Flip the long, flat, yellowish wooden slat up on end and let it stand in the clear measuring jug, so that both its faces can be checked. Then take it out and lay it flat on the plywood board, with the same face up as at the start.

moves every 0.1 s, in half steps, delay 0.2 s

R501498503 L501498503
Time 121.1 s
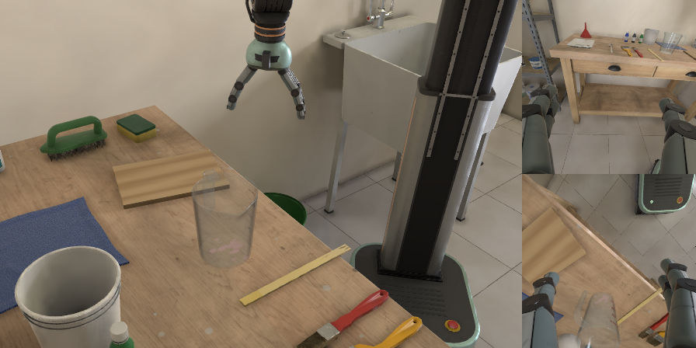C534 R507625493500600500599500485126t500425646i512574647m488574647e502538567 L708648441420529448444495583126t500575645i512426647m488426647e748593541

hold
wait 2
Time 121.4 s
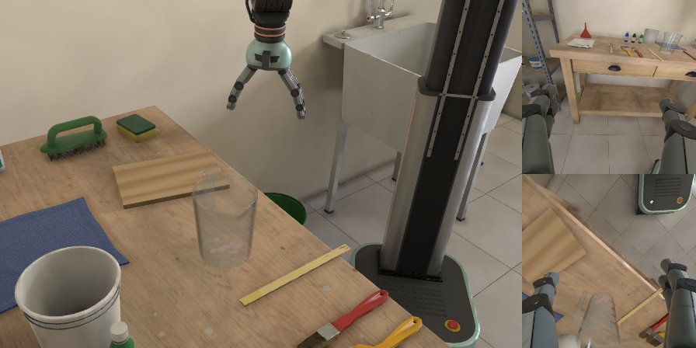C534 R507625493500600500599500485126t500425646i512574647m488574647e502538567 L708648441420529448444495583126t500575645i512426647m488426647e748593541

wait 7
L502500501
Re498482495
L501502503
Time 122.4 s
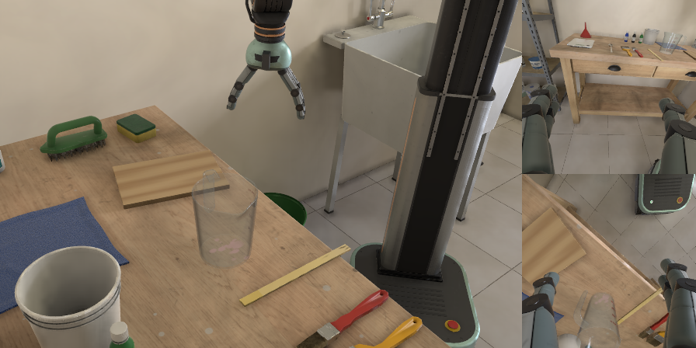C534 R507625493500600500599500485126t500425646i512574647m488574647e503539567 L708648441420529448444495583126t500575645i512426647m488426647e748592541

Re496468486
L501502503
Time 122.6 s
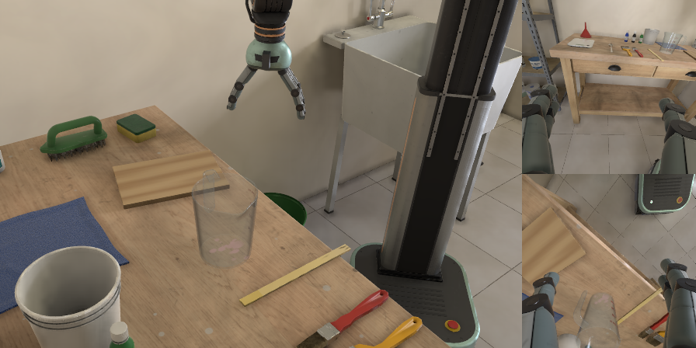C534 R508625493500600500599500485126t500425646i512574647m488574647e502537567 L708648441420529448444495583126t500575645i512426647m488426647e748593541

hold
L500500500
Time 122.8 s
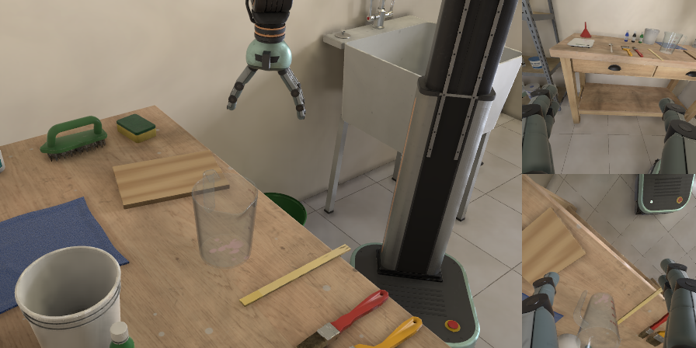C534 R507625493500600500599500485126t500425646i512574647m488574647e502535566 L708648441420529448444495583126t500575645i512426647m488426647e748593541

R501498503
hold
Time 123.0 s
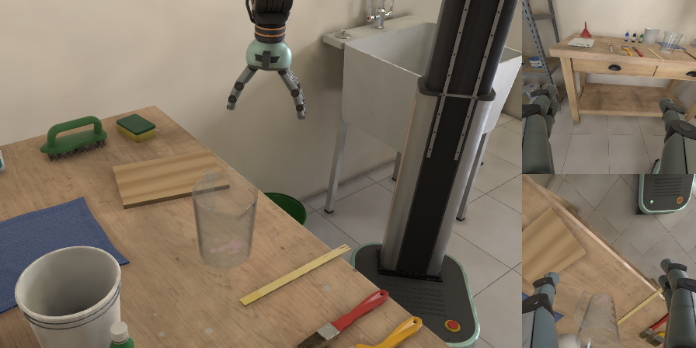C534 R508625493500600500599500485126t500425646i512574647m488574647e502533565 L708649441420529448444495583126t500575645i512426647m488426647e748593541

hold
R506506497496504500500t500506500i500494500m500494500e504534514
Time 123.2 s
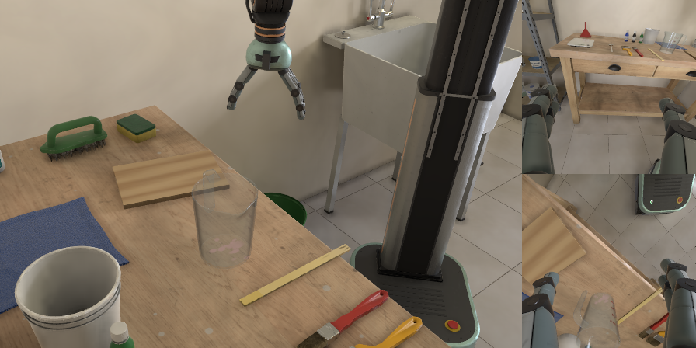C534 R508625493500600500599500485126t500425646i512574647m488574647e502534565 L708649441420529448444495583126t500575645i512426647m488426647e748593541

R513516489490508497500t500512500i500488500m500488500
R519524478486512497500i500489500m500489500
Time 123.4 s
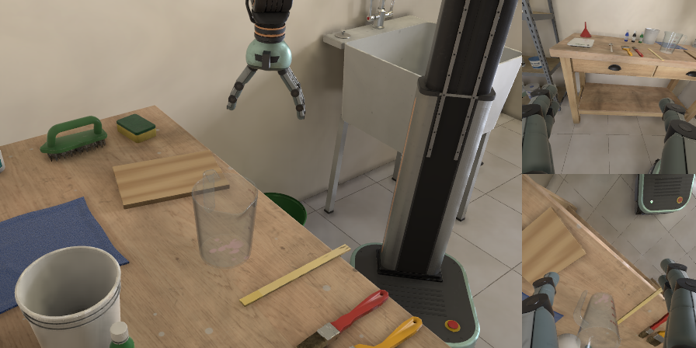C534 R507625493500600500599500485126t500425646i512574647m488574647e502534565 L708649441420529448444495583126t500575645i512426647m488426647e748593541

R522530471483516498500t500510499i500490499m500490499
R527532462480518498500t500507500i500489500m500489500
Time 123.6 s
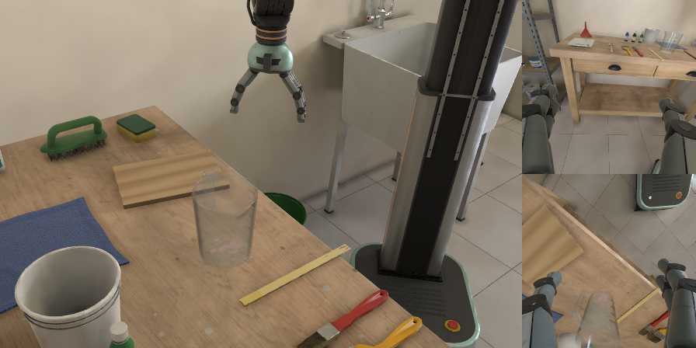C534 R509627491501600496598498483119t500431646i512568647m488568647e503541568 L708649441420529448444495583126t500575645i512426647m488426647e748594541

R529532459480518498500t500506500i500489500m500489500
R531532455480520498500t500506500i500488500m500488500
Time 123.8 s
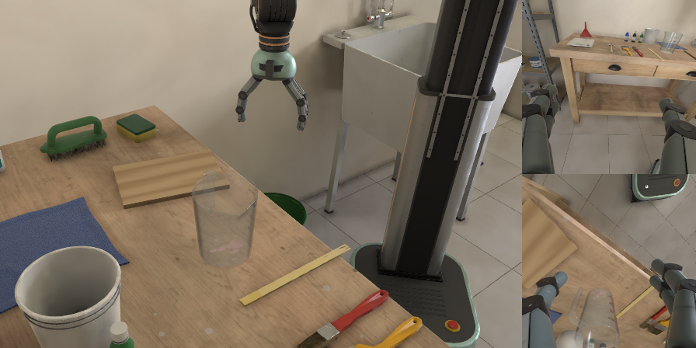C534 R510630489502600492598496479108t500436646i512562647m488562647e506553570 L708649441420529448444495583126t500575645i512426647m488426647e748594541

R531532455480520498500t500506500i500489498m500489498
R534530455480520498500t500507500i500489494m500489494
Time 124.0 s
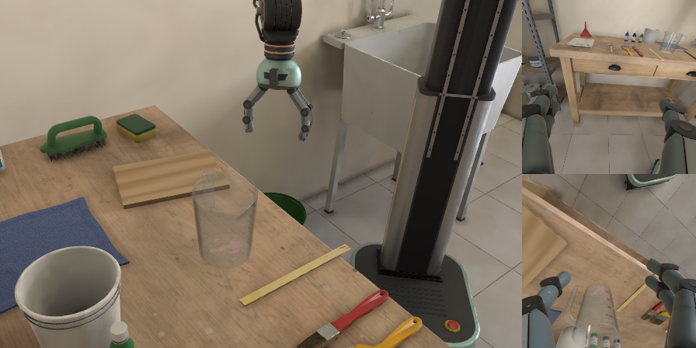C534 R513633484502599485596494472097t500441646i512556647m488556647e510563571 L708649441420529448444495583126t500575645i512426647m488426647e748594541

R535530453480520498500t500508500i500488488m500488488 L501498503
R536528451480520498500t500509499i500487486m500487486
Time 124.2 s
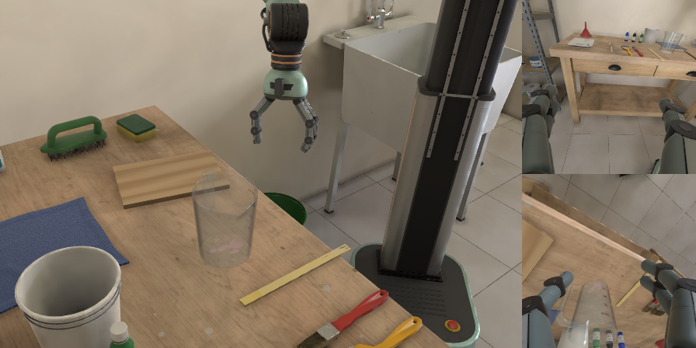C534 R517638477501597476593490464084t500445646i512547646m488547646e515573571 L708649441420529448444495583126t500575645i512426647m488426647e748594541

R536528451482522499500t500509495i500489489m500489489
R536528451482522499500t500509491i500490494m500490494
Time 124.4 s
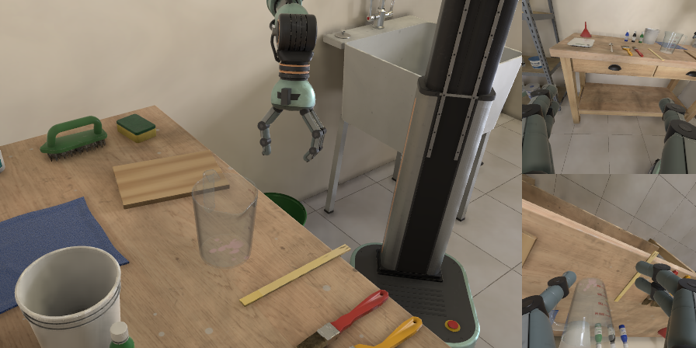C534 R520640473500596471591488459076t500448646i512541643m488541643e522582569 L708649441420529448444495583126t500575645i512426647m488426647e748594541

R537526449482520499500t500509488i500498498m500498498
R538528450482522499500t500512488i500495500m500495500
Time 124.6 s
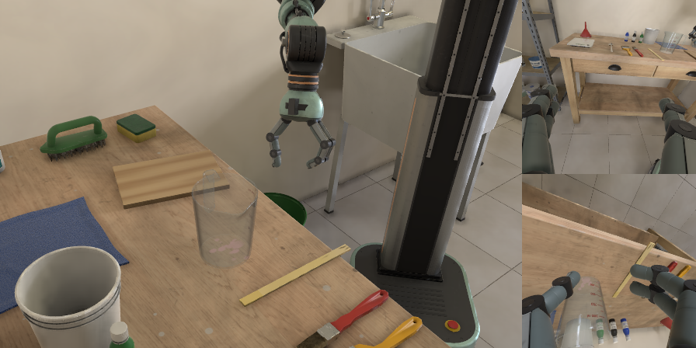C534 R525645466497593463586483452058t500455644i512531632m488531632e530590567 L708649441420529448444495583126t500575645i512426647m488426647e748593541

R541526449482522499500t500510492i500497500m500497500
R542524448484522500500t500508496
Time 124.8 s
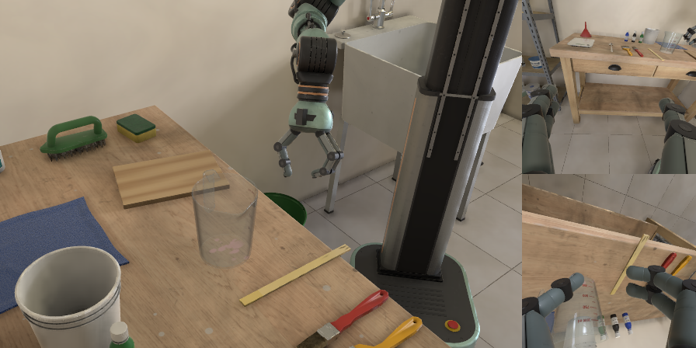C534 R528648460495590457582480446048t500462638i512527630m488527630e537596564 L708649441420529448444495583126t500575645i512426647m488426647e748593541

R541522449484522500500t500506499
R542522452484520500500t500499503i500496499m500496499
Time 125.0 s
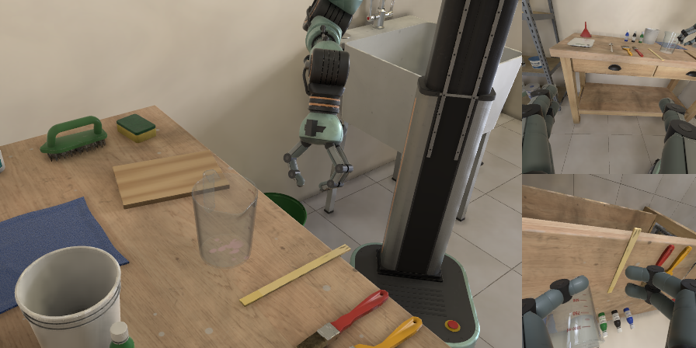C534 R533651454491587452577475441039t500469631i512525631m488525631e546601561 L708649441420529448444495583126t500575645i512426647m488426647e748593541

R540520456487520500500t500502500i500499500m500499500
R531514464489516499500
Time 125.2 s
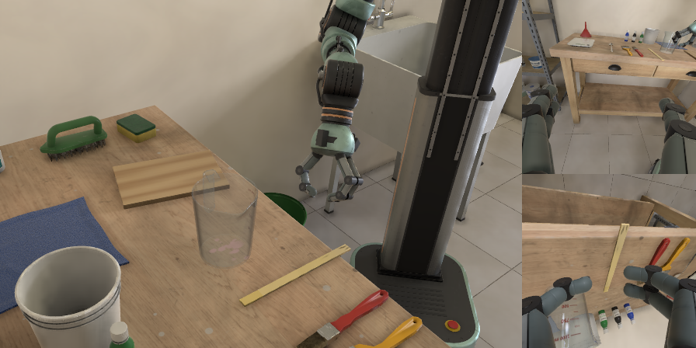C534 R537653448487585448572472436034t500473629i512524630m488524630e555605557 L708649441420529448444495583126t500575645i512426647m488426647e748593541

R523510474491510500500
R512504486495506502500i500501500m500501500
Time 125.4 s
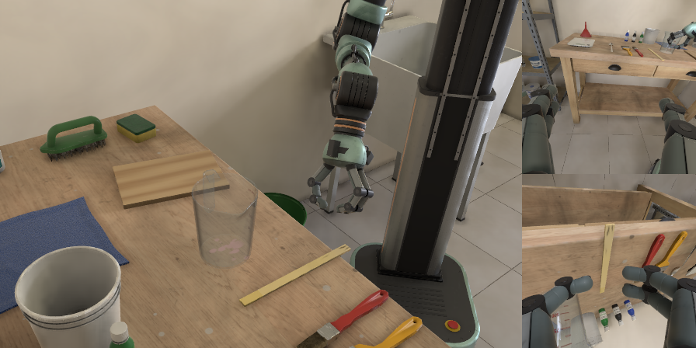C534 R541656443483582445567469433033t500472631i512522630m488522630e563607554 L708649441420529448444495583126t500575645i512426647m488426647e748593541

hold
hold
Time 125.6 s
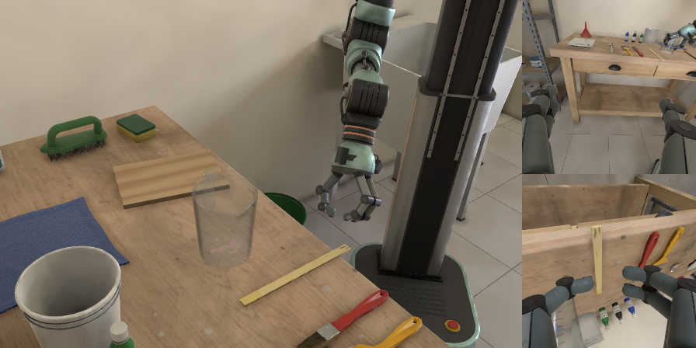C534 R544657439481580443564466431031t500474630i512523630m488523630e567608551 L708649441420529448444495583126t500575645i512426647m488426647e748593541

hold
hold
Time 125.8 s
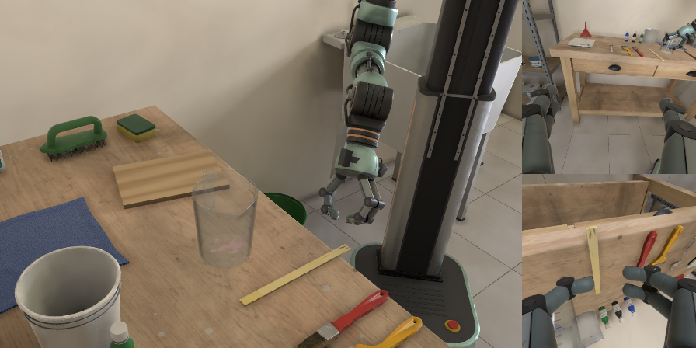C534 R545657438480580443563466430031t500475629i512523630m488523630e569608551 L708649441420529448444495583126t500575645i512426647m488426647e748593541

hold
R497498505
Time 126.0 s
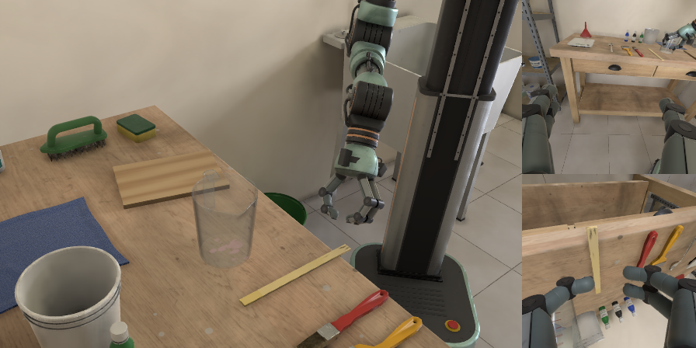C534 R544657439480580443563466430031t500475629i512524630m488524630e569608551 L708649441420529448444495583126t500575645i512426647m488426647e748593541

hold
hold
hold
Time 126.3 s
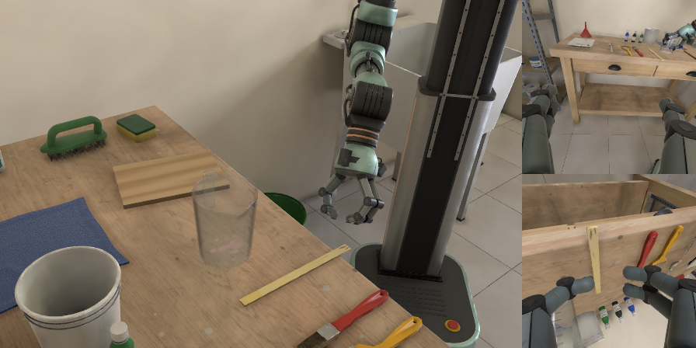C534 R544657439480580443563466430031t500475629i512524630m488524630e568608551 L708649441420529448444495583126t500575645i512426647m488426647e748593541

R499504502 L499504502
R499518502e498518499 L499516502e498518499
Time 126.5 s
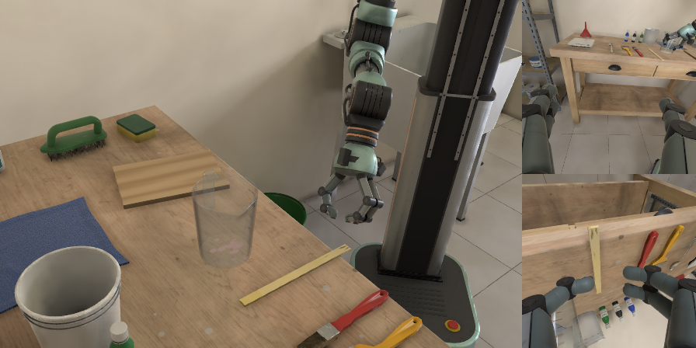C534 R544657439480580443563466430031t500475629i512524630m488524630e568608551 L708649441420529448444495583126t500575645i512426647m488426647e748593541

R499532502e498536499 L499532502e500536500
R501540503e498544499 L499538502e502542501
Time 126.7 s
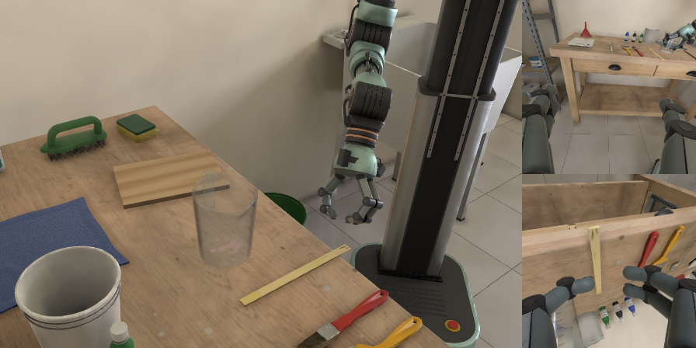C534 R544658439480580443563466430031t500475629i512524630m488524630e568608551 L708649441420529448444495583126t500575645i512426647m488426647e748594541

R499536502e498542499 L499536502e502540501
R499526502e498530499 L501526503e502530501
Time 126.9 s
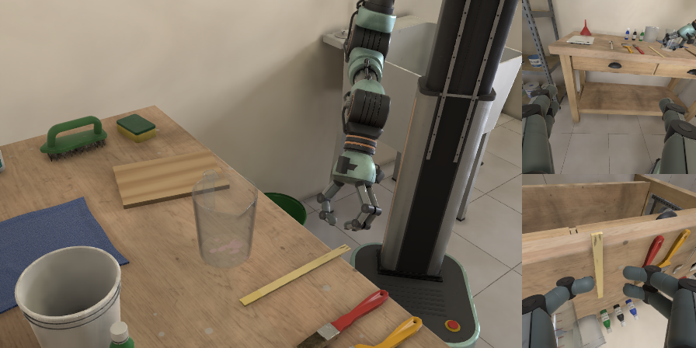C534 R544663439480580443563466430031t500475629i512524630m488524630e568612551 L708654441420529448444495583126t500575645i512426647m488426647e747598541

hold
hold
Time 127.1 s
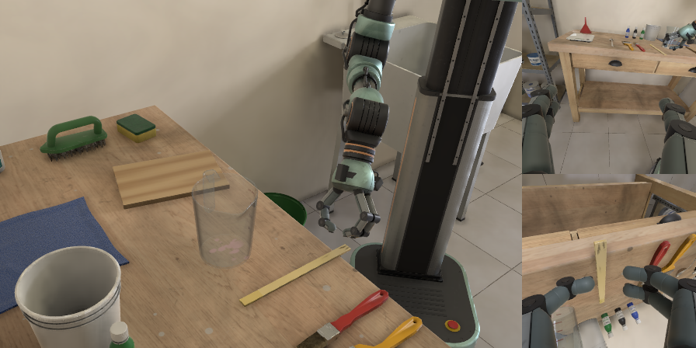C534 R544667439480580443563466430031t500475629i512524630m488524630e568616551 L708658441420529448444494583126t500575645i512426647m488426647e748602541

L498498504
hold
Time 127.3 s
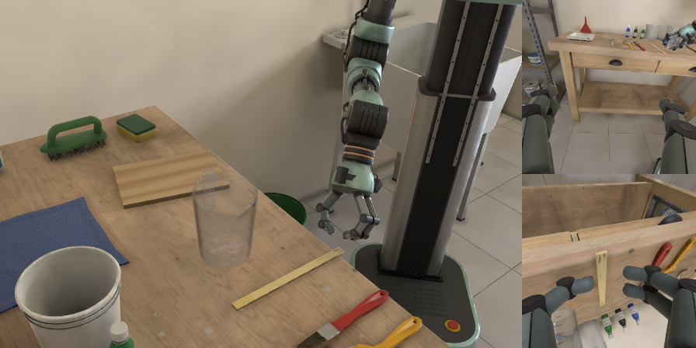C534 R544667439480580443563466430031t500475629i512524630m488524630e568618551 L709659441420529448444495583126t500575645i512426647m488426647e748604541

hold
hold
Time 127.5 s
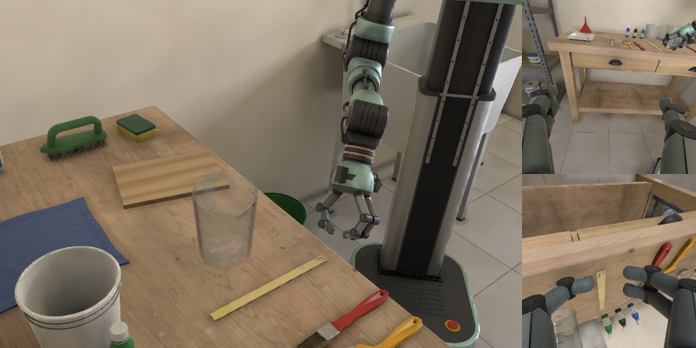C534 R544667439480580443563466430031t500475629i512524630m488524630e568618551 L708659441420529448444495583126t500575645i512426647m488426647e748603541

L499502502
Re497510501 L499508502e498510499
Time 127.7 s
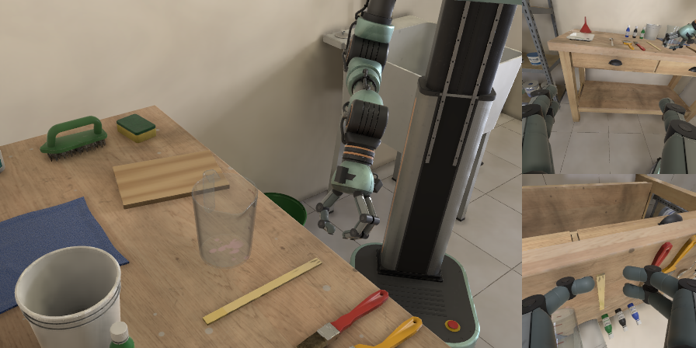C534 R544667439480580443563466430031t500475629i512524630m488524630e568618551 L708659441420529448444495583126t500575645i512426647m488426647e748603541

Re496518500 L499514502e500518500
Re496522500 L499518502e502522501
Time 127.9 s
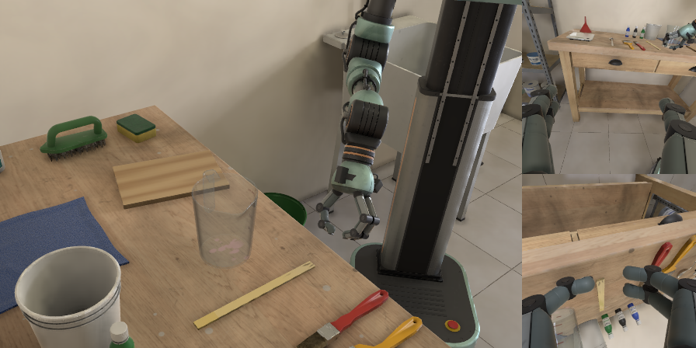C534 R544667439480580443563466430031t500475629i512524630m488524630e568618551 L708659441420529448444495583126t500575645i512426647m488426647e748604541

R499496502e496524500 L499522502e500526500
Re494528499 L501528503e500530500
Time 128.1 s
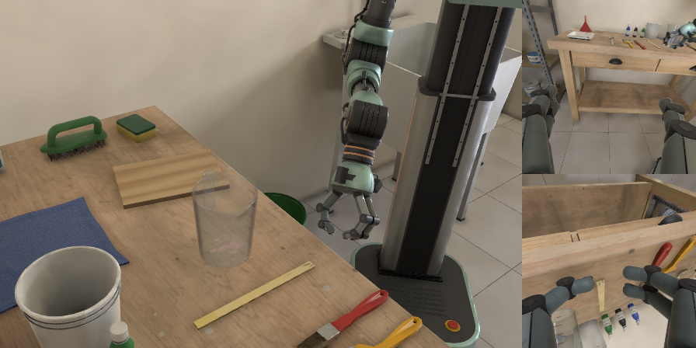C534 R544667439480580443563466431031t500475629i512524630m488524630e568620551 L708661441420529448444495583126t500575645i512426647m488426647e748606541

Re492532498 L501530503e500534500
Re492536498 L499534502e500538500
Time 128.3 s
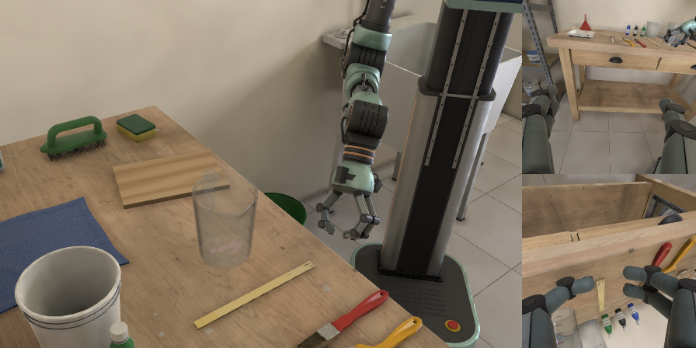C534 R544667439480580443563466430031t500475629i512524630m488524630e568623551 L708664441420529448444495583126t500575645i512426647m488426647e748608541

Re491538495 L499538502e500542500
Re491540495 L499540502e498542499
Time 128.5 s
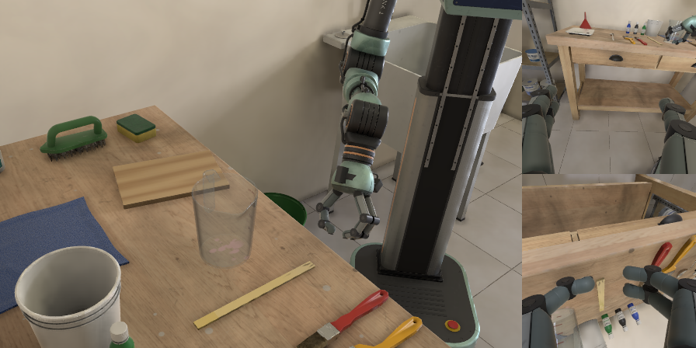C534 R544667439480580443563466430031t500475629i512524630m488524630e567626551 L708668441420529448444495583126t500575645i512426647m488426647e748612541

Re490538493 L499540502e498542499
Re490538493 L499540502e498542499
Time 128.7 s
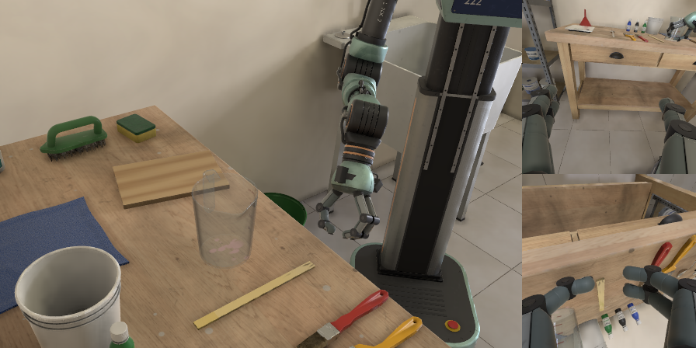C534 R544667439480580443563466431031t500475629i512524630m488524630e566630551 L708673441420529448444495583126t500575645i512426647m488426647e748616541

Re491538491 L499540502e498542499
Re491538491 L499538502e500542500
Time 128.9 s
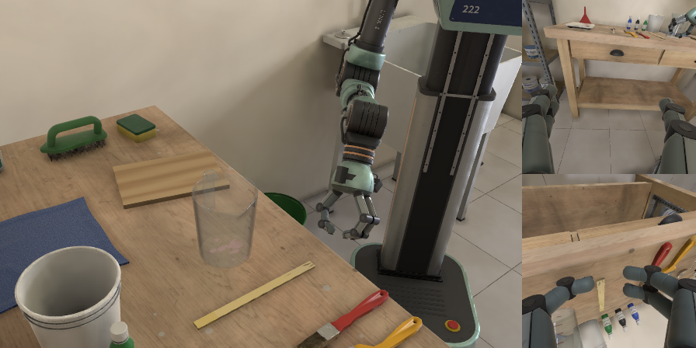C534 R544667439480580443563466431031t500475629i512524630m488524630e565635550 L708677441420529448444495583126t500575645i512426647m488426647e748621541

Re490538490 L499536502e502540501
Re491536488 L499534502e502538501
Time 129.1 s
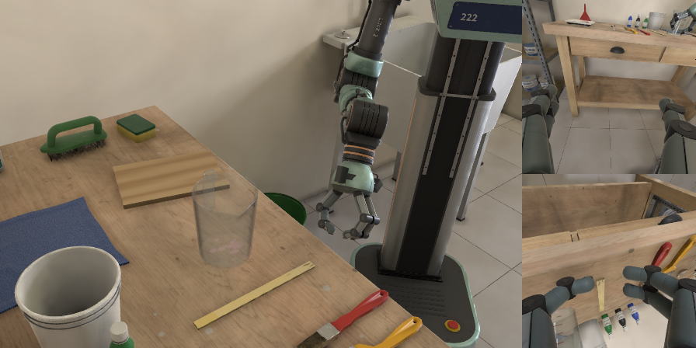C534 R544667439480579443563466431031t500475629i512524630m488524630e564639549 L708682441420529448444495583126t500575645i512426647m488426647e748625541

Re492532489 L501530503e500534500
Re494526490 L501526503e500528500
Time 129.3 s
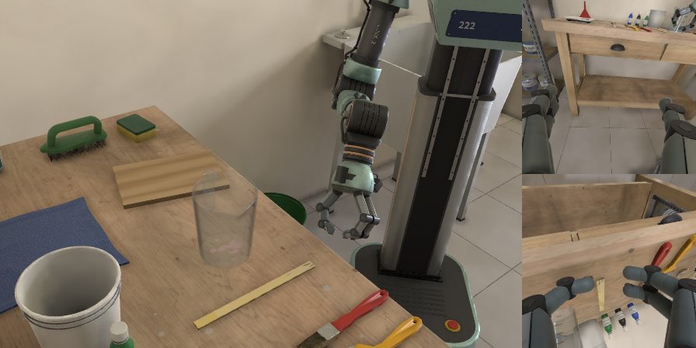C534 R544667439480580443563466431031t500475629i512524630m488524630e563643548 L708686441420529448444495583126t500575645i512426647m488426647e748630541

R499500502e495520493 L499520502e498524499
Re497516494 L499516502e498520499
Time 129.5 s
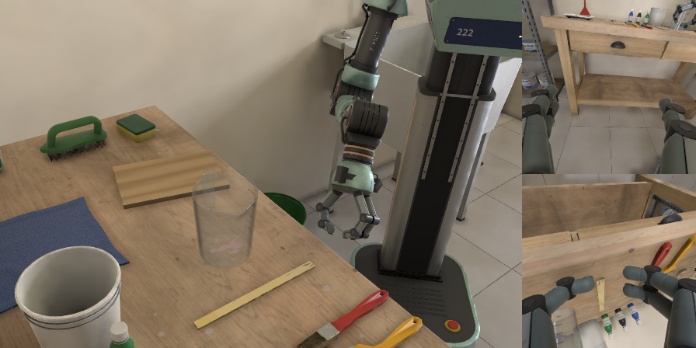C534 R544667439480580443563466431031t500475629i512524630m488524630e562647547 L708690441420529448444494583126t500575645i512426647m488426647e748634541

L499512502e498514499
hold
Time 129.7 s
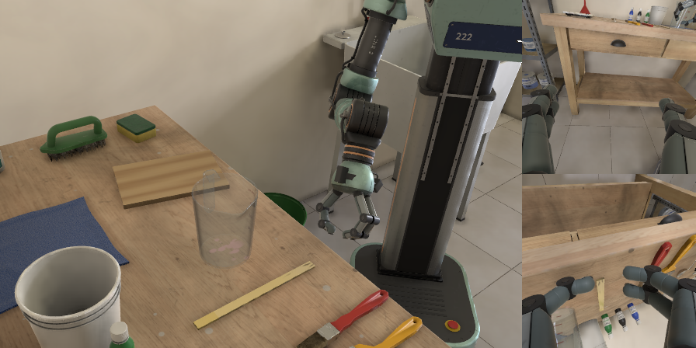C534 R544667439480580443563466431031t500475629i512524630m488524630e562649547 L708692441420529448444495583126t500575645i512426647m488426647e748636541

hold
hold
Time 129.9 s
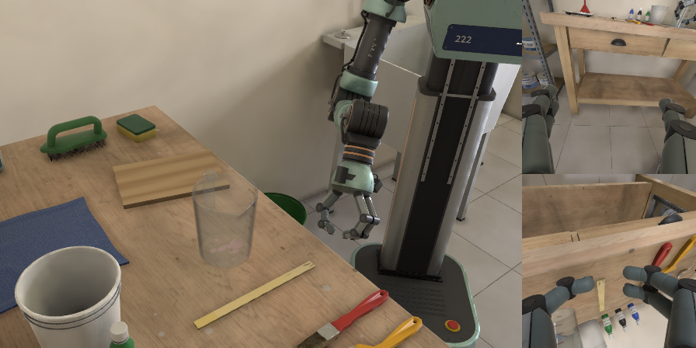C534 R544667439480580443563466430031t500475629i512524630m488524630e562650546 L708693441420529448444495583126t500575645i512426647m488426647e748638541

R486490492503500499500
R470478479504500500500
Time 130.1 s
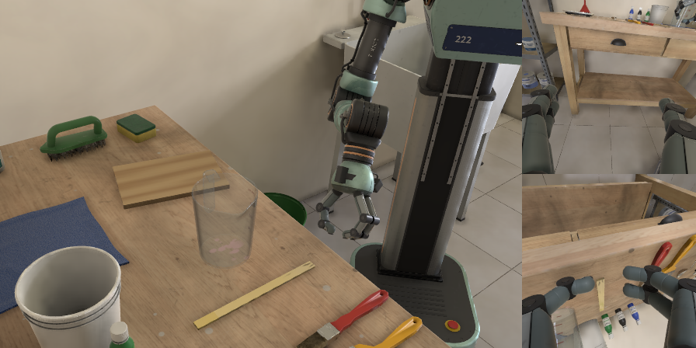C534 R544667439480580443563466430031t500475629i512524630m488524630e562650546 L708693441420529448444495583126t500575645i512426647m488426647e748638541

R459468471505500498500
R455464466507502499500
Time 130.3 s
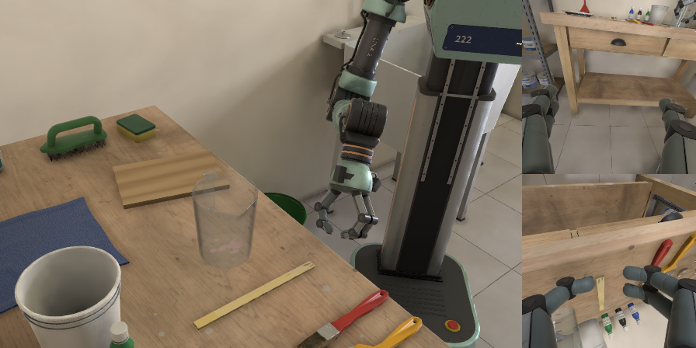C534 R542665438480580444563467430031t500475629i512524630m488524630e560650545 L709693441420529448444495583126t500575645i512426647m488426647e748638541

R458468473
R468474480504500500500
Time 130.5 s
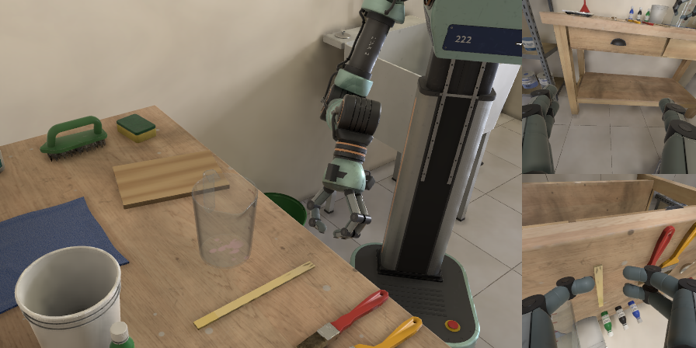C534 R538662434480582446563468429031t500475629i512524630m488524630e556647540 L708693441420529448444495583126t500575645i512426647m488426647e748638541

R484484491
R496492500
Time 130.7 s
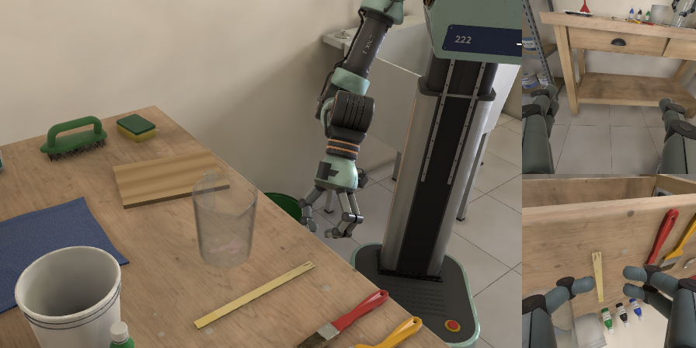C534 R533659431480583448563470428031t500475629i512524630m488524630e553644535 L708693441420529448444495583126t500575645i512426647m488426647e748638541

hold
hold
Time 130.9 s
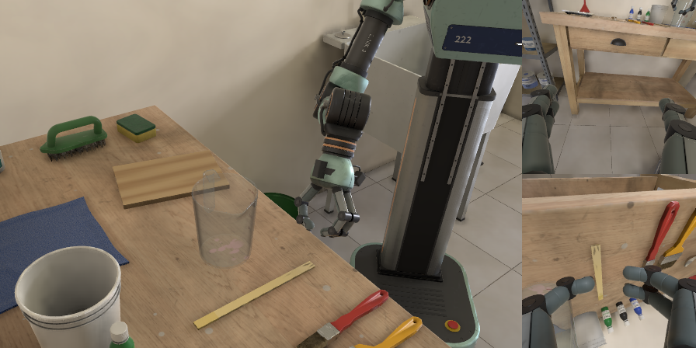C534 R532658430480583448563470428031t500475629i512524630m488524630e551643532 L708693441420529448444495583126t500575645i512426647m488426647e748638541

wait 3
R502500501
hold
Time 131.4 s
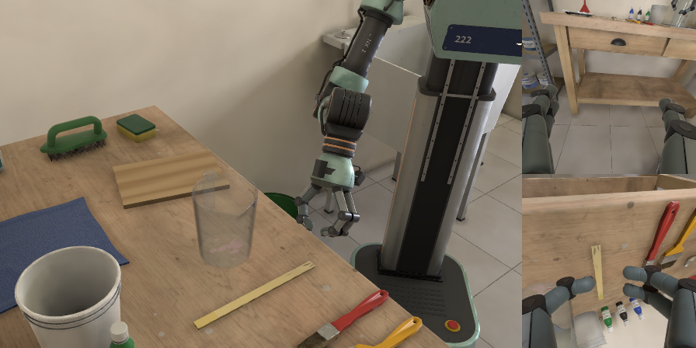C534 R532658430480583448563470428031t500475629i512524630m488524630e551643532 L708693441420529448444495583126t500575645i512426647m488426647e748638541

R499498502
hold
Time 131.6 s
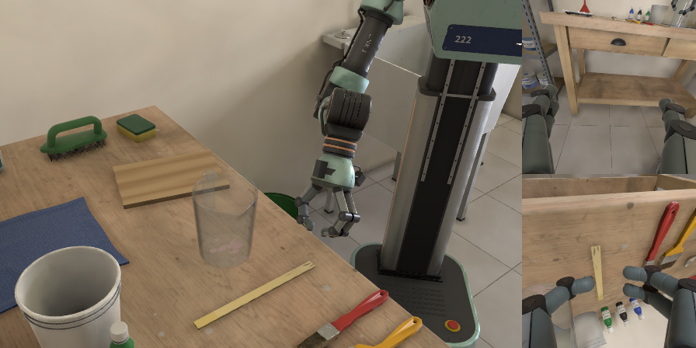C534 R532658430480583448563470428031t500475629i512524630m488524630e551643532 L708693441420529448444495583126t500575645i512426647m488426647e748638541

hold
R495506497506500497500
R490512493515500494500
R488518489523500492500
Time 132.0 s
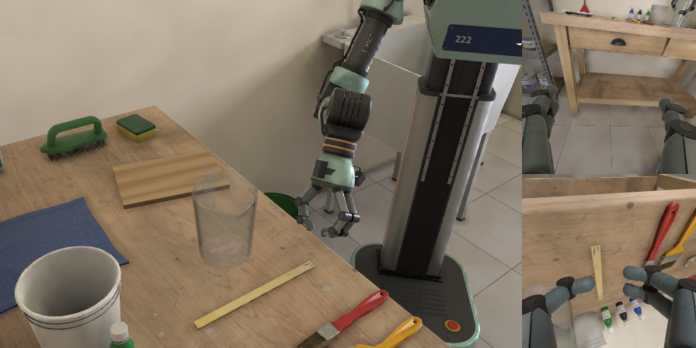C534 R532658430480583448563470428031t500475629i512524630m488524630e551643532 L708693441420529448444495583126t500575645i512426647m488426647e748638541

R484526487529500488500
R483528486532500488500
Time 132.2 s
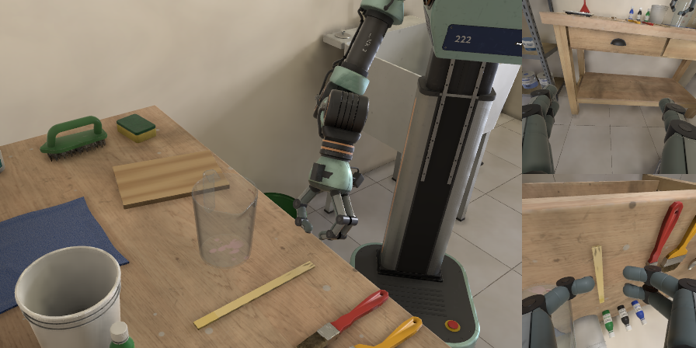C534 R531659429482586453562473427031t500475629i512524630m488524630e551641529 L708693441420529448444495583126t500575645i512426647m488426647e748638541

R482528488532500488500
R481528485533500486500
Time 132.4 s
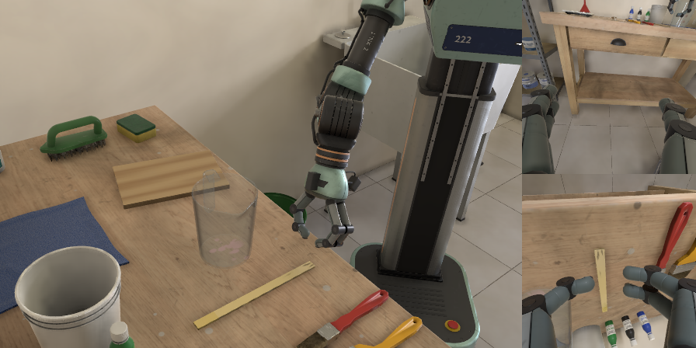C534 R530662428484590460562477425031t500475629i512524630m488524630e551638523 L708693441420529448444495583126t500575645i512426647m488426647e748638541

R481528485532500488500
R483526486529500488500
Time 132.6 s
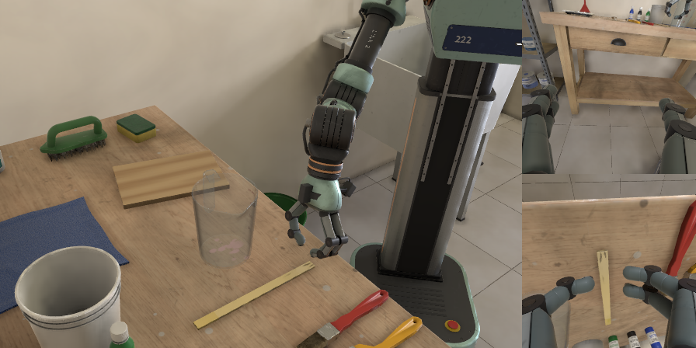C534 R528666426490596474560485422031t500475629i512524630m488524630e551634516 L708693441420529448444495583126t500575645i512426647m488426647e748638541

R485524490525500491500
R487526491518500492500
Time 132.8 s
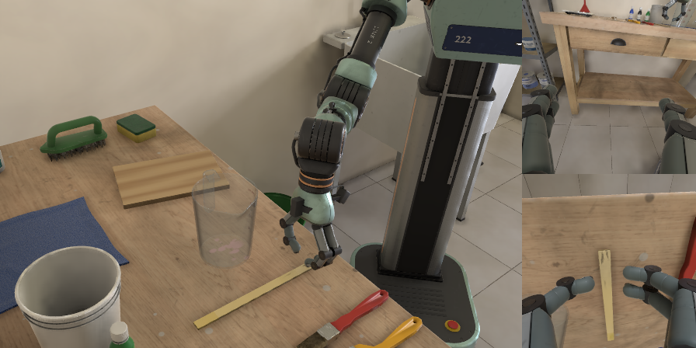C534 R526669425495599485560491420031t500475629i512524630m488524630e551627508 L708693441420529448444495583126t500575645i512426647m488426647e748638541

R489530494509500496500
R490528497505502498500
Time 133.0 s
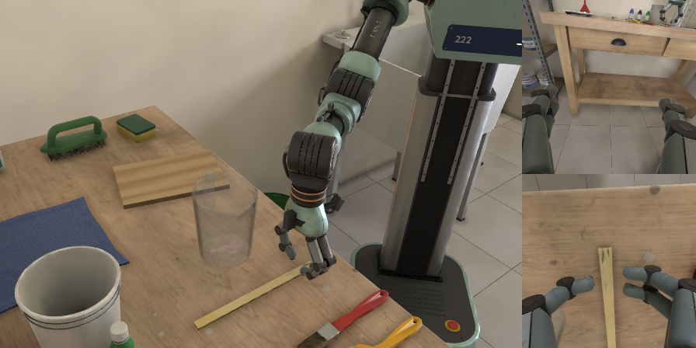C534 R524672423499600496560497420031t500475629i512524630m488524630e551620501 L708693441420529448444495583126t500575645i512426647m488426647e748638541

R492524498
R496516500m500501501
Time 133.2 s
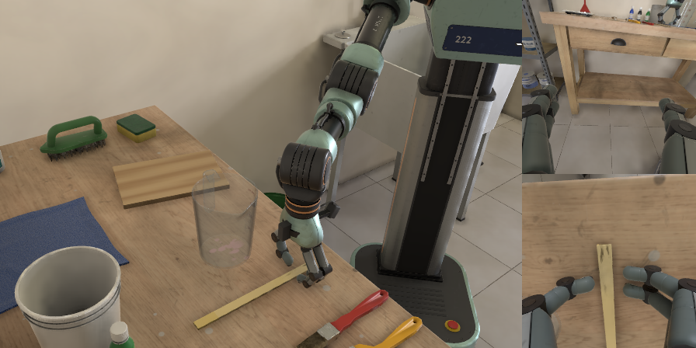C534 R523676422502600500560499420031t500475629i512524630m488524630e551614497 L708693441420529448444495583126t500575645i512426647m488426647e748638541

R498516504t500500501i500501501
R498516504500500500500
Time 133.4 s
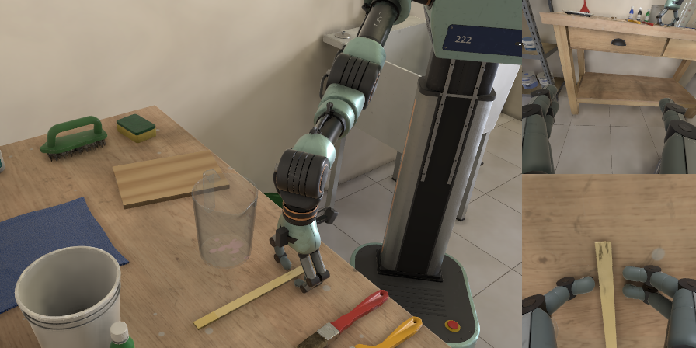C534 R522677422502600501559500419030t500475629i512523630m488523629e551609494 L709693441420529448444495583126t500575645i512426647m488426647e748638541

Rt500500502i500502502
Rt500501502i500500502m500501502
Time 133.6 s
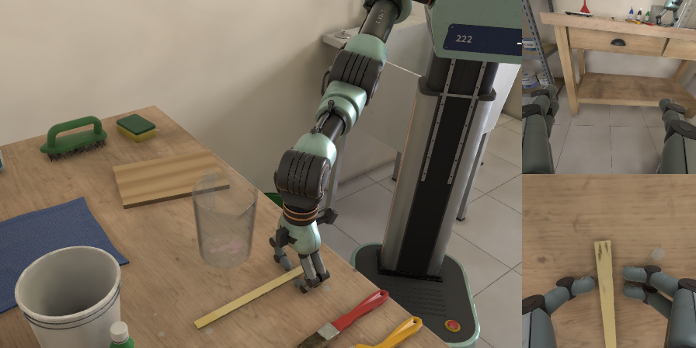C534 R522677422501600501559500419030t500475628i512523629m488523629e551608494 L709693442419528448444495583126t500575645i512426647m488426647e748638541

R497508505t500504501i500496501m500497501
R496498507
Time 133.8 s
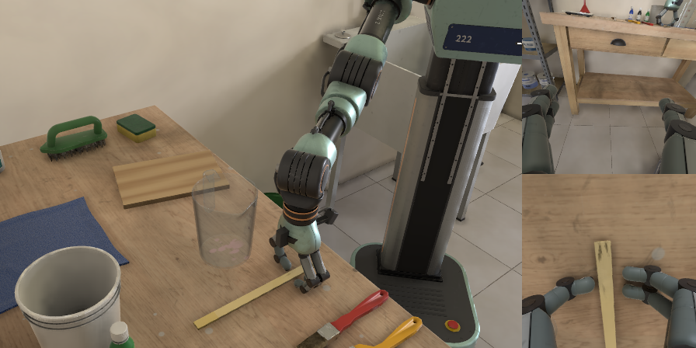C534 R522677422501600500559500419030t500475628i512523629m488523629e551608494 L709693442419528448444495583126t500575645i512426647m488426647e748638541

R496496507t500504501i500496501m500496501
R497496505t500503500i500495500m500496500
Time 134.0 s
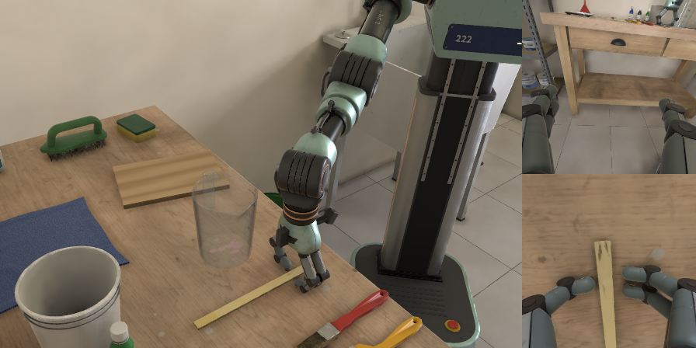C534 R522677421501600500559500419029t500476629i512522630m488522630e551609494 L709693441420529448444495583126t500575645i512426647m488426647e748638541

Rt500503500i500495500m500496500
Rt500503500i500495500m500495500
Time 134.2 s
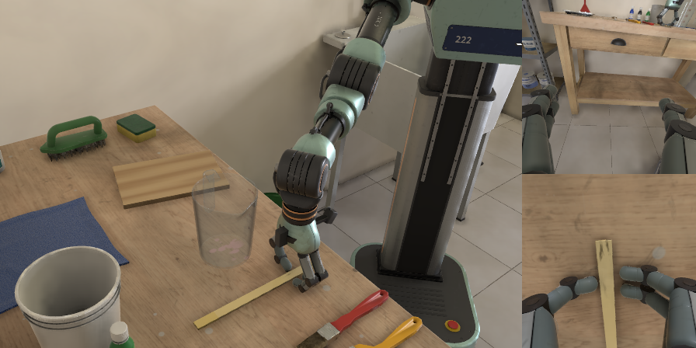C534 R522677422501600501559500419024t500479629i512519630m488520630e551610495 L708693441420529448444494583126t500575645i512426647m488426647e748638541

Rt500503500i500495500m500496500
Rt500504500i500495500m500496500
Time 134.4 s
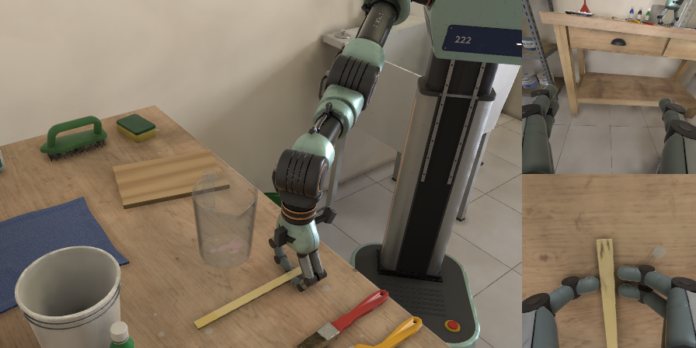C534 R522677422501600501559500419020t500480629i512517630m488518630e551611495 L708693441420529448444495583126t500575645i512426647m488426647e748638541

Rt500504500i500495500m500495500
Rt500499500i500500499
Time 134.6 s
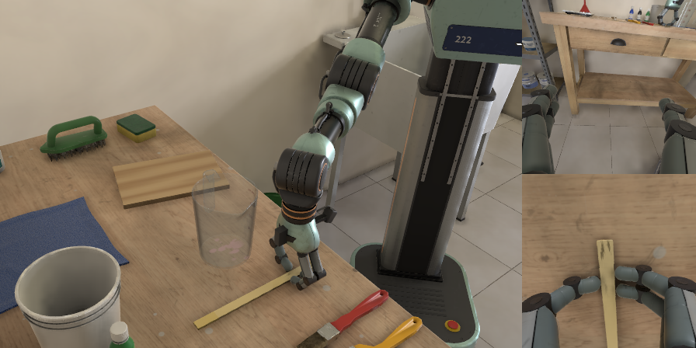C534 R522677422501600501559500419015t500482630i512514631m488515630e551611495 L708693441420529448444495583126t500575645i512426647m488426647e748638541

Rt500500499i500499499m500501500
Rt500503498i500497498m500499499
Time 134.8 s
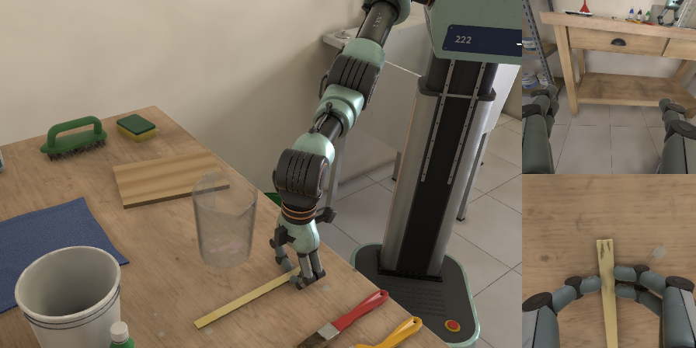C534 R522677422501600501559500419012t500483630i512513631m488513630e551610495 L708693441420529448444495583126t500575645i512426647m488426647e748638541

R500496504t500504498
R500490504m500498499
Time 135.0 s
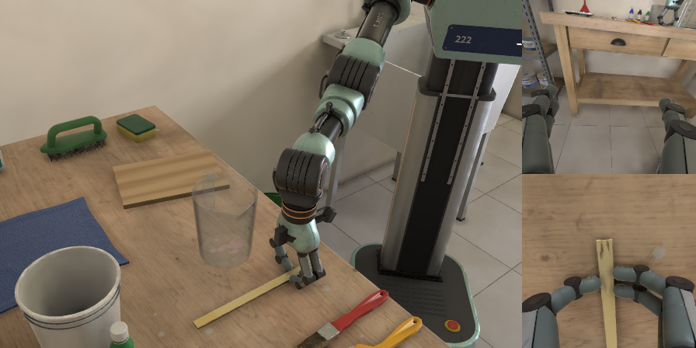C534 R522677422501600501559500419013t500482630i512512630m488513631e551610495 L708693441420529448444495583126t500575645i512426647m488426647e748638541

R500482504t500503499i500497499m500498499
R501474503t500504499i500496499m500497499
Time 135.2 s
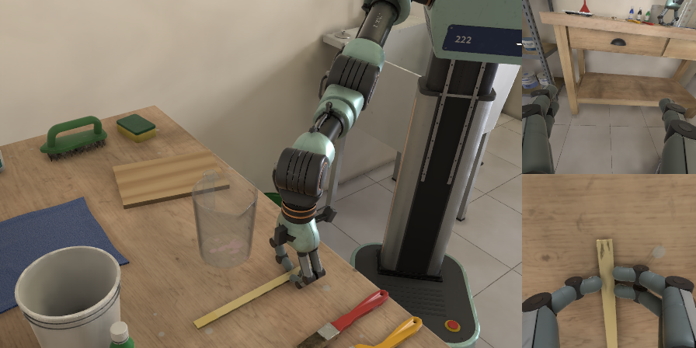C534 R522676422501600501559500419011t500484629i512512630m488512630e551611495 L708693441420529448444495583126t500575645i512426647m488426647e748638541

R501464503t500504498i500495498
R499454502t500505497m500496498
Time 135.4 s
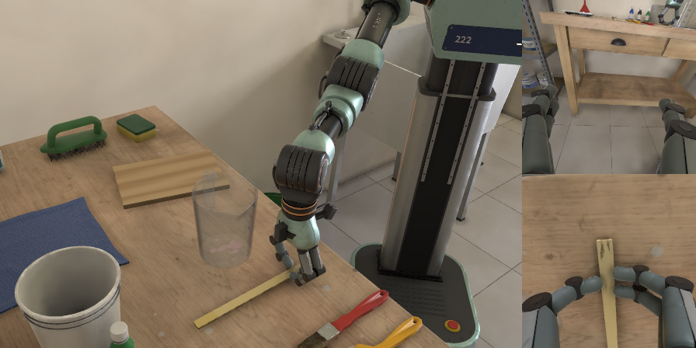C534 R522674422501600501559500419011t500484629i512512630m488512630e550611496 L708693441420529448444495583126t500575645i512426647m488426647e748638541

R499462502t500506497i500494498
R501482503t500507496i500494497m500495498
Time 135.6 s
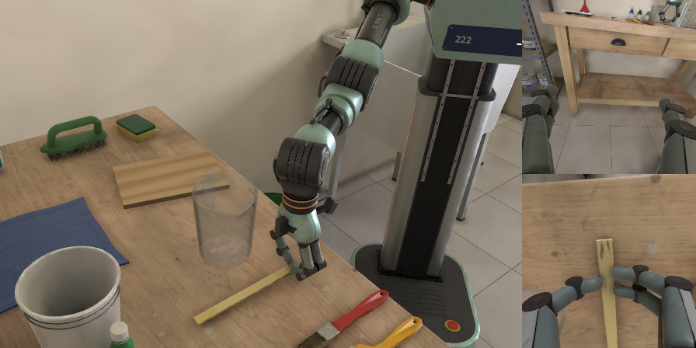C534 R522670422501600501559500419011t500484630i512512631m488512630e550612496 L708693441420529448444495583126t500575645i512426647m488426647e748638541

Ri500493497
hold
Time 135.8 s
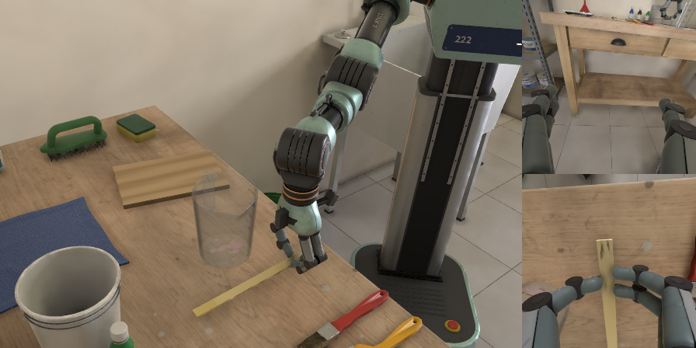C534 R522667422501600501559500419011t500484630i512512631m488512630e550611496 L708693441420529448444495583126t500575645i512426647m488426647e748638541

hold
R498490499496506498500
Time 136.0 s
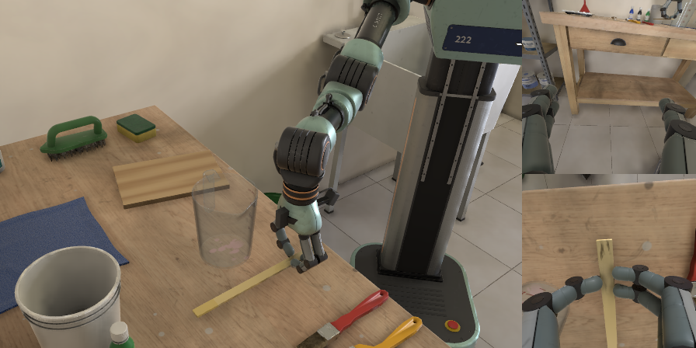C534 R522667422501600501559500419011t500484630i512512631m488512630e550611496 L708693441420529448444495583126t500575645i512426647m488426647e748638541

R496478495491514495500
R493466492486522492500
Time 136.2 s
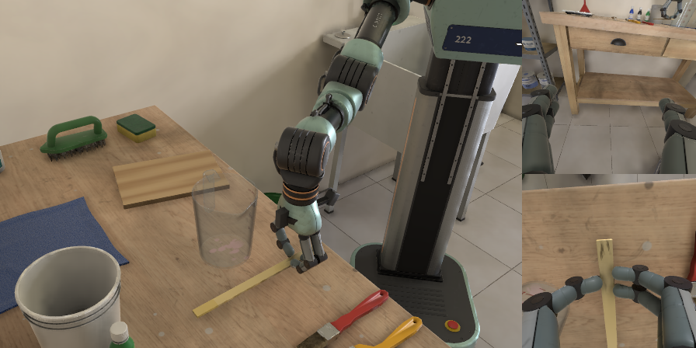C534 R522667422502600501559499419010t500484630i512511631m488512631e550611496 L708693441420529448444495583126t500575645i512426647m488426647e748638541

R491458488484528491500
R490454485483532489500
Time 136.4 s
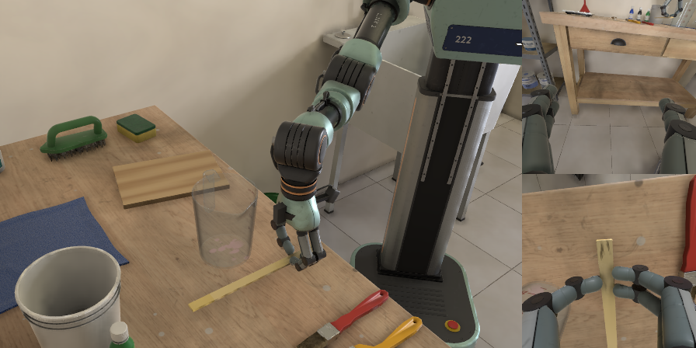C534 R521664421504600496553495415010t500484630i512511631m488512631e549611497 L708693441420529448444495583126t500575645i512426647m488426647e748638541

R490454485483534489500
R491454488483532489500
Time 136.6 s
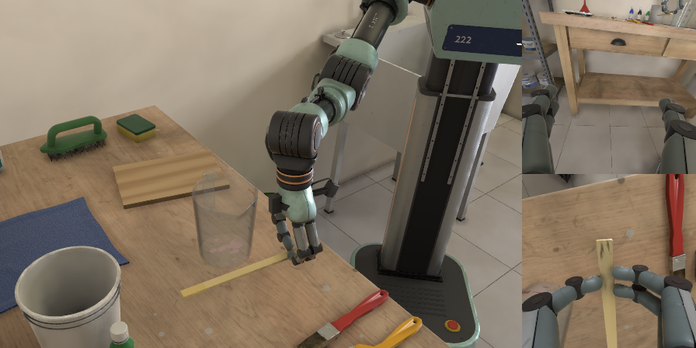C534 R520659419506599490543488410010t500484630i512511631m488512631e547612498 L708693441420529448444495583126t500575645i512426647m488426647e748638541

R490452490482532488500
R487450491481532490500
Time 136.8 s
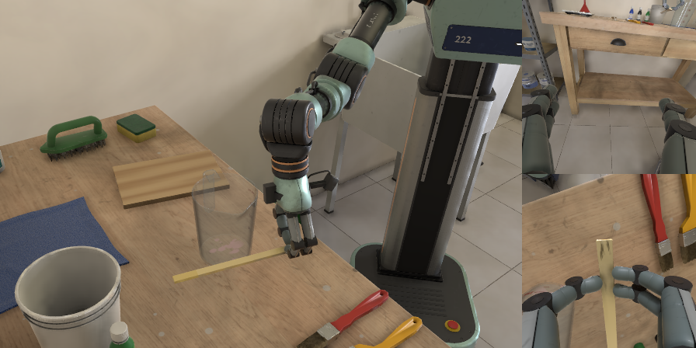C534 R519655417509598482530481407010t500484630i512511631m488512631e545612499 L708693441420529448444495583126t500575645i512426647m488426647e748638541

R485450490482532490500
R484450491483532489500
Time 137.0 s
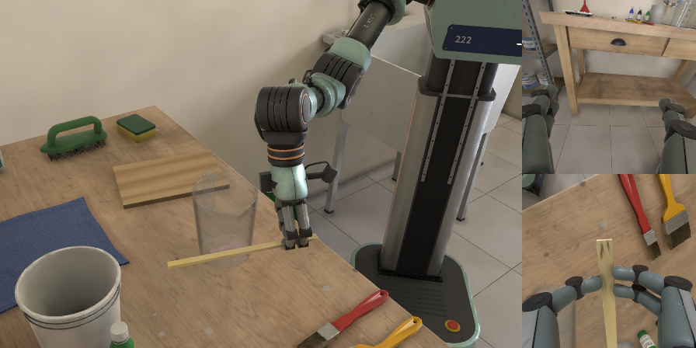C534 R518649415510596474518473405010t500484630i512511631m488512631e543612501 L708693441420529448444495583126t500575645i512426647m488426647e748638541

R483450493482530488500
R482450495482532488500
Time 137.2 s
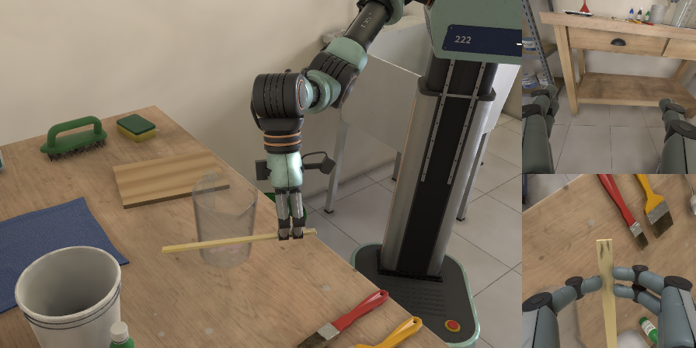C534 R516644414510594467505466406010t500484630i512511631m488512631e541613503 L708693441420529448444495583126t500575645i512426647m488426647e748638541

R480452496482532488500
R481452497482530488500
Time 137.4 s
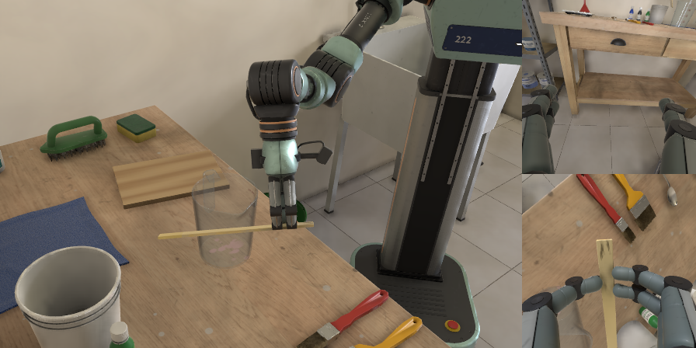C534 R514639413510591459493460409010t500484630i512511631m488512631e538613505 L708693441420529448444495583126t500575645i512426647m488426647e748638541

R480450498482530488500
R482450499482530488500
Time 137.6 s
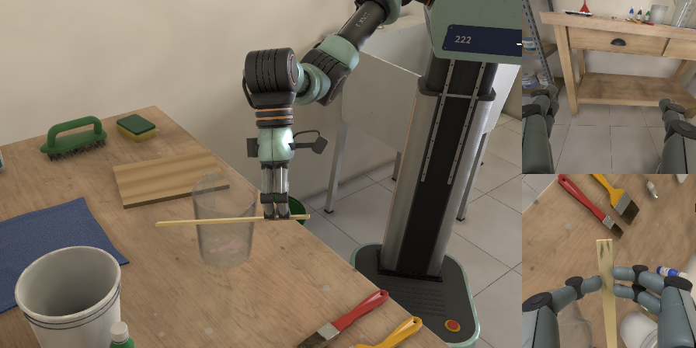C534 R512633412509587452480455413010t500484630i512511631m488512631e536613507 L708693441420529448444495583126t500575645i512426647m488426647e748638541

R481454501482530488500
R480454503483532486500
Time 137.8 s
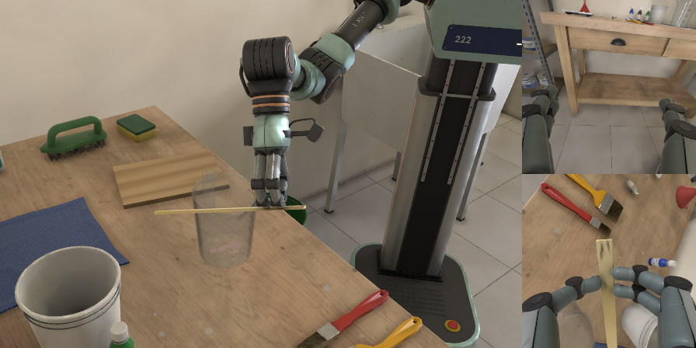C534 R510628411507584445468450420010t500484630i512511631m488512631e533614509 L708693441420529448444495583126t500575645i512426647m488426647e748638541

R479452505483532486500
R479454505482530488500
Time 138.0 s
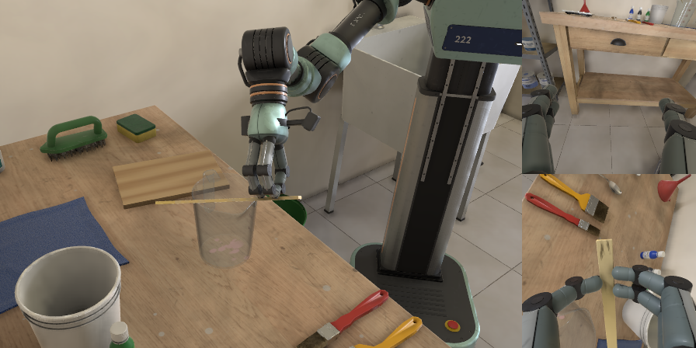C534 R508623411504579439456447428010t500484630i512511631m488512631e531614512 L708693441420529448444495583126t500575645i512426647m488426647e748638541

R481454506482530488500
R480454507481530485500
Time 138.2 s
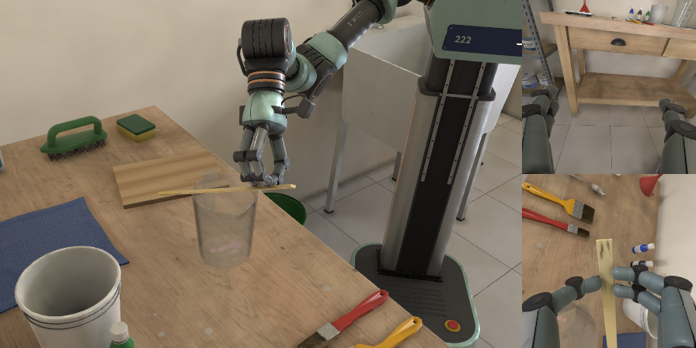C534 R505618411500575434445445437010t500484630i512511631m488512631e529614514 L708693441420529448444495583126t500575645i512426647m488426647e748638541

R480454507481530485500
R479456509481530485500
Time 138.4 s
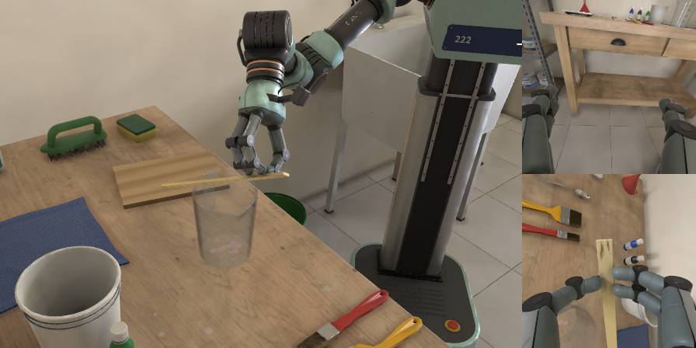C534 R503613411496570429436444448010t500484630i512511631m488512630e527614516 L708693441420529448444495583126t500575645i512426647m488426647e748638541

R479458509480528487500
R478458511480528487500
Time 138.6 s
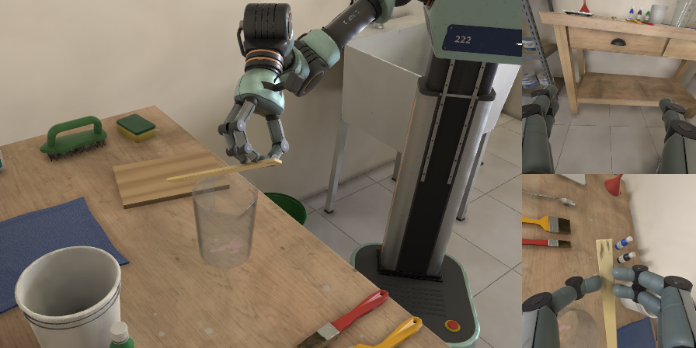C534 R501608412492565425427444460010t500484630i512511631m488512630e525614519 L708693441420529448444495583126t500575645i512426647m488426647e748638541

R479458514481530485500
R480460512479528484500
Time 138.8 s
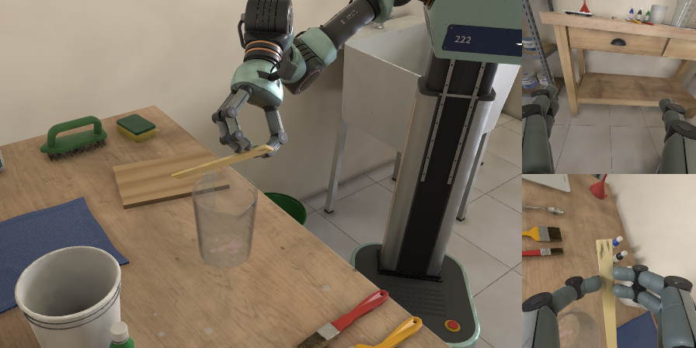C534 R498603413487560421421446472010t500484630i512511631m488512630e523614521 L708693441420529448444495583126t500575645i512426647m488426647e748638541

R480460512479528484500
R478464515479528484500
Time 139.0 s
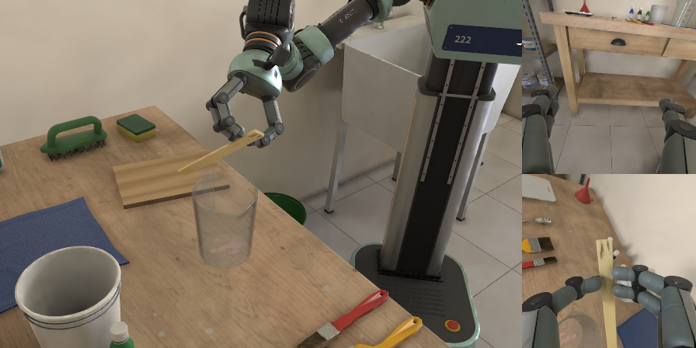C534 R496599414481555419415449485010t500484630i512511631m488512630e522613524 L708693441420529448444495583126t500575645i512426647m488426647e748638541

R478466515479528484500
R478468515479526484500
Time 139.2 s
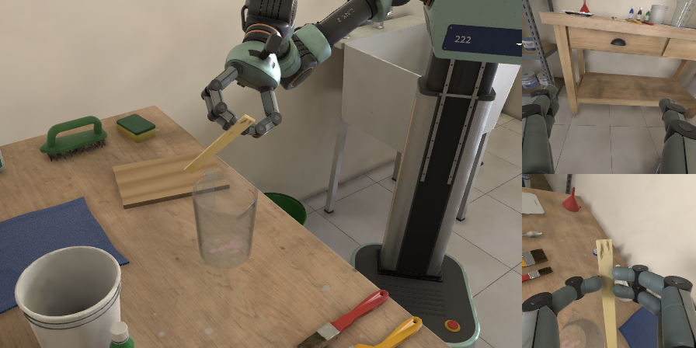C534 R493595415476550417411454498010t500484630i512511631m488512630e520613526 L708693441420529448444495583126t500575645i512426647m488426647e748638541

R478472515478526486500
R477476517478526486500
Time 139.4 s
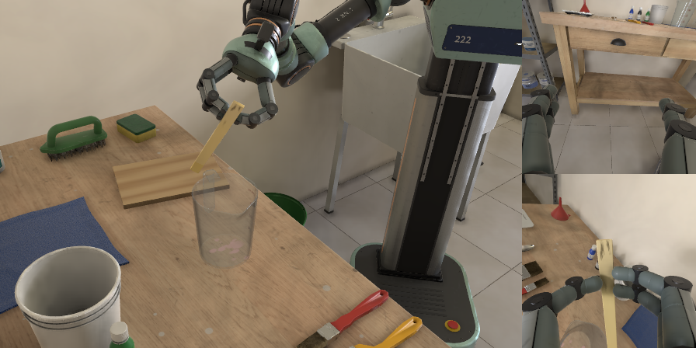C534 R491591416470545416409460511010t500484630i512511631m488512630e519613528 L708693441420529448444495583126t500575645i512426647m488426647e748638541

R477476517477526483500
R476478519477526483500
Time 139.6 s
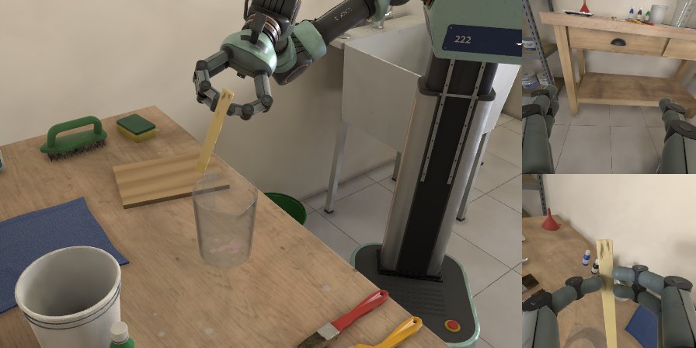C534 R488589418464540416409466523010t500484630i512511631m488512630e518612530 L708693441420529448444495583126t500575645i512426647m488426647e748638541

R476480519476526482500
R476484519477526483500
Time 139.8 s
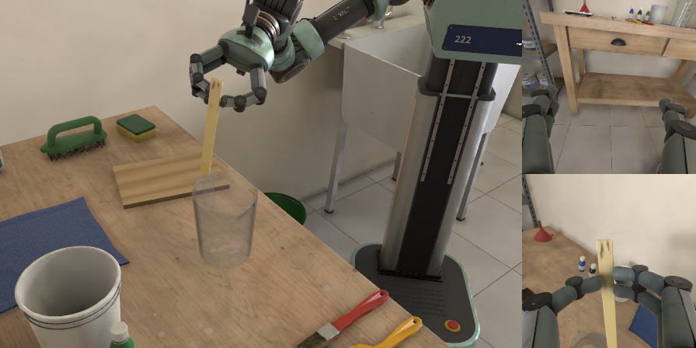C534 R485586420458535416410475535010t500484630i512511631m488512630e517612532 L708693441420529448444495583126t500575645i512426647m488426647e748638541

R476484519477524483500
R481486519478520486500
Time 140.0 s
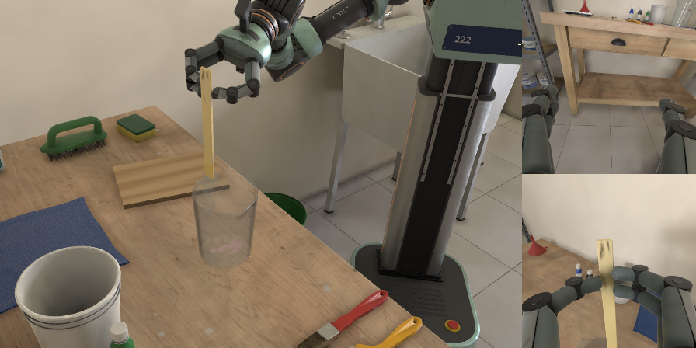C534 R482584422452531418412484545010t500484630i512511631m488512630e516612534 L708693441420529448444495583126t500575645i512426647m488426647e748638541

R484490516483518489500
R489494512489512494500
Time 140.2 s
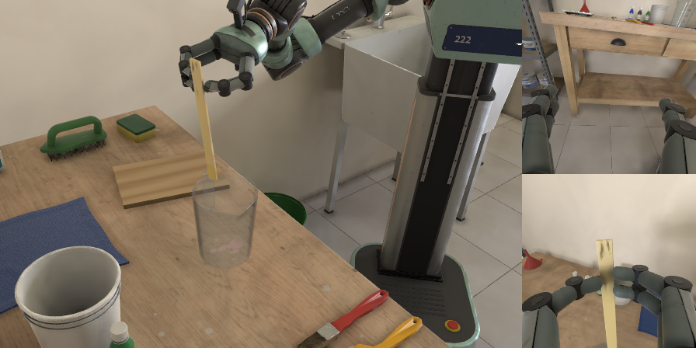C534 R480583423447527420416494553010t500484630i512511631m488512630e515612535 L708693441420529448444495583126t500575645i512426647m488426647e748638541

hold
hold
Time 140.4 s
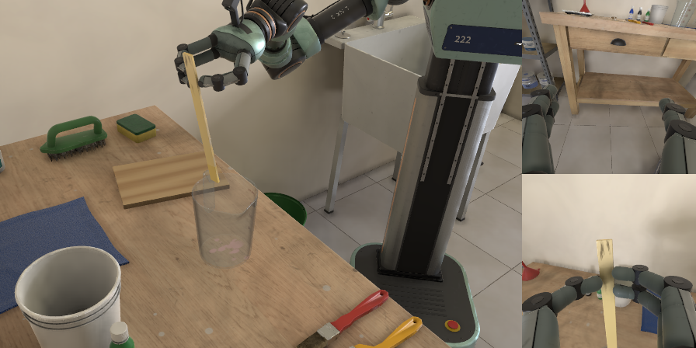C534 R478582425443525421419500559010t500484630i512511631m488512630e515612537 L708693441420529448444495583126t500575645i512426647m488426647e748638541

hold
hold
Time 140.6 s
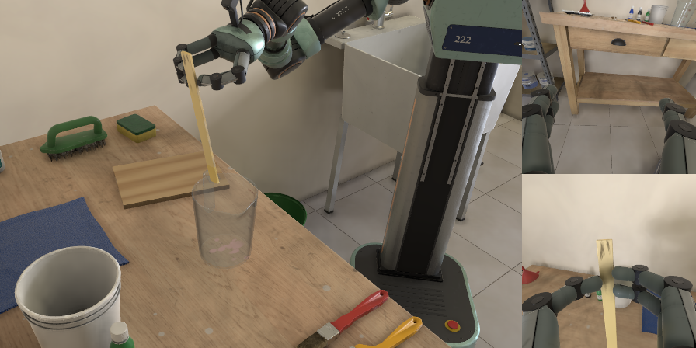C534 R478582425443524422419500559010t500484630i512511631m488512630e515612537 L708693441420529448444495583126t500575645i512426647m488426647e748638541

hold
R503496504
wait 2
R501520503
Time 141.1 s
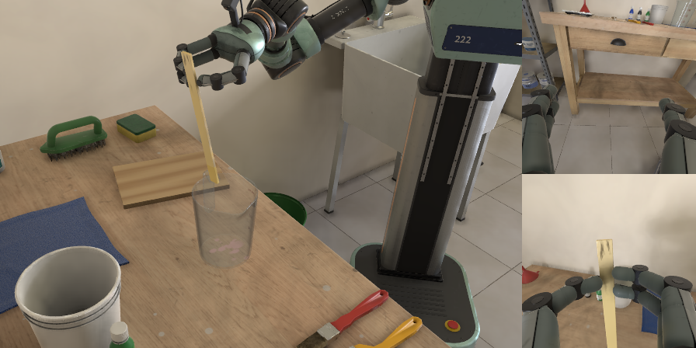C534 R478582425443524422419500559010t500484630i512511631m488512630e515612537 L708693441420529448444495583126t500575645i512426647m488426647e748638541

R503548504
R503572504
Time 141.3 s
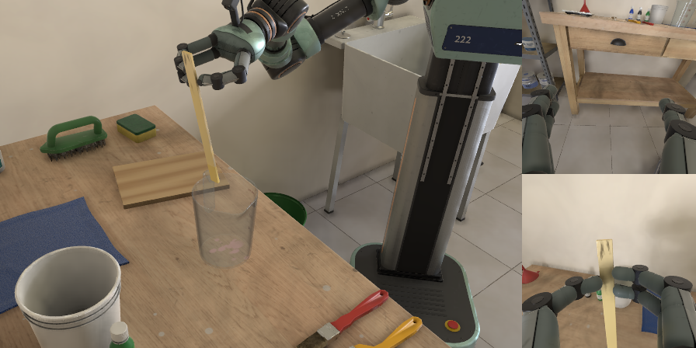C534 R478582425443524422419500559010t500484630i512511631m488512630e515612537 L708693441420529448444495583126t500575645i512426647m488426647e748638541

R504586502498500499500
R504596502
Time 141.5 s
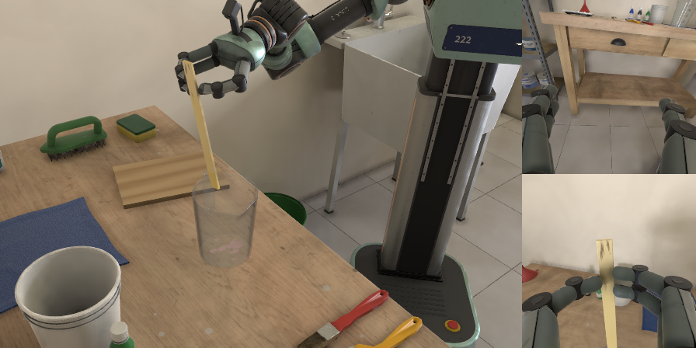C534 R478587425443524422419500559010t500484630i512511631m488512630e515614539 L708693441420529448444495583126t500575645i512426647m488426647e748638541

R504596502
R504592502t500507497i500493496
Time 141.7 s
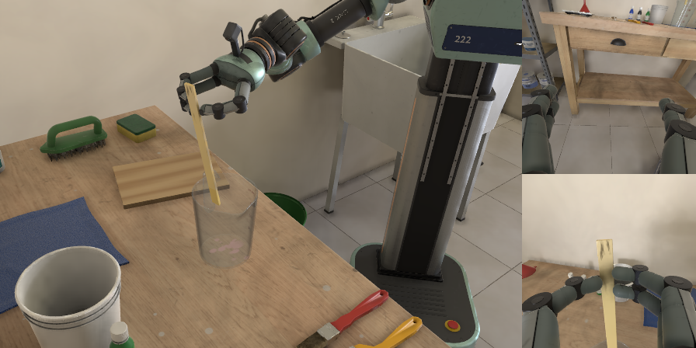C534 R478594425443524422419500559010t500484630i512511631m488512630e516617543 L708693441420529448444495583126t500575645i512426647m488426647e748638541

R504580502
R502556501
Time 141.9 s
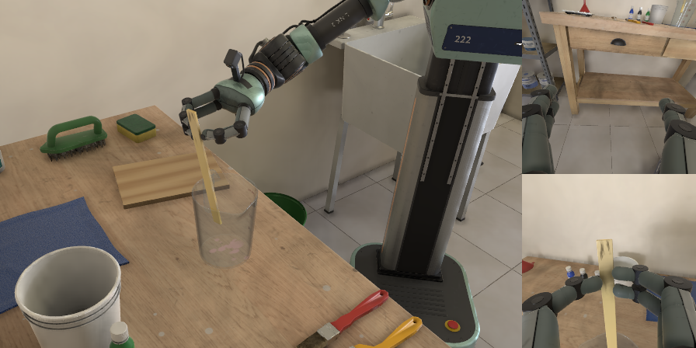C534 R479607425443524422419501559010t500484630i512511631m488512630e518621546 L708693441420529448444495583126t500575645i512426647m488426647e748638541

R499540502
R499528502
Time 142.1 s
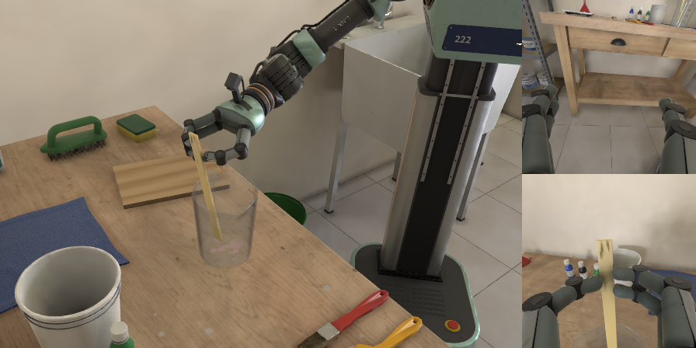C534 R479616425443524421419501559010t500484631i512511631m488511630e521625547 L708693441420529448444495583126t500575645i512426647m488426647e748638541

R500522500
R500512500
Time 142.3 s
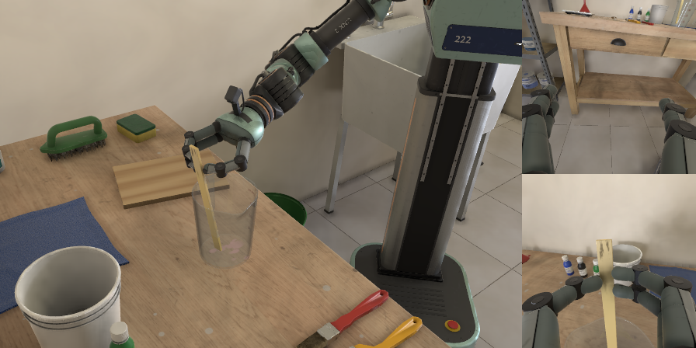C534 R479621425443524422419501559010t500484631i512511631m488511630e523627548 L708693441420529448444495583126t500575645i512426647m488426647e748638541

hold
hold
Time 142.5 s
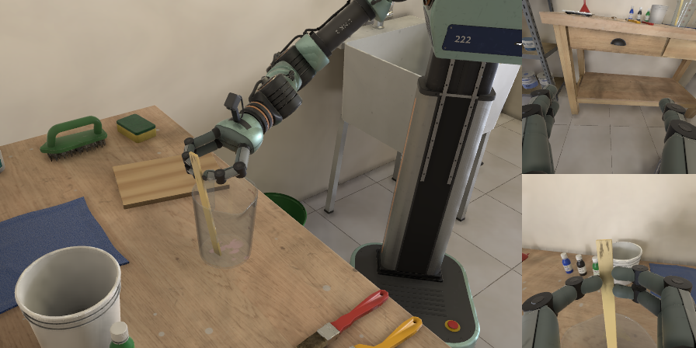C534 R479624425443524422419501559010t500484631i512511631m488511630e524628548 L708693441420529448444495583126t500575645i512426647m488426647e748638541

Rt500506496i500495497m500497498
Rt500502499i500498499m500499500
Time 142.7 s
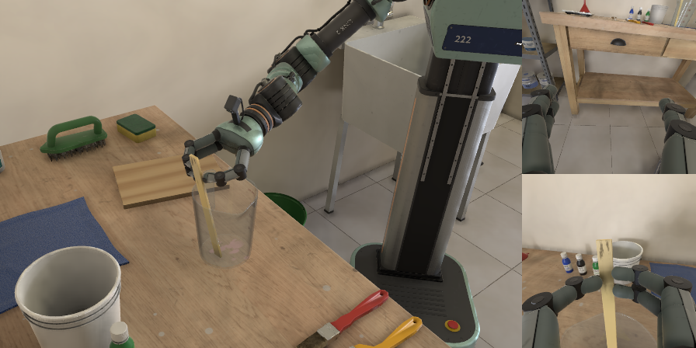C534 R479624425443524421419501559010t500483631i512511631m488511630e524628547 L708693441420529448444495583126t500575645i512426647m488426647e748638541

R501500503t500499500i500501500m500501500
Rt500498500i500502500m500502500
Rt500496500i500504500m500504500
Rt500492499i500510500m500509500
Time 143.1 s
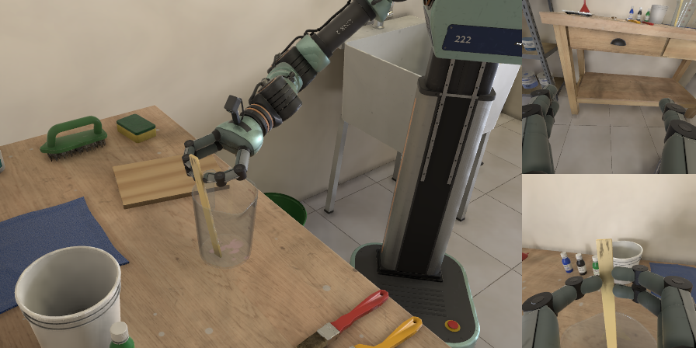C534 R479625425443524422419501559011t500483631i512511631m488512630e524628547 L708693441420529448444495583126t500575645i512426647m488426647e748638541

Rt500490499i500513500m500513500
Rt500493499
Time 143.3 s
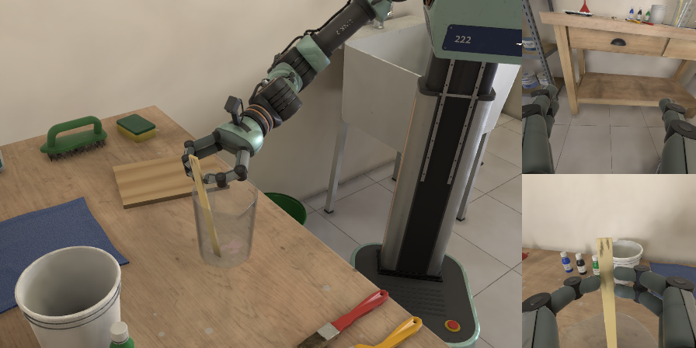C534 R479625425443524422419501559015t500481631i512514631m488514630e524628547 L708693441420529448444495583126t500575645i512426647m488426647e748638541

hold
hold
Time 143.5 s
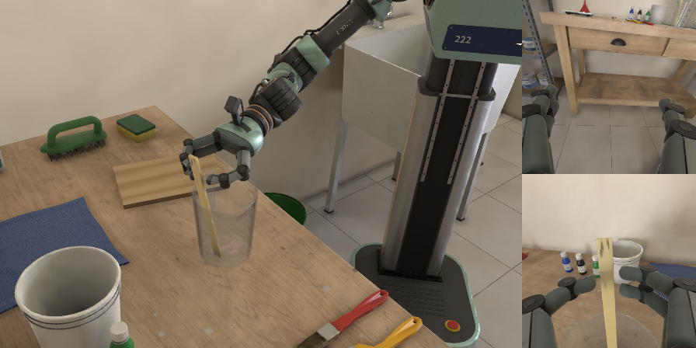C534 R479625425443524422419501559029t500475630i512521631m488521630e524628547 L708693441420529448444495583126t500575645i512426647m488426647e748638541

hold
hold
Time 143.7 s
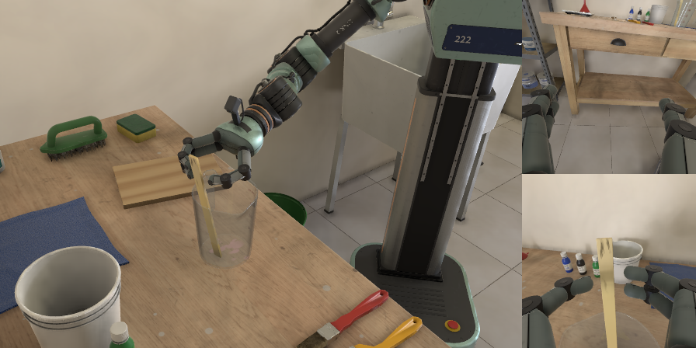C534 R479625425443524422419501559035t500473630i512525631m488525630e524628548 L708693441420529448444495583126t500575645i512426647m488426647e748638541

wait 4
R503496504
R508492514
R516488525
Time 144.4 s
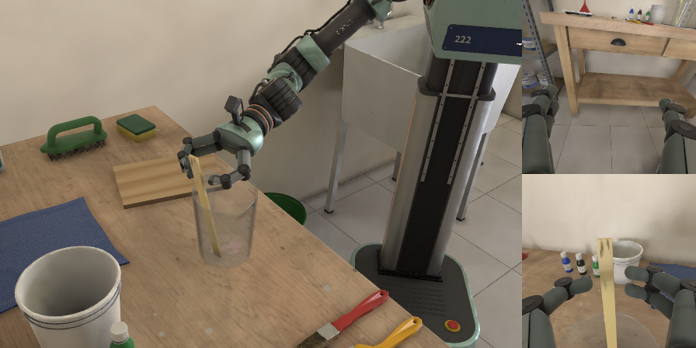C534 R479625425443524422419501559036t500473630i512526631m488526630e524628548 L708693441420529448444495583126t500575645i512426647m488426647e748638541

R520480534
R525470538
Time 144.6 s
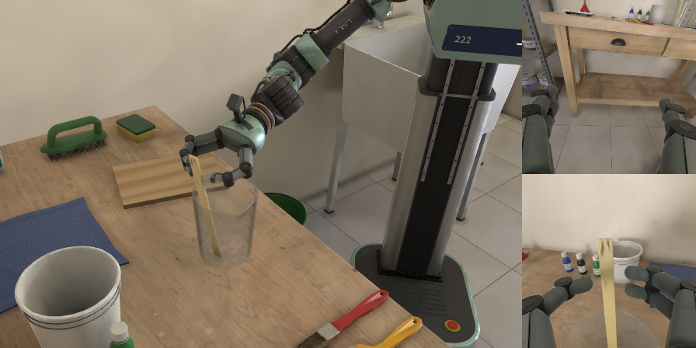C534 R480624426443524422419501559036t500473630i512526631m488526630e523628549 L708693441420529448444495583126t500575645i512426647m488426647e748638541

R526466537
R523466533
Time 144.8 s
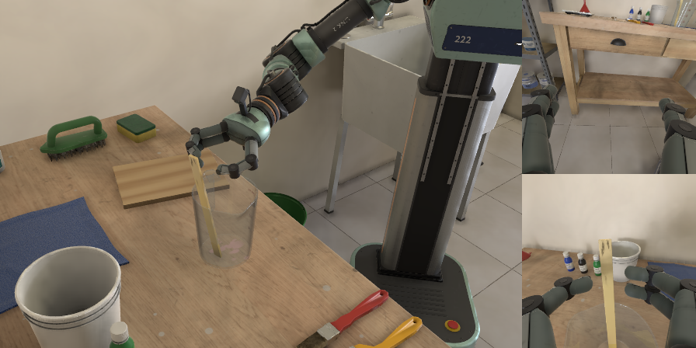C534 R482622430443524422419501559036t500473630i512526631m488526630e521625553 L708693441420529448444495583126t500575645i512426647m488426647e748638541

R519472528
R515478522
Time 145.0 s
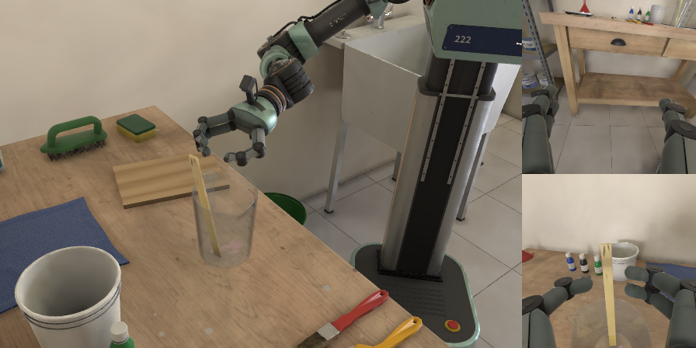C534 R485618434443524421419501559036t500473630i512526631m488526630e517621557 L708693441420529448444495583126t500575645i512426647m488426647e748638541

R508486514
R503494506
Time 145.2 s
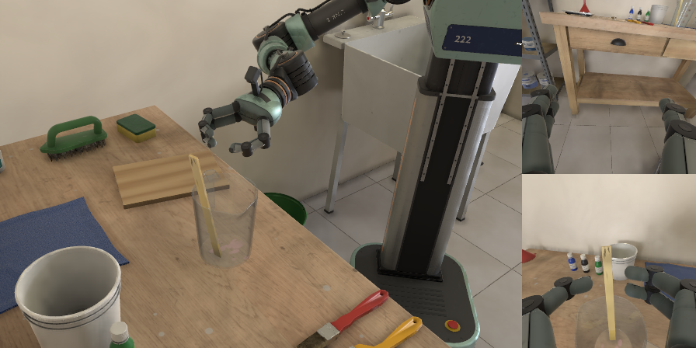C534 R487615436443524421419501559036t500473630i512526631m488526630e514617560 L708693441420529448444495583126t500575645i512426647m488426647e748638541

hold
hold
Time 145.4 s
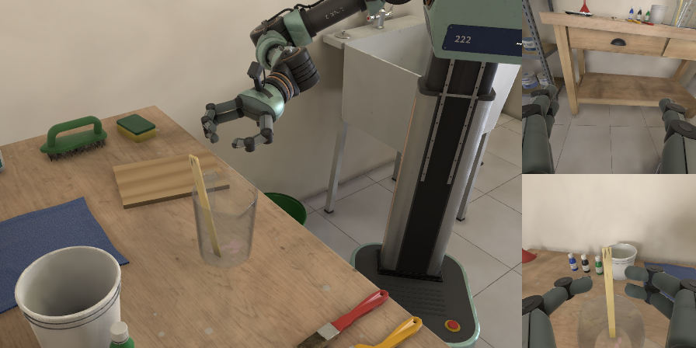C534 R488614437443524422419501559036t500473630i512526631m488526630e512614561 L708693441420529448444495583126t500575645i512426647m488426647e748638541

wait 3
R499496502
hold
hold
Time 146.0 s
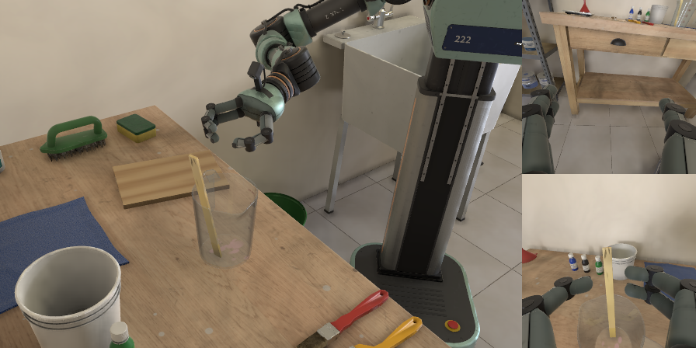C534 R488614437443524422419501559036t500473630i512526631m488526630e512614561 L708693441420529448444495583126t500575645i512426647m488426647e748638541

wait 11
R489502487499500502500
R477508471499502502500
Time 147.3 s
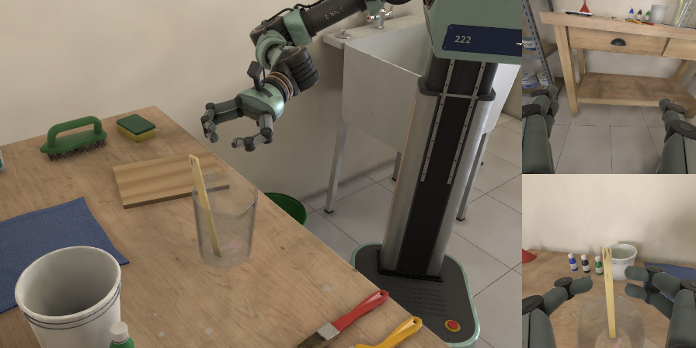C534 R488614437443524422419501559036t500473630i512526631m488526630e512614561 L708693441420529448444495583126t500575645i512426647m488426647e748638541

R470512459497502501500
R469510456496502503500
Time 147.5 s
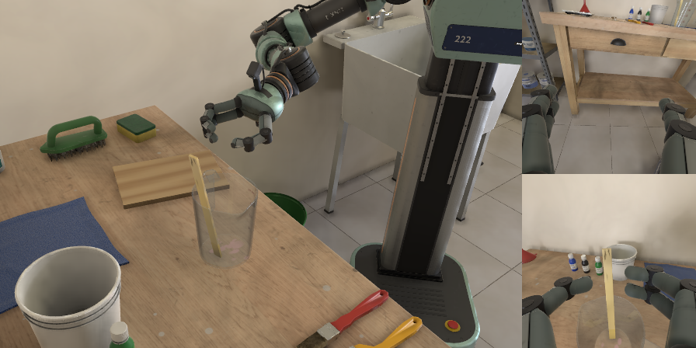C534 R487614436443523421419501559036t500473630i512526631m488526630e513616560 L708693441420529448444495583126t500575645i512426647m488426647e748638541

R473510462496502503500
R478508470
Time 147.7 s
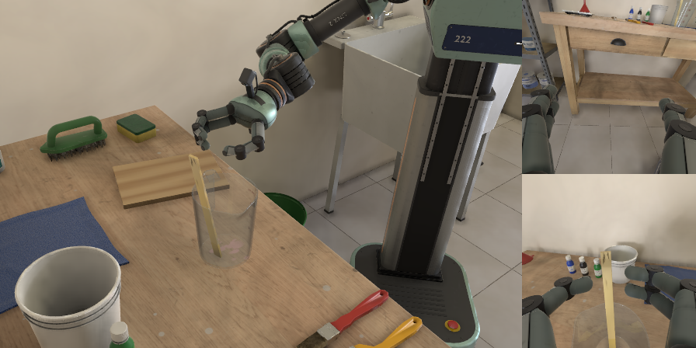C534 R483616431442523422420501560036t500473630i512526631m488526630e518622554 L708693441420529448444495583126t500575645i512426647m488426647e748638541

R481504476
R486502483
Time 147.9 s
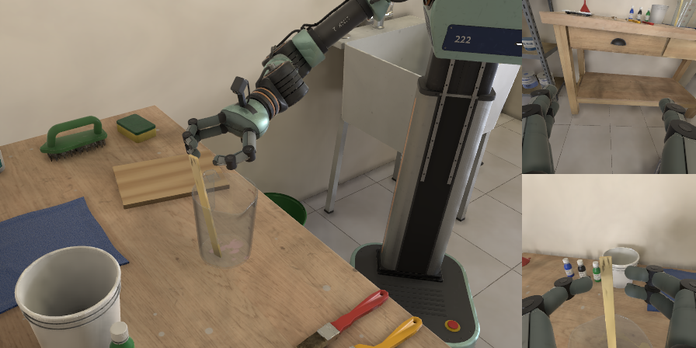C534 R480617427441521422420501560036t500473630i512526631m488526630e521625549 L708693441420529448444495583126t500575645i512426647m488426647e748638541

R493500492
hold
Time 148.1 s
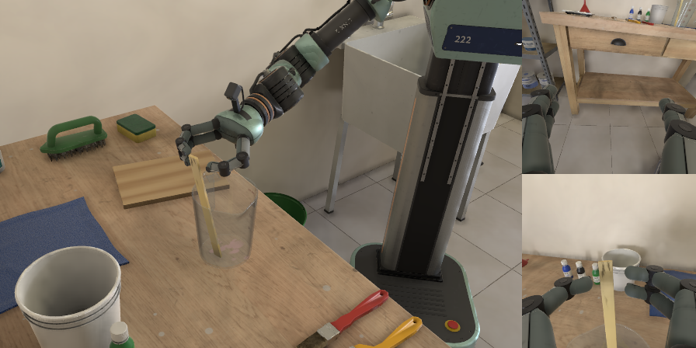C534 R478618424441521422420501560036t500473630i512526631m488526630e523627545 L708693441420529448444495583126t500575645i512426647m488426647e748638541

R501498503
hold
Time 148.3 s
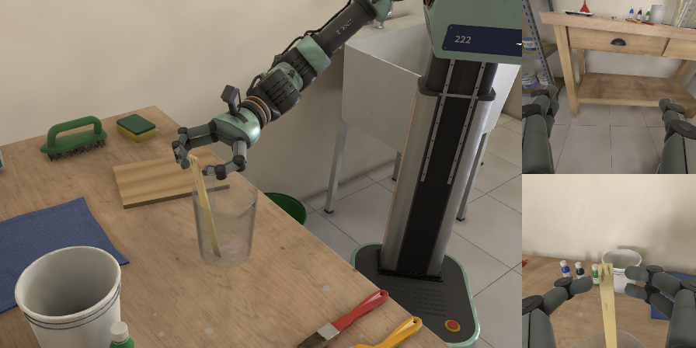C534 R477618422441521422420501560036t500473630i512526631m488526630e524627544 L708693441420529448444495583126t500575645i512426647m488426647e748638541

Rt500506500i500496500m500496500
R500500500500498500500t500507500i500495500m500495500
R496500498501496498500i500495500
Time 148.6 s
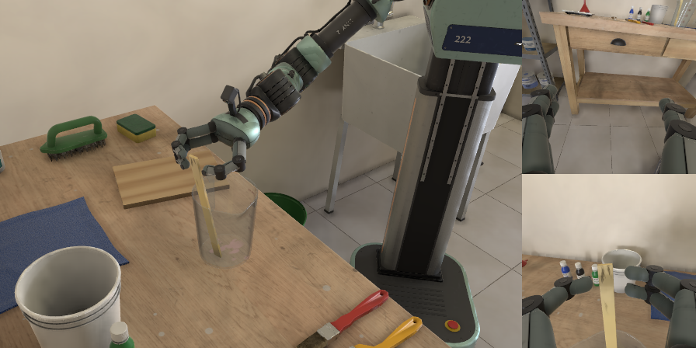C534 R477618422441521422420501560036t500473630i512526631m488526630e524627544 L708693441420529448444495583126t500575645i512426647m488426647e748638541

Ri500495500m500495500
Ri500495500m500495500
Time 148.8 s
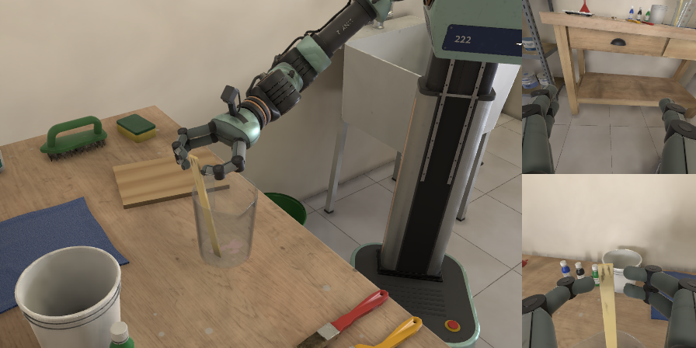C534 R477619422441521422420501560029t500477630i512523631m488523630e524627544 L708693441420529448444495583126t500575645i512426647m488426647e748638541

Rt500502500i500495500m500495500
Rt500503500i500495500m500495500
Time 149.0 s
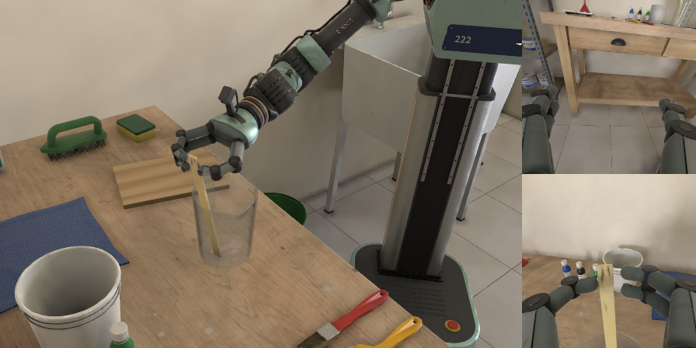C534 R476619422443522421419501559024t500479630i512521631m488521630e523627544 L708693441420529448444495583126t500575645i512426647m488426647e748638541

Rt500503500i500495500m500495500
Rt500504500i500495500m500495500
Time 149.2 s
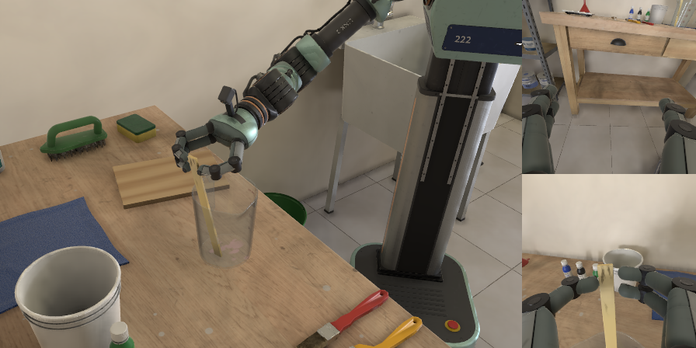C534 R476619422443522421419501559021t500480630i512518631m488518630e523627544 L708693441420529448444495583126t500575645i512426647m488426647e748638541

Rt500504500i500495500m500495500
Rt500500499i500499499m500499500
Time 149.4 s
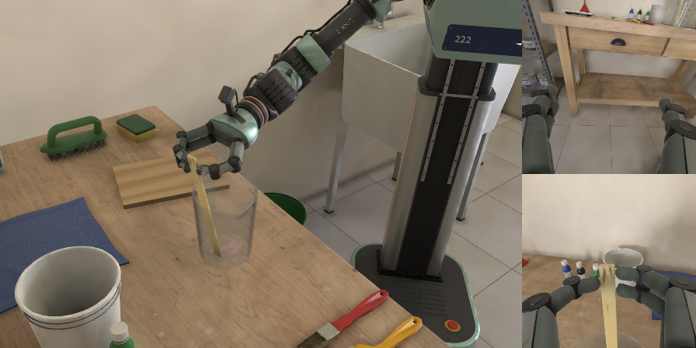C534 R476619422443522421419501559016t500482630i512515631m488515630e523626544 L708693441420529448444495583126t500575645i512426647m488426647e748638541

Rt500503497i500498498m500498498
Rt500505496i500496497m500496497
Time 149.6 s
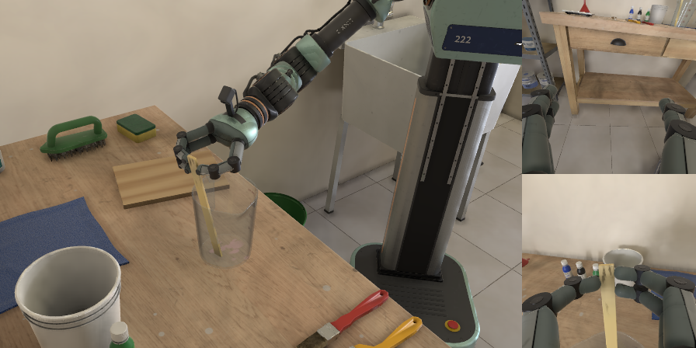C534 R476619422443522421419501559014t500482631i512513631m488513631e523626544 L708693441420529448444495583126t500575645i512426647m488426647e748638541

Rt500506496i500495497
R501494503t500507497i500494498m500495498
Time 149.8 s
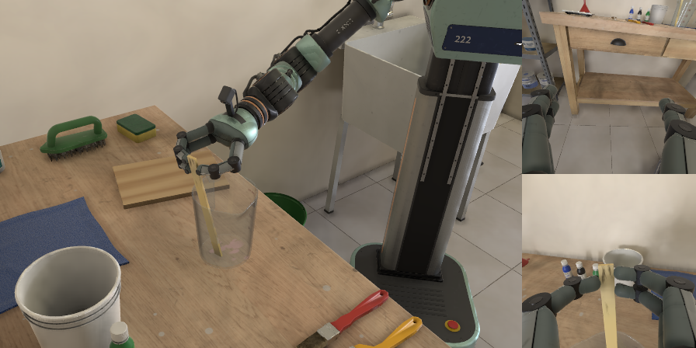C534 R476619422443522421419501559014t500482630i512513631m488513631e523626544 L708693441420529448444495583126t500575645i512426647m488426647e748638541

R501476503
R501454503t500506498
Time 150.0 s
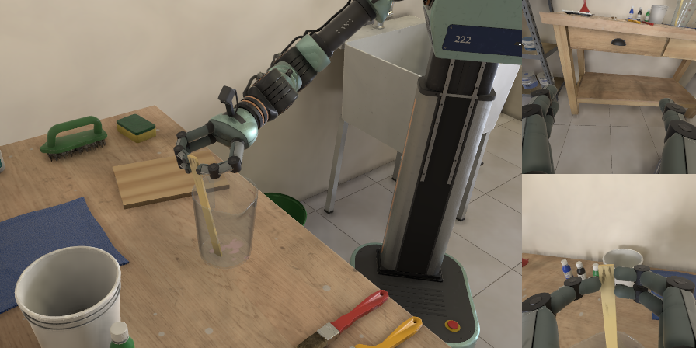C534 R476619422443522421419501559013t500483629i512513630m488513630e523626544 L708693441420529448444495583126t500575645i512426647m488426647e748638541

R501430503
R503414504
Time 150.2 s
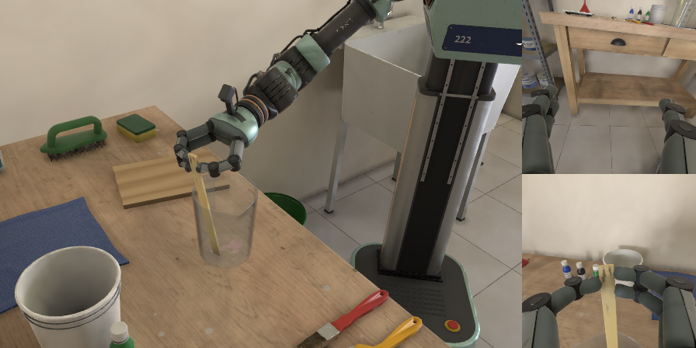C534 R476617422443522421419501559012t500483629i512513631m488513630e523626544 L708693441420529448444495583126t500575645i512426647m488426647e748638541

R503404504
R503402504
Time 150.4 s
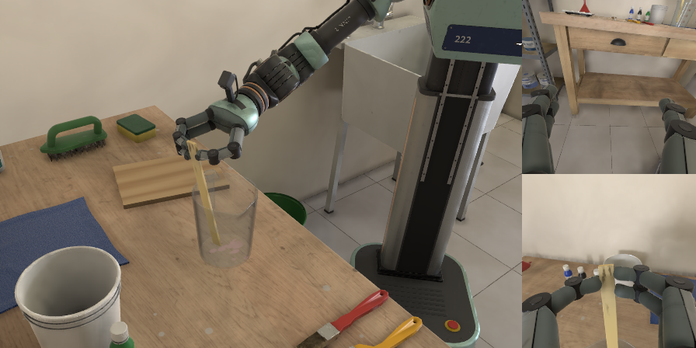C534 R476610422443522421419501559012t500483629i512513631m488513630e521623542 L708693441420529448444495583126t500575645i512426647m488426647e748638541

R500400504
R503404504
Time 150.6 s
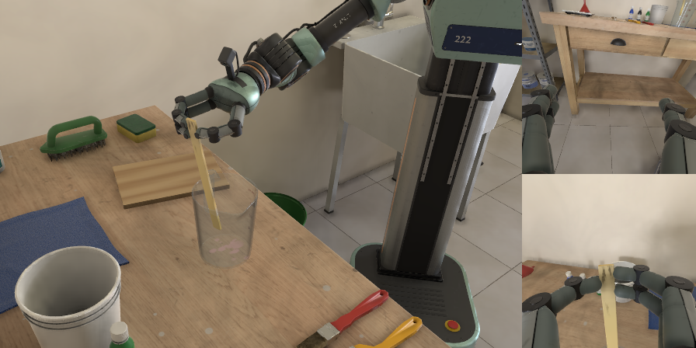C534 R476602422443522421419501559012t500483629i512512631m488513630e519620540 L708693441420529448444495583126t500575645i512426647m488426647e748638541

R503420504
R503438504
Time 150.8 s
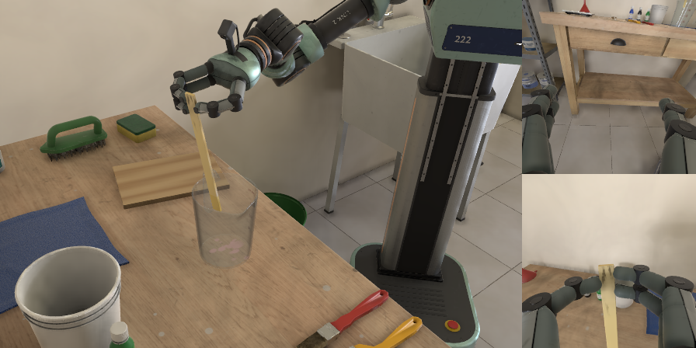C534 R476589422443522421419501559012t500483629i512512631m488513630e517616537 L708693441420529448444495583126t500575645i512426647m488426647e748638541

R500464504
hold
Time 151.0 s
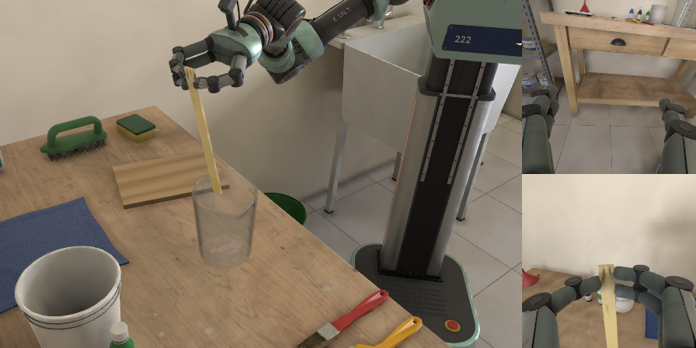C534 R477580422443522421419501559012t500483629i512512631m488513630e517613533 L708693441420529448444495583126t500575645i512426647m488426647e748638541

hold
hold
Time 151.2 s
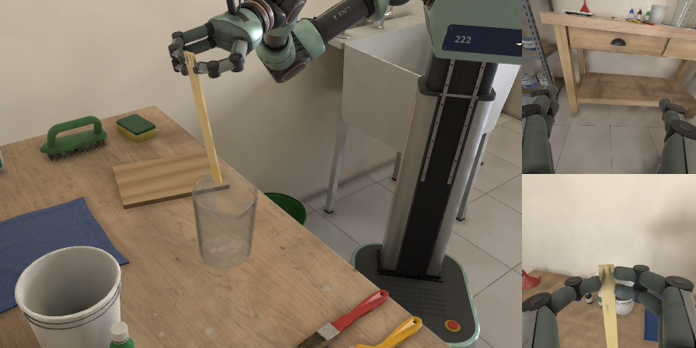C534 R477576422443522421419501559012t500483629i512512631m488513630e517611531 L708693441420529448444495583126t500575645i512426647m488426647e748638541

hold
hold
R502498501
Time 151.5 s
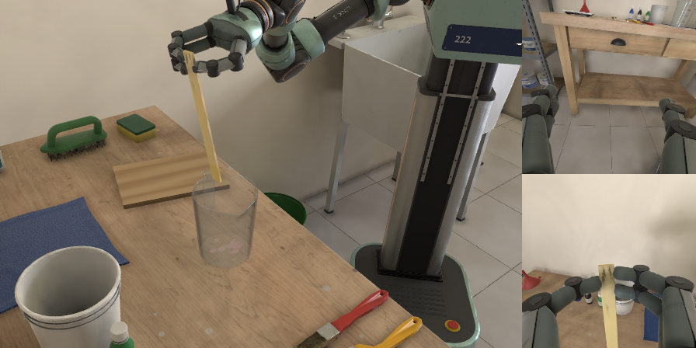C534 R476576423443522421419501559012t500483629i512512631m488513630e517611531 L708693441420529448444495583126t500575645i512426647m488426647e748638541

hold
hold
hold
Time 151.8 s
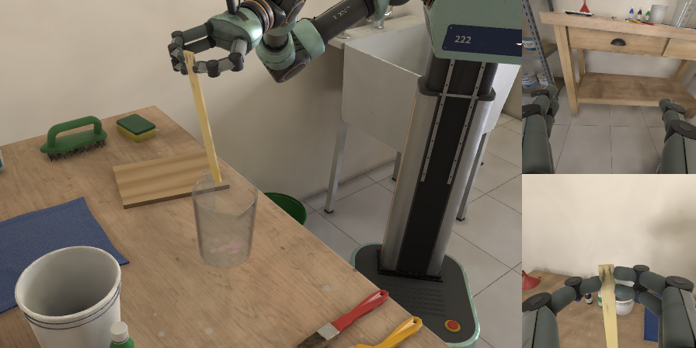C534 R476576422443522421419501559012t500483629i512512631m488513630e517612531 L708693441420529448444495583126t500575645i512426647m488426647e748638541

R501504507508494502500
R499512511516488504500
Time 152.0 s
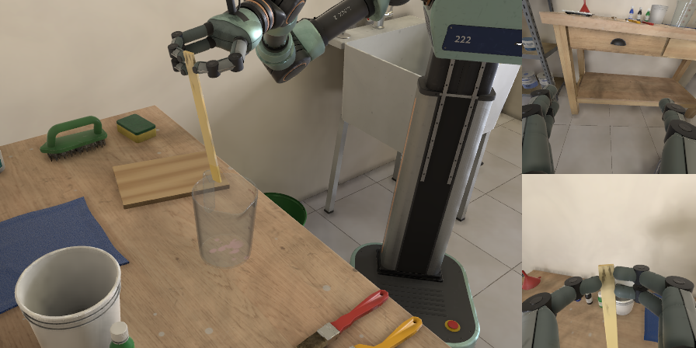C534 R476576422443522421419501559012t500483629i512512631m488513630e517612531 L708693441420529448444495583126t500575645i512426647m488426647e748638541

R496518516522484505500
R496524520527482505500
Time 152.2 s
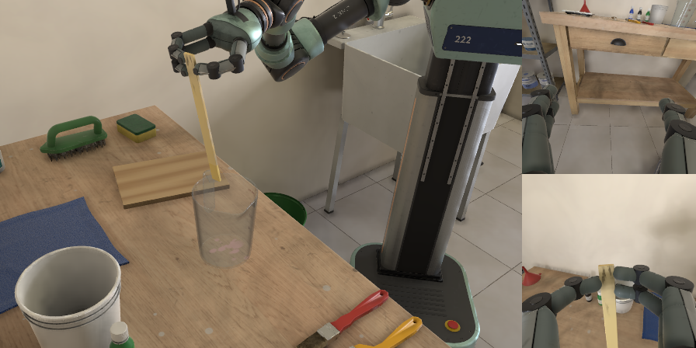C534 R477577423445524420418498557012t500483629i512512631m488513630e516611532 L708693441420529448444495583126t500575645i512426647m488426647e748638541

R495528522528480506500
R496530520528480506500
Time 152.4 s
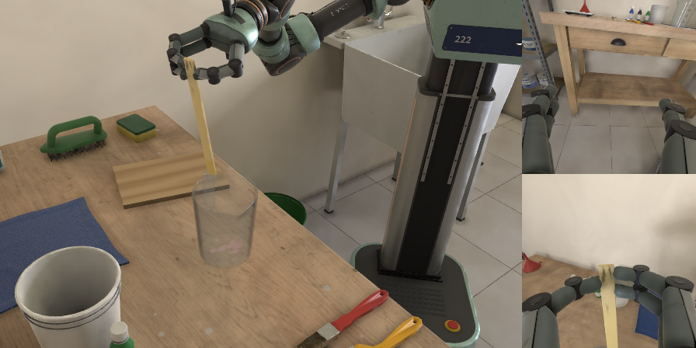C534 R476579424448529420415493553012t500483629i512512631m488513630e514609535 L708693441420529448444495583126t500575645i512426647m488426647e748638541

R497534523530478507500
R497538523530478507500
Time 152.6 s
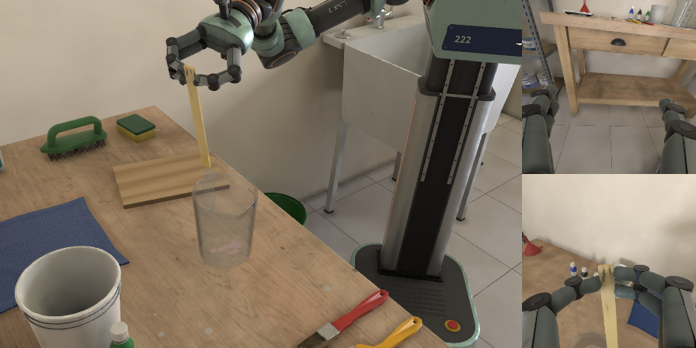C534 R476583426454538420411484543012t500483629i512512631m488513630e512606538 L708693441420529448444495583126t500575645i512426647m488426647e748638541

R496540525527478505500
R496542528527476505500
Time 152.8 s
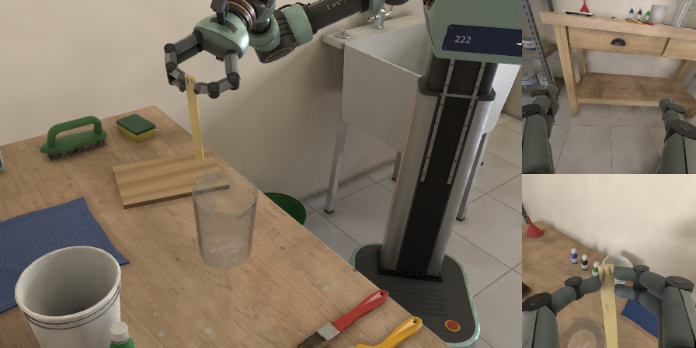C534 R475588429460546421409477533012t500483629i512512631m488513630e510604541 L708693441420529448444495583126t500575645i512426647m488426647e748638541

R497544530528476506500
R496544532528476506500
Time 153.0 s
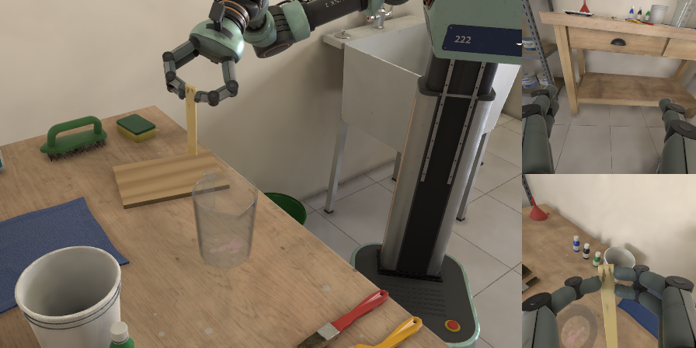C534 R475593431465553423407473523012t500483629i512512631m488513630e508602543 L708693441420529448444495583126t500575645i512426647m488426647e748638541

R498544533527476505500
R497546535527476505500
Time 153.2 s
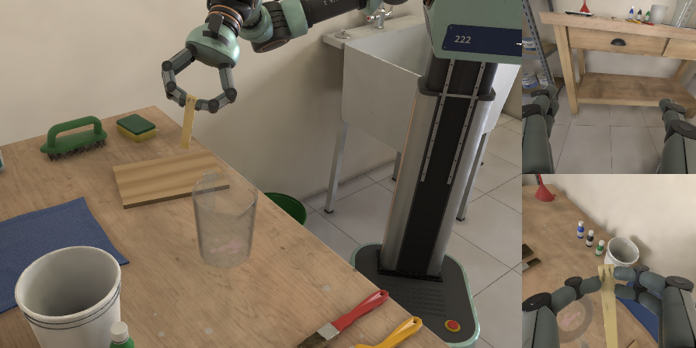C534 R475598434471560426406468511012t500483629i512512631m488513630e507600546 L708693441420529448444495583126t500575645i512426647m488426647e748638541

R496546537525474504500
R498546538525474504500i500494497m500494497
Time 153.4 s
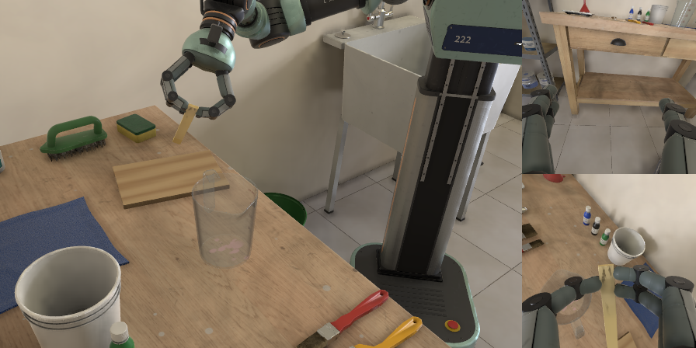C534 R474603438476567430406466499012t500483629i512512631m488513630e506599548 L708693441420529448444495583126t500575645i512426647m488426647e748638541

R497548539525474504500
R498548542525474504500
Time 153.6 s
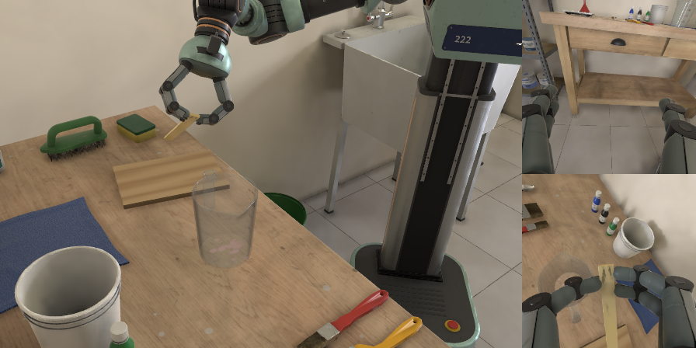C534 R474609442482573434407465486012t500483629i512512631m488513630e506597550 L708693441420529448444495583126t500575645i512426647m488426647e748638541

R498550546525474504500
R497550548525474504500
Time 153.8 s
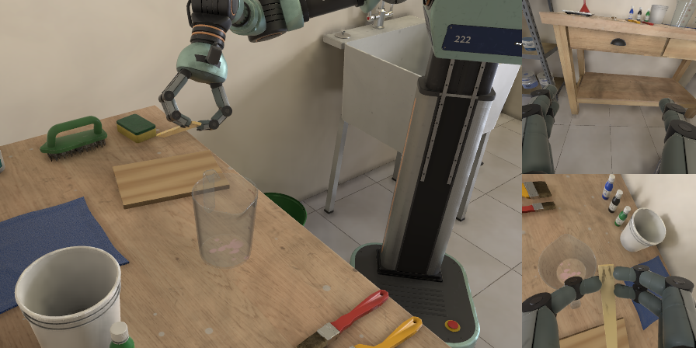C534 R474614446487579440410465474012t500483629i512512631m488513630e505597551 L708693441420529448444495583126t500575645i512426647m488426647e748638541

R497550548525472504500
R498550549523472503500
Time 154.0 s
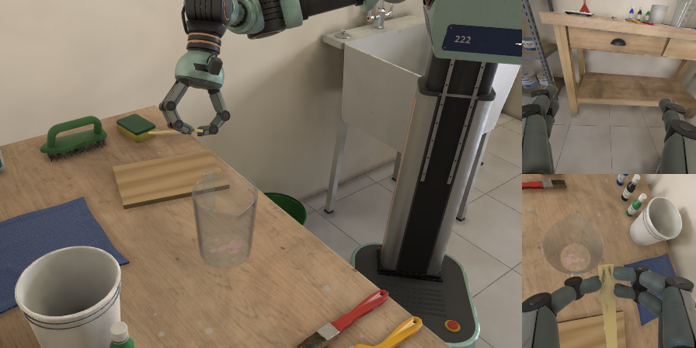C534 R473620451491584446414466462012t500483629i512512631m488513630e505596553 L708693441420529448444495583126t500575645i512426647m488426647e748638541

R500550550523472503500
R499550552523472503500
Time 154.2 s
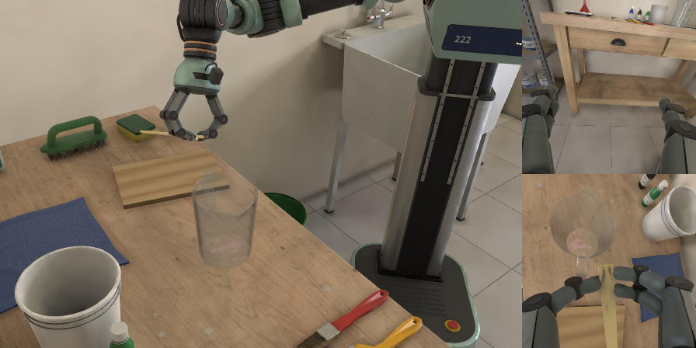C534 R473626456495588453419469450012t500483629i512512631m488513630e505595554 L708693441420529448444495583126t500575645i512426647m488426647e748638541

R501552553523472503500
R503554554523472503500
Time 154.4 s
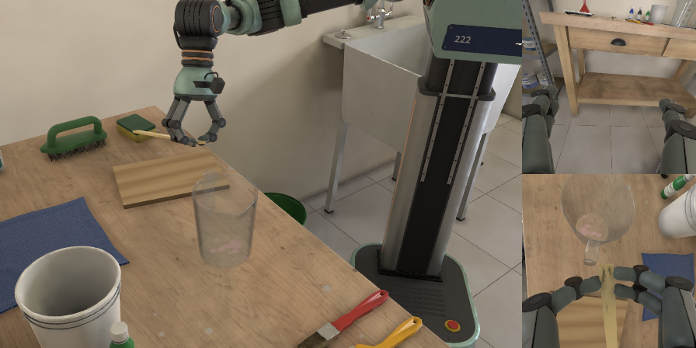C534 R473632461498592461425473439012t500483629i512512631m488513630e504595556 L708693441420529448444495583126t500575645i512426647m488426647e748638541

R505554553520470504500
R508554552519470503500
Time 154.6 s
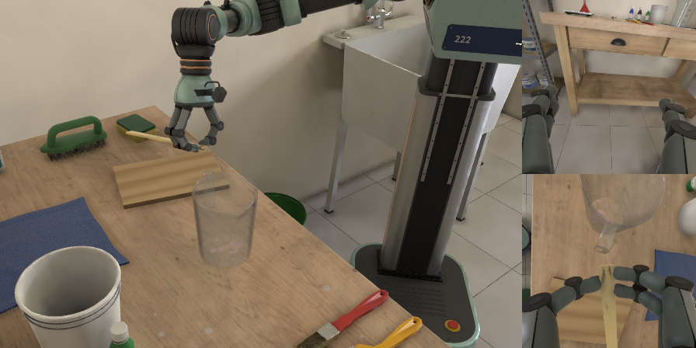C534 R473639467501595469433478429012t500483629i512512631m488513630e504595557 L708693441420529448444495583126t500575645i512426647m488426647e748638541

R513558555521470503500
R518560555521470503500
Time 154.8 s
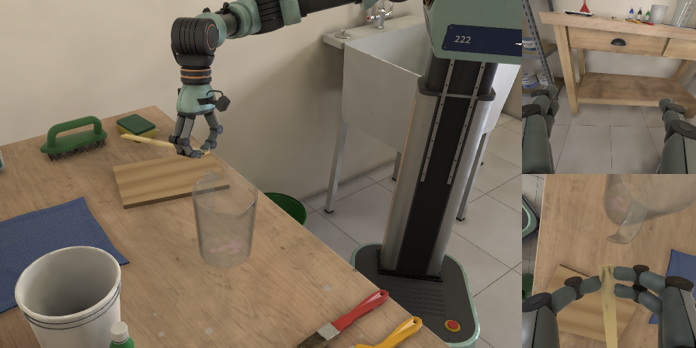C534 R474645473503597476442482421012t500483629i512512631m488513630e504595559 L708693441420529448444495583126t500575645i512426647m488426647e748638541

R519556553517470502500
R518552551517470502500
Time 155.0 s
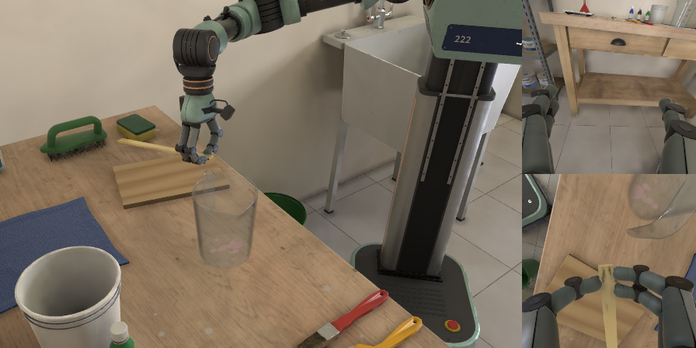C534 R475652479504599485451489413012t500483629i512512631m488513630e504595560 L708693441420529448444495583126t500575645i512426647m488426647e748638541

R515542544515476501500
R513532534511482501500
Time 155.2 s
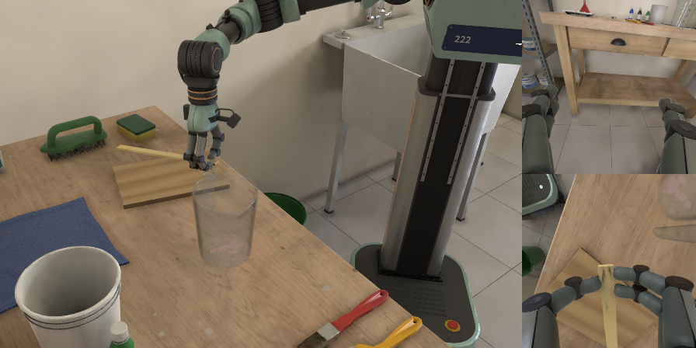C534 R477658485504600491462494408012t500483629i512512630m488513630e504595563 L708693441420529448444495583126t500575645i512426647m488426647e748638541

R508516523506490501500
hold
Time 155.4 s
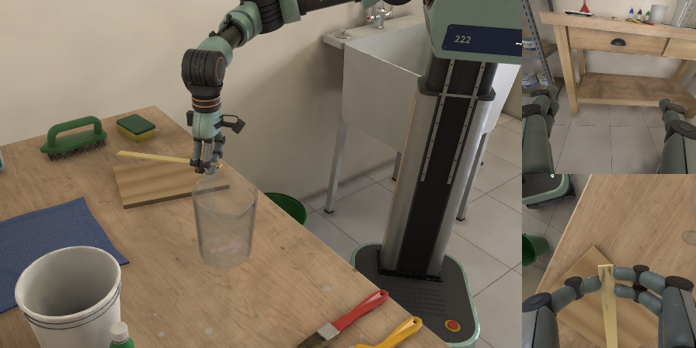C534 R478662488505600496468498405012t500483629i512512630m488513630e505596564 L708693441420529448444495583126t500575645i512426647m488426647e748638541

hold
hold
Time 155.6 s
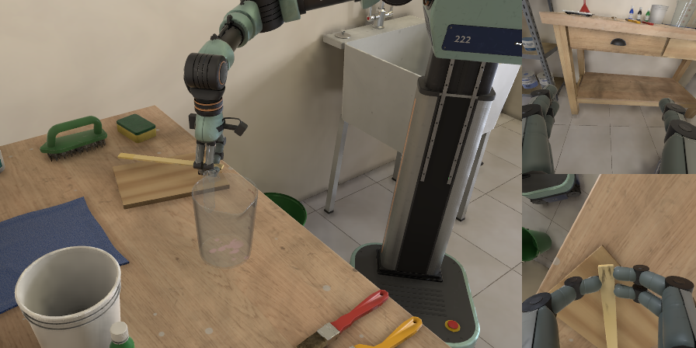C534 R479664491504600499473500404012t500483629i512512630m488513630e505595565 L708693441420529448444495583126t500575645i512426647m488426647e748638541

R500514500500500504500
R500532500501498507500
R500536500502498505500
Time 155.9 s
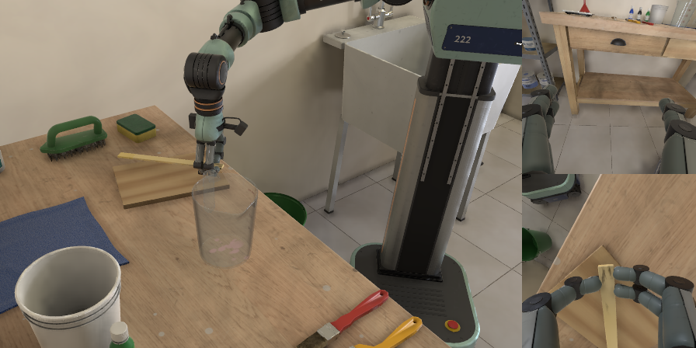C534 R479664491504600499473500404012t500483629i512512630m488513630e504595565 L708693441420529448444495583126t500575645i512426647m488426647e748638541

R500532500502500505500
R500526500
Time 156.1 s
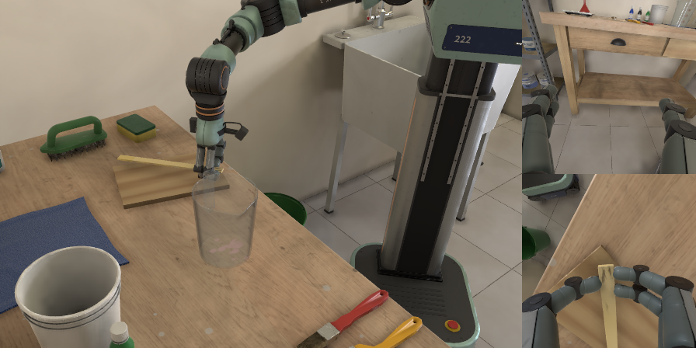C534 R479667490502600499473500404012t500483629i512512630m488513630e506599565 L708693441420529448444495583126t500575645i512426647m488426647e748638541

R502518501
hold
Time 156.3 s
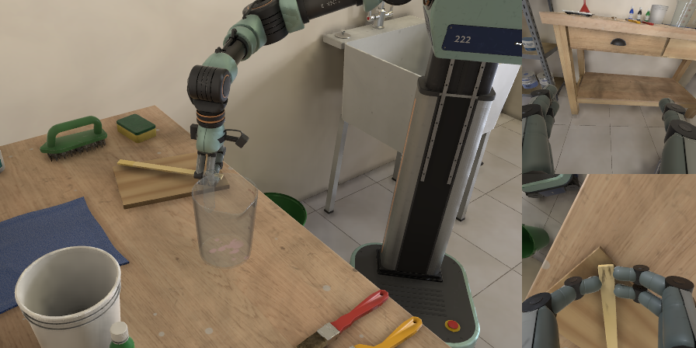C534 R479672490500600500473500404012t500483629i512512630m488513630e507603564 L708693441420529448444495583126t500575645i512426647m488426647e748638541

hold
hold
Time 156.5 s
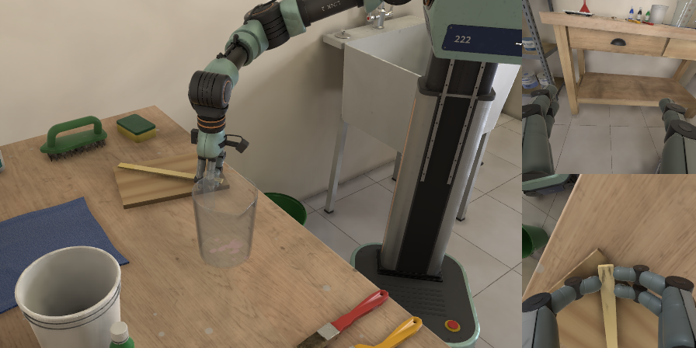C534 R479674490500600500473500404012t500483629i512512630m488513630e508606563 L708693441420529448444495583126t500575645i512426647m488426647e748638541

Rt500504499i500496498m500496498
Rt500501499i500498499m500498499
Rt500499500i500501500m500501500
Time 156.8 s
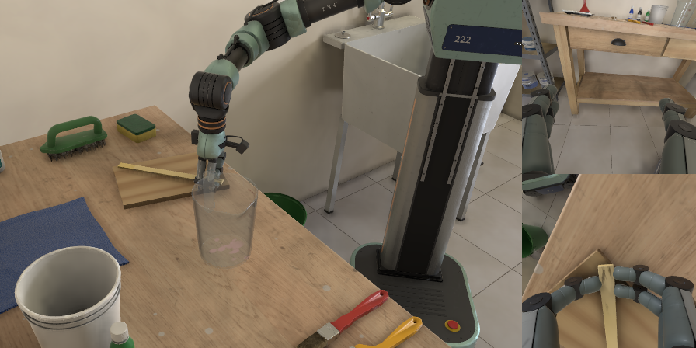C534 R479674490500600500473500404012t500483629i512512630m488513630e508606563 L708693441420529448444495583126t500575645i512426647m488426647e748638541

R501500503t500498500i500502500m500502500
Rt500497500i500504500m500504500
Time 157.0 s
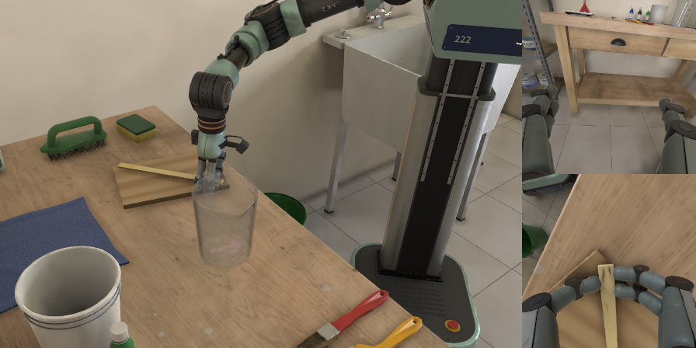C534 R479674490500600500473500404012t500483630i512512631m488513630e508606563 L708693441420529448444495583126t500575645i512426647m488426647e748638541

Rt500496500i500504500m500505500
Rt500487501i500515500m500515500
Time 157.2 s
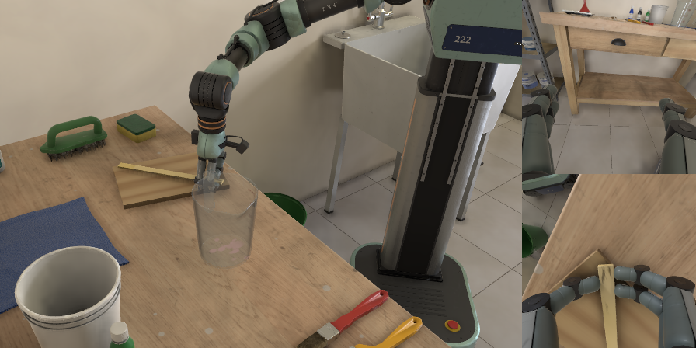C534 R479674490500600500473500404015t500482629i512513631m488514631e508606563 L708693441420529448444495583126t500575645i512426647m488426647e748638541

Rt500482501i500520500m500520500
Rt500482501i500520499m500520499
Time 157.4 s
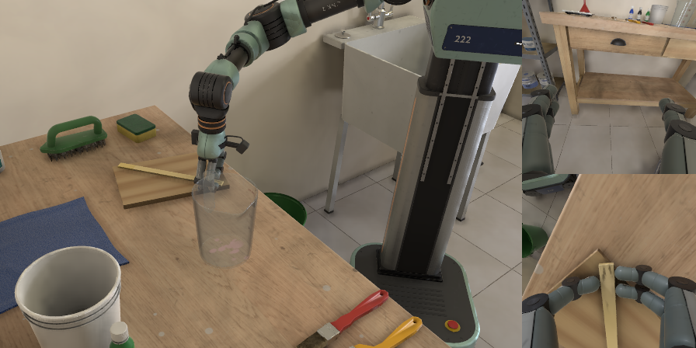C534 R479674490500600500473500404018t500480629i512515630m488516630e508606563 L708693441420529448444495583126t500575645i512426647m488426647e748638541

Rt500485501i500508500m500515499
Rt500496501i500499500m500505500
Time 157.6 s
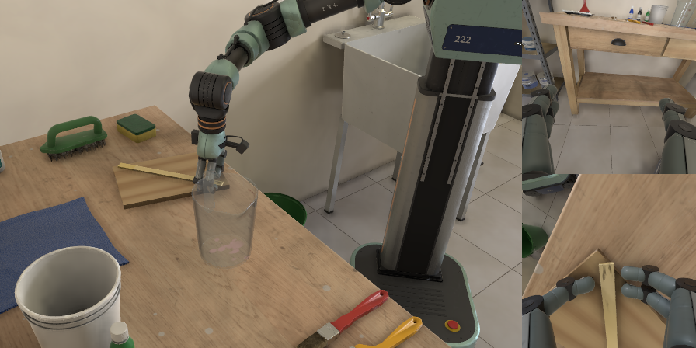C534 R479674490500600500473500404036t500472629i512525631m488525630e508606563 L708693441420529448444495583126t500575645i512426647m488426647e748638541

Rt500505502i500494500m500494500
Rt500513500i500491498m500487499
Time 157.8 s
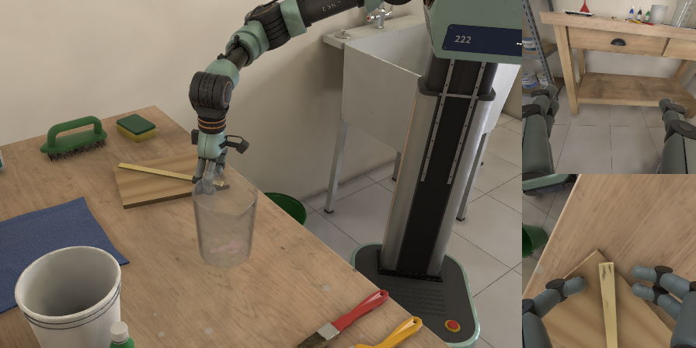C534 R479674490500600500473500404055t500463629i512535630m488536630e508606563 L708693441420529448444495583126t500575645i512426647m488426647e748638541

Rt500516498i500490497m500485498
Rt500511497i500493498m500490498
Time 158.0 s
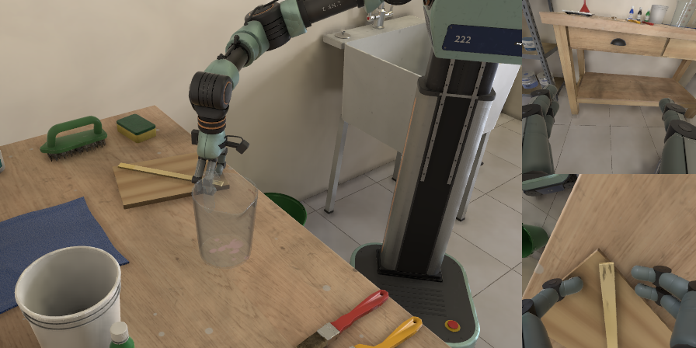C534 R479674490500600500473500404057t500461629i512533630m488538630e508606563 L708693441420529448444495583126t500575645i512426647m488426647e748638541

Rt500496500i500505502m500503502
R502494501m500507502
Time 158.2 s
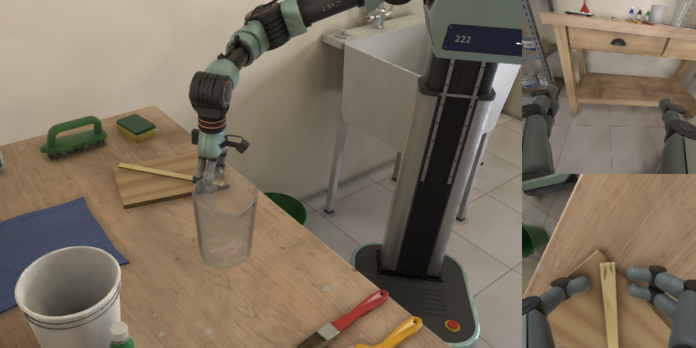C534 R479674490500600500473500404038t500472629i512526629m488528629e508606563 L708693441420529448444495583126t500575645i512426647m488426647e748638541

R502476501
R501458503
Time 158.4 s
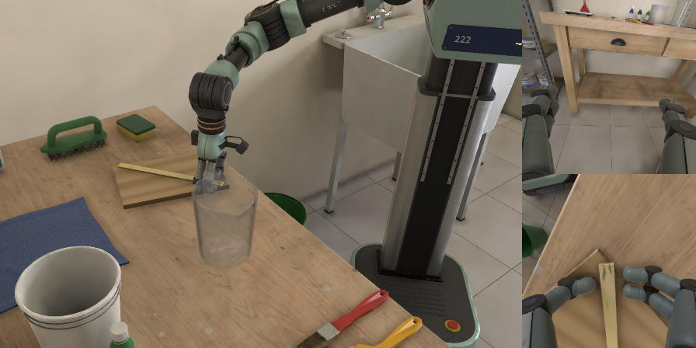C534 R479675490500600500473500404031t500475628i512524629m488524629e508606563 L708693441420529448444495583126t500575645i512426647m488426647e748638541

R501440503i500501500
R501432503
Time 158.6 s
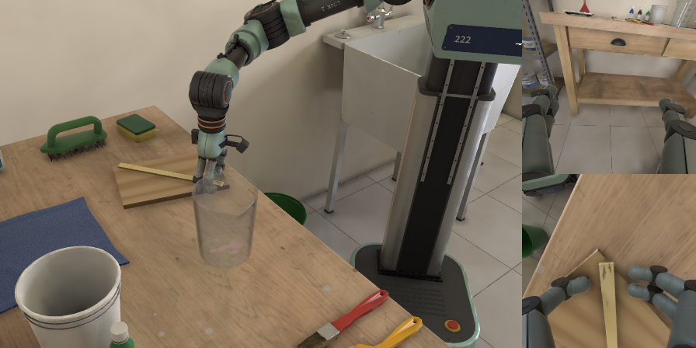C534 R479673490500600500473500404044t500469629i512530631m488530630e508604564 L708693441420529448444495583126t500575645i512426647m488426647e748638541

R501440503
R501454503
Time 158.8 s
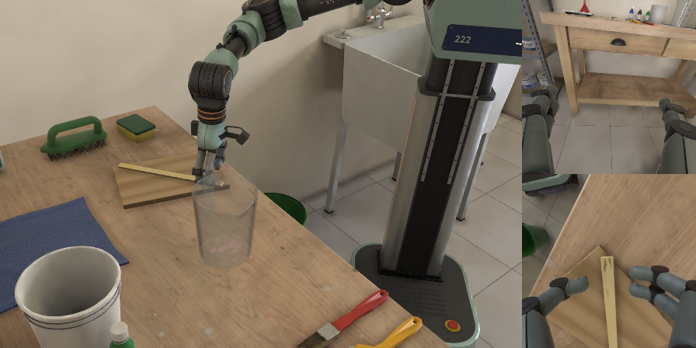C534 R479667490499600500473500404045t500468629i512531631m488531630e506598565 L708693441420529448444495583126t500575645i512426647m488426647e748638541

R501474503500500500500
hold
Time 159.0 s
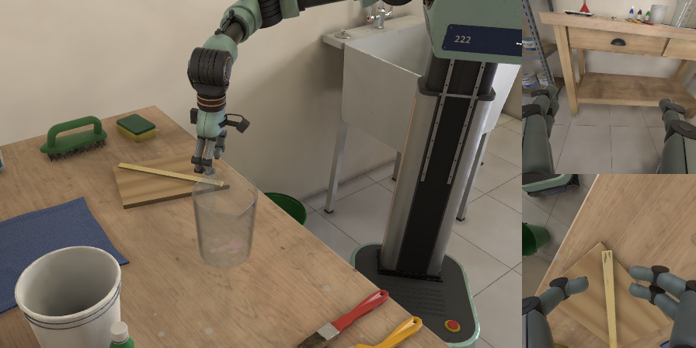C534 R479660490499600500473500404046t500468629i512531631m488531630e503591565 L708693441420529448444495583126t500575645i512426647m488426647e748638541

hold
hold
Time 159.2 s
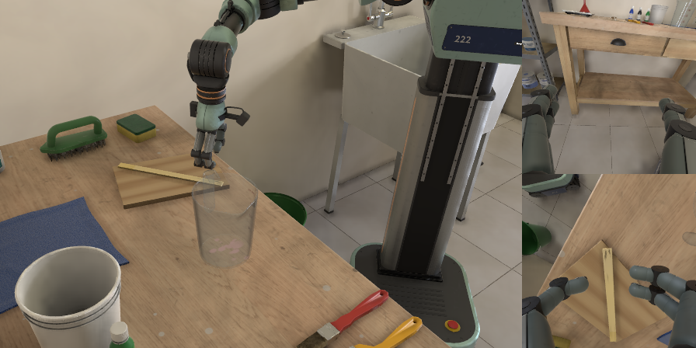C534 R479657490499600500473500404046t500468629i512531631m488531630e503586565 L708693441420529448444495583126t500575645i512426647m488426647e748638541

hold
hold
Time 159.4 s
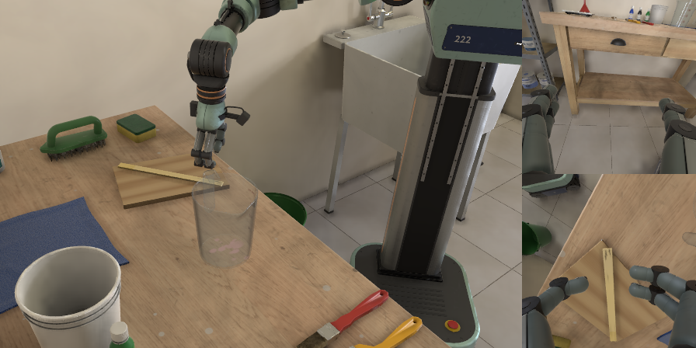C534 R479657490499600500473500404046t500468629i512531631m488531630e503586565 L708693441420529448444495583126t500575645i512426647m488426647e748638541

hold
hold
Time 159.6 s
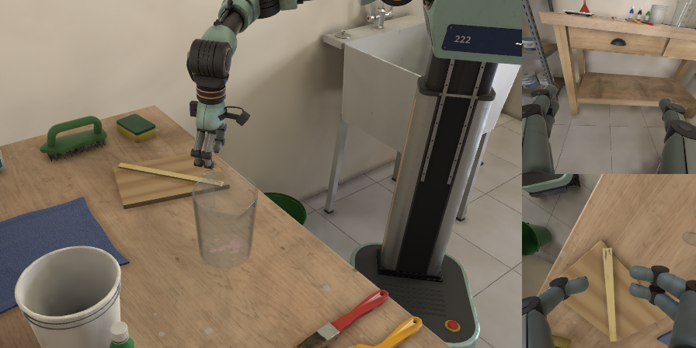C534 R479657490499600500473500404046t500468629i512531631m488531630e503586565 L708693441420529448444495583126t500575645i512426647m488426647e748638541

hold
hold
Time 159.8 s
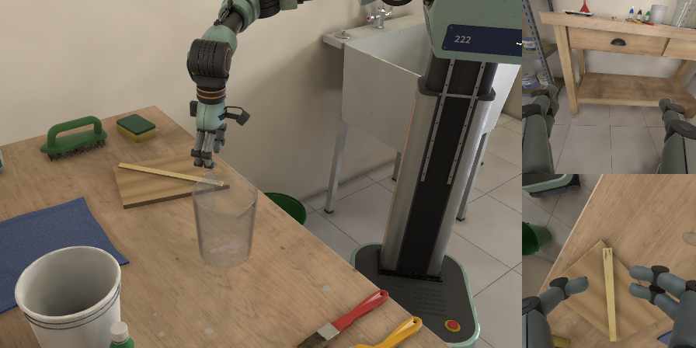C534 R479657490499600500473500404046t500468629i512531631m488531630e503586565 L708693441420529448444495583126t500575645i512426647m488426647e748638541

hold
hold
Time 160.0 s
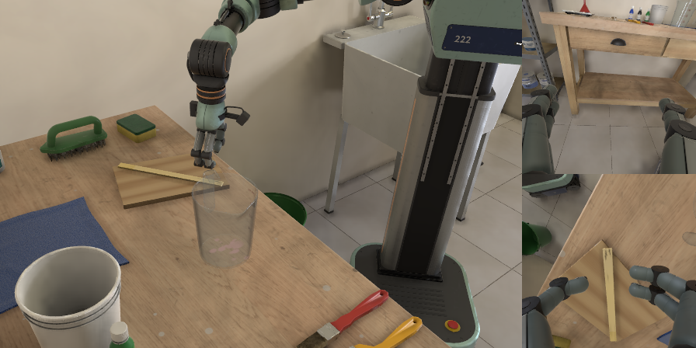C534 R479657490499600500473500404046t500468629i512531631m488531630e503586565 L708693441420529448444495583126t500575645i512426647m488426647e748638541

done
